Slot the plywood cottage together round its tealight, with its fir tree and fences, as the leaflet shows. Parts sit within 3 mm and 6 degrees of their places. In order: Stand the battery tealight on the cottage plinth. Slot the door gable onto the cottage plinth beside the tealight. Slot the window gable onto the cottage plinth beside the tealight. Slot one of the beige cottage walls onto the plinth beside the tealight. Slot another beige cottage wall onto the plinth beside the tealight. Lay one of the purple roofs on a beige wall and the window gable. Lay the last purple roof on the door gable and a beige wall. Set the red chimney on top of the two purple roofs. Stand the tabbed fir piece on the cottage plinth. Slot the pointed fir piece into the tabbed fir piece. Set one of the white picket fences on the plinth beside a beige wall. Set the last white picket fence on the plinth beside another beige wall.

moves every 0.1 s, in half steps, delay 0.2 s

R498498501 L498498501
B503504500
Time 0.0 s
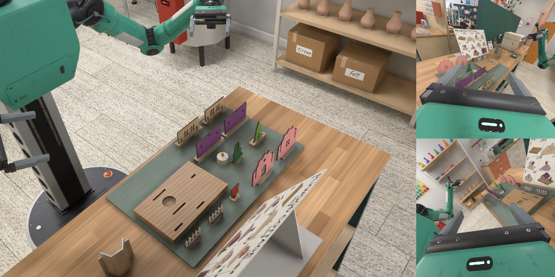C544 R394649415583523551540538417110e297713400 L494657539493515401400501507110e429706618

B510513500
B519525500
R508500503 L508504503 B527536500
B532543500
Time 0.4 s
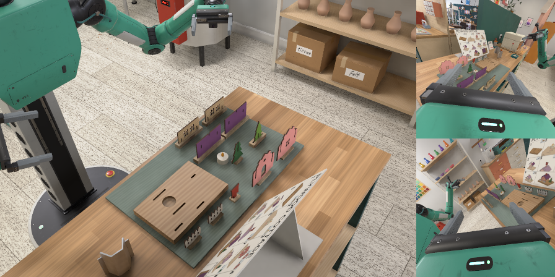C544 R397649415583523551541538417110e300713401 L497656540493515401400502507110e432706619

B533545500
B531542500
B526535500
B519524500
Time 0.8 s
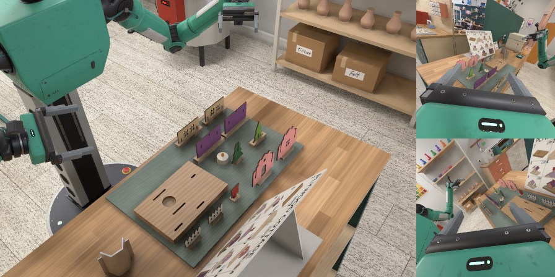C544 R421649421583524551540538417110e321713405 L521658545493515401400501507110e453706624

B509512500
hold
hold
hold
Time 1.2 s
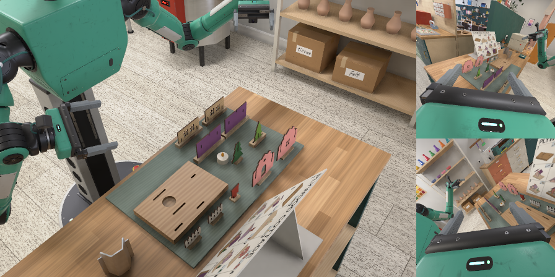C544 R432649423583524551540538417110e334713409 L532658548493515401400501507110e466706627

hold
hold
hold
hold
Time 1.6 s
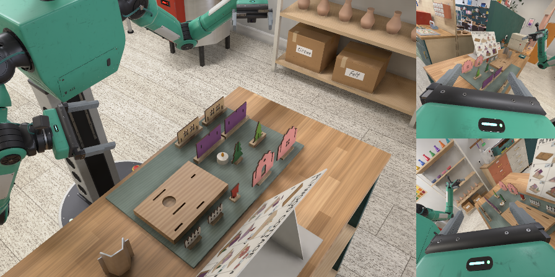C544 R431649423583524551540538417110e334713409 L531657548493515401400501507110e466706627

hold
hold
R490514487497498503460
R484532472492498506460
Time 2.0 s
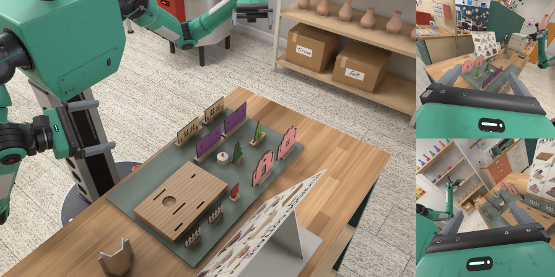C544 R431649423583524551540538417110e335713409 L531657548493515401400501507110e466706627

R478540463483496511460
R476542462477492518460
R476540462474492521460
R477542464472492522474
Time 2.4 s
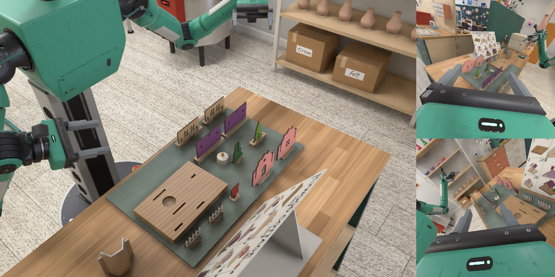C544 R428656417580533550540533415056e330712408 L531657548493515401400501507110e466706627

R477540464472492522500
R476540462472492522500
R475538461472492522500e487464473
R474538459472492522500
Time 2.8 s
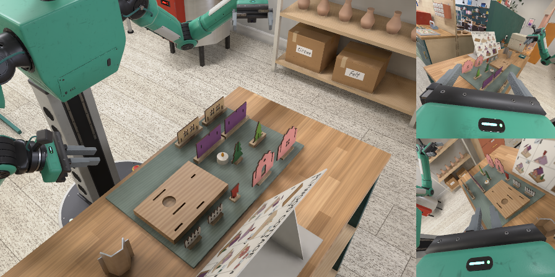C544 R423665409569555546541522412020e324703401 L531657548493515401400501507110e466706627

R474536459472490522500
R474536459472492522500e473448470
R474534459474492521500e465436467
R472532458474492521500e461430468
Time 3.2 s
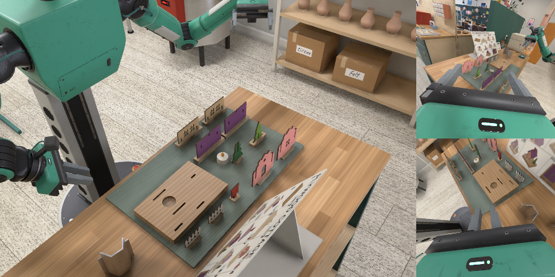C544 R419674400556574537544511411020e320696395 L531657548493515401400501507110e466706627

R472528458475494519500e465434473
R474522459479494517500e477452481
R478516462487496512500
R483510468493498505500
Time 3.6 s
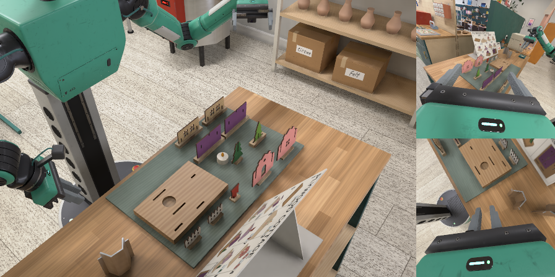C544 R413680391542588524548502412020e312682389 L531657548493515401400501507110e466706627

R487504479
R491500489498500501500
hold
hold
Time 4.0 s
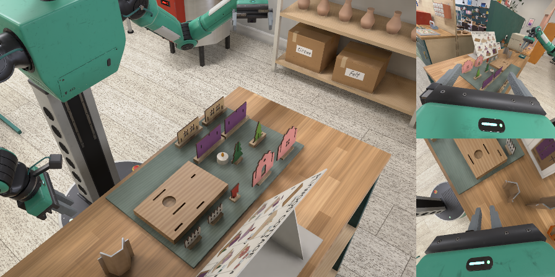C544 R410682385538590521549500413020e309677388 L531657548493515401400501507110e466706627

R498498501
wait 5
R497498503
hold
hold
hold
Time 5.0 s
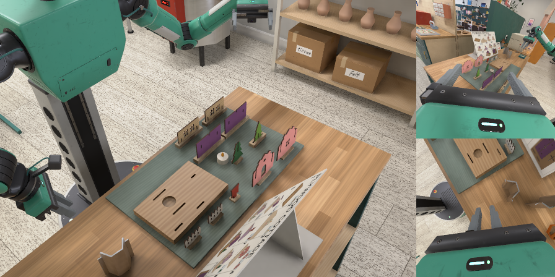C544 R410682385537590521549500413020e309677388 L531657548493515401400501507110e466706627

hold
L501498497499500498500
L507500491498498496500
L512502482500496494500
L517502473499494492500
L523502467499492487500
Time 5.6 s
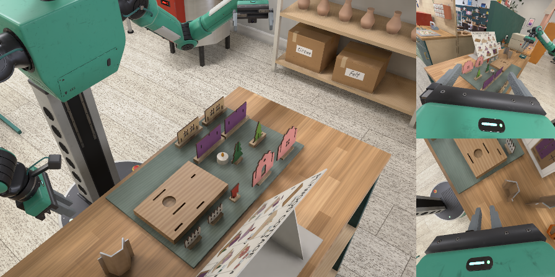C544 R410682385537590521549500413020e309677388 L531657547494515401400502507110e466706626

L529504460498490486500
L532504452498490484500
L535504444498488479500
L537502437498486475500e525502477
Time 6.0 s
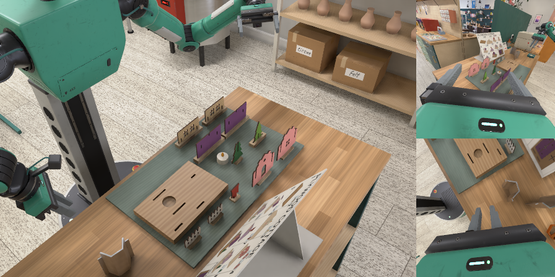C544 R410682385537590521549500413020e309677388 L537658539500514401401511501110e469707623

L538500430499486470500e527500476
L539496426501486465500e531500470
L538492419499484461500e532500463
L536488414499484455500e534500462
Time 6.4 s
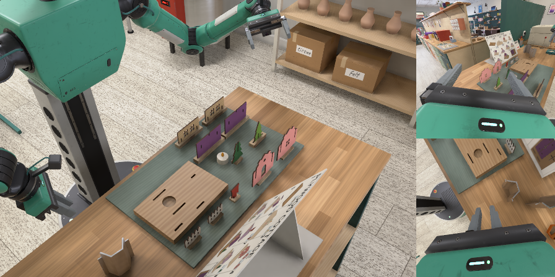C544 R410682385537590521549500413020e309677388 L545659525511511401404528492110e474708618

L530480410499484451500e537498459
L524472406499484446500e538494456
L516462403498482438500e540490455
L510452405499480429500e541488453
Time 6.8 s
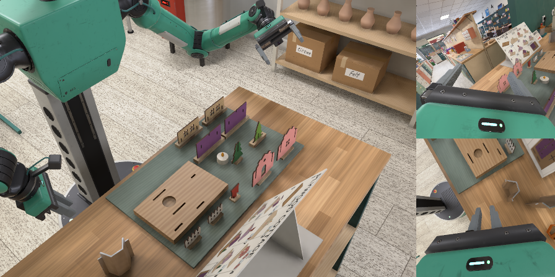C544 R410682385537590521549500413020e309677388 L553657507525505403420557482110e482708610

L505442412498478423500e541488453
L498434423496474417500e537486454
L485428433495474414500e534484458
L464422439494476407500e533482460
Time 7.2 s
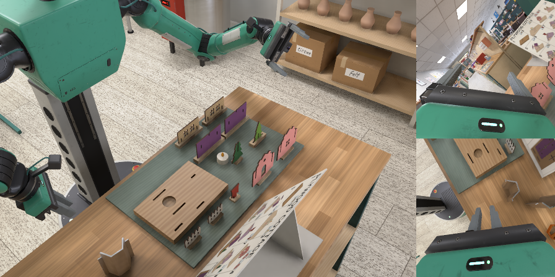C544 R410682385537590521549500413020e309677388 L556647486537488408461588473110e490705600

L441420442493478404500e532480461
L419424445490482402500
L400432451487486401500
L388446460486490402500e528476469
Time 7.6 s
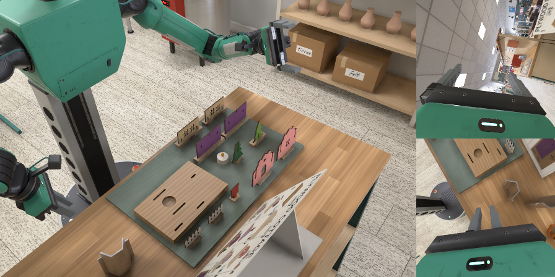C544 R410682385537590521549500413020e309677388 L549631472534458416530590467110e497702591

L381458469486492404500e527478471
L373472475484496405500e523480471
L366484480484500405500e522478469
L359498483484502405500e524474469
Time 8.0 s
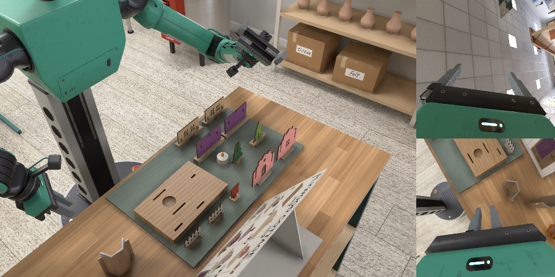C544 R410682385537590521549500413020e308677388 L525619462501435424583542465110e502698584

L355514484484506405500e525474466
L358530487486510404500e524470464
L370550489489512405500e524468464
L384570492492514406500e524468464
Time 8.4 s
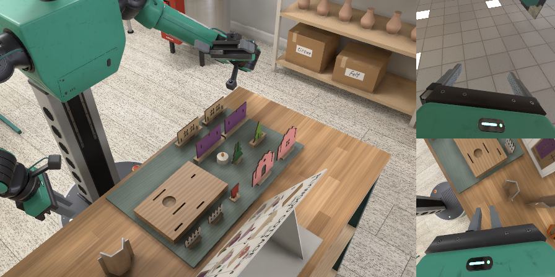C544 R410682385537590521549500413020e308677388 L495619458455441433589473463110e507693577

L404586494494514407500e522468465
L429596495497516408500e521466467
L451602496500516411500e519464468
L473604498502514415500e517466469
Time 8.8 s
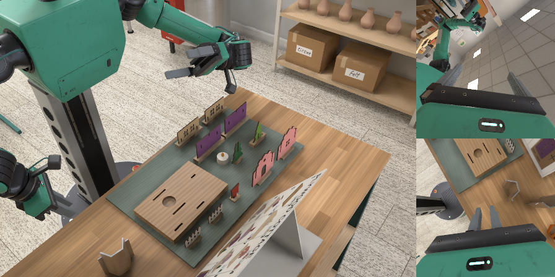C544 R410682385537590521549500413020e309677388 L470634456420481443547420461110e511687570

L494600500503514419500e516466472
L513592501507512422500e516464470
L531582502508510425500e515464472
L543572504510508429500e513466473
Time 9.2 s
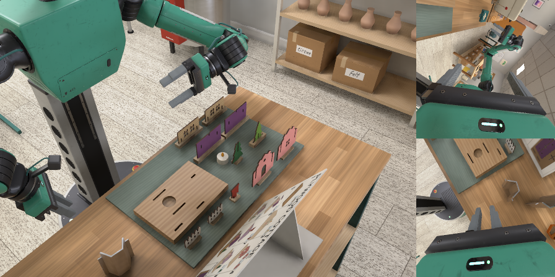C544 R410682385537590521549500413020e308677388 L464657455419534452486409460110e515680564

L552562506512508435500e511472478
L560548508513506438500e510470476
L562536509513504443500e509474479
L562524509511502448500e508476482
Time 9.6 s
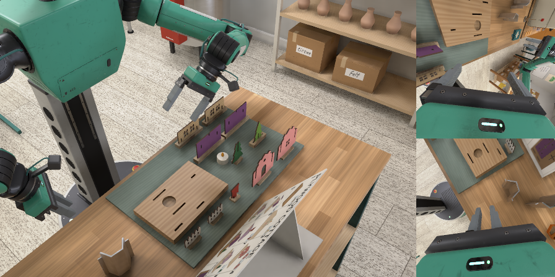C544 R410682385537590521549500413020e308677388 L473673455445574460440432458110e517674559

L560516510511500452500e506476482
L557508511510500457500e505478485
L550502512510498461500e505478485
L546498511510498466500e504484488
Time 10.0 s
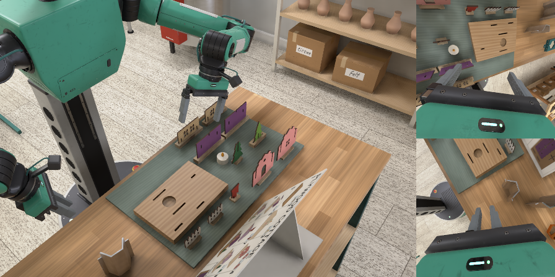C544 R410682385537590521549500413020e308677388 L486680456478592468418465454110e519668555

L541494509507498471500e502488490
L532494509506498478500e502486490
L525494509506498482500e502492495
L518492508503498486500e500496496
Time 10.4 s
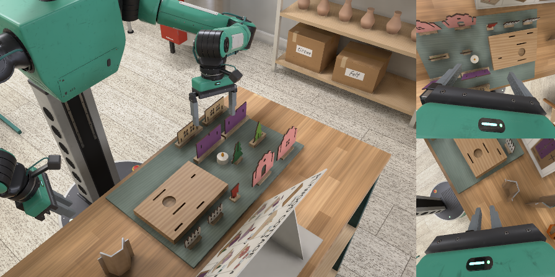C544 R410682385537590521549500413020e308677388 L497680457502597474413490452110e520664553

L511494506501498491500
hold
hold
hold
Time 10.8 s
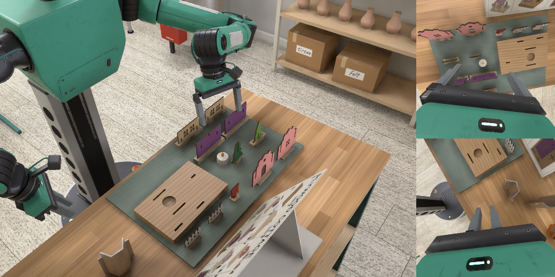C544 R410682385537590521549500413020e308677388 L501679458513596477413500451110e520663552

hold
hold
L500496504
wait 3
L500520504502500499460e503496507
L500544504502500499460e505494517
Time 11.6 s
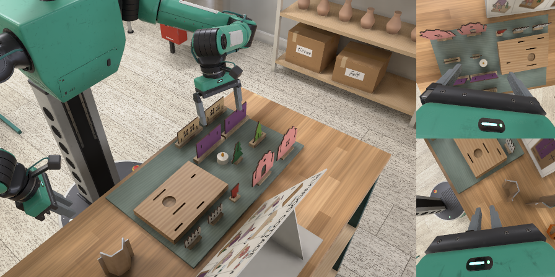C544 R410682385537590521549500413020e308677388 L501678458513596477413500450110e520663553

L500566506500500500460e499514524
L500580506498502501467e493532525
L499590507
L500590506
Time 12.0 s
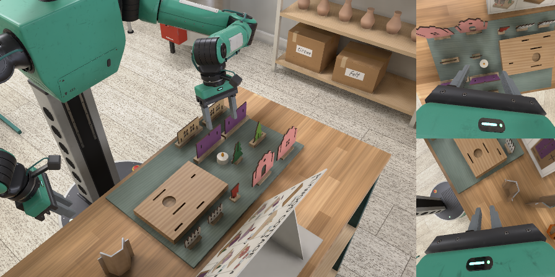C544 R410682385537590521549500413020e308677388 L501687459513597478413501450067e521663556

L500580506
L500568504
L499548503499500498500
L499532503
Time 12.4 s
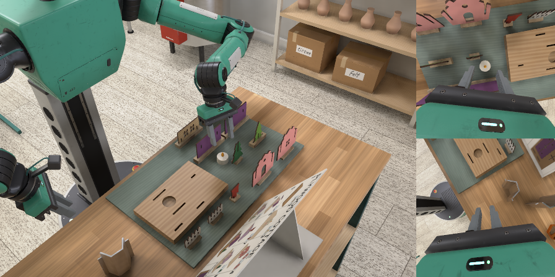C544 R410682385537590521549500413020e308677388 L501706460513597477413500451052e518671560

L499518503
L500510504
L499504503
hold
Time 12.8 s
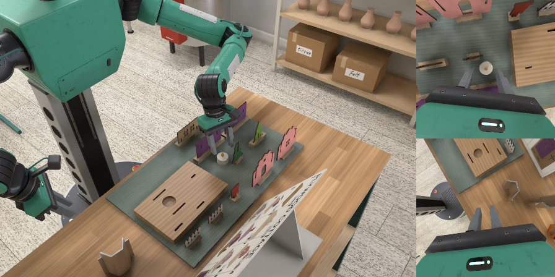C544 R410682385537590521549500413020e308677388 L501714460513596477413501451052e517675562

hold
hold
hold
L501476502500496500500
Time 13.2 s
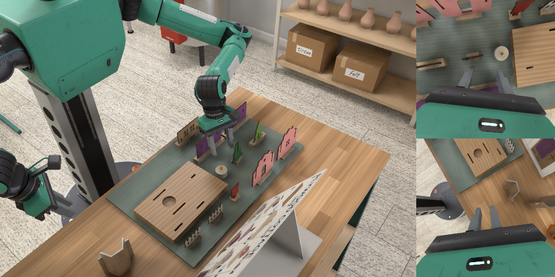C544 R410682385537590521549500413020e308677388 L501715460513596477413501451052e517675562

L500454500500490500500
L499446492497480499500
L498450486497472497500
L496456476496468495500
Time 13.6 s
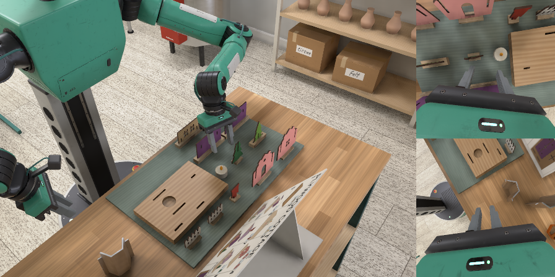C544 R410682385537590521549500413020e308677388 L501710459514596478414501448052e517674561

L493472466496466495500
L494500466496466495500
L494524470496468495500
L497540482497472497500
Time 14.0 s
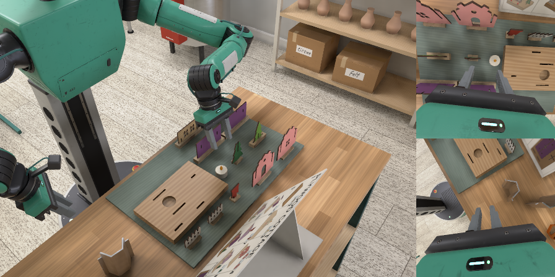C544 R410682385537590521549500413020e308677388 L500702454522595479428501430052e517672552

L498544490497476497500
L499540498497484497500
L500532500497492499500
L501520502
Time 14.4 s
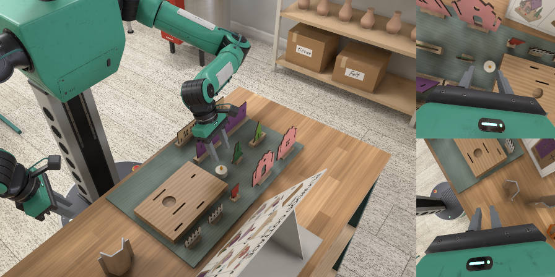C544 R410682385537590521549500413020e308677388 L500709449528594482445501416052e514676545

L499512503
hold
hold
hold
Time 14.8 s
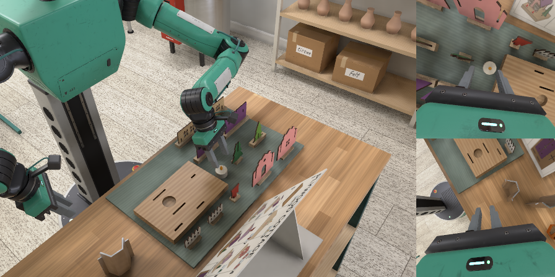C544 R410682385537590521549500413020e308677388 L500714448529594482448500414052e513679546

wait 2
L499486503500508500500
L498476501502516499500
L498472501503526501500
L498478501503534501500
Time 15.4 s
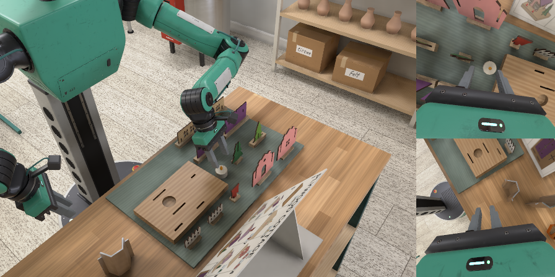C544 R410682385537590521549500413020e308677388 L500714448529594482446500416052e513679546

L500480500501536502500
L497484499501536502500
L497486499503538501500
L497488499503538501500
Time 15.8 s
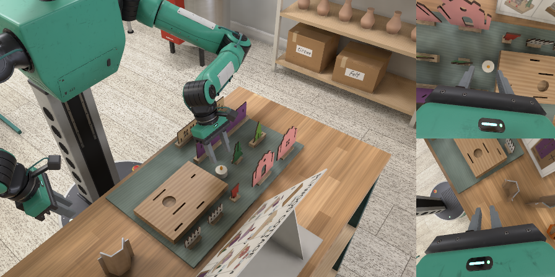C544 R410682385537590521549500413020e308677388 L499709448524594477429501430052e515675548

L500488500503538501500
L500490500503536501500
L501496497501536502500
L501502497501538502500
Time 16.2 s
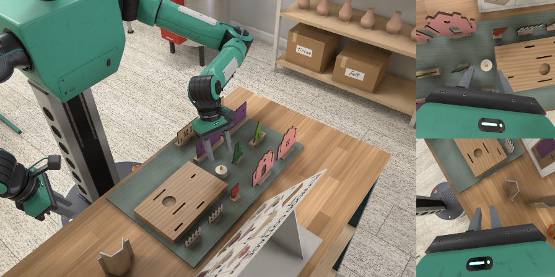C544 R410682385537590521549500413020e308677388 L499707447516595474412502453052e517672550

L501506497503538501500
L499508498503536501500
L500510500503536501500
L500512500503536501500
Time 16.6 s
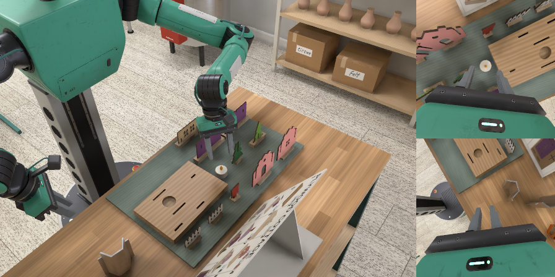C544 R410682385537590521549500413020e308677388 L499707446508596472402502479052e518670551

L500514500501534502500
L500516500501530502500
L500518500503524501500
L500516500503516501500
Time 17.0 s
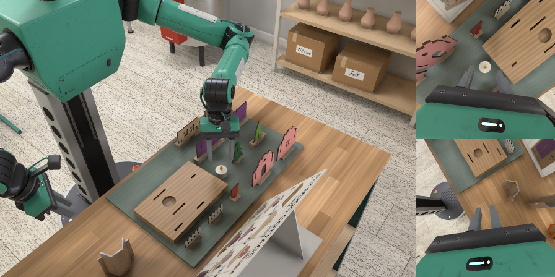C544 R410682385537590521549500413020e308677388 L499710445500596473400501506052e518670551

L501514502500508500500
L501510502
hold
L499500503
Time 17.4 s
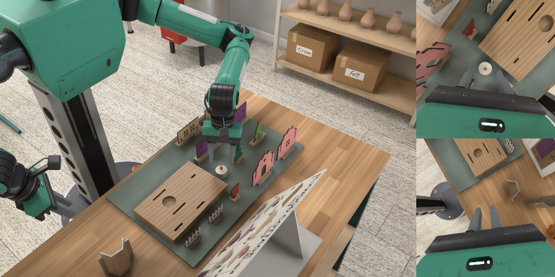C544 R410682385537590521549500413020e308677388 L500714445495597475402500519052e517671551

hold
hold
hold
L499520503
L499540503
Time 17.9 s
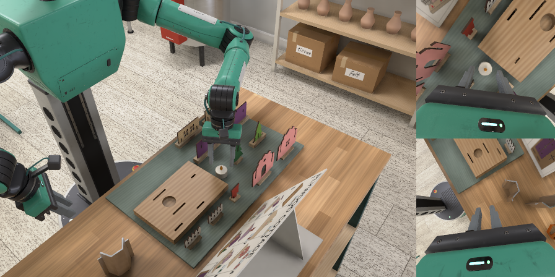C544 R410682385537590521549500413020e308677388 L500715445496597475402500519052e517671551

L497542503
L500528504
L499514503
hold
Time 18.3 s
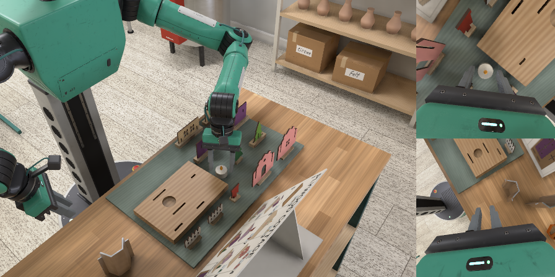C544 R410682385537590521549500413020e308677388 L499722445495597475402500519052e516674551

hold
L502498504500500500460
L502498504500500500460
L499498503498500501460
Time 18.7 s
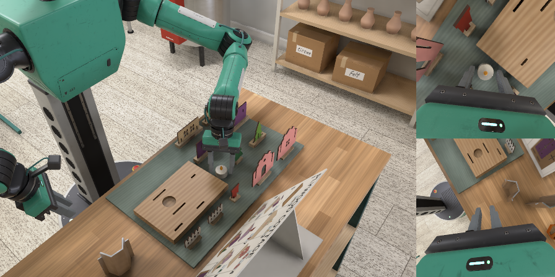C544 R410682385537590521549500413020e308677388 L499723445496597475402500519052e516675551

L499498503498500501490
L499498503500500500490
L499498503500500500490
hold
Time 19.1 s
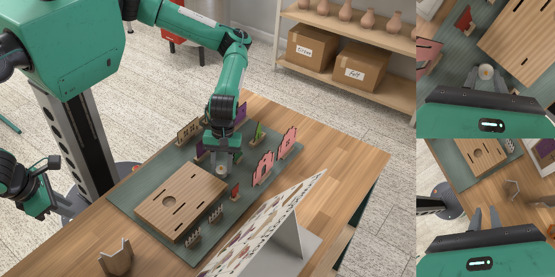C544 R410682385537590521549500413020e308677388 L499723445495596474402500519036e516675552

hold
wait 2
L501472502
L495446498
L467436479500504500500
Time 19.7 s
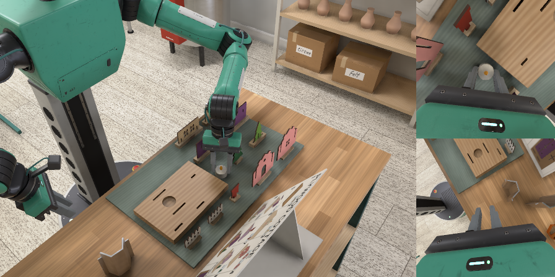C544 R410682385537590521549500413020e308677388 L499723445495597474402500519036e516675552

L438446454500508500500
L418462439500510500500
L412476434500512500500
L410488433500512500500
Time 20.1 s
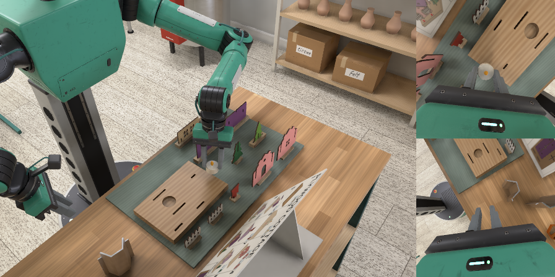C544 R410682385537590521549500413020e308677388 L491711438494596474403500523036e516671545

L411494435500512500500
L415506440500512500500
L424514447498510501500
L445520462498506501500
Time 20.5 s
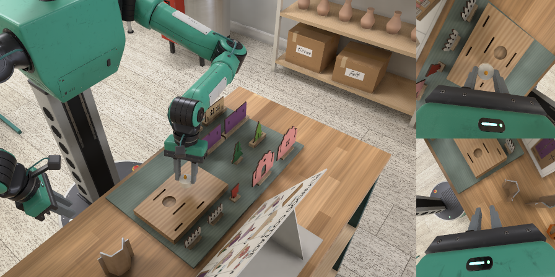C544 R410682385537590521549500413020e308677388 L471709424492597476405500531036e509670526

L468524481498504501500
L486520493
L496512500
L501506502
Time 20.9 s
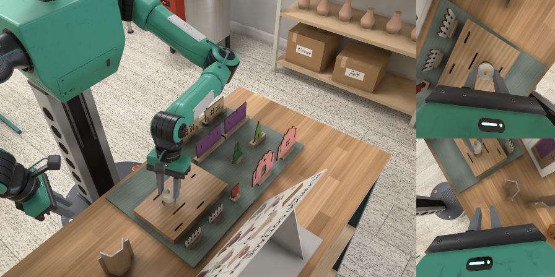C544 R410682385537590521549500413020e309677388 L461714416491597476407500536036e503672516

hold
hold
hold
hold
hold
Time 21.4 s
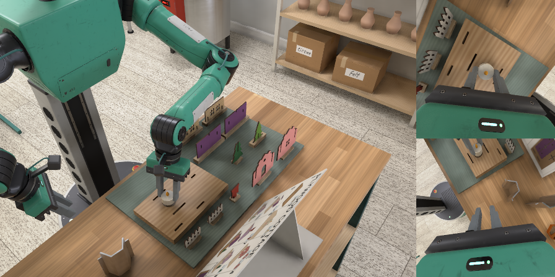C544 R410682385537590521549500413020e308677388 L461716416490596475407500536036e502673515

L500504504502500499500
L500510506
L500514506
L502516504
L501514502
L499510503
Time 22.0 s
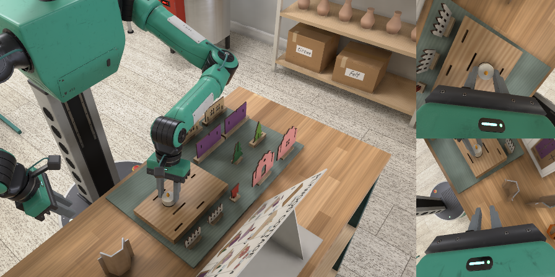C544 R410682385537590521549500413020e308677388 L461718417491597476407500536036e502674516

L499504503
hold
hold
hold
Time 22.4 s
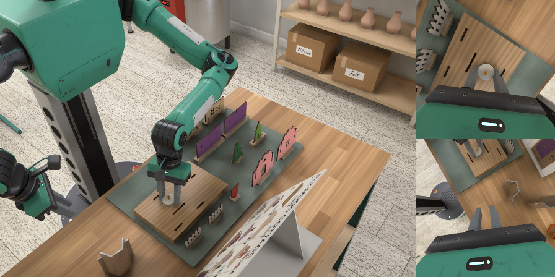C544 R410682385537590521549500413020e308677388 L461720416491597476407500536036e501675516

hold
L499498503500500500514
hold
hold
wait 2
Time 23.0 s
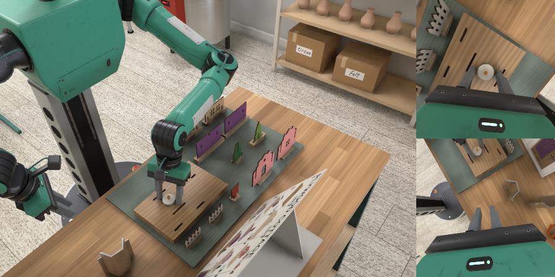C544 R410682385537590521549500413020e308677388 L461720416491597476407500536050e501675516

hold
L501474502
L504448505
L522430511498502501500
L544428518498506501470
L569438526498510501500
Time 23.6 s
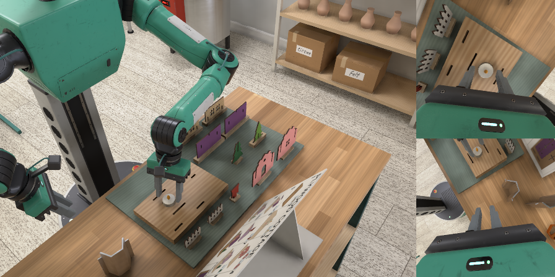C544 R410682385537590521549500413020e308677388 L461715416491597476407500536050e502672515

L587454533496514502500
L595464536496514502500
L597470536496514502500
L597472536496516502500
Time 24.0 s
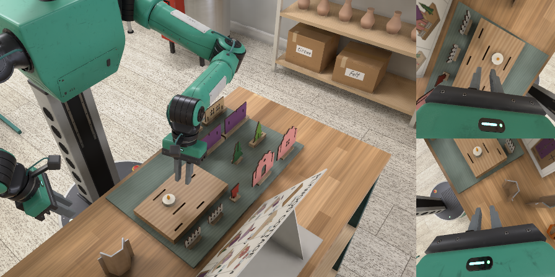C544 R410682385537590521549500413020e309677388 L475703421488596475409500542020e509666523

L597476536497516503500
L597478536497514503500
L598482538496514502500
L598484538494514502500
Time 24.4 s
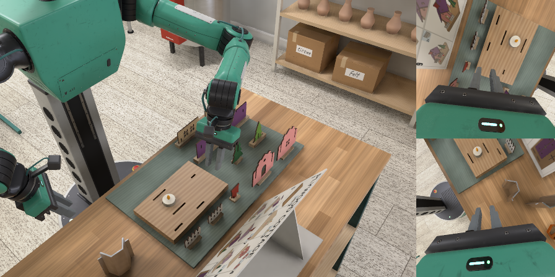C544 R410682385537590521549500413020e308677388 L496697428484595475415500552020e515662534

L598488538496514502500
L591494536496512502500
L578500531496510502500
L557508522497508499500
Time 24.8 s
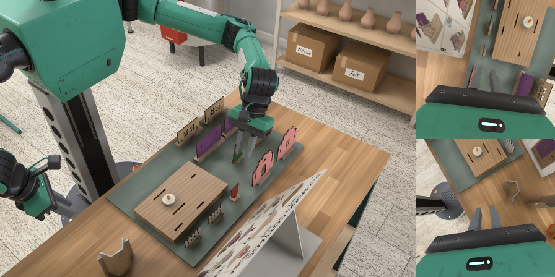C544 R410682385537590521549500413020e308677388 L517694435479594474421500561020e519659541

L537512515
L517514510
L504512505
L499506503500500500500
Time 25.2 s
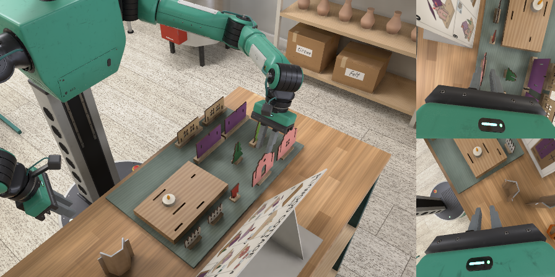C544 R410682385537590521549500413020e308677388 L530695440477594473425500566020e520658544

L499500503
hold
hold
hold
L498518501
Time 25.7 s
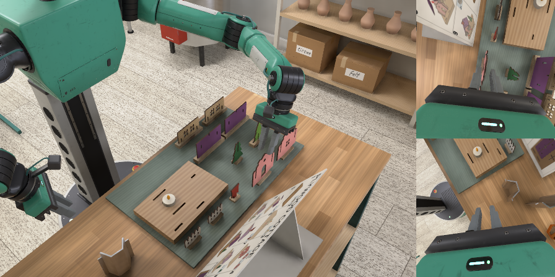C544 R410682385537590521549500413020e308677388 L531697440477594474425500566020e519659544

L498536501
L498548501
L501546502
L499540503
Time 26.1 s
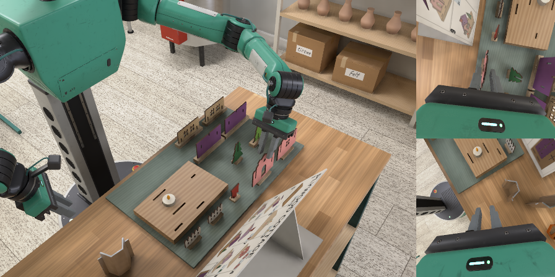C544 R410682385537590521549500413020e308677388 L531702440477594474425500566020e519661544

L499526503500500500500
L499512503
hold
hold
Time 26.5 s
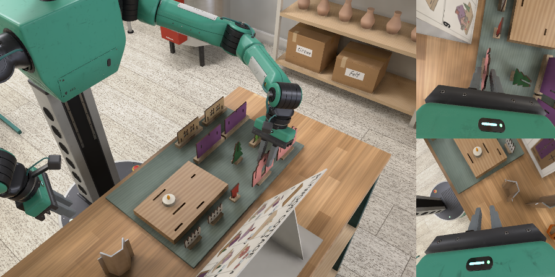C544 R410682385537590521549500413020e308677388 L531710440477594474425500566020e518665544

L501498502500500500480
hold
hold
hold
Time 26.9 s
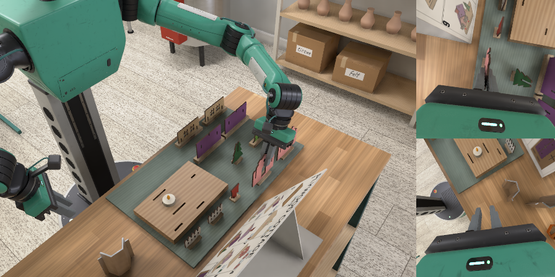C544 R410682385537590521549500413020e308677388 L531710440477594474425500566004e518665544

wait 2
L499474503
L497446503
L491422499
L480416493
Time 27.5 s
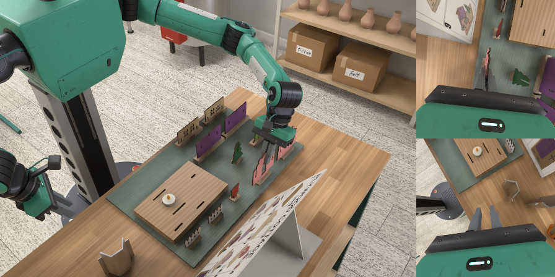C544 R410682385537590521549500413020e308677388 L531707439477594474425500566004e518664544

L450436478498500501500
L420466464497500503500
L406486456497500503500
L404492455497500503500e483518459
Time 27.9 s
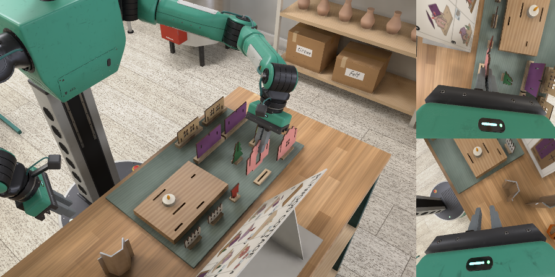C544 R410682385537590521549500413020e308677388 L524693436477594473424500566004e519658542

L404498455497498503500
L404502457497498503500
L404506457496500502500
L404510457494500502500
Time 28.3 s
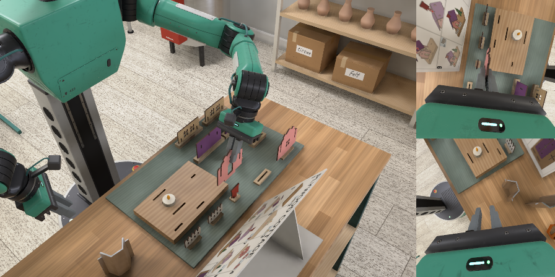C544 R410682385537590521549500413020e308677388 L503692426475593471424500565004e516661535

L404512457495500504500
L407514458
L418520463497500503500
L429524469
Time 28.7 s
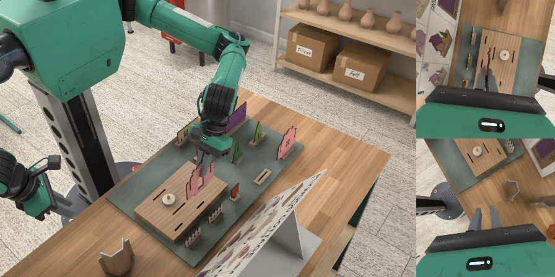C544 R410682385537590521549500413020e308677388 L482694416473591469424500565004e511664525

L450524479
L472522490
L488518498
L496512502
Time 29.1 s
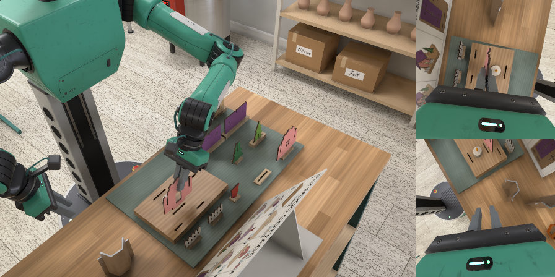C544 R410682385537590521549500413020e309677388 L469700410472591468424500565004e506667518

hold
hold
hold
hold
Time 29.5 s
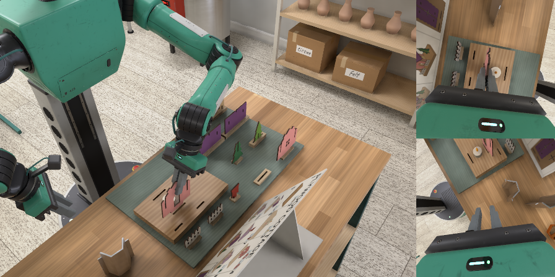C544 R410682385537590521549500413020e309677388 L468702410472591468424500565004e505668517

hold
hold
hold
L502498504
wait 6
L500504504
L498512505499498498500
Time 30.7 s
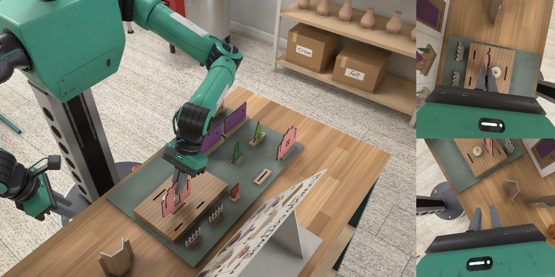C544 R410682385537590521549500413020e308677388 L468702410472591468424500565004e505668517

L500512504
L500506504
L502502504
L503502503
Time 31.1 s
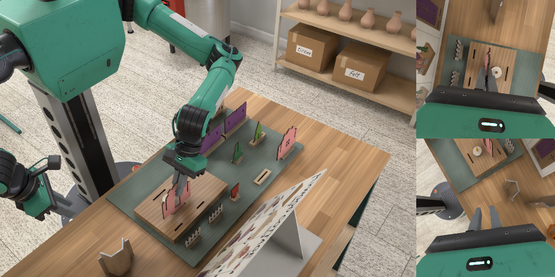C544 R410682385537590521549500413020e308677388 L468704410473591467423500564004e505669518

L506502504
L508502503
L507502506
L504502505501500497500
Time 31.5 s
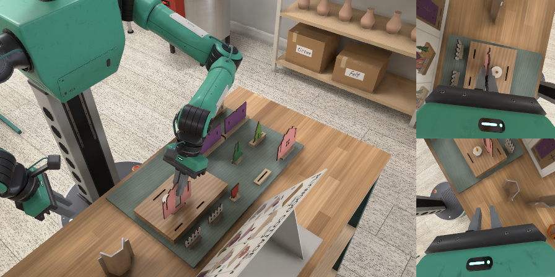C544 R410682385537590521549500413020e308677388 L469704410473591467423500564004e505670518

L502500506502500495500
L498500505506500493500
L495500504508500492500
L494500500508500492500
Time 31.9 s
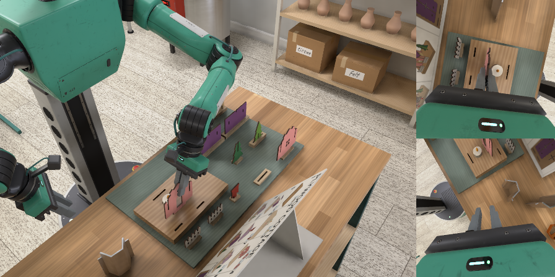C544 R410682385537590521549500413020e309677388 L469705411474591469423500564004e505669518

L496502500507500495500
L498504501
L499506503
L499506503
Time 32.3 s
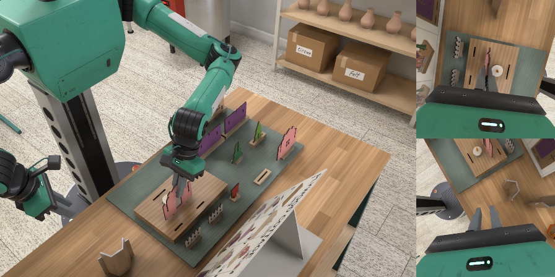C544 R410682385537590521549500413020e309677388 L468706410478594473424501564004e504667515

L499504503
hold
hold
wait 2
L499500503500500500516
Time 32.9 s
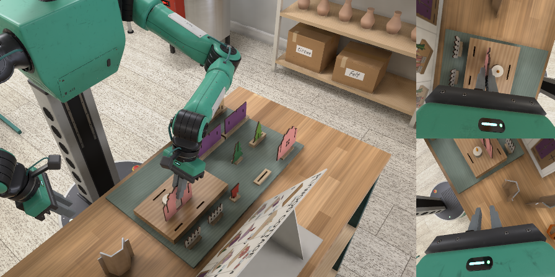C544 R410682385537590521549500413020e308677388 L468707410478594473424501564004e504668515

hold
hold
hold
hold
hold
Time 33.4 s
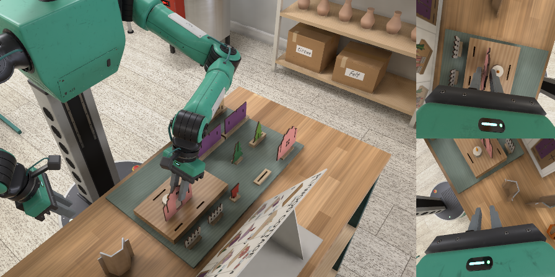C544 R410682385537590521549500413020e308677388 L468707410478594474424500564020e504668514

L501470502
L502442504
L511420511
L526418522
L554438541
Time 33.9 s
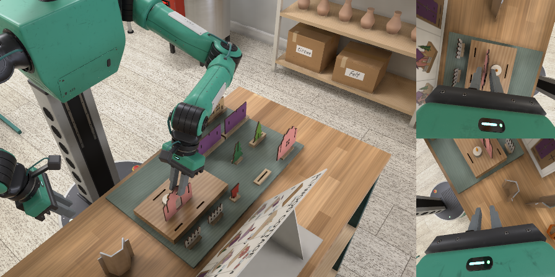C544 R410682385537590521549500413020e308677388 L469700410478594474424500564020e504665514

L578466557
L591484564
L592492566
L592496566
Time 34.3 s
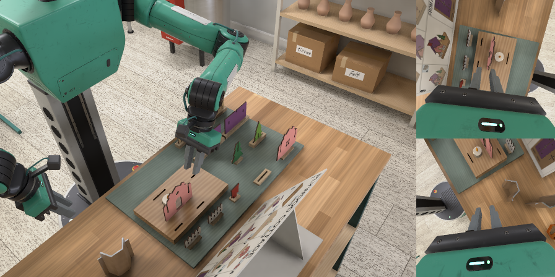C544 R410682385537590521549500413020e309677388 L482689419478594473423501564020e511659521

L592496566e522506564
L592498566
L592500566500502500500
L592502566
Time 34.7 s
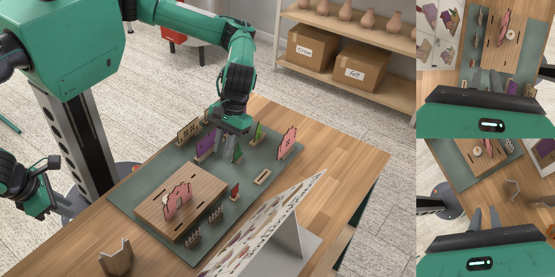C544 R410682385537590521549500413020e308677388 L502688432478594473424501564020e517659536

L591504564
L591506564
L592508566
L590510567
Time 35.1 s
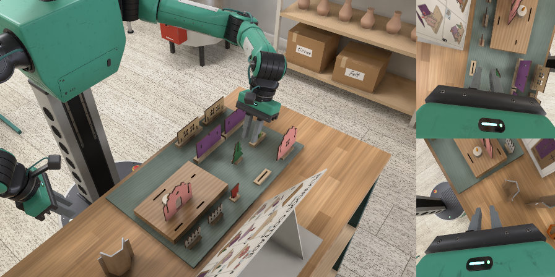C544 R410682385537590521549500413020e308677388 L522689446478594474424500565020e521658549

L589512565
L583516561
L573518552
L553520539
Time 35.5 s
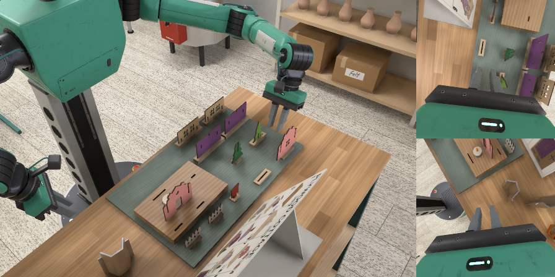C544 R410682385537590521549500413020e308677388 L542691459478594474424500565020e522657559

L535520527499500498500
L517516515
L504512505
hold
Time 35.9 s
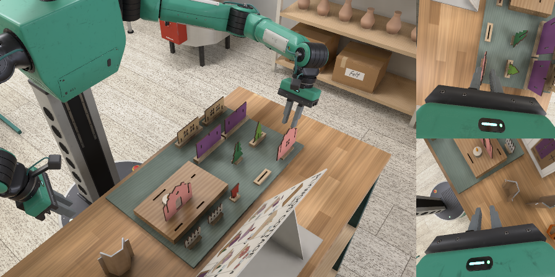C544 R410682385537590521549500413020e308677388 L553696466478594473424501565020e523658563

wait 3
L499498503
hold
hold
L498516501
L499536498501502502500
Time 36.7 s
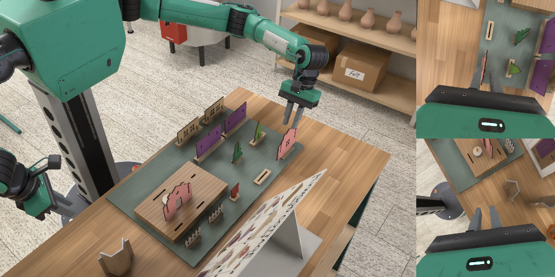C544 R410682385537590521549500413020e308677388 L553697466478594473424501565020e522658563

L499548498
L499546498
L498536501
L499524503
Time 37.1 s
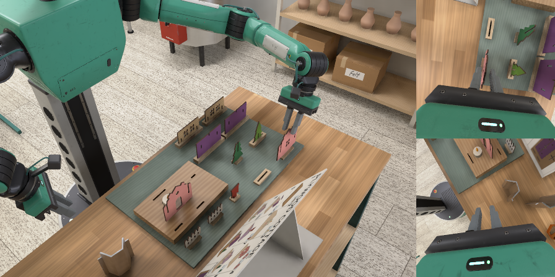C544 R410682385537590521549500413020e308677388 L553704465477594474425500566020e522661562

L499510503
hold
hold
L499498503500500500480
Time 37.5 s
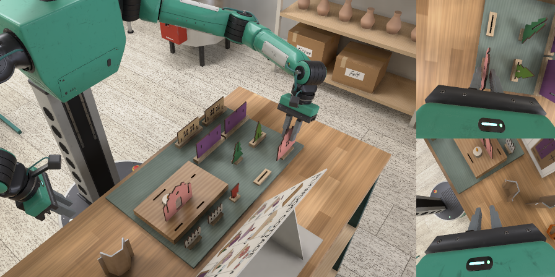C544 R410682385537590521549500413020e308677388 L553710465477594474425500566020e521663562

hold
hold
hold
hold
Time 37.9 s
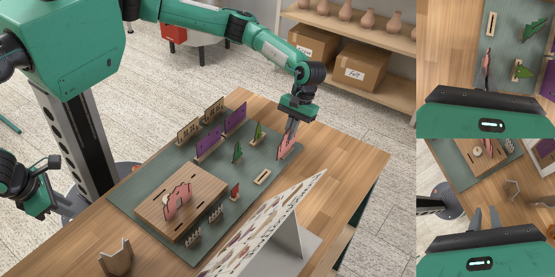C544 R410682385537590521549500413020e308677388 L553710465477594474425500566004e521663562

hold
hold
hold
L498498501
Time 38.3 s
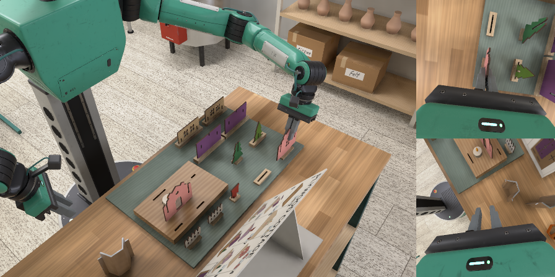C544 R410682385537590521549500413020e308677388 L553710465477594474425500566004e521663562

hold
hold
hold
hold
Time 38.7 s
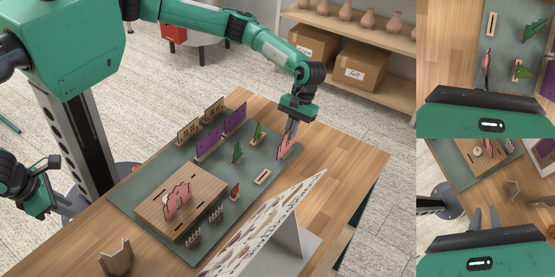C544 R410682385537590521549500413020e308677388 L553710465477594474425500566004e521663562

hold
L498472501
L496446500
L478422494
L457414485498500501500
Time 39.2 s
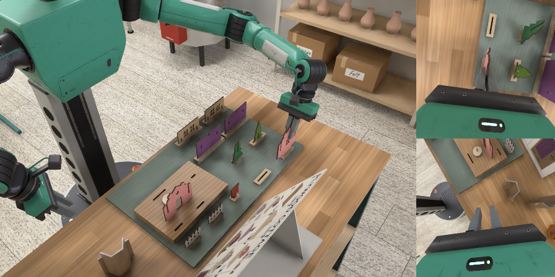C544 R410682385537590521549500413020e308677388 L553707465477594474425500566004e521663562

L435422473
L416442465499500503500
L406460461497500503500
L403470458
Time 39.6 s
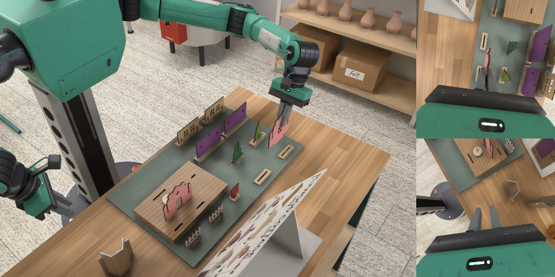C544 R410682385537590521549500413020e308677388 L542690461477594473425500566004e523657562

L400480457497500503500
L398486458
L398492458499500503500
L398494458499500503500
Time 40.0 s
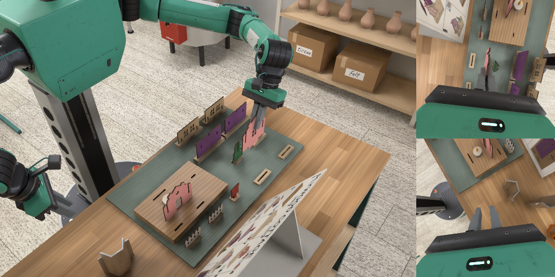C544 R410682385537590521549500413020e308677388 L521685451476593472424500565004e522657558

L398498458497500503500
L398502458
L399506460
L400510457496500502500
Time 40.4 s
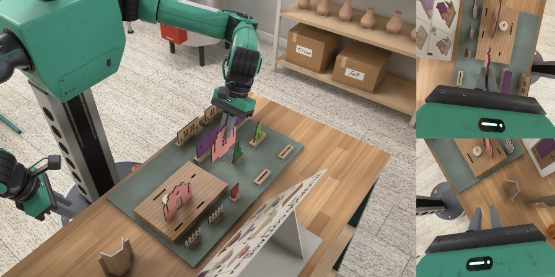C544 R410682385537590521549500413020e308677388 L499685442474592471424500565004e521659549

L401514459
L401518459497500503500
L402524461
L404528462498498501500
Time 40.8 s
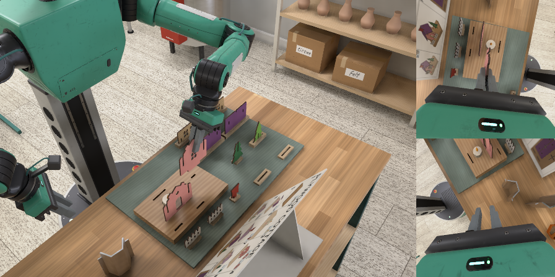C544 R410682385537590521549500413020e308677388 L477687433474591469424500565004e517662538

L415534466498498501500
L428540471496500502500
L452540483
L475534493
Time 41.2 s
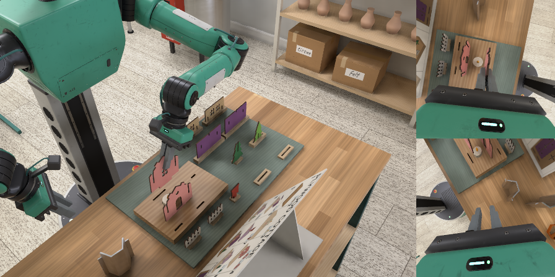C544 R410682385537590521549500413020e308677388 L458694424473591468424500565004e511666526

L491524499
L497514503
hold
L501500502
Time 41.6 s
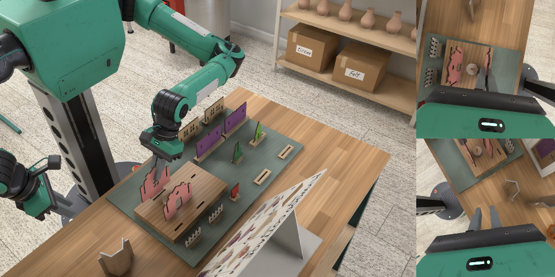C544 R410682385537590521549500413020e309677388 L453701422472590467424500565004e507671523

hold
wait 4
L502498504
hold
hold
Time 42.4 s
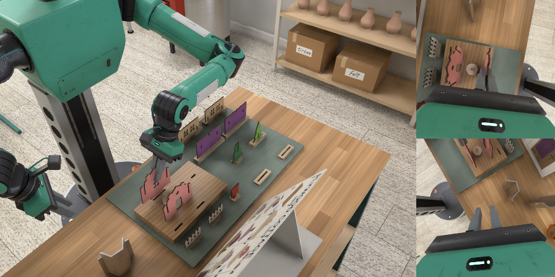C544 R410682385537590521549500413020e308677388 L453702422472590467424500565004e507671523

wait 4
L500504506
L500510506
L502510506
L502506504
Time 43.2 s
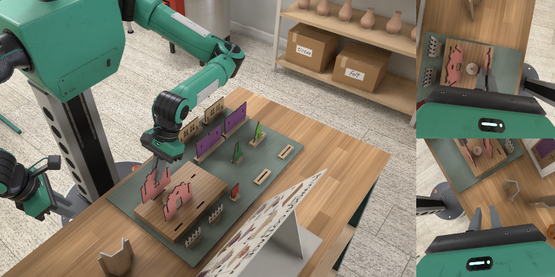C544 R410682385537590521549500413020e309677388 L453703423472590467424500565004e507671523

L500502504
L499502507
L498502510
L499500509
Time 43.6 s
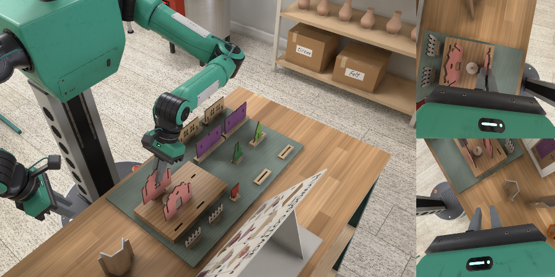C544 R410682385537590521549500413020e308677388 L453704423472590467424500565004e507672524

L499498509502500499500
L499498509
L500500506506500498500
L503500503509500496500
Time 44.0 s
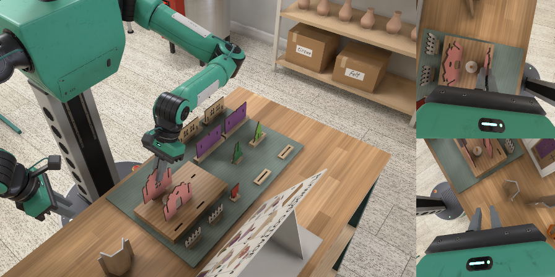C544 R410682385537590521549500413020e309677388 L454705424473591467424501565004e508673525

L502500499510500494500
L499502498510500494500
L497502499507500495500
L498504501
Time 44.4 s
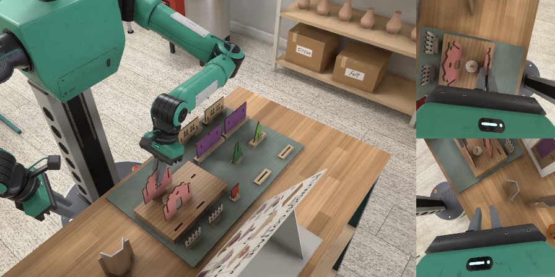C544 R410682385537590521549500413020e308677388 L453705423476593472424500565004e507671522

L499506503
L499506503
L499504503
hold
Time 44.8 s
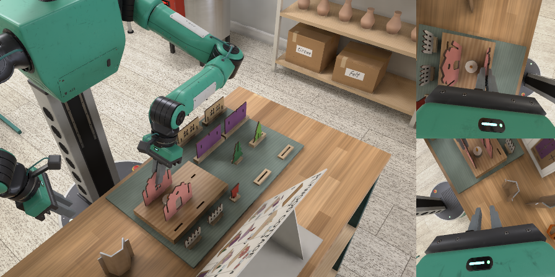C544 R410682385537590521549500413020e309677388 L453707423477594474424500565004e506670520

hold
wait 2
L499498503500500500517
hold
hold
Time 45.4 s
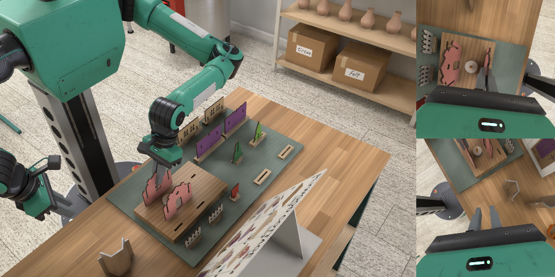C544 R410682385537590521549500413020e309677388 L453707423478594474424500565004e506670520

hold
hold
hold
hold
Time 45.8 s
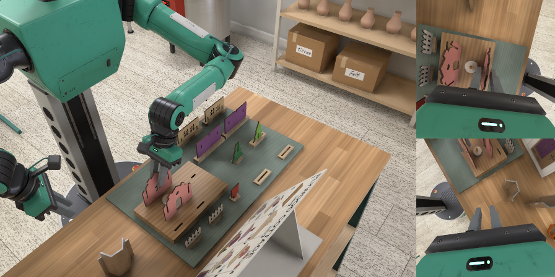C544 R410682385537590521549500413020e309677388 L453707423478594474424500565021e506670520

hold
L500476504
L500450504
L502426510
L505418522
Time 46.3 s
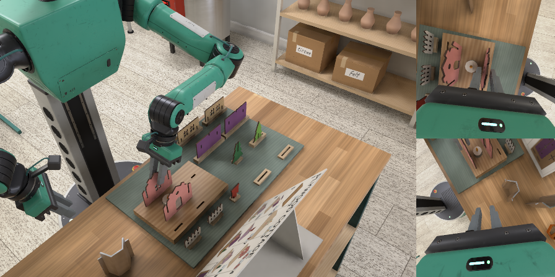C544 R410682385537590521549500413020e309677388 L453704423478594474424500565021e506670520

L516442554
L525478587e532504567
L531502602502500499500e532516584
L530510604
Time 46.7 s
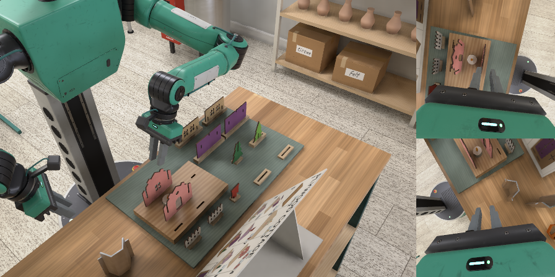C544 R410683384538590521549500413020e309677388 L456691431478594474424500565021e510663522

L528516603504502498500
L527520601
L529524601
L529528601502500499500
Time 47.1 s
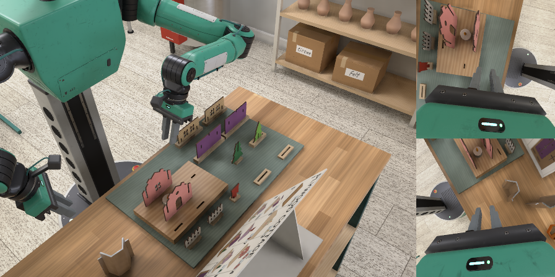C544 R410682385537590521549500413020e308677388 L462693452479595475424500565021e517665542

L529530601504500498500
L527532597503500497500
L524534585
L521536571502502499500
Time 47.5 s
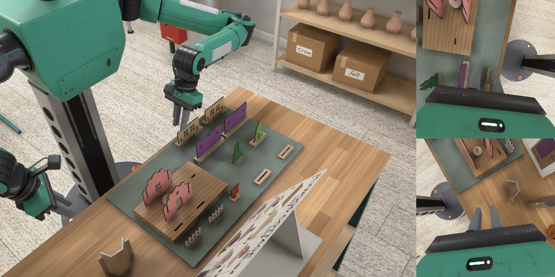C544 R410682385538590521549500413020e308677388 L469699473480595476424500565021e520667565

L514532550
L506528530
L503520514502500499500
L502512506
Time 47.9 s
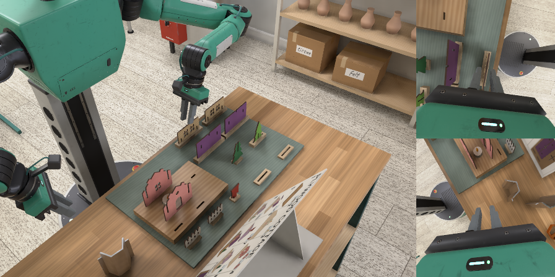C544 R410682385537590521549500413020e308677388 L472706486480595477425500566021e519668583

hold
hold
hold
hold
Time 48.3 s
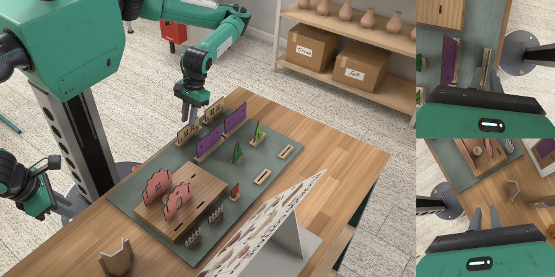C544 R410682385537590521549500413020e308677388 L473709487481596478425500566021e518669585

hold
hold
hold
L498500501
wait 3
L496516502
L496534502497500499500
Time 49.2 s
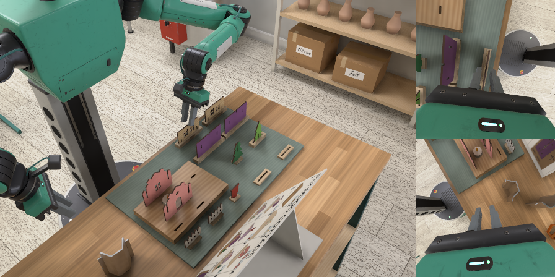C544 R410682385537590521549500413020e308677388 L473709487481596478425500566021e518669585

L498534501
L501524502
L499512503
L499504503
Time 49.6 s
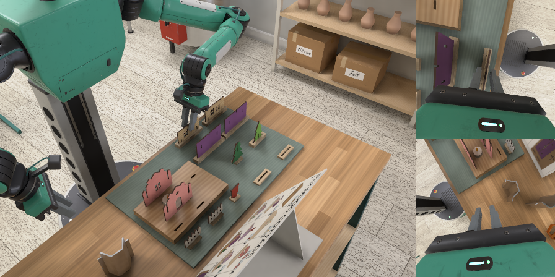C544 R410682385537590521549500413020e308677388 L472715487481595477425501566021e517671586

hold
L499498503500500500479
L499498503
hold
hold
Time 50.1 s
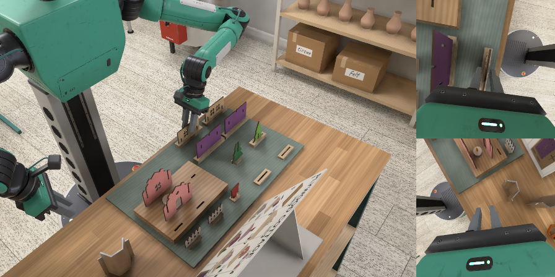C544 R410682385537590521549500413020e308677388 L472716487481595477425501566017e517672586

hold
hold
L499474503
L498448496500498500500
L494438474500486500500
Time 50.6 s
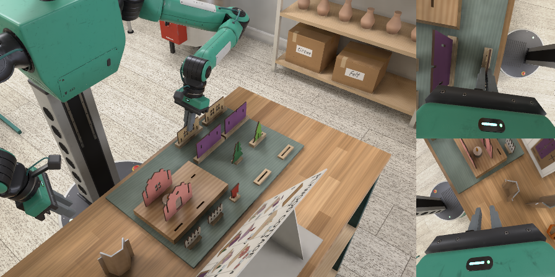C544 R410682385537590521549500413020e308677388 L472716487481595477425501566003e517672586

L486442451500476500500
L484452440500468500500
L486462439500464500500
L486468441500462500500e505494422
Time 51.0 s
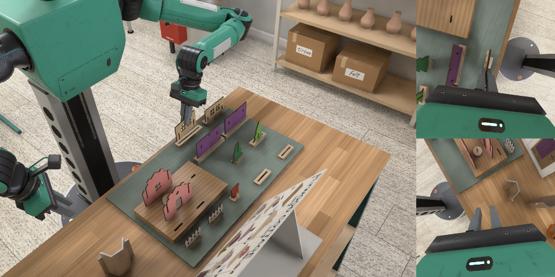C544 R410682385537590521549500413020e308677388 L471704480484595475417501556003e519669578

L487470443500462500500
L485470441498462501500
L486472441498462501500
L486474441500462500500
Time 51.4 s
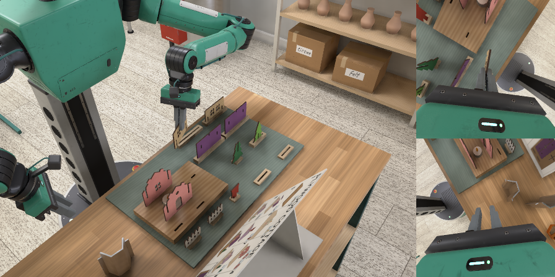C544 R410682385537590521549500413020e309677388 L468697467491596472405500530003e520668561

L486474441499462498500
L486474441499464498500
L486474441500464500500
L486476441498462501500
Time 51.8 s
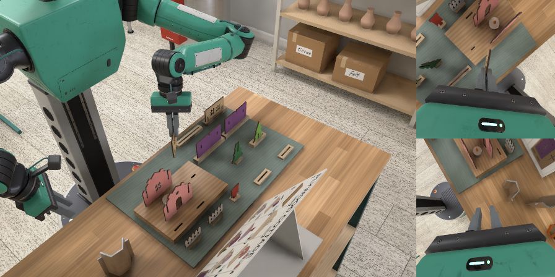C544 R410682385537590521549500413020e309677388 L465692453500595470400501502003e517667544

L485478443498462501500
L487478443500462500500
L486478441500462500500e475464430
L485478441499462498500e477450434
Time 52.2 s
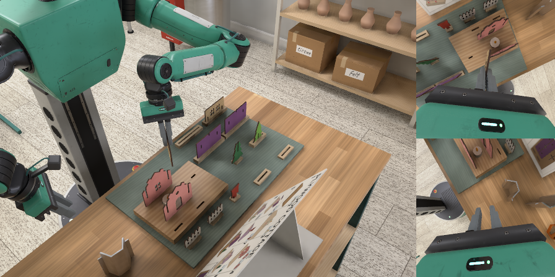C544 R410682385537590521549500413020e309677388 L462687440508595471403500474003e512665528

L485478441499464498500e471456434
L485480441498464501500e470450439
L486482441498462501500e467454442
L486484441498462501500e457468438
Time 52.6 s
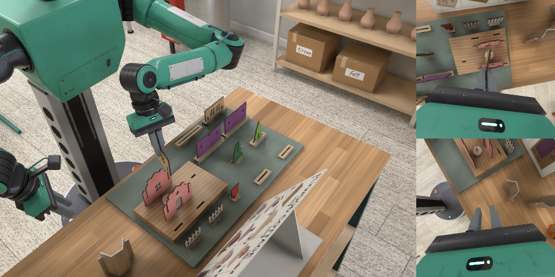C544 R410682385537590521549500413020e309677388 L459683426516596475414500448003e506656513

L485490441500464500500e453468439
L486510445499474498500e461468453
L488528455497484499500e465490462
L494538474e479512481
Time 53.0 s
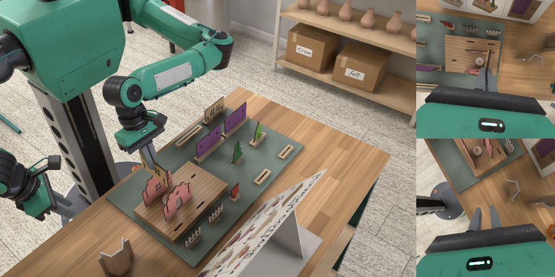C544 R410682385537590521549500413020e309677388 L456681413522596480432500427003e498647500

L498538494498498501500
L502528504
L500516504
hold
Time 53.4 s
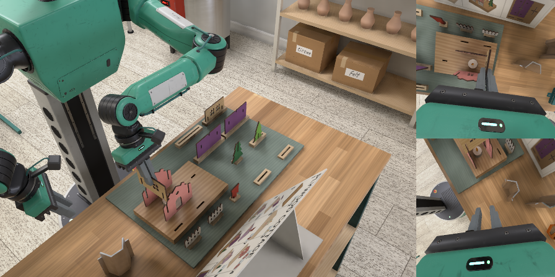C544 R410682385537590521549500413020e309677388 L454689407523595481436500424003e493647495

L499500503
hold
hold
hold
hold
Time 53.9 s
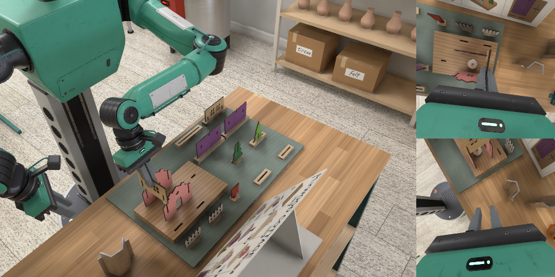C544 R410682385537590521549500413020e309677388 L454691407523595480435500424003e493649496

hold
L500496504
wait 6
L502508504
L502520504499500498500
L502528504
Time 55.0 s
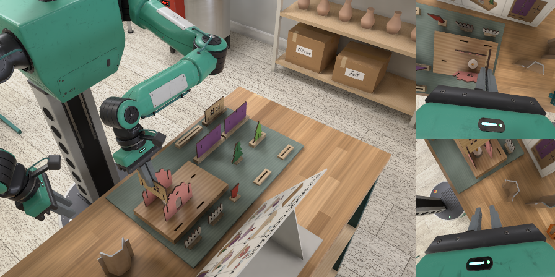C544 R410682385537590521549500413020e309677388 L454690408523595480435500424003e494649496

L500528504
L500530504
L499530503
L501530502
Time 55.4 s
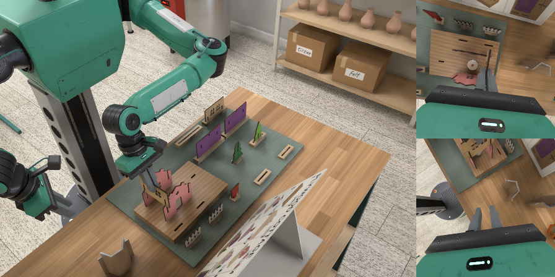C544 R410682385537590521549500413020e309677388 L455697408523595480435500424003e494651496

L499530503
L500530504
L502528504
L501528502
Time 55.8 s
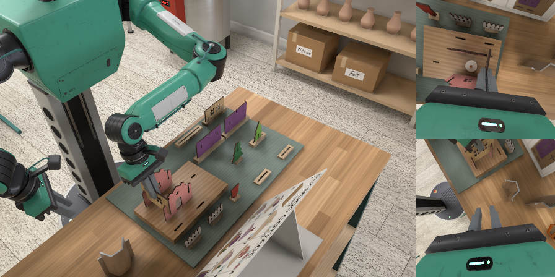C544 R410682385537590521549500413020e309677388 L455704408523595480435500424003e493655497

L499526503
L500520504
L500510504
L501504502
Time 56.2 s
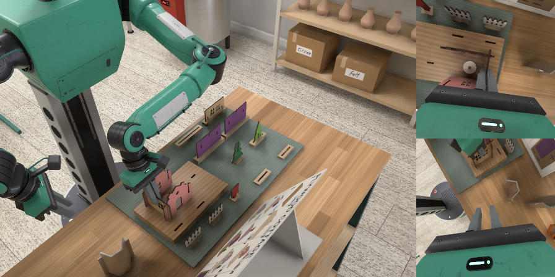C544 R410682385537590521549500413020e309677388 L455710408523595480435500424003e493658497

L501500502
hold
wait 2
L499500503500500500517
hold
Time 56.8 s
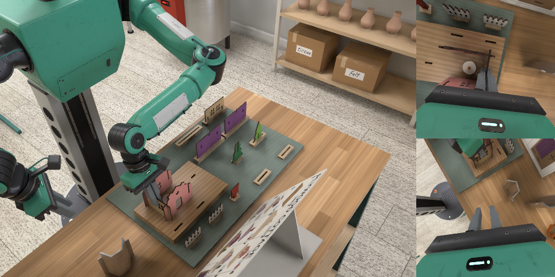C544 R410682385537590521549500413020e309677388 L455711408523595480435500424003e492659497

hold
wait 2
L502496504
hold
hold
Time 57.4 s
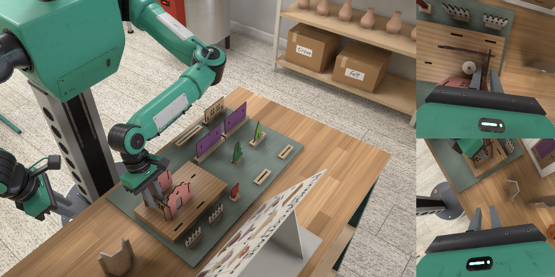C544 R410682385537590521549500413020e309677388 L455711408523595480435500424020e492659497

L499498503
L499484503
L499460503
L500432506
L503410512
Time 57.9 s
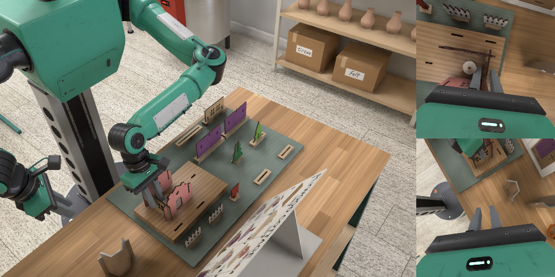C544 R410682385537590521549500413020e309677388 L455710408523595480435500424020e493659497

L512420534500510500500
L523454566500524500500
L533482586500534500500
L536496591500538500500
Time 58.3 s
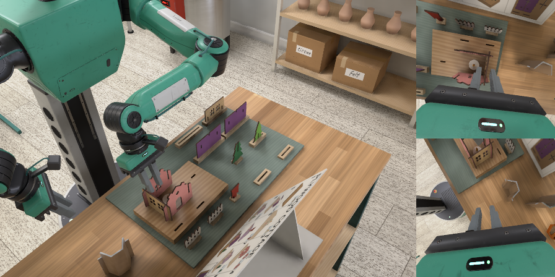C544 R410682385538590521549500413020e309677388 L456694411523595480433500425020e496651499

L533502590502538499500
L532504588502538499500
L531506587501538502500
L532508588501540502500
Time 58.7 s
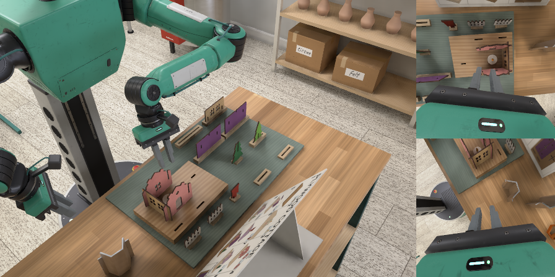C544 R410682385537590521549500413020e309677388 L463692429517595474416500445020e510650517

L533508590502540499500
L532506588502538499500
L530508589501538502500
L530510589501538502500
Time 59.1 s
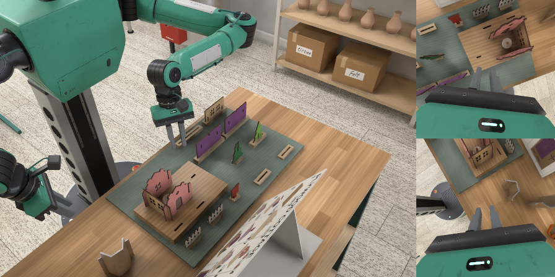C544 R410682385537590521549500413020e308677388 L470693447509595471404501472020e519652539

L532510588500538500500
L532510588502538499500
L532512588502538499500
L532514588500538500500
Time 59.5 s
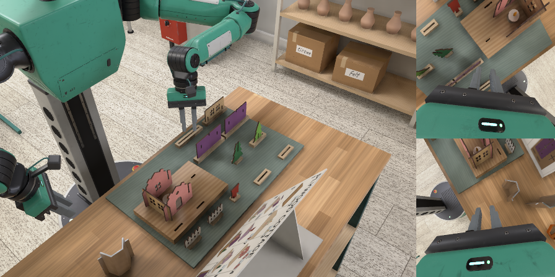C544 R410682385538590521549500413020e308677388 L477696466500595470400501501020e524652563

L532514588500538500500
L532514588500538500500e479486606
L530516589502540499500e475482597
L532518588502540499500e471484597
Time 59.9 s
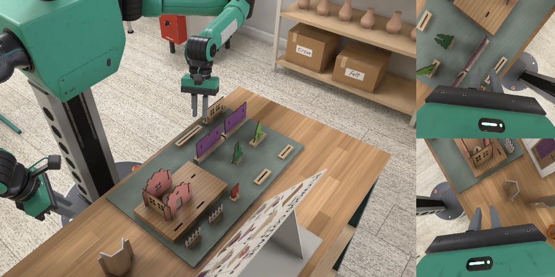C544 R410682385538590521549500413020e308677388 L484699484492595471404501529020e522651587

L531520585501536502500
L528522579500534500500
L523522566502526499500
L516524550502516499500
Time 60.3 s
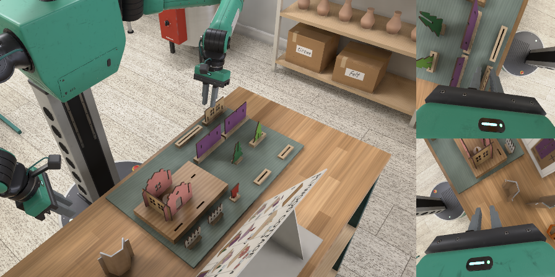C544 R410682385537590521549500413020e309677388 L491703503484595475416500555020e515648609

L510522530
L503516514
L500508504
L498502501
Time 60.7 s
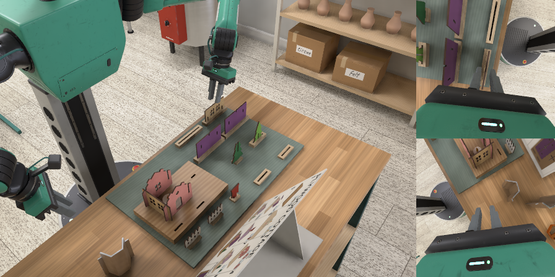C544 R410682385537590521549500413020e309677388 L495708514481596478424500565020e510647619

hold
hold
hold
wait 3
L497500499
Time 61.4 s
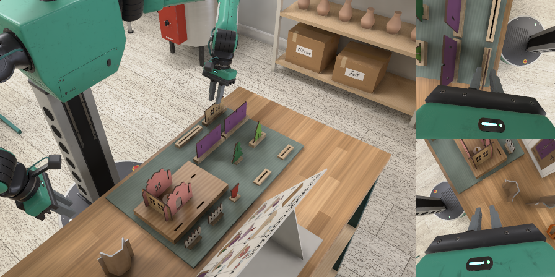C544 R410682385537590521549500413020e309677388 L496709514481596478424500565020e510647619

hold
hold
hold
L497516499500502500500
L495532498
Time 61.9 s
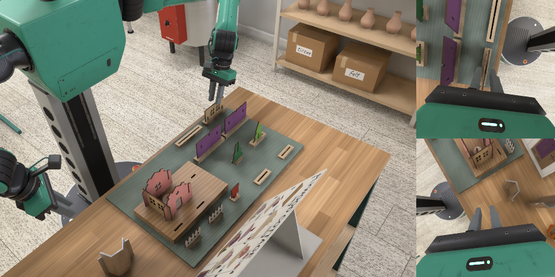C544 R410682385537590521549500413020e309677388 L495709514481596478424500565020e510647619

L496534500
L498526501
hold
L501502502
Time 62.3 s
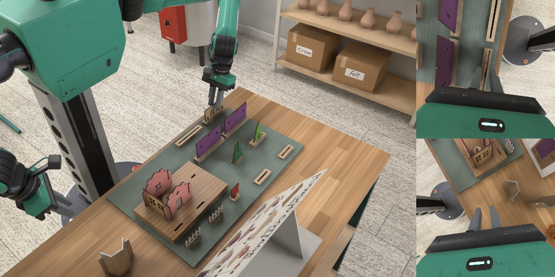C544 R410682385537590521549500413020e309677388 L495714513481596478425500566020e511649618

hold
L498498501500500500480
hold
hold
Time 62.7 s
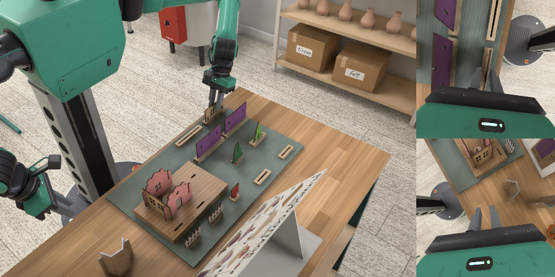C544 R410682385537590521549500413020e309677388 L495716513481596478425500566020e511650618

hold
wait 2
L499472503
L498446496500498500500
L492432475500486500500
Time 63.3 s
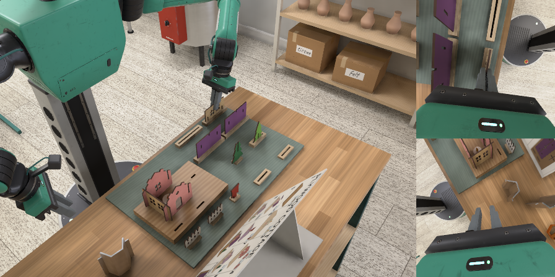C544 R410682385537590521549500413020e309677388 L495716513481596478425500566003e511650617

L484432455500474500500e524490458
L479442439500468500500e531494444
L478456431498464501500e532500431
L477468429498462501500
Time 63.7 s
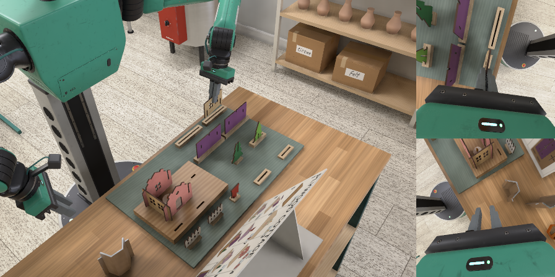C544 R410682385537590521549500413020e309677388 L494704508483596476419500558003e513647614

L477470427500460500500
L477474427500460500500
L477476427500462500500
L477480427500462500500
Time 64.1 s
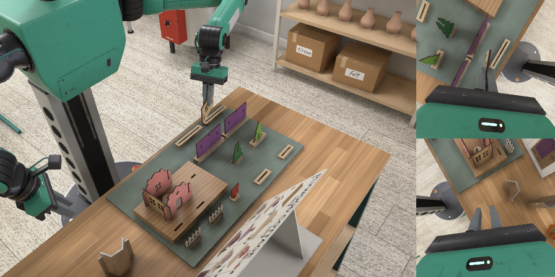C544 R410682385537590521549500413020e309677388 L489696493490596472406500533003e520648598

L476480426500460500500
L477482427498460501500e508496399
L477484427498462501500e505490403
L477484427500462500500e499492399
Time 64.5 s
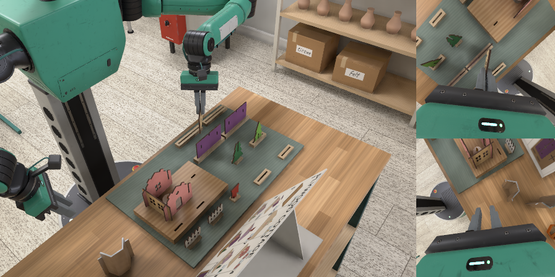C544 R410682385537590521549500413020e309677388 L484691477499596471400500504003e524648577

L477484427500460500500
L475486428499460498500
L475490430499462498500
L477490427500462500500
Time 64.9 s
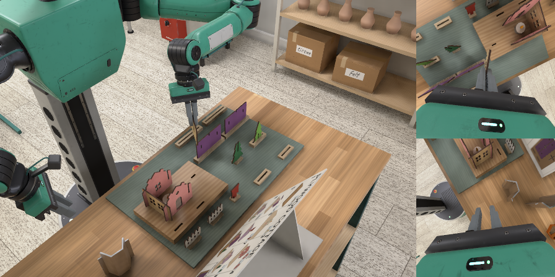C544 R410682385537590521549500413020e309677388 L479688460507596472403500475003e524647555

L477492427500462500500
L477494429500462500500
L477494429498462501500
L477498434497464499500
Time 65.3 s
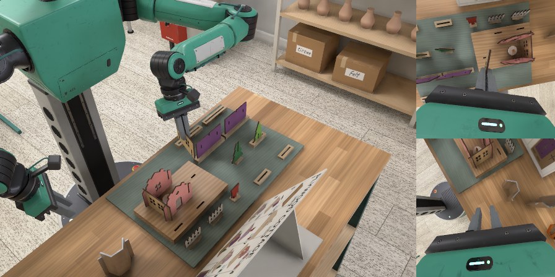C544 R410682385537590521549500413020e308677388 L474687444515596476414500448003e519646534

L477504440499468498500
L482510451500478500500
L487514464498490501500
L495514483498496501500
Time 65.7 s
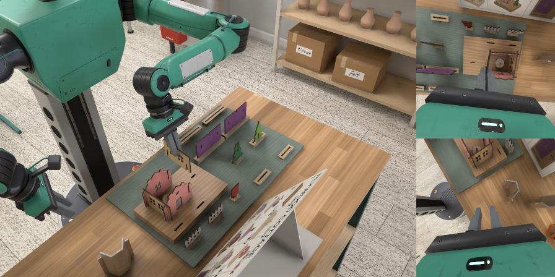C544 R410682385537590521549500413020e309677388 L469687429521596481431500428003e510645516

L499510498
L500506504
hold
L499498503
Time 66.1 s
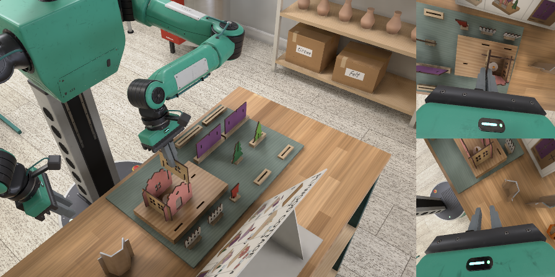C544 R410682385537590521549500413020e309677388 L468690424522596481435500424003e507647512

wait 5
L500498504
hold
hold
hold
hold
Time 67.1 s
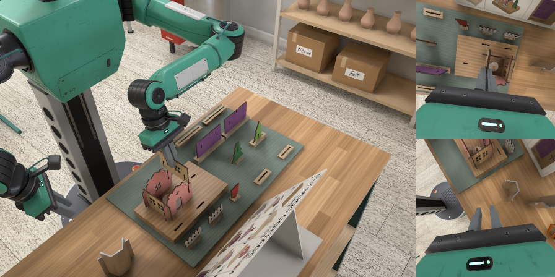C544 R410682385537590521549500413020e309677388 L468690424522596481435500424003e507647512

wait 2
L504508505499500498500
L507518506
L506526504
L501530502
L501530502
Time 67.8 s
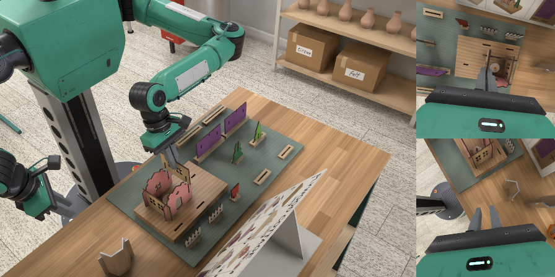C544 R410682385537590521549500413020e309677388 L468693424522596481435500424003e508648512

L499530503
L500530504
L500530504
L502530504
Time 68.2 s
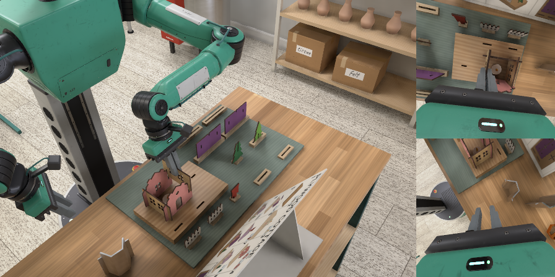C544 R410682385537590521549500413020e309677388 L468700424522596481435500424003e507652513

L501530502
L499530503499500498500
L500526504
L502518504
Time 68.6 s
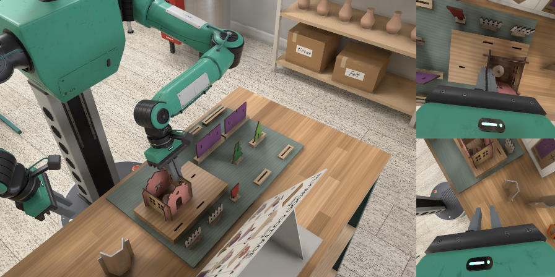C544 R410682385537590521549500413020e309677388 L469707424522596481435500424003e507655513

L502512504
hold
hold
hold
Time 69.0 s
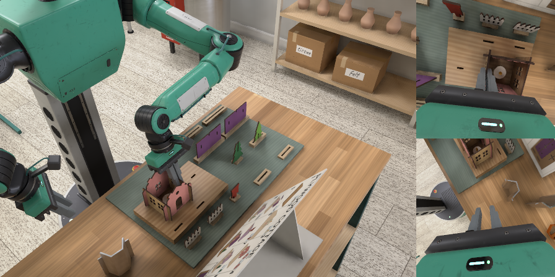C544 R410682385537590521549500413020e309677388 L469711424523595481435500424003e506658514

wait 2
L502500504500500500517
hold
L499500503
hold
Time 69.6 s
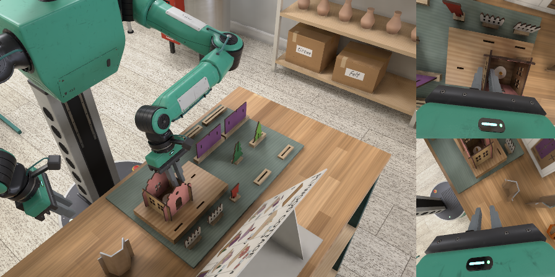C544 R410682385537590521549500413020e309677388 L469711424522596481435500424020e507658514

L499498503
hold
hold
L499470503
L502444506
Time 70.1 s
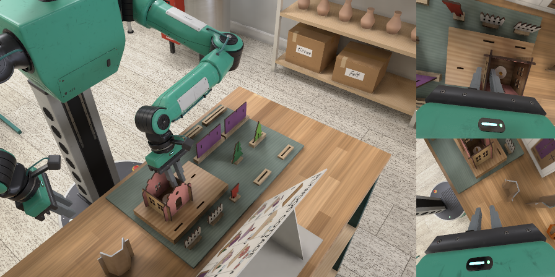C544 R410682385537590521549500413020e309677388 L469711424523596481435500424020e507658514

L516436528498510501500
L530446552498522501500
L541462568497532499500
R503498507 L543474569496536500500e543484588
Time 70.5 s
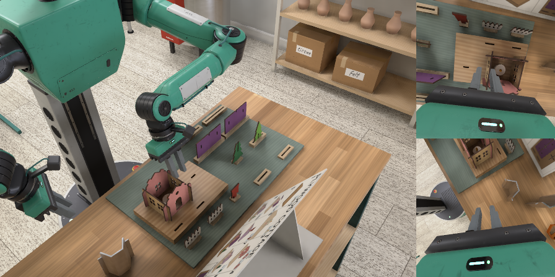C544 R410683384538590521549500413020e309677388 L471701428522595479431500427020e509653516

R517500521500498500500 L541484568496538500500e538488592
R536504541 L541488568496540500500e534488598
R558508563499494498500 L542490569497540499500e529494601
R571510579501490497500 L542490571498538501500e522494601
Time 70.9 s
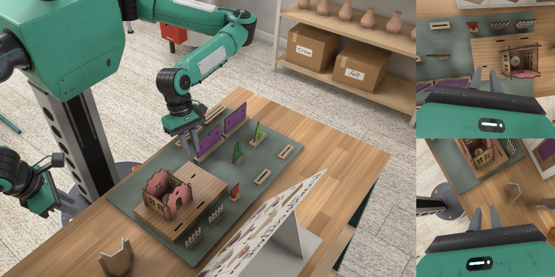C544 R412683388537590521550500413020e310678388 L480696442515595471414498449020e519650535

R578510585501488497500e582516488 L542490569496538502500
R578512585501488497500e582508490 L542490569496540500500
R576512583501488497500 L540492570496540500500
R576512585501488497500 L540494570497538499500
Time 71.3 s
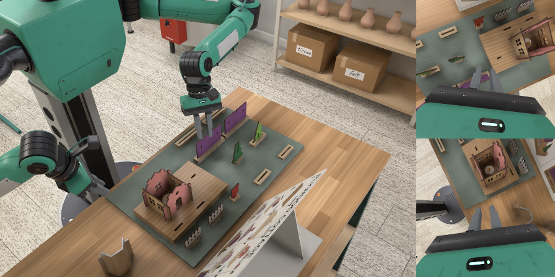C544 R428685403537590524556499417020e326684386 L489694456506594466403497476020e524648557

R576512583501488497500 L540494570497538499500
R576514583501490497500 L540494570496540500500
R576516583501490497500 L540492570496540500500
R576516583501488497500e596526534 L539492573497540499500
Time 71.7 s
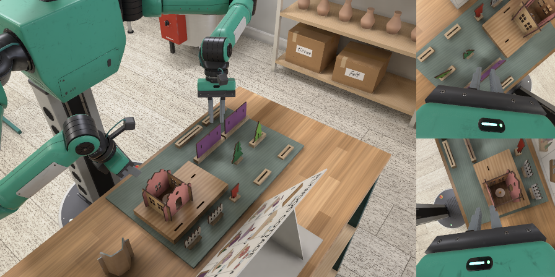C544 R445689421536589528563500422020e346689387 L498693471496593463400498505020e524647579

R575516582503488497500 L540494570497540499500
R573518582503488497500 L540496570496538500500
R573520582501488497500 L538496571497538499500
R572522581501490497500 L538494571497540499500
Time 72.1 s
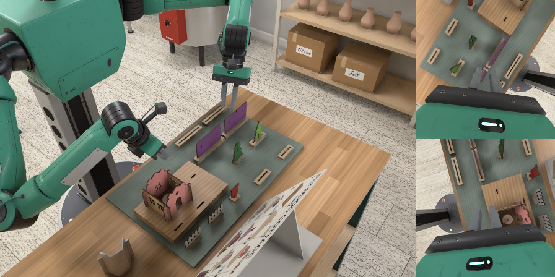C544 R462692439534588533569500428020e366694393 L507692486485592463406499534020e520646598

R567526574500490496500 L536494567497538499500
R559526564500490496500e558514545 L535496563497532499500
R543526547 L528496553498522501500
R526526531 L521496541500514500500
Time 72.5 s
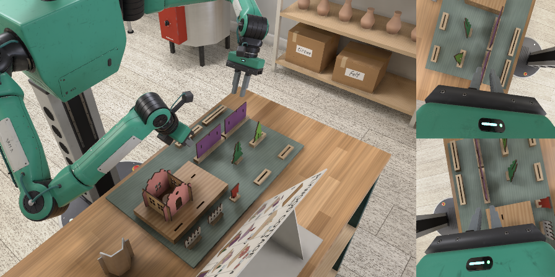C544 R478698456533587536575499434020e384695402 L516691501475591466419500559020e515645611

R509520511 L513498525
R501512502 L506498515
L500498506
hold
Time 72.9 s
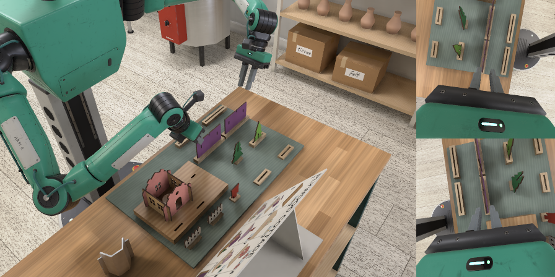C544 R483703461533587537576499435020e389698408 L521691509472591468425500566020e512644616

hold
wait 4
R495498498 L494498496
hold
hold
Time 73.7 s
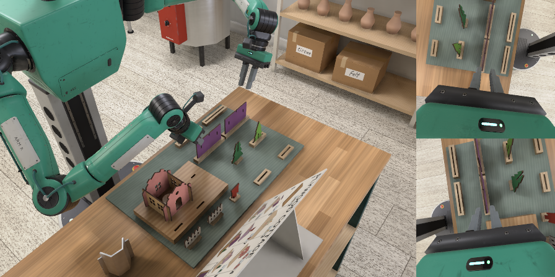C544 R483703461533587537576499435020e389698408 L521691509472591468425500566020e512644617

hold
R497518499502498499500
R495536498
R495546498502500499500
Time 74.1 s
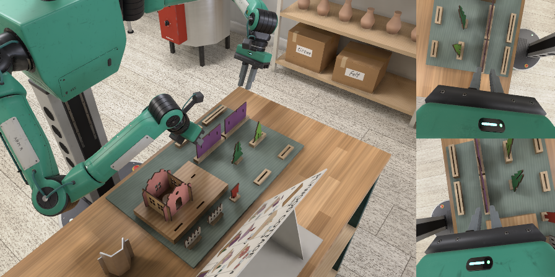C544 R483703461533587537576499435020e389698407 L521691509472591468425500566020e512644617

R497546497
R497538499
R496526500500500500500
R496512500
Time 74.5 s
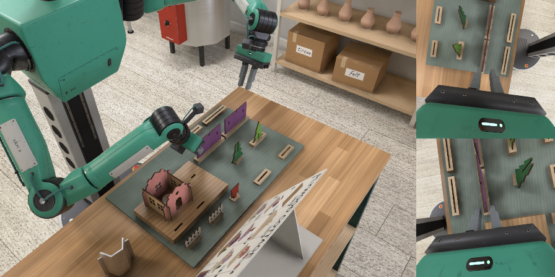C544 R483714461533586538576499435020e385702408 L521691509472591468425500566020e512644617

hold
hold
R498498501500500500480
hold
hold
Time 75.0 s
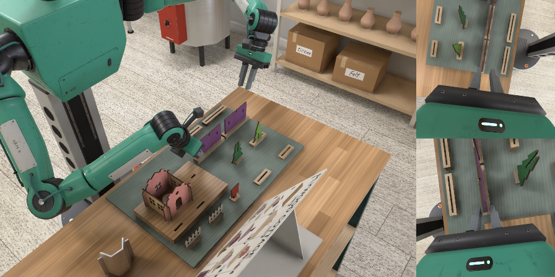C544 R483716461533586538576499435020e383703409 L521691509472591468425500566020e512644617

hold
hold
hold
R497470499
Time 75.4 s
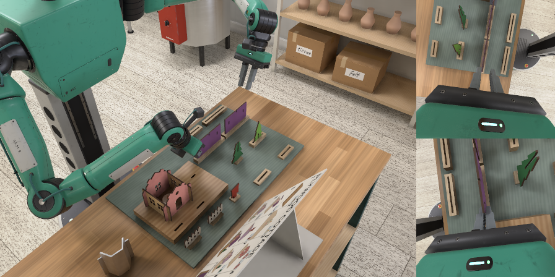C544 R483716461533586538576499435003e383703409 L521691509472591468425500566020e512644617

R495446498502502499500
R491440493509512501500e503494497
R483450485518524501500
R481464484522530502500
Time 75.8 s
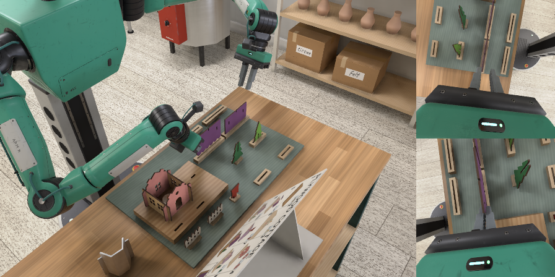C544 R482709460534586538575500434003e385701408 L521691509472591468425500566020e512644617

R483474485523530503500
R485482489525530503500
R486484486524532501500
R483484485522532502500
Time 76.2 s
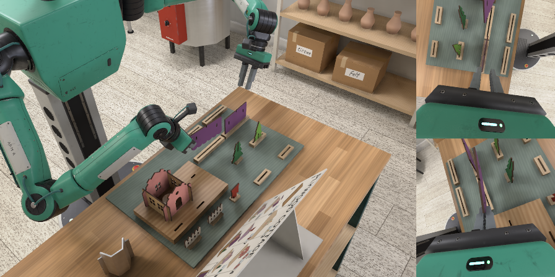C544 R479702457541580544559514421003e380704408 L521691509472591468425500566020e512644617

R483484485522530502500
R483486485522530502500e469526515
R483486485523532503500
R484488483523532503500
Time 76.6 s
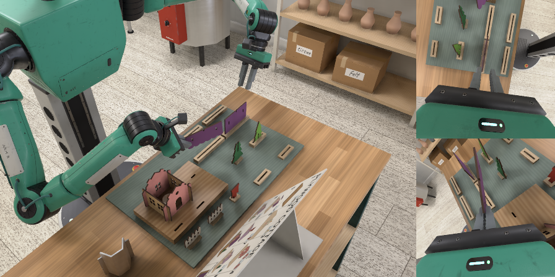C544 R476699454551572547539529413003e372708409 L521691509472591468425500566020e512644617

R484488483522530502500 L497496499
R482488483522530502500
R482488482522532502500
R482490482522532502500
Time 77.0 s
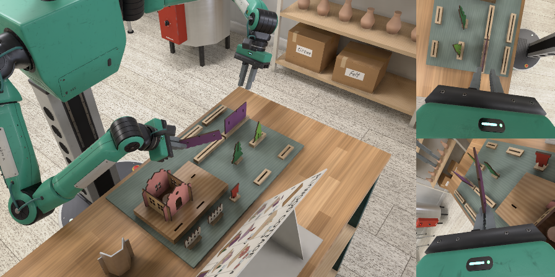C544 R473697450560565546518545413003e365714412 L521691509472591468425500566020e512644617

R482492482522530502500
R483492481524530501500e474526530
R483492481524532501500e475526534 Le501494497
R483492481523532503500e476522531
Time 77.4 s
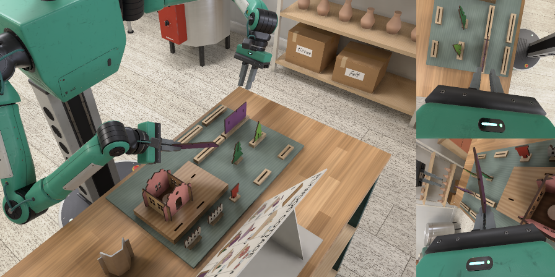C544 R469695446570559542498560420003e358718416 L521691509472591468425500566020e512644617

R481492480523532503500
R481496480522530502500
R481498480522530502500
R480500478520530502500
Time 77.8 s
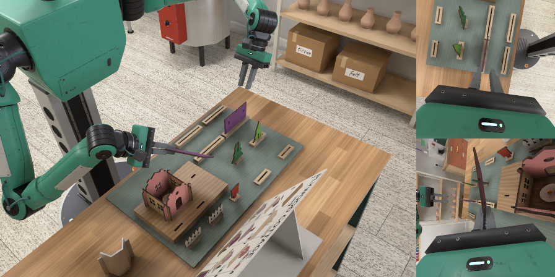C544 R466694442578553534479573435003e352723423 L521691509472591468425500566020e512643617

R479502476518526501500
R477508477513520501500
R478512479509512501500
R485514485504506500500
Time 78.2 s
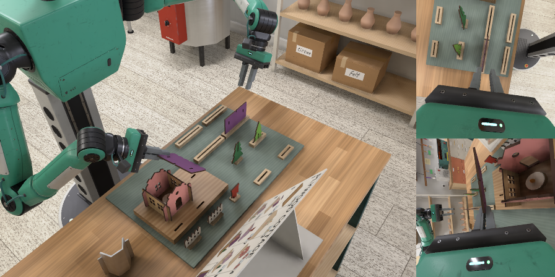C544 R462694437583549526466581452003e346727430 L521691509472591468425500566020e512643617

R492510490
R494504496
R497500499
hold
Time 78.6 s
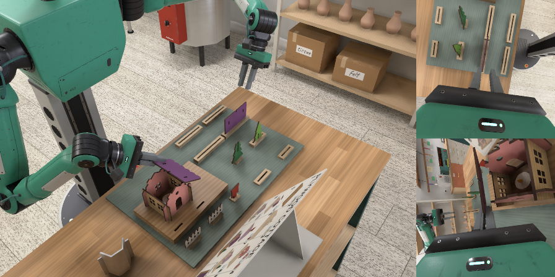C544 R459697434584549524464582456003e341728432 L521691509472591468425500566020e512643617

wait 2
R492504497
R488508492498502501500
R491508493
R494504496
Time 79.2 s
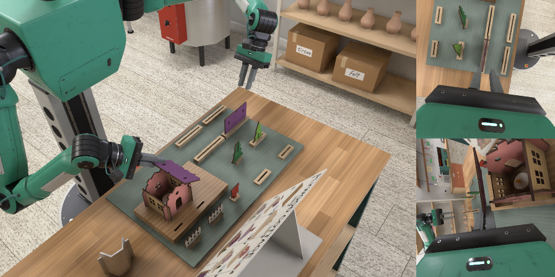C544 R459698433584549523464582456003e341728432 L521691509472591468425500566020e512643617

hold
hold
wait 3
R496504495
R495508493
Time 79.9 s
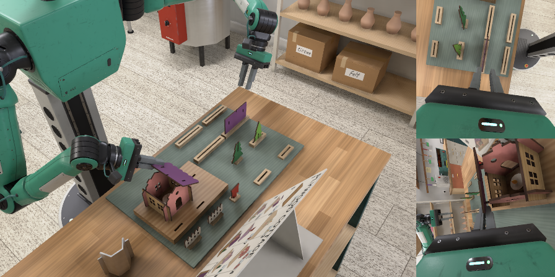C544 R458699433584550522463582456003e339728433 L521691509472591468425500566020e512643617

R494506496499500498500
hold
R496498500
hold
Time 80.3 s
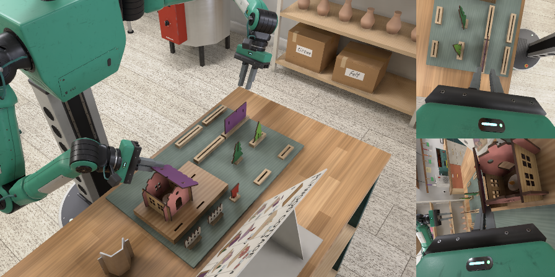C544 R458700432584549522464582455003e338728433 L521691509472591468425500566020e512643617

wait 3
R496502500
R495504498500500500510
R495502498500500500509
hold
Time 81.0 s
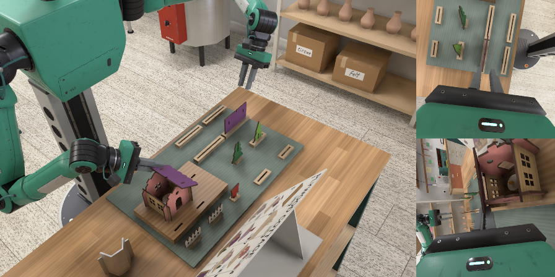C544 R457701432584549522464582455005e337728433 L521691509472591468425500566020e512643617

hold
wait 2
R474492506 L502516499
R452484509498498501508 L506534498
R439478495492490501500 L504546498
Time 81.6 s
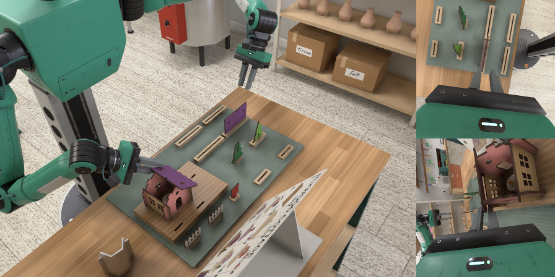C544 R457701432584549522464582455012e337728433 L521691509472591468425500566020e512643617

R441476477484482502500 L502548499
R450480469479476502500 L500540500
R460482467477472503500 L498526501
R467484466476470504500e486460441 L498514501
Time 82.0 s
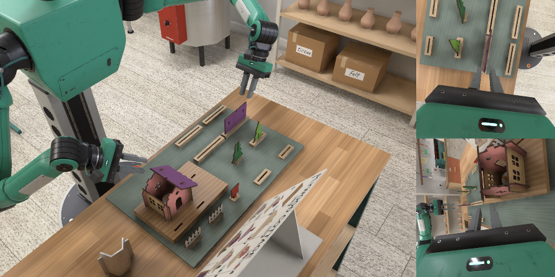C544 R445696430581553525467577445020e327725428 L522701509472591468425500566020e512646616

R468484464476472504500e490460446 L498508501
R468484464476472504500e489460448
R468484464476472504500
R468484464476472504500
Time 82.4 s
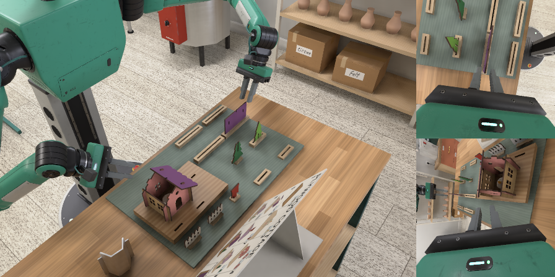C544 R438693422573560531479564426020e323716415 L522705509472591468425500566020e512647616

R470486463476472504500
R469486461476472505500
R471486460476472505500
R471486462476472504500
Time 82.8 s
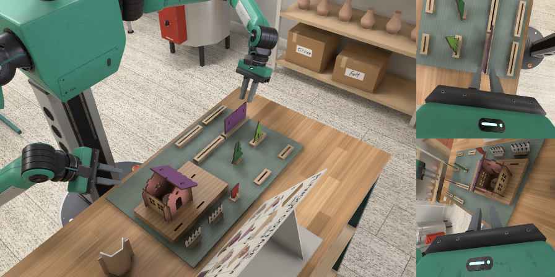C544 R432690414565569534494549413020e320707405 L522705508472591468425500566020e512647616

R471486462476472504500
R471486460476472504500
R471486460476472504500
R470488458476474504500e498470479
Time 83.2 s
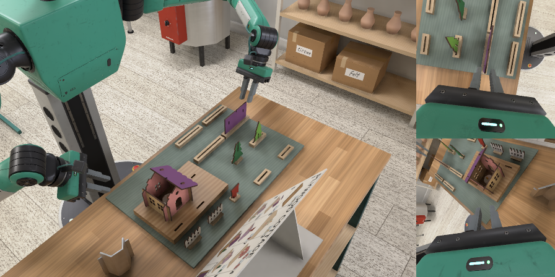C544 R426688406555577533512532406020e318698397 L522705508472591468425500566020e512647616

R470486458476474504500
R471488460476472504500
R471488460476472504500
R472488459478474505500e485456478
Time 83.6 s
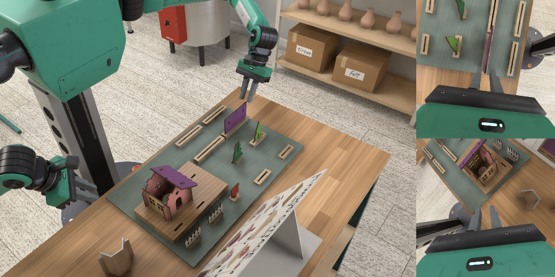C544 R420685397546584528530515406020e317691393 L522705508472591468425500566020e512647616

R472488459480478504500e476446478
R472490464486486502500e475458487
R474494469492492501500
R481496480 L498498501
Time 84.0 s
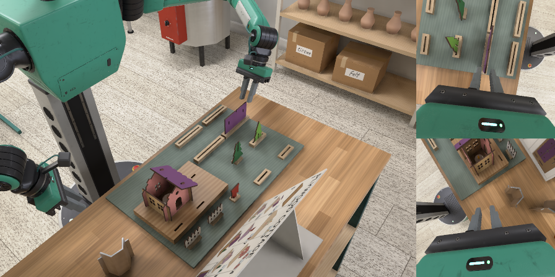C544 R414683388539589522547501412020e313681388 L522705508472591468425500566020e512647616

R489498489
R494498496
hold
hold
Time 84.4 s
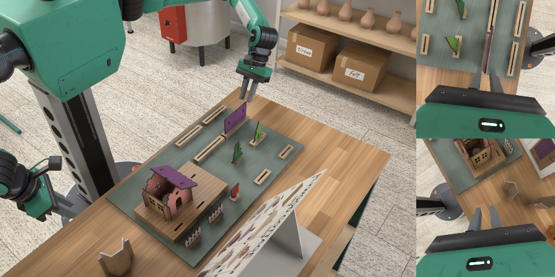C544 R411682384538590521549499413020e309677388 L522705508472591468425500566020e512647616

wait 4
R500500504 L499498503
hold
hold
hold
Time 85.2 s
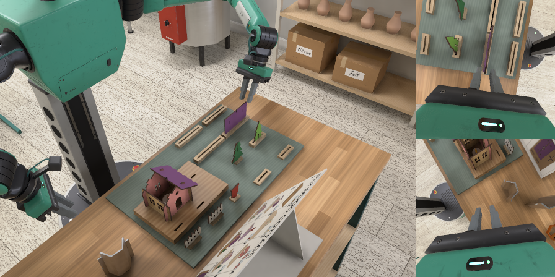C544 R411683384538590521549500413020e309677388 L522705509472591468425500566020e512647616

R498498501 L499518503502500499500
L501536502
L501546502
L501544502
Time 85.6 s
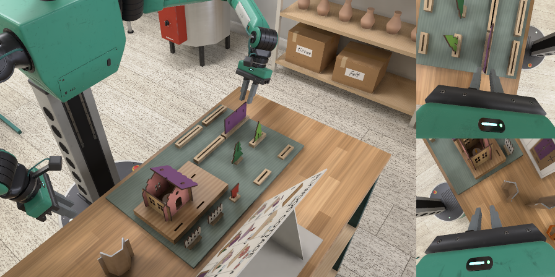C544 R411683384538590521549499413020e309677388 L522708509473591469425500566020e512647616

L498536501
L496524502
hold
L498502501
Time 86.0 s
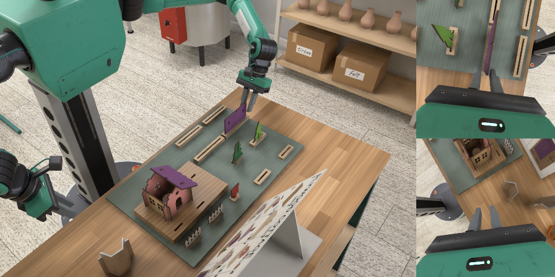C544 R411683384538590521549500413020e309677388 L523716509472591469425500566020e512650614

L498498501499500498480
hold
L499498503
hold
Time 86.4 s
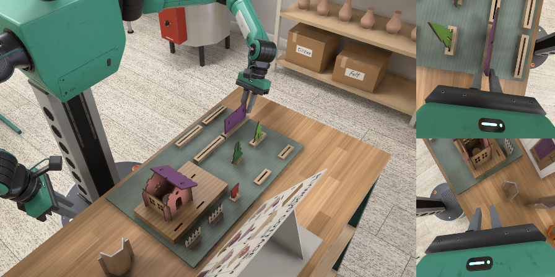C544 R411683384538590521549500413020e309677388 L522717509473591469425500566006e512650614

hold
hold
L498472501
L494444496501498502500
L477430475499490509500
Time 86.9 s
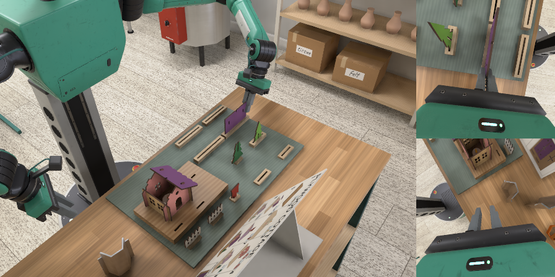C544 R411683384538590521549500413020e309677388 L522717509473591469425500566003e512650615

L456434451498480516500
L444446437499474520500e519494466
L437458431498470522500
L435464427497468523500
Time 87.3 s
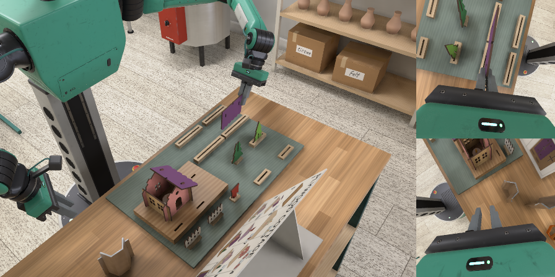C544 R411683384538590521549499413020e309677388 L516703502469589466419494558003e513648613

L436470429497468523500
L434474430497468523500
L435476427497468523500
L435476427497468523500
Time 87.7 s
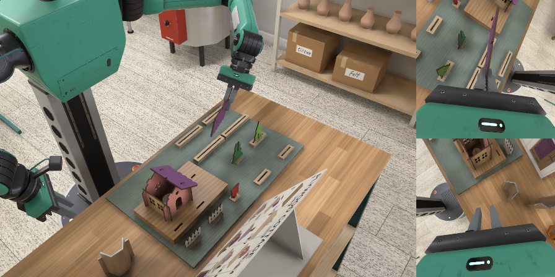C544 R411683384538590521549500413020e309677388 L503696486464583457409480537003e517649605

L435478427497468523500e515506448
L435480427497468523500
L435482427497468523500
L436484429497468523500
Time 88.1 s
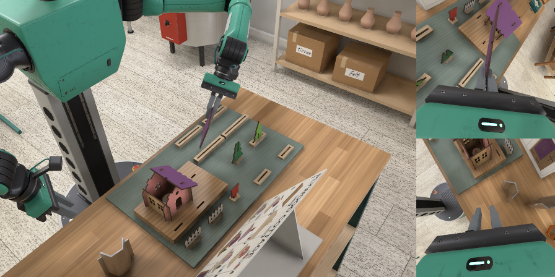C544 R411683384538590521549500413020e309677388 L489692470462576447408465516003e520651594

L436484429497468523500
L435486427498468522500
L435486427498468522500
L438488428497468523500e499518418
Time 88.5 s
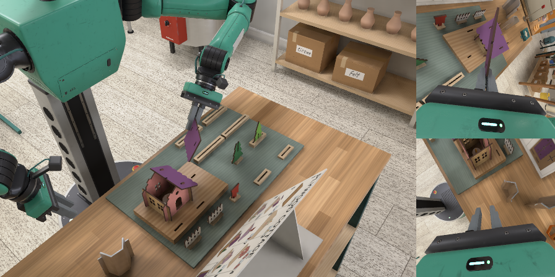C544 R411683384538590521549500413020e309677388 L475689454464568437414449495003e523654580

L438490428497468523500
L438492428497468523500
L438494428497466523500
L439496430498466522500
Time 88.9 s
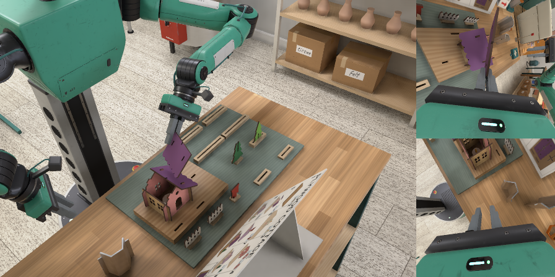C544 R411683384538590521549500413020e309677388 L461687438469562428427436477003e522658562

L439498430498468522500e459560406
L439502430497468523500e450564410
L443510435496468521500e442568418
L458532455498474516500e447566446
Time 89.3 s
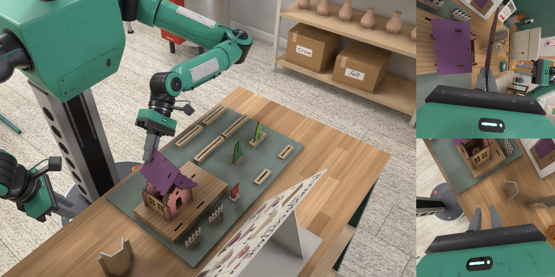C544 R411683384538590521549500413020e309677388 L448686422477556421447424462003e516671543

L477550477500484511500
L498550501
L511540517498498501500
L512526519
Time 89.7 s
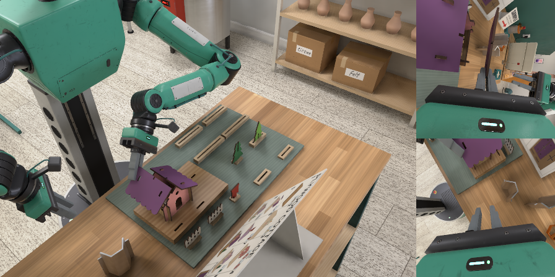C544 R411683384538590521549500413020e309677388 L440694413483554417462419455003e505684531

L507514512
hold
hold
hold
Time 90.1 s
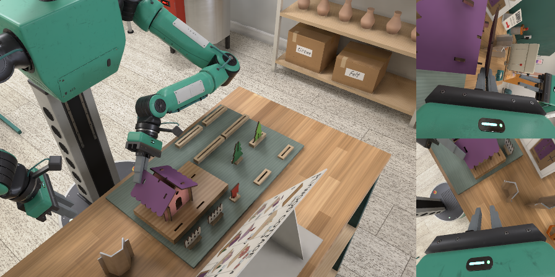C544 R411683384538590521549500413020e309677388 L442699416484553417462419456003e504688536

hold
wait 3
L502498504
hold
hold
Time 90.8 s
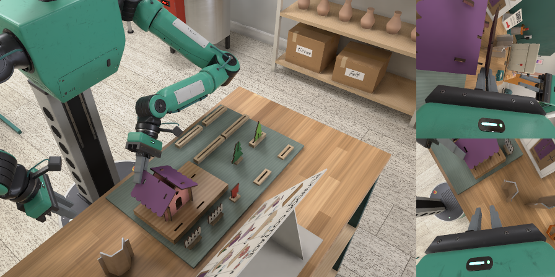C544 R411683384538590521549500413020e309677388 L442699416484553417462419456003e504688536

hold
L503500507
L507500512498498501500
L506500510
L503502507e504496505
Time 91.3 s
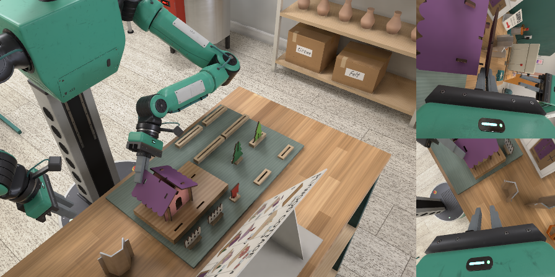C544 R411683384538590521549500413020e309677388 L443699416484553417462419456003e505688536

hold
hold
hold
hold
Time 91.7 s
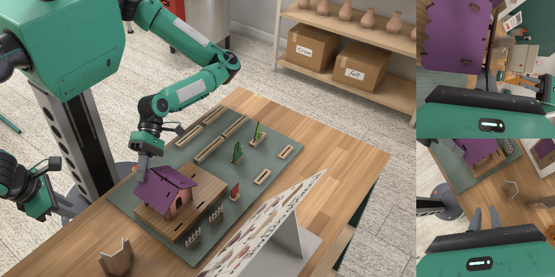C544 R411683384538590521549500413020e309677388 L443700417484552416463418456003e505688538

hold
L504504505
L507508506
hold
L498500505498502501500
hold
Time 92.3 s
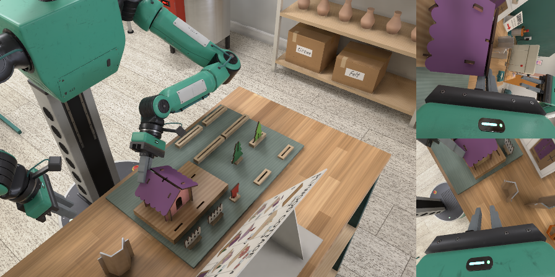C544 R411683384538590521549500413020e309677388 L444701418484552416463418456003e505689539

L500498504500500500500
hold
L501498502
hold
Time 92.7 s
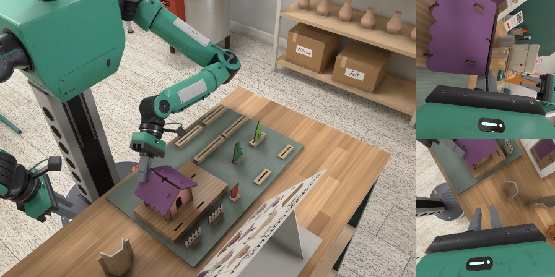C544 R411683384538590521549500413020e309677388 L444701418484552416463418456003e505689540

L499498503
hold
hold
L502500504
L502502506500500500510
L502502506500500500509
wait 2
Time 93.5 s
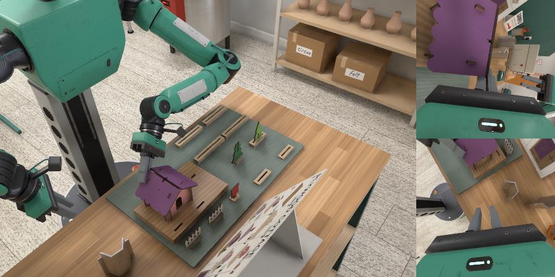C544 R411683384538590521549500413020e309677388 L444701418484552416463418456004e505689540

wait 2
L488492524
L479484548499502498508
L481476564501510491500e523478529
L493474566502522484500e540448533
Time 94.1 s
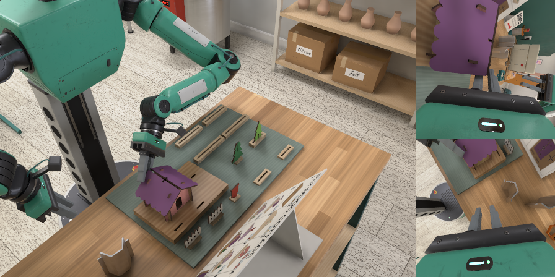C544 R411683384538590521549500413020e309677388 L444701420484552416463418456012e505690541

L515476552503528481500e549428536
L535482533502530480500e549416534
L546486518504532479500
L551490509504532479500
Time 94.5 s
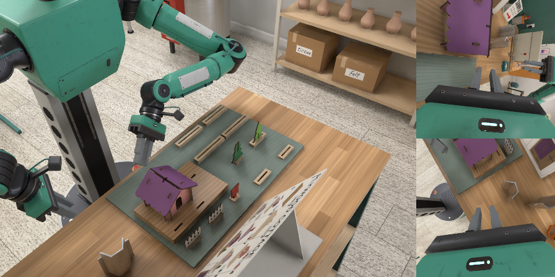C544 R411683384538590521549499413020e309677388 L443697432478555419449423461020e512681548

L554492504502532480500
L555494501502530478500
L554494499503530477500
L553496498504530479500
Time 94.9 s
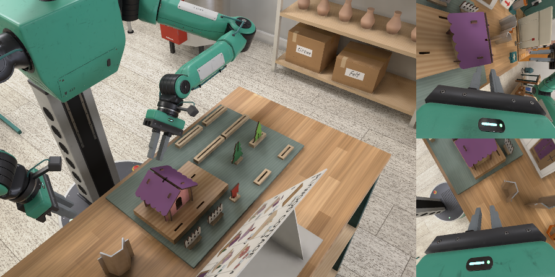C544 R411683384538590521549500413020e309677388 L453695434469561427430434474020e520663553

L552498496504530479500
L552500496503532477500
L552502494503532477500
L553504493502530480500
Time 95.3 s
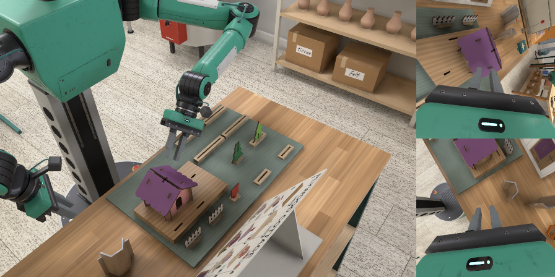C544 R411683384538590521549500413020e309677388 L465695433465568436416447489020e523652553

L553504491502530480500
L553504491503530477500
L553504491503532477500
L551508492503532477500
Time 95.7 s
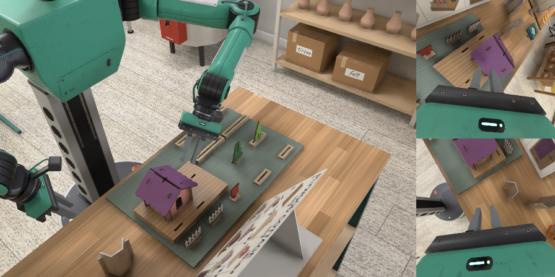C544 R411683384538590521549500413020e309677388 L476696431462575446408461509020e523649550

L553510491503530477500
L553510491503530477500
L554510490502530478500
L552512489502530478500
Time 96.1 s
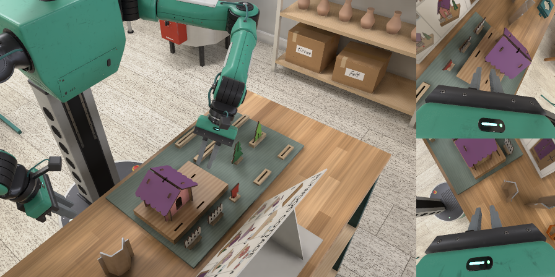C544 R411683384538590521549500413020e309677388 L488698428464583457408476530020e522648544

L552516489503530477500
L549520488503530477500
L547524489502526480500
L542526491503524481500
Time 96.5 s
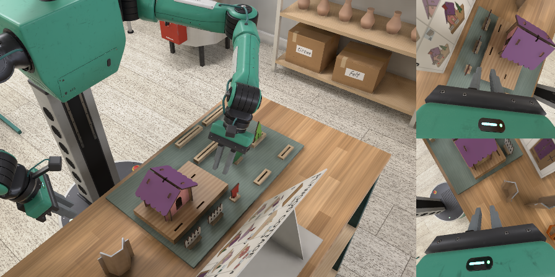C544 R411683384538590521549500413020e309677388 L499701425470589466414490551020e520647537

L531530496501516487500
L521532498501508491500
L509524501500504496500
L501512502
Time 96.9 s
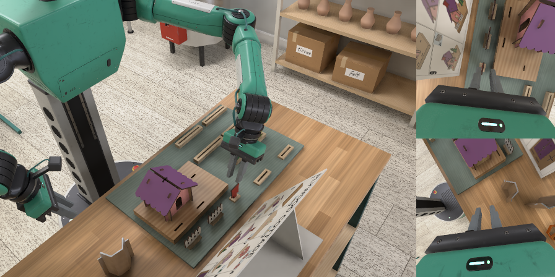C544 R411683384538590521549500413020e309677388 L508707423476593473424499565020e517647531

L501504502
hold
hold
hold
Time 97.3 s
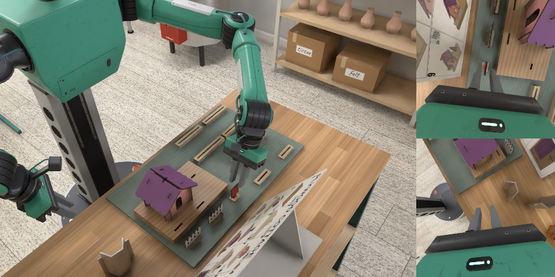C544 R411683384538590521549500413020e309677388 L510711422477594474425500566020e517649530

hold
L500514504e498502494
L500528504501498502500
L497528503
L497520503
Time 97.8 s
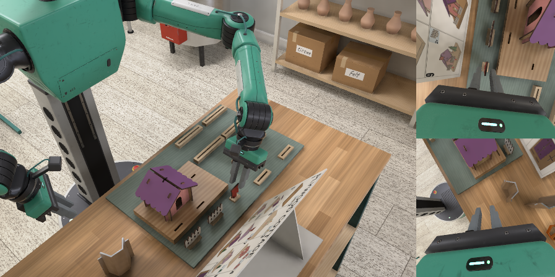C544 R411683384538590521549500413020e309677388 L510713422477594474425500566020e517649530

L499510503
hold
hold
L500498504500500500480
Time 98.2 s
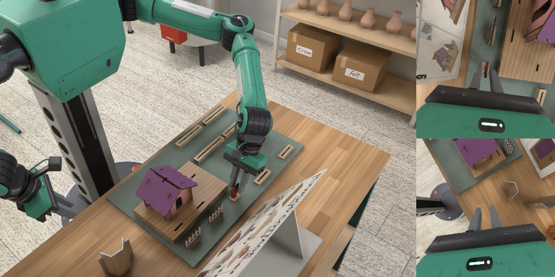C544 R411683384538590521549500413020e309677388 L509717422477594474424499565020e516651529

hold
hold
hold
hold
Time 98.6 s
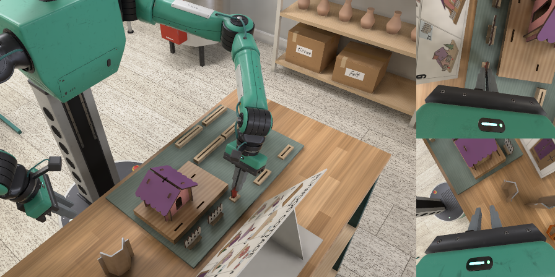C544 R411683384538590521549500413020e309677388 L509717422477594474424499565003e516651530

hold
L499472503
L494442502499500498500
L477418501495500493500
L456408499491500489500
L436414496488500486500
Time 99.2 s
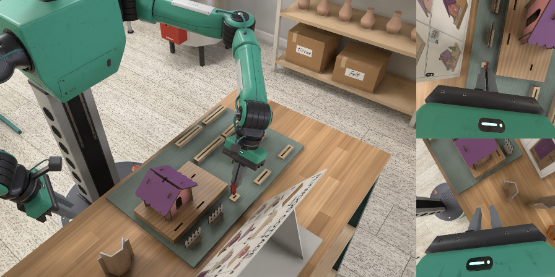C544 R411683384538590521549500413020e309677388 L509709422478594473424501565003e517648530

L420426494485500485500
L410438496484500483500
L403442497483500481500
L399450496484500483500
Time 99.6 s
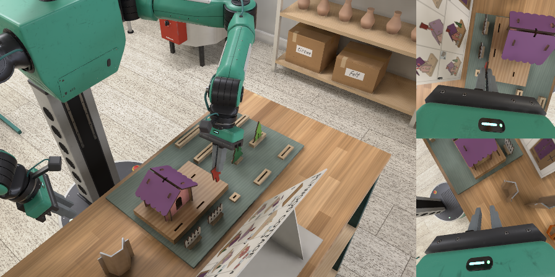C544 R411683384538590521549500413020e309677388 L494692421489593464425516564003e519638533

L398458494484500483500
L401470496487500484500
L410480496488500486500
L432496498492500490500
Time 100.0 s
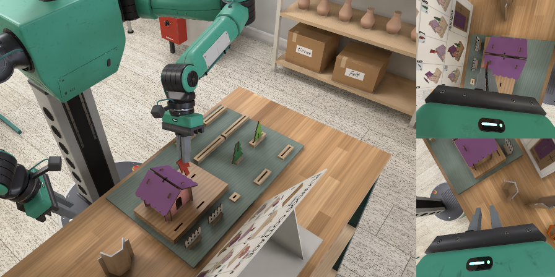C544 R411683384538590521549500413020e309677388 L473683420501588453428534561003e517629529

L455510501496500495500
L477514503
L493512503
L500506504
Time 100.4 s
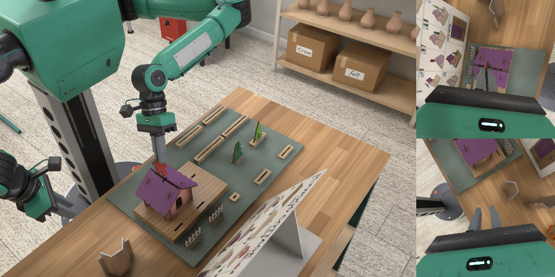C544 R411683384538590521549500413020e309677388 L459683419507585448431541559003e513627521

hold
hold
hold
hold
L502506504e500498500
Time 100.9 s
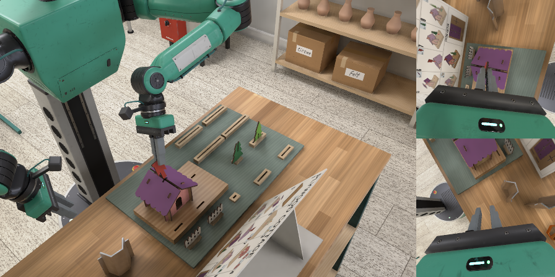C544 R411683384538590521549500413020e309677388 L459684419507585449430541559003e513628521

L502510506497502499500
L500508504
L500504504
hold
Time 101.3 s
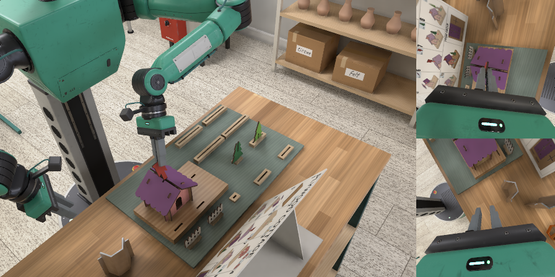C544 R411683384538590521549500413020e309677388 L459686420507585448431542559003e513627521

hold
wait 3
L498500505500498500500
L496504506502498499500
L494504507
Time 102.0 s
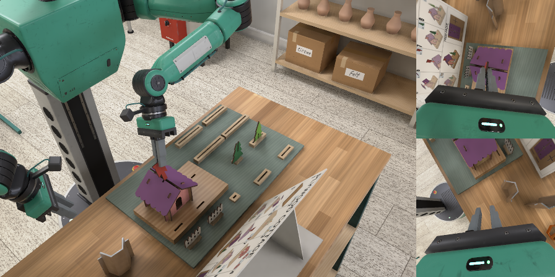C544 R411683384538590521549500413020e309677388 L459686420507585448431542559003e513628521

L495502504501500502500
L501500502509500511500
L506498498518500523500
L509498496523500529500
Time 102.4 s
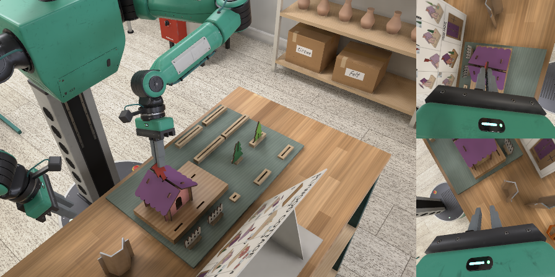C544 R411683384538590521549500413020e309677388 L458687420506586449430540559003e513628521

L511498495524500531500
L511500495525500529500
L508500494522500528500
L505500496513500516500
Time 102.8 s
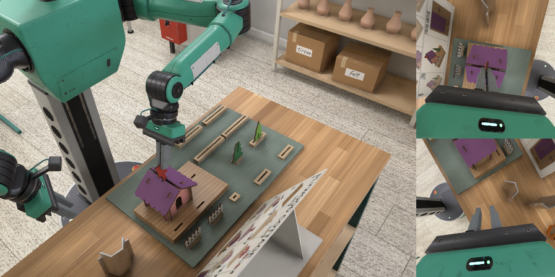C544 R411683384538590521549500413020e309677388 L461687419487593465424513564003e513631520

hold
L500498504
hold
hold
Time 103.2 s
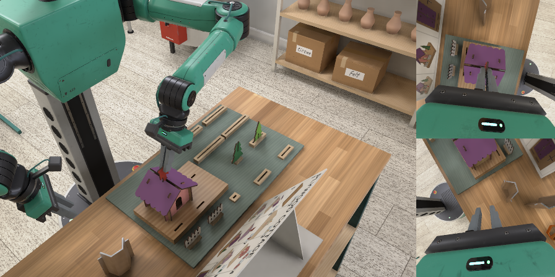C544 R411683384538590521549500413020e309677388 L462688418478594473424500565003e512635518

hold
L501506502
L499514503
L499518503
L500516504
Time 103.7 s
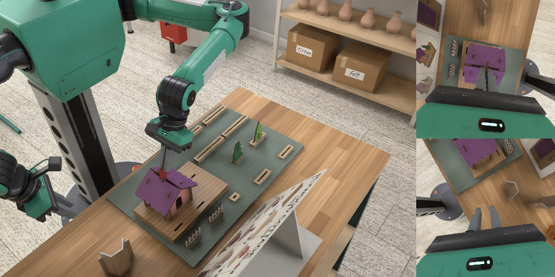C544 R411683384538590521549500413020e309677388 L462688418478594473424501565003e512635518

L502512504
L502506504502500499500
hold
L499500503
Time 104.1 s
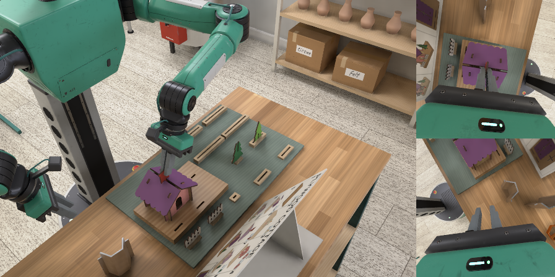C544 R411683384538590521549500413020e309677388 L462692418478594473424501565003e512637518

hold
hold
hold
L500500504500500500517
hold
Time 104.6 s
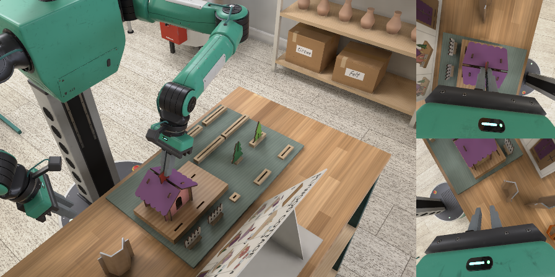C544 R411683384538590521549500413020e309677388 L462692418478594474424500565003e512637518

hold
hold
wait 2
L501472502
L505450507
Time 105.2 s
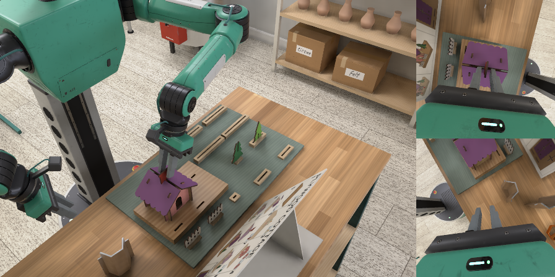C544 R411683384538590521549500413020e309677388 L462692418478594474424500565020e512637518

L529452527
L556468552
L575490566
L581508570500500500500
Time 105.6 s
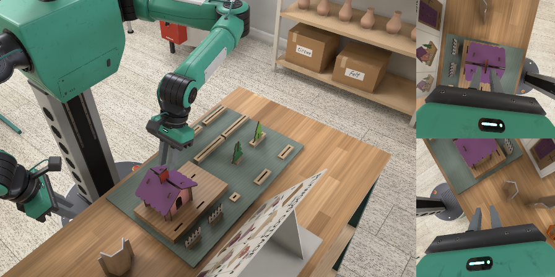C544 R410683384538590521549500413020e309677388 L464685420478594474424500565020e513633520

L581520570e528510577
L581522570
L581526570502500499500
L579530571502502499500
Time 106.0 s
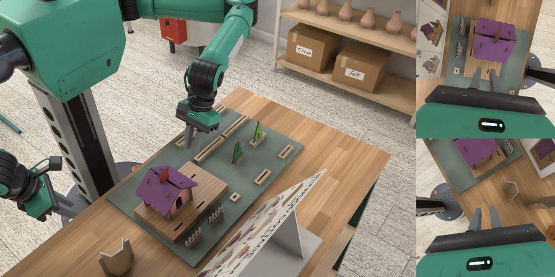C544 R411683384538590521549500413020e309677388 L481686434478594474424500565020e520634538

L578534569
L578536567501500497500
L571538562
L558540552
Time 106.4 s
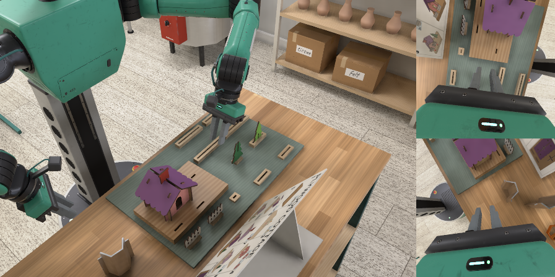C544 R411683384538590521549500413020e309677388 L499692448478594475424500565020e524638555

L541536537e501510528
L524530522
L511518511
L502512506
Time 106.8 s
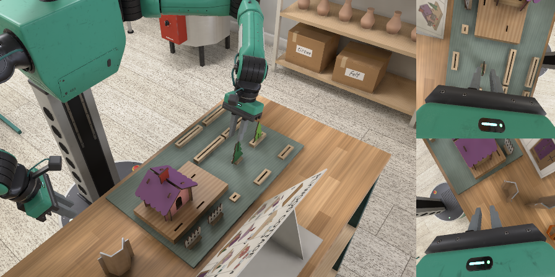C544 R411683384538590521549499413020e309678388 L511701459479595475424500565020e525642566

hold
L499500503
hold
hold
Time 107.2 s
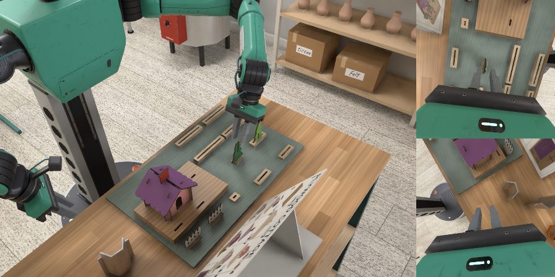C544 R411683384538590521549500413020e309678388 L513704460479595475424500565020e525643567

hold
L499514498500502500500
L498528496
L499536498
L498534501
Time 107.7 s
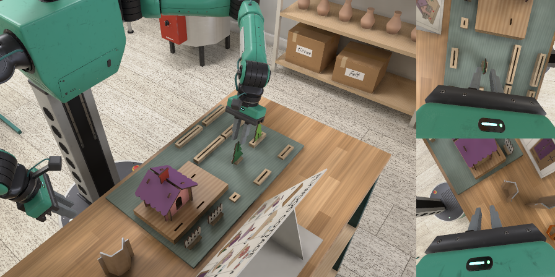C544 R411683384538590521549499413020e309678388 L513706460479595475425500566020e525644567

L499526503
L499518503
hold
L499502503
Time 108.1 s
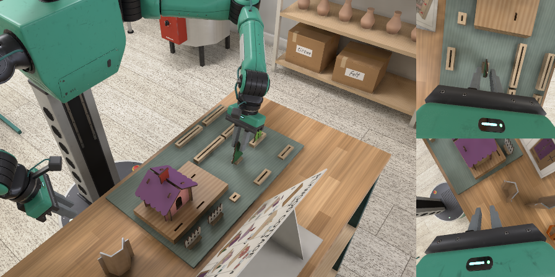C544 R411683384538590521549500413020e309678388 L513713459479595475425500566020e524647565

L499498503500500500480
hold
hold
hold
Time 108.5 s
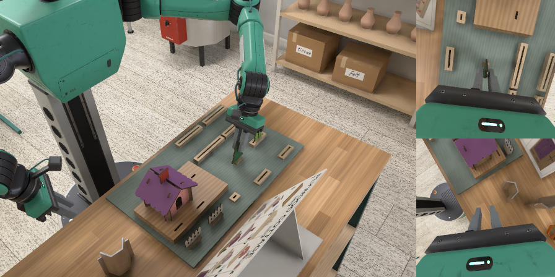C544 R411683384538590521549500413020e309678388 L513714459479595475425500566004e524648565

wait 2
L499476503
L496452500
L472440485499500503500
L445442473497500503500
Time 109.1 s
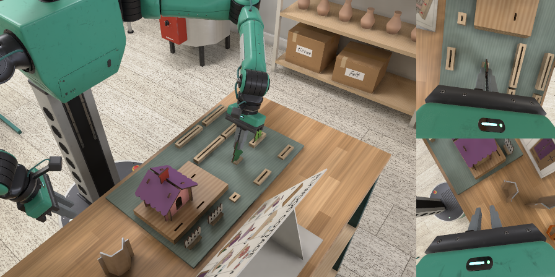C544 R411683384538590521549500413020e309678388 L513711459479595475425500566004e524647566

L425456460493500505500
L414474453492500508500
L410490450490500508500e495504452
L411498452490498508500
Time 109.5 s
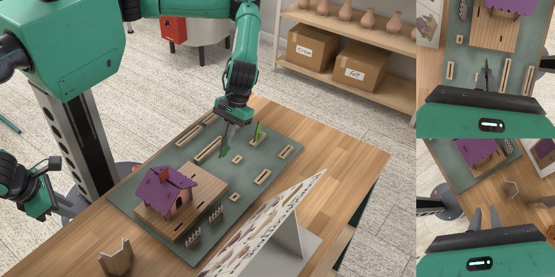C544 R411683384538590521549500413020e309678388 L501701452476593473425500566004e525643562

L420508459492498506500
L434516467493500505500
L456522477495500504500
L476524490
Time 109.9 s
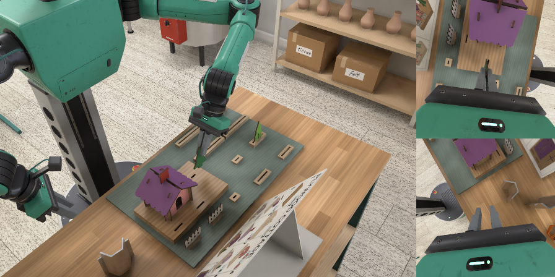C544 R411683384538590521549500413020e309677388 L483701442472590467424500565004e523645552

L491520499
L499512503
hold
L499500503
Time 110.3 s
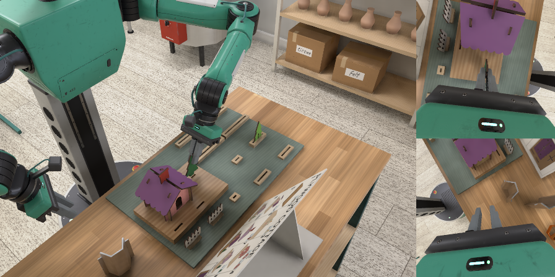C544 R411683384538590521549500413020e309677388 L478706440471589466424500565004e522648548

L499498503
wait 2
L502504504
L502510504
L502510504
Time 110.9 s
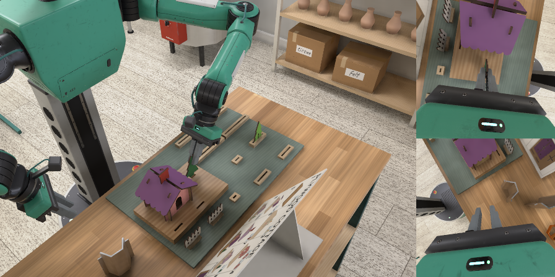C544 R411683384538590521549500413020e309677388 L478706440471589466424500565004e522649548

L500506504
L500504506
L499502507
L499502509
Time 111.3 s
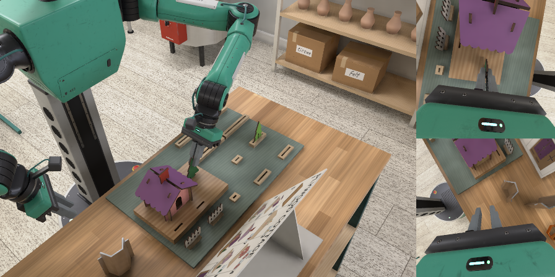C544 R411683384538590521549500413020e309677388 L478708440471589466424500565004e522650548

L498502512
L500502511502500499500
L499500507504500498500
L500498504508500494500
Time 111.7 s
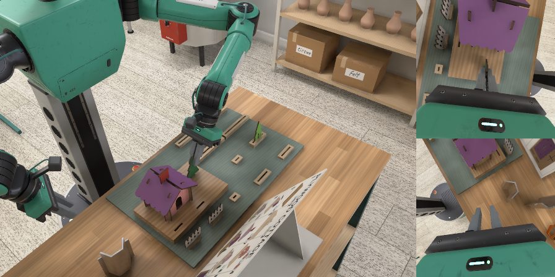C544 R411683384538590521549500413020e309677388 L478709441471589465424501565004e522650549

L501498502511500491500
L499498498513500490500
L498500496513500490500
L497502497508500492500
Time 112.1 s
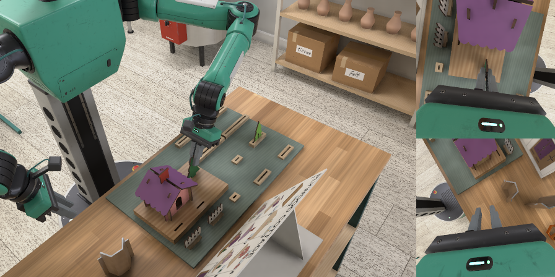C544 R411683384538590521549500413020e309677388 L479709441475592470424500565004e522648546

L497504499503500497500
L498504501
L499506503
L499504503
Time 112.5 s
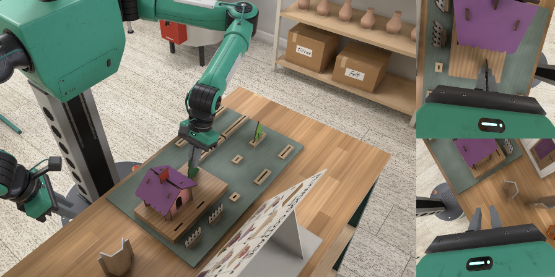C544 R411683384538590521549500413020e309677388 L478710440479595476424500565004e521646541

hold
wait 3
L499500503500500500516
hold
hold
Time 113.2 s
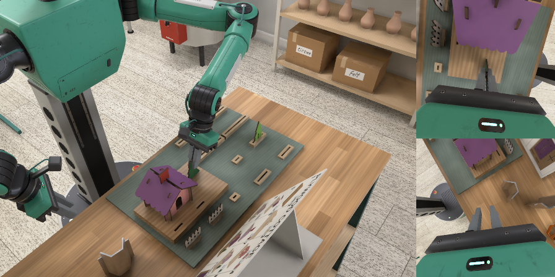C544 R411683384538590521549500413020e309677388 L478711440479595475424500565004e521647541

hold
hold
hold
L499470503
L502444506e503468503
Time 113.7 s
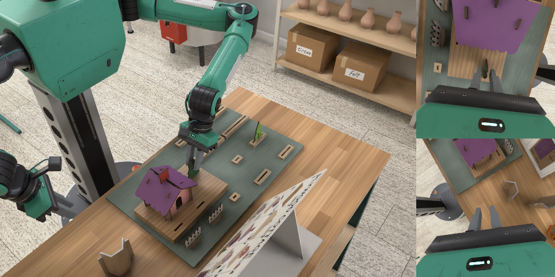C544 R411683384538590521549500413020e309677388 L478711440479595475424500565020e521647541

L518428517
L538430534
L563448552
L581472566
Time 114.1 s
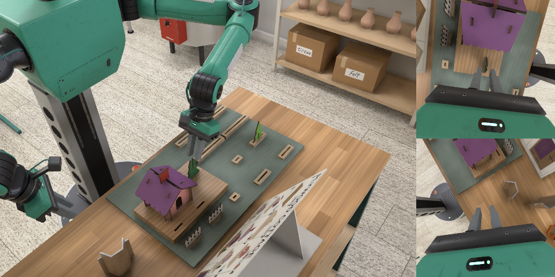C544 R411683384538590521549500413020e309677388 L481700442480595475424501565020e522641543

L588488572
L588496572501502502500
L588500572e503502575
L588502572e499502572
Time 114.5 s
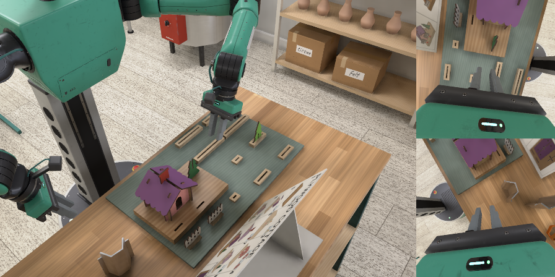C544 R411683384538590521549500413020e309677388 L498694455479595475424500565020e525639559

L588506572499500498500e497502571
L585510571e495506561
L579516565e494508552
L571518557e493508542
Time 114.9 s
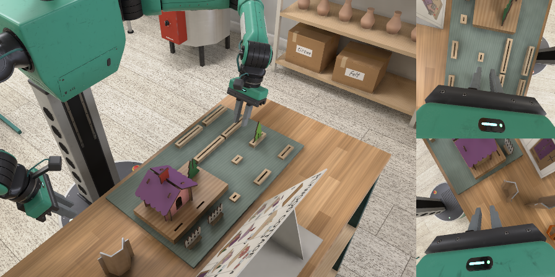C544 R411683384538590521549500413020e309677388 L517696470479595475424500566020e525639575

L551526544e495510526
L531524528
L514518514500500500500
L504512505
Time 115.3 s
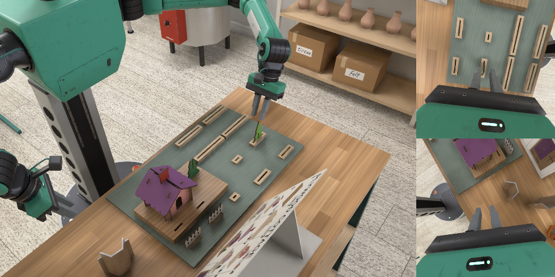C544 R411683384538590521549499413020e309677388 L530700481479594475424500566020e523641585

L498506501
hold
hold
hold
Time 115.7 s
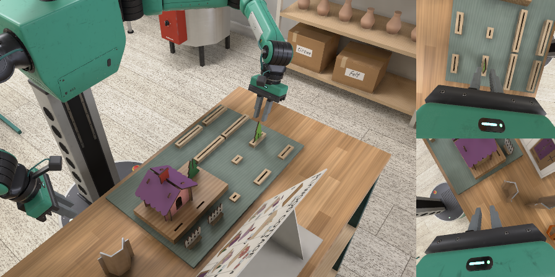C544 R411683384538590521549500413020e309677388 L532703482478594475425500566020e523642586

hold
hold
hold
L498498501
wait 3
L498510501
L497522499502502499500
L497522499
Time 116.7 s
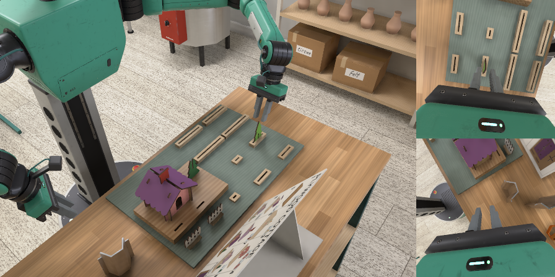C544 R411683384538590521549500413020e309677388 L532703481479594475425500566020e523642586

L500514500500500500500
L499506503
hold
hold
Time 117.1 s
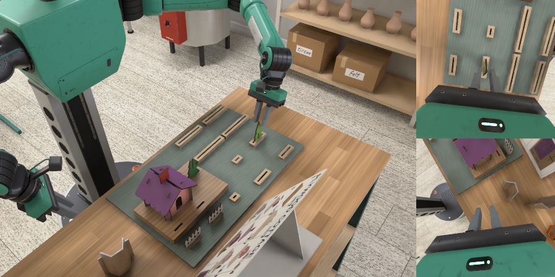C544 R411683384538590521549500413020e309677388 L532707481478595476425500566020e523644585

L499500503500500500480
hold
hold
hold
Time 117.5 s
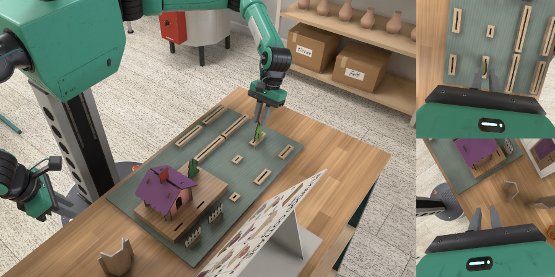C544 R411683384538590521549500413020e309677388 L532707481478595476425500566005e523644585

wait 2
L498472501
L495446498500498500500
L479436485500486500500
L463444472500474500500
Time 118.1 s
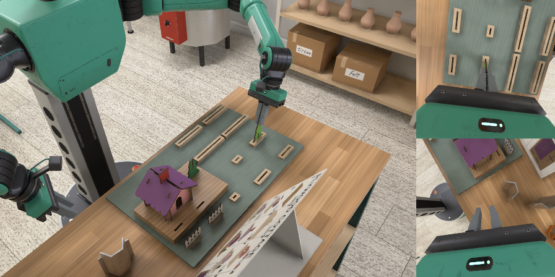C544 R411683384538590521549500413020e309677388 L532706481478595476425500566003e523643585

L456458466500466500500
L456468466500462500500e504478483
L457472468498462501500
L457474468498462501500
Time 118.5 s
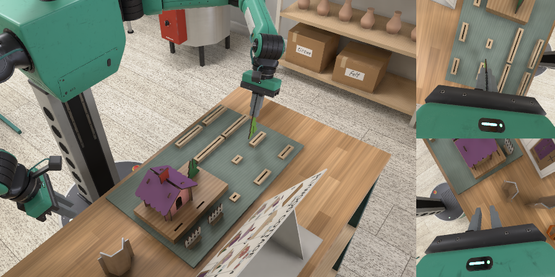C544 R411683384538590521549500413020e309677388 L525694476483595473415500552003e524639584

L457478468500462500500
L457478468500462500500
L457478468500462500500
L457480468500462500500
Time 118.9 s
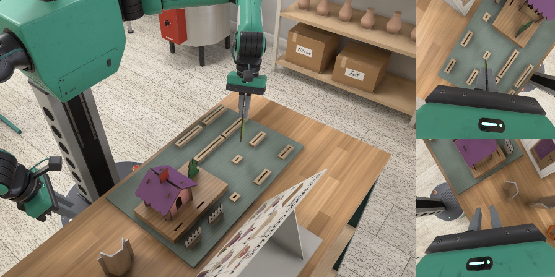C544 R411683384538590521549500413020e309677388 L516689469492595469403500526003e524635579

L457480468500462500500
L457480468498460501500
L455482469498460501500
L455484471500462500500e496480439
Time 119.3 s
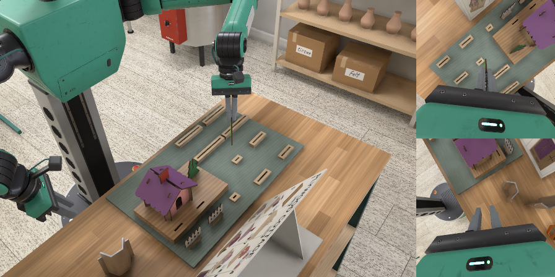C544 R411683384538590521549500413020e309677388 L507685461501595468400500498003e525632571

L457482470500462500500e494474438
L457484468500462500500
L455486469500462500500
L455486471500462500500
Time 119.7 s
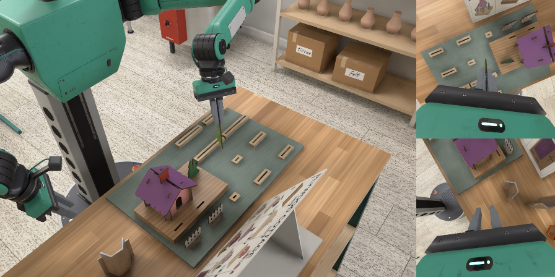C544 R411683384538590521549499413020e309678388 L498681454510595469405500469003e524627559

L455486471500460500500
L454488472500462500500
L454494472500464500500
L456498473500468500500
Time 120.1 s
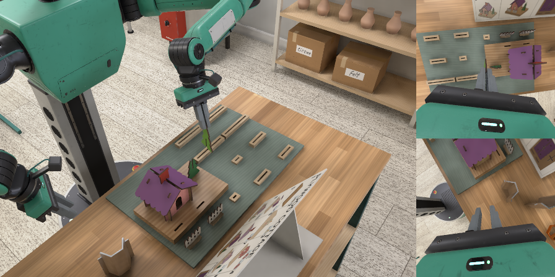C544 R411683384538590521549500413020e309678388 L488679447519595474418501443003e521623545

L464506476500478500500
L472512484500488500500
L484514493
L494510500498498501500
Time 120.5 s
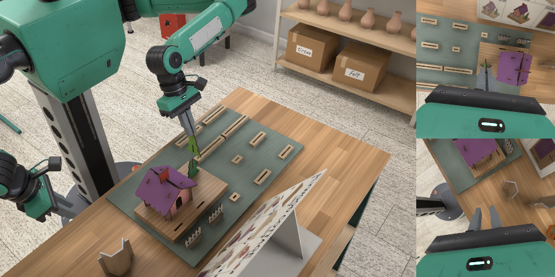C544 R411683384538590521549500413020e309678388 L479679441525595479433501426003e517622531

L499506503
hold
hold
hold
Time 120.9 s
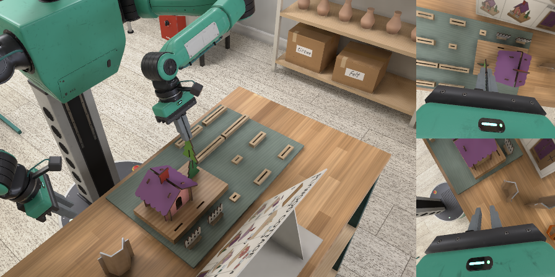C544 R411683384538590521549500413020e309678388 L477681440525594479435500424003e516623528

hold
hold
hold
hold
L500498504
hold
L502498504
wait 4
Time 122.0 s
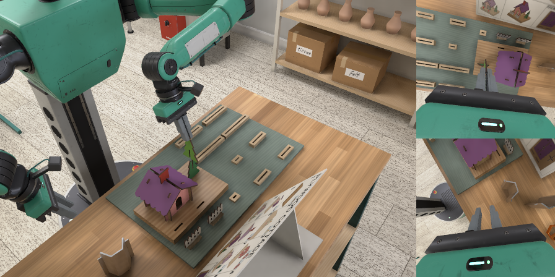C544 R411683384538590521549500413020e309678388 L477681440525594479435500424003e516623528

hold
L502508504
L502518506
L502526506
L502530504
L502532504
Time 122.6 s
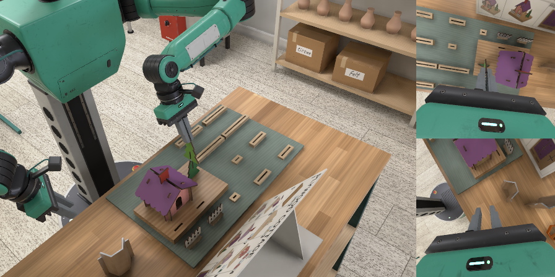C544 R411683384538590521549500413020e309678388 L478684440525594479435500424003e516624529

L499530503
L499530503
L499530503e496512491
L500530504
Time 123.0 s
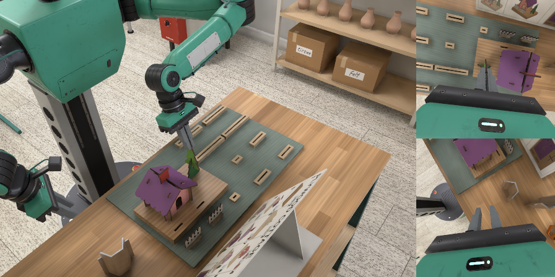C544 R411683384538590521549500413020e309678388 L478691440525594479435500424003e516628528

L502530504499500498500
L502530504
L499526503
L499518503
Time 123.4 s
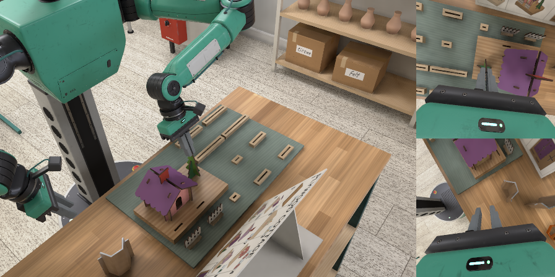C544 R411683384538590521549500413020e309678388 L478698440526594479435501424003e516631528

L499512503
hold
hold
hold
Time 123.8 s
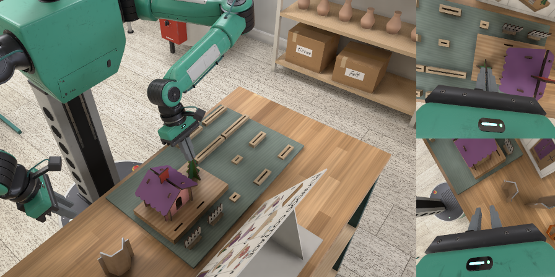C544 R411683384538590521549500413020e309678388 L478702440526594479435501424003e516634527

hold
hold
L500500504500500500517
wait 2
L501498502
hold
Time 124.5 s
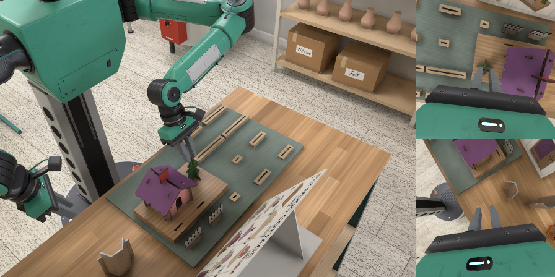C544 R411683384538590521549500413020e309678388 L478702440526594479435501424020e516634527

hold
hold
L499472503
L502450499500502500500
L513454484500514500500
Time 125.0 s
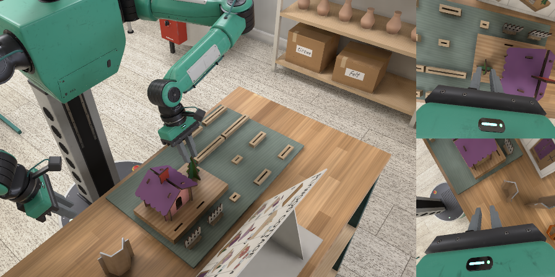C544 R411683384538590521549500413020e309678388 L478702440526594479435501424020e516634527

L523474471500528500500
L526490468498536501500
L521500472498538501500
L518506475498538501500
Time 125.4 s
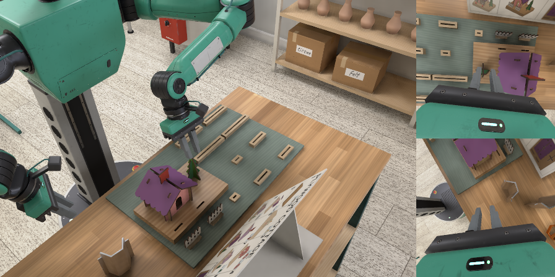C544 R411683384538590521549500413020e309678388 L481694435522594476425501434020e516630528

L516506476498538501500e500504500
L516508476497538499500e501504502
Re503496501 L517508478497538499500e500512500
L515510479500538500500
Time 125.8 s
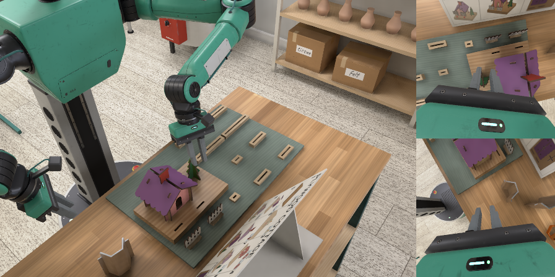C544 R411683384538590521549500413020e309678388 L485695429514594470409500458020e517632529

L517508478498538501500
L515512479498538501500
L516512481497538499500
L516512481497538499500
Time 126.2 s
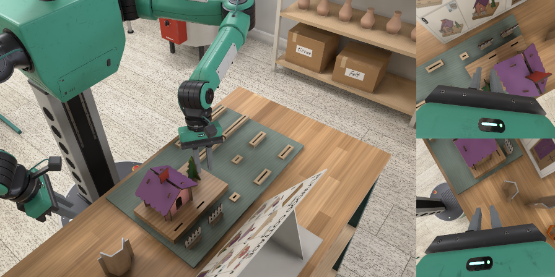C544 R411683384538590521549500413020e309677388 L488698424505594467401500485020e517634529

L514512481498538501500
L513512479500538500500
L513514479499538498500
L514516481497538499500
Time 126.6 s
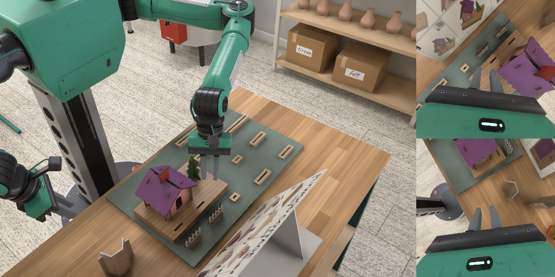C544 R411683384538590521549500413020e309677388 L491701419495594466401499514020e517638528

L515516483498538501500
L513516484498538501500
L513518484497536499500
L514518486497534499500
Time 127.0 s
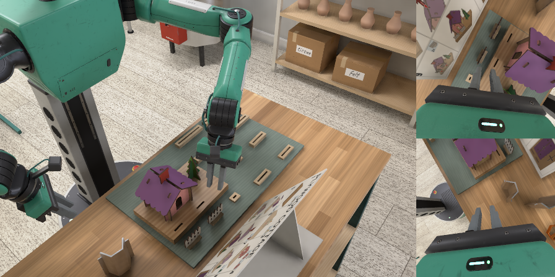C544 R411683384538590521549500413020e309677388 L494705414485594469409500541020e515643525

L512522487500530500500
L513526488500522500500
L509528490499516498500
L505520496
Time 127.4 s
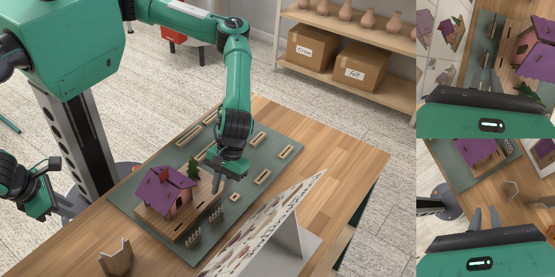C544 R411683384538590521549500413020e309677388 L497710410478594473421500562020e512648519

L500510500
L500504504
hold
hold
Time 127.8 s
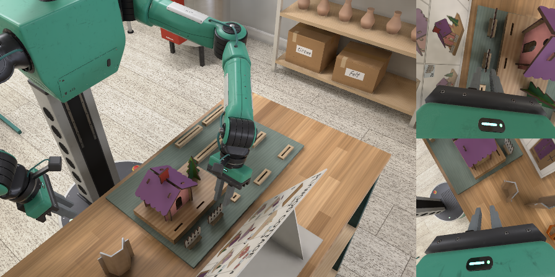C544 R411683384538590521549500413020e309677388 L498714409477594474425500566020e510651517

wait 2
L498512501499500503500
L496526502
L497528503
L499518503
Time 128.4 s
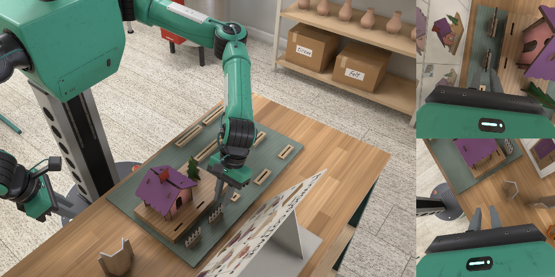C544 R411683384538590521549500413020e309677388 L498715409477594473425500566020e510652517

L499508503
L500502504
hold
L502498504500500500480
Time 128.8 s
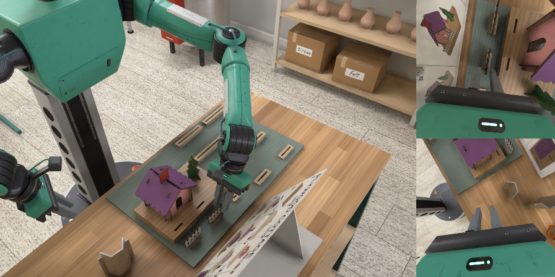C544 R411683384538590521549500413020e309677388 L498720409476593473425500566020e509654516

L501498502
hold
L499498503
hold
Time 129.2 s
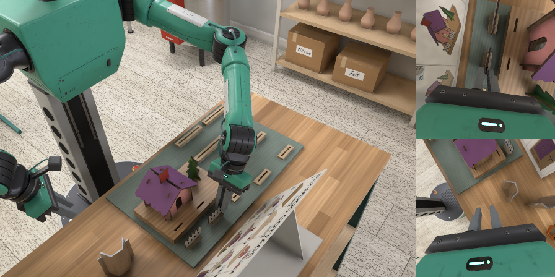C544 R411683384538590521549500413020e309677388 L498720409476593473425500566003e509654516

hold
L499470503
L494446507498500501500
L471444523492500506500
L446462537487498512500
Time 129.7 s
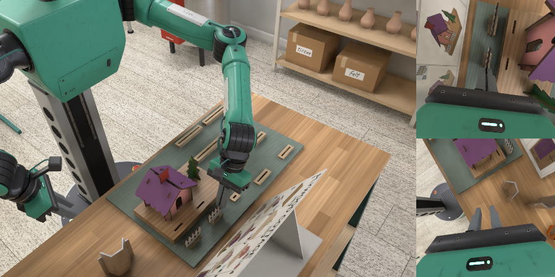C544 R411683384538590521549500413020e309677388 L498716409476593473425500566003e509653517

L449486538489498511500
L464506528492500508500
L480514515
L493512505
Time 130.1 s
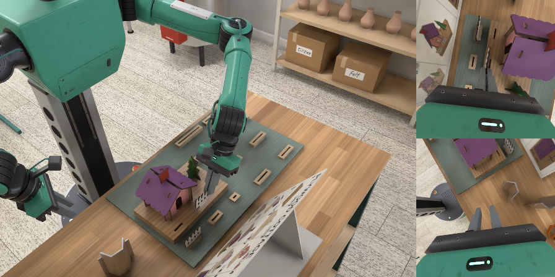C544 R411682384538590521549499413020e309677388 L489710415471590466424500565003e515652526

L499506503
hold
hold
hold
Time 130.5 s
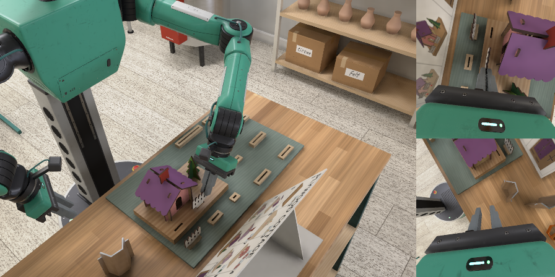C544 R411683384538590521549500413020e309677388 L487713416470589465424500565003e515654528

hold
L498506505
L495512509
L497512508
L500506504
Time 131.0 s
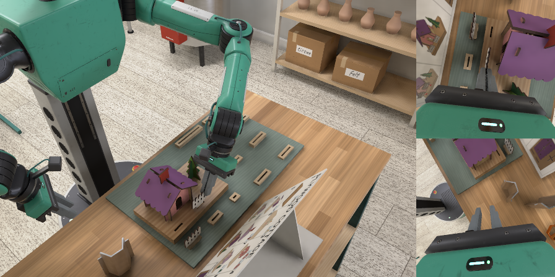C544 R411683384538590521549500413020e309677388 L487714416470589465424500565003e515654528

L502502504
L503502503
L506502504
L509502505
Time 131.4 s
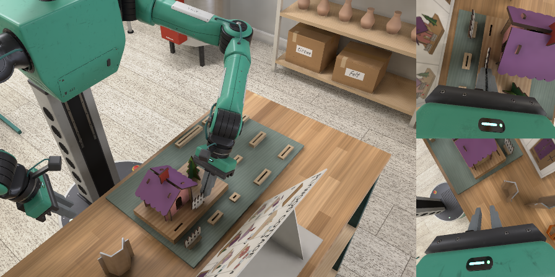C544 R411683384538590521549499413020e309677388 L487715417470589465424500565003e515655529

L509502505503498497500
L504500505
L502498506504500494500
L501496508508500492500
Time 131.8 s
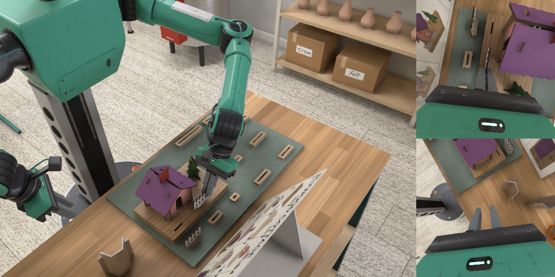C544 R411683384538590521549500413020e309677388 L488715417470589466424499565003e515655529

L498496505510500492500
L498496505510500492500
L497500503506500493500
L498502501503500497500
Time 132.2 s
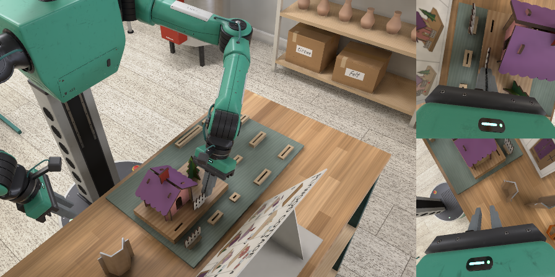C544 R411683384538590521549500413020e309677388 L488715418475592471424500565003e515653527

L499506503
L499508503
Le498500494
hold
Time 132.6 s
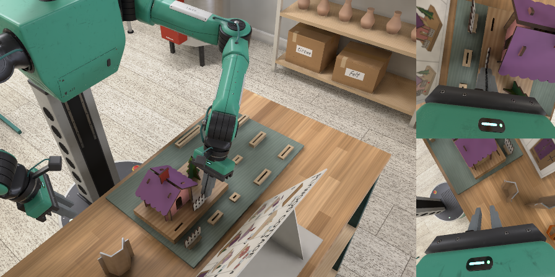C544 R411683384538590521549500413020e309677388 L487716417477593472424500565003e514652525

hold
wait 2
L499500503500500500510
L499500503500500500506
hold
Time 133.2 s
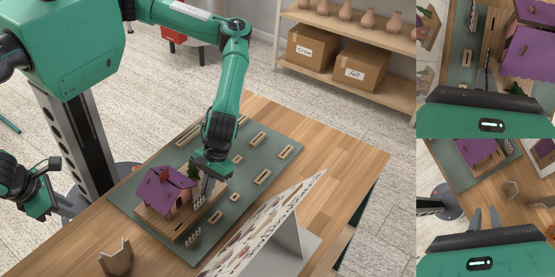C544 R411683384538590521549500413020e309677388 L487717417477593473424500565003e514652524

hold
hold
hold
R522506502500498500500 L506474508
R546514502498496501500 L513450521
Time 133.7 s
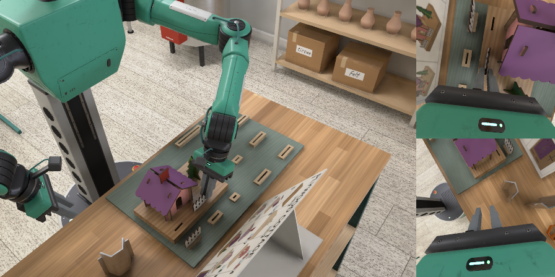C544 R411683384538590521549500413020e309677388 L487717417477593473424500565008e514652524

R572520501496492502500 L518438544
R587526501496486502500 L520440570499500503512
R594530502497484503500e600512485 L520448589
R595530500495484504500e593498485 L518458601499502503500
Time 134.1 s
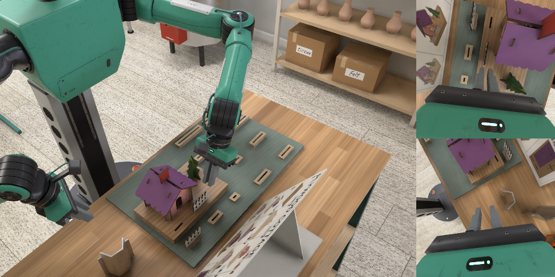C544 R422686384537591522553499415020e319681386 L490707424477593472424500565008e517648529

R592530499494484502500e594500492 L515466604497502503500
R592534499496484502500 L515470604
R594536498496484502500 L516474606499500503500
R594536498494484502500 L516474606499502503500e506484604
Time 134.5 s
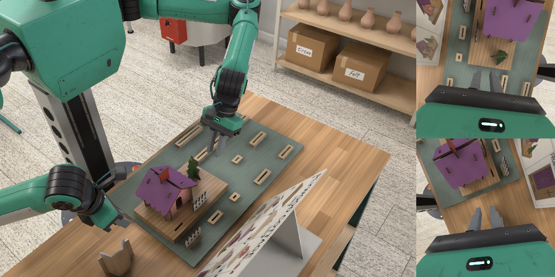C544 R443694383531592524563499422020e339682383 L494699445475592471424500565020e523643550

R591540499494484502500 L514476607497502503500
R588542498496486502500 L513478605
R576542497496488502500 L513484599499500503500
R563540496496490502500 L512486586
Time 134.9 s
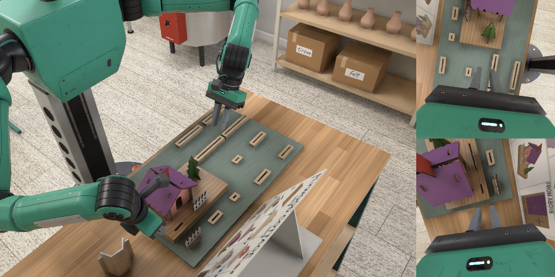C544 R463702382526593525572499431020e360683385 L498694467474591469424500565020e525640574

R542536498498494501500 L508490566
R523530497 L504494546501502502500
R507522497499500498500 L503496527
R499514498 L502498514500500500500
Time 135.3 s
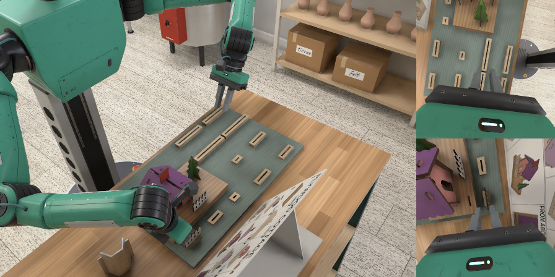C544 R476710382522594526576500435020e374682389 L501691483473591468424500565020e522640593

L499498507
hold
hold
R498498501
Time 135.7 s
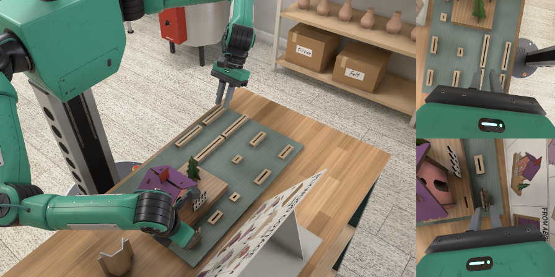C544 R476713382523594526576499436020e375683389 L501691486472591468424500566020e520640597

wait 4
L495498498
hold
hold
hold
R498512501
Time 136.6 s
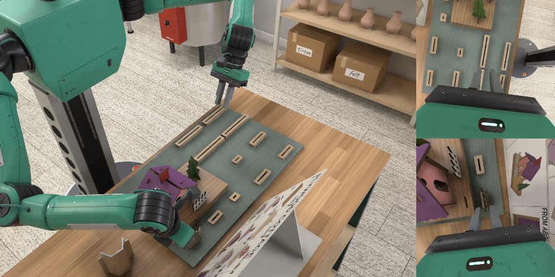C544 R477713382523594525576499435020e375683389 L501691486472591468425500566020e521640597

R496524502
R496526502
R496518500
R498510501
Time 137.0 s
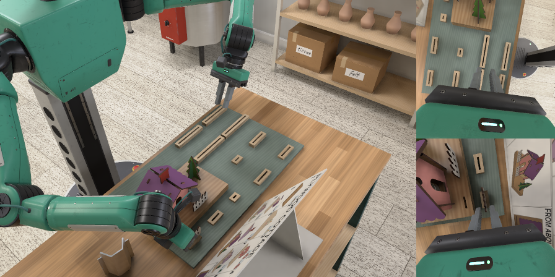C544 R477716382523594526576499435020e375684390 L501691486472591468425500566020e521640597

R498502501
R498498501499498498500
R498498501499500498480
hold
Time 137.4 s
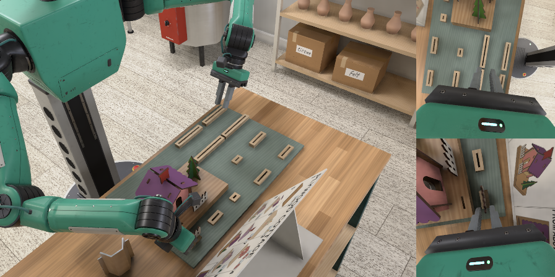C544 R476719382523594526576499435020e375685390 L501691486472591468425500566020e521640597

R498498501500500500500
hold
hold
hold
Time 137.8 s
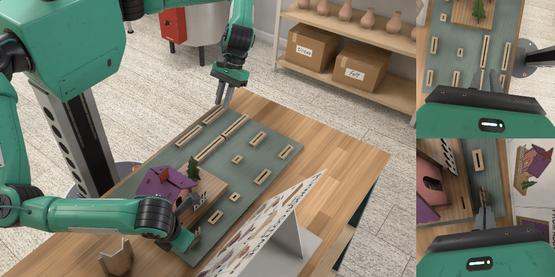C544 R476719382523594525577498436003e374685390 L501691486472591468425500566020e520640597

R498472501
R493446505502500499500e507488495
R473444524507498495500e481502495
R456464544513498490500e455520497
R455488542511498491500e452526500
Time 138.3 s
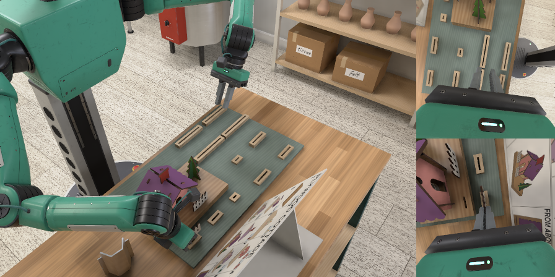C544 R476713382524594526577498436003e374684389 L501691486472591469425500566020e521640597

R467506531508498494500
R483514518
R493512505
hold
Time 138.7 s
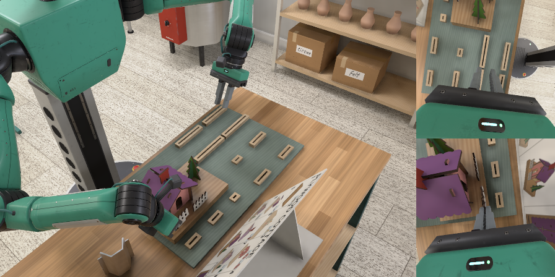C544 R468710390529590532577498437003e365688389 L501691486472591468425500566020e520640597

R498500501
hold
hold
hold
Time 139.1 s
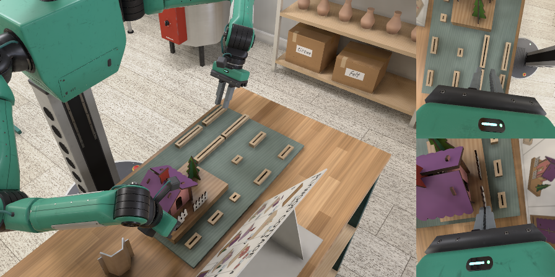C544 R468711390529590533577499437003e364689389 L501691486472591468425500566020e521640597

R496506502
R493512505502500499500
R493510505
R496504502
R499502498
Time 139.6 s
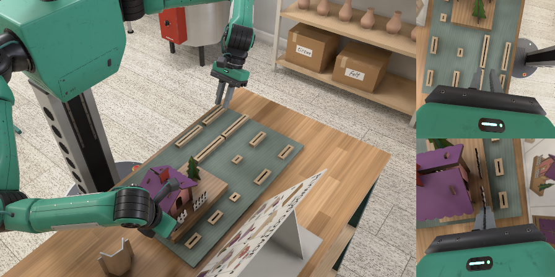C544 R467713391529590534577499437003e363690390 L501691486472591468425500566020e521640597

R498500496
R498500494
R498500494
R498500494498500501500
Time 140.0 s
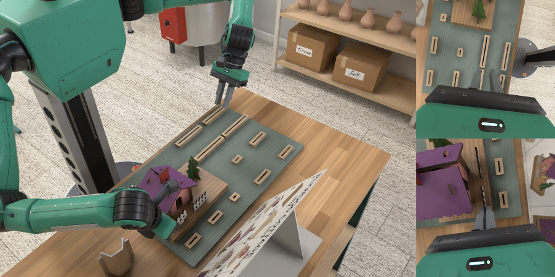C544 R467714390529590534578499437003e363690390 L501691486472591468425500566020e520640597

R498498494496502502500
R496498495493502505500
R493498499492502506500
R496498502490500506500
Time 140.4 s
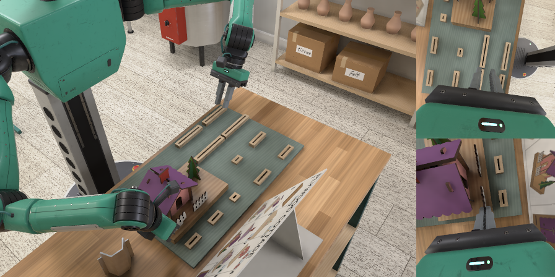C544 R467714390527590533577500437003e363690390 L501691486472591468425500566020e521640597

R497498503490500506500
R499500503493500505500
R499504503
R499508503
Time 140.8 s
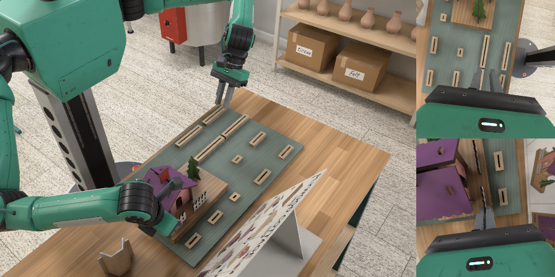C544 R467714390523594526577499436003e364688389 L501691486472591468425500566020e521640597

R498508501
hold
hold
hold
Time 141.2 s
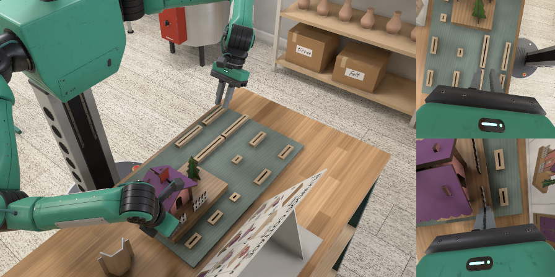C544 R467716390523594526577499436003e365688389 L501691486472591469425500566020e521640597

hold
hold
R498498501500500500510
R498498501500500500506
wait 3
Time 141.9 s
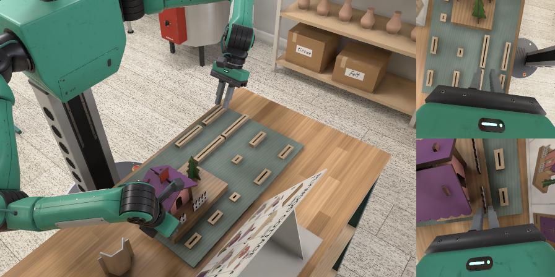C544 R467716390523594526577499436008e365688389 L501691486472591468425500566020e520640597

hold
R493476494
R489450489
R488422487
R489404489500500500522
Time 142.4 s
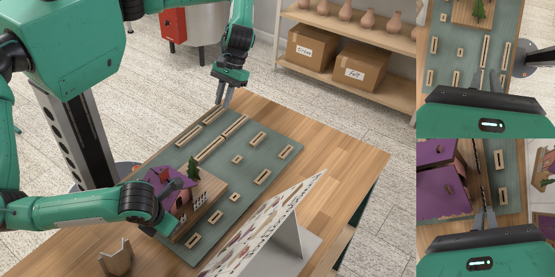C544 R466712389523594526577499436008e365688389 L501691486472591469425500566020e520640597

R492392492e515440474
R496394495e511426469
R492402492e507426471
R488416487e500430474
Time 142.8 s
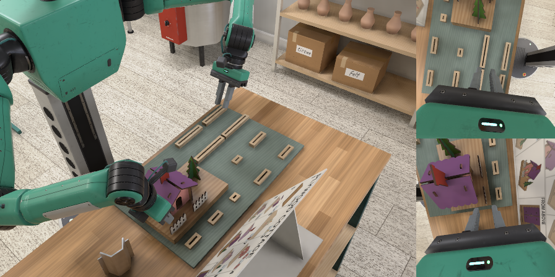C544 R464692387523594526577499436030e366678384 L501691486472591469425500566020e520640597

R482442483e492446480
R481468480e487470488
R482488483e493486494
R489496489
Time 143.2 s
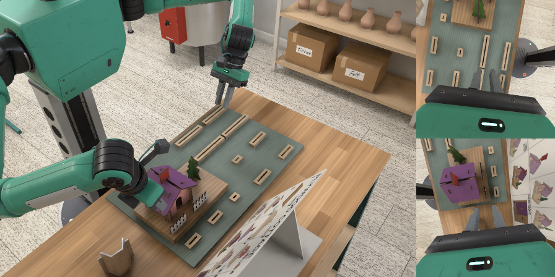C544 R462677384522594526577499437030e365664378 L501691486472591468425500566020e520640597

hold
hold
hold
R496498502
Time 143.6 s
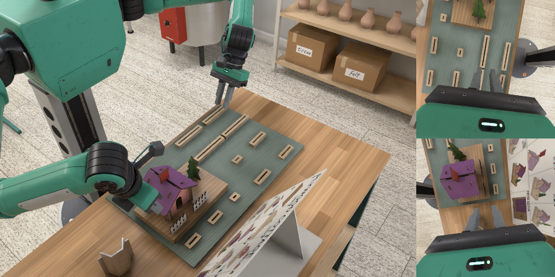C544 R460676382523594526577499437030e363662377 L501691486472591469425500566020e520640597

hold
hold
hold
hold
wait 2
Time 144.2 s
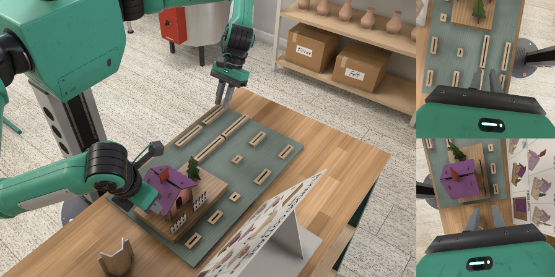C544 R460676382523594526577499437030e362662377 L501691486472591469425500566020e520640597

hold
hold
hold
hold
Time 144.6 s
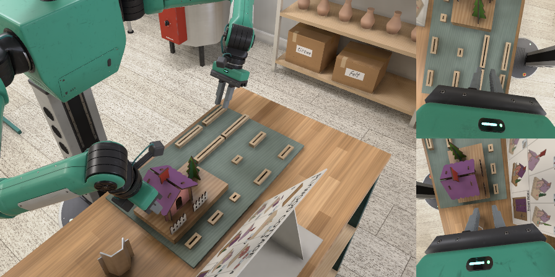C544 R460676382523594526577499437030e362662377 L501691486472591468425500566020e520640597

done
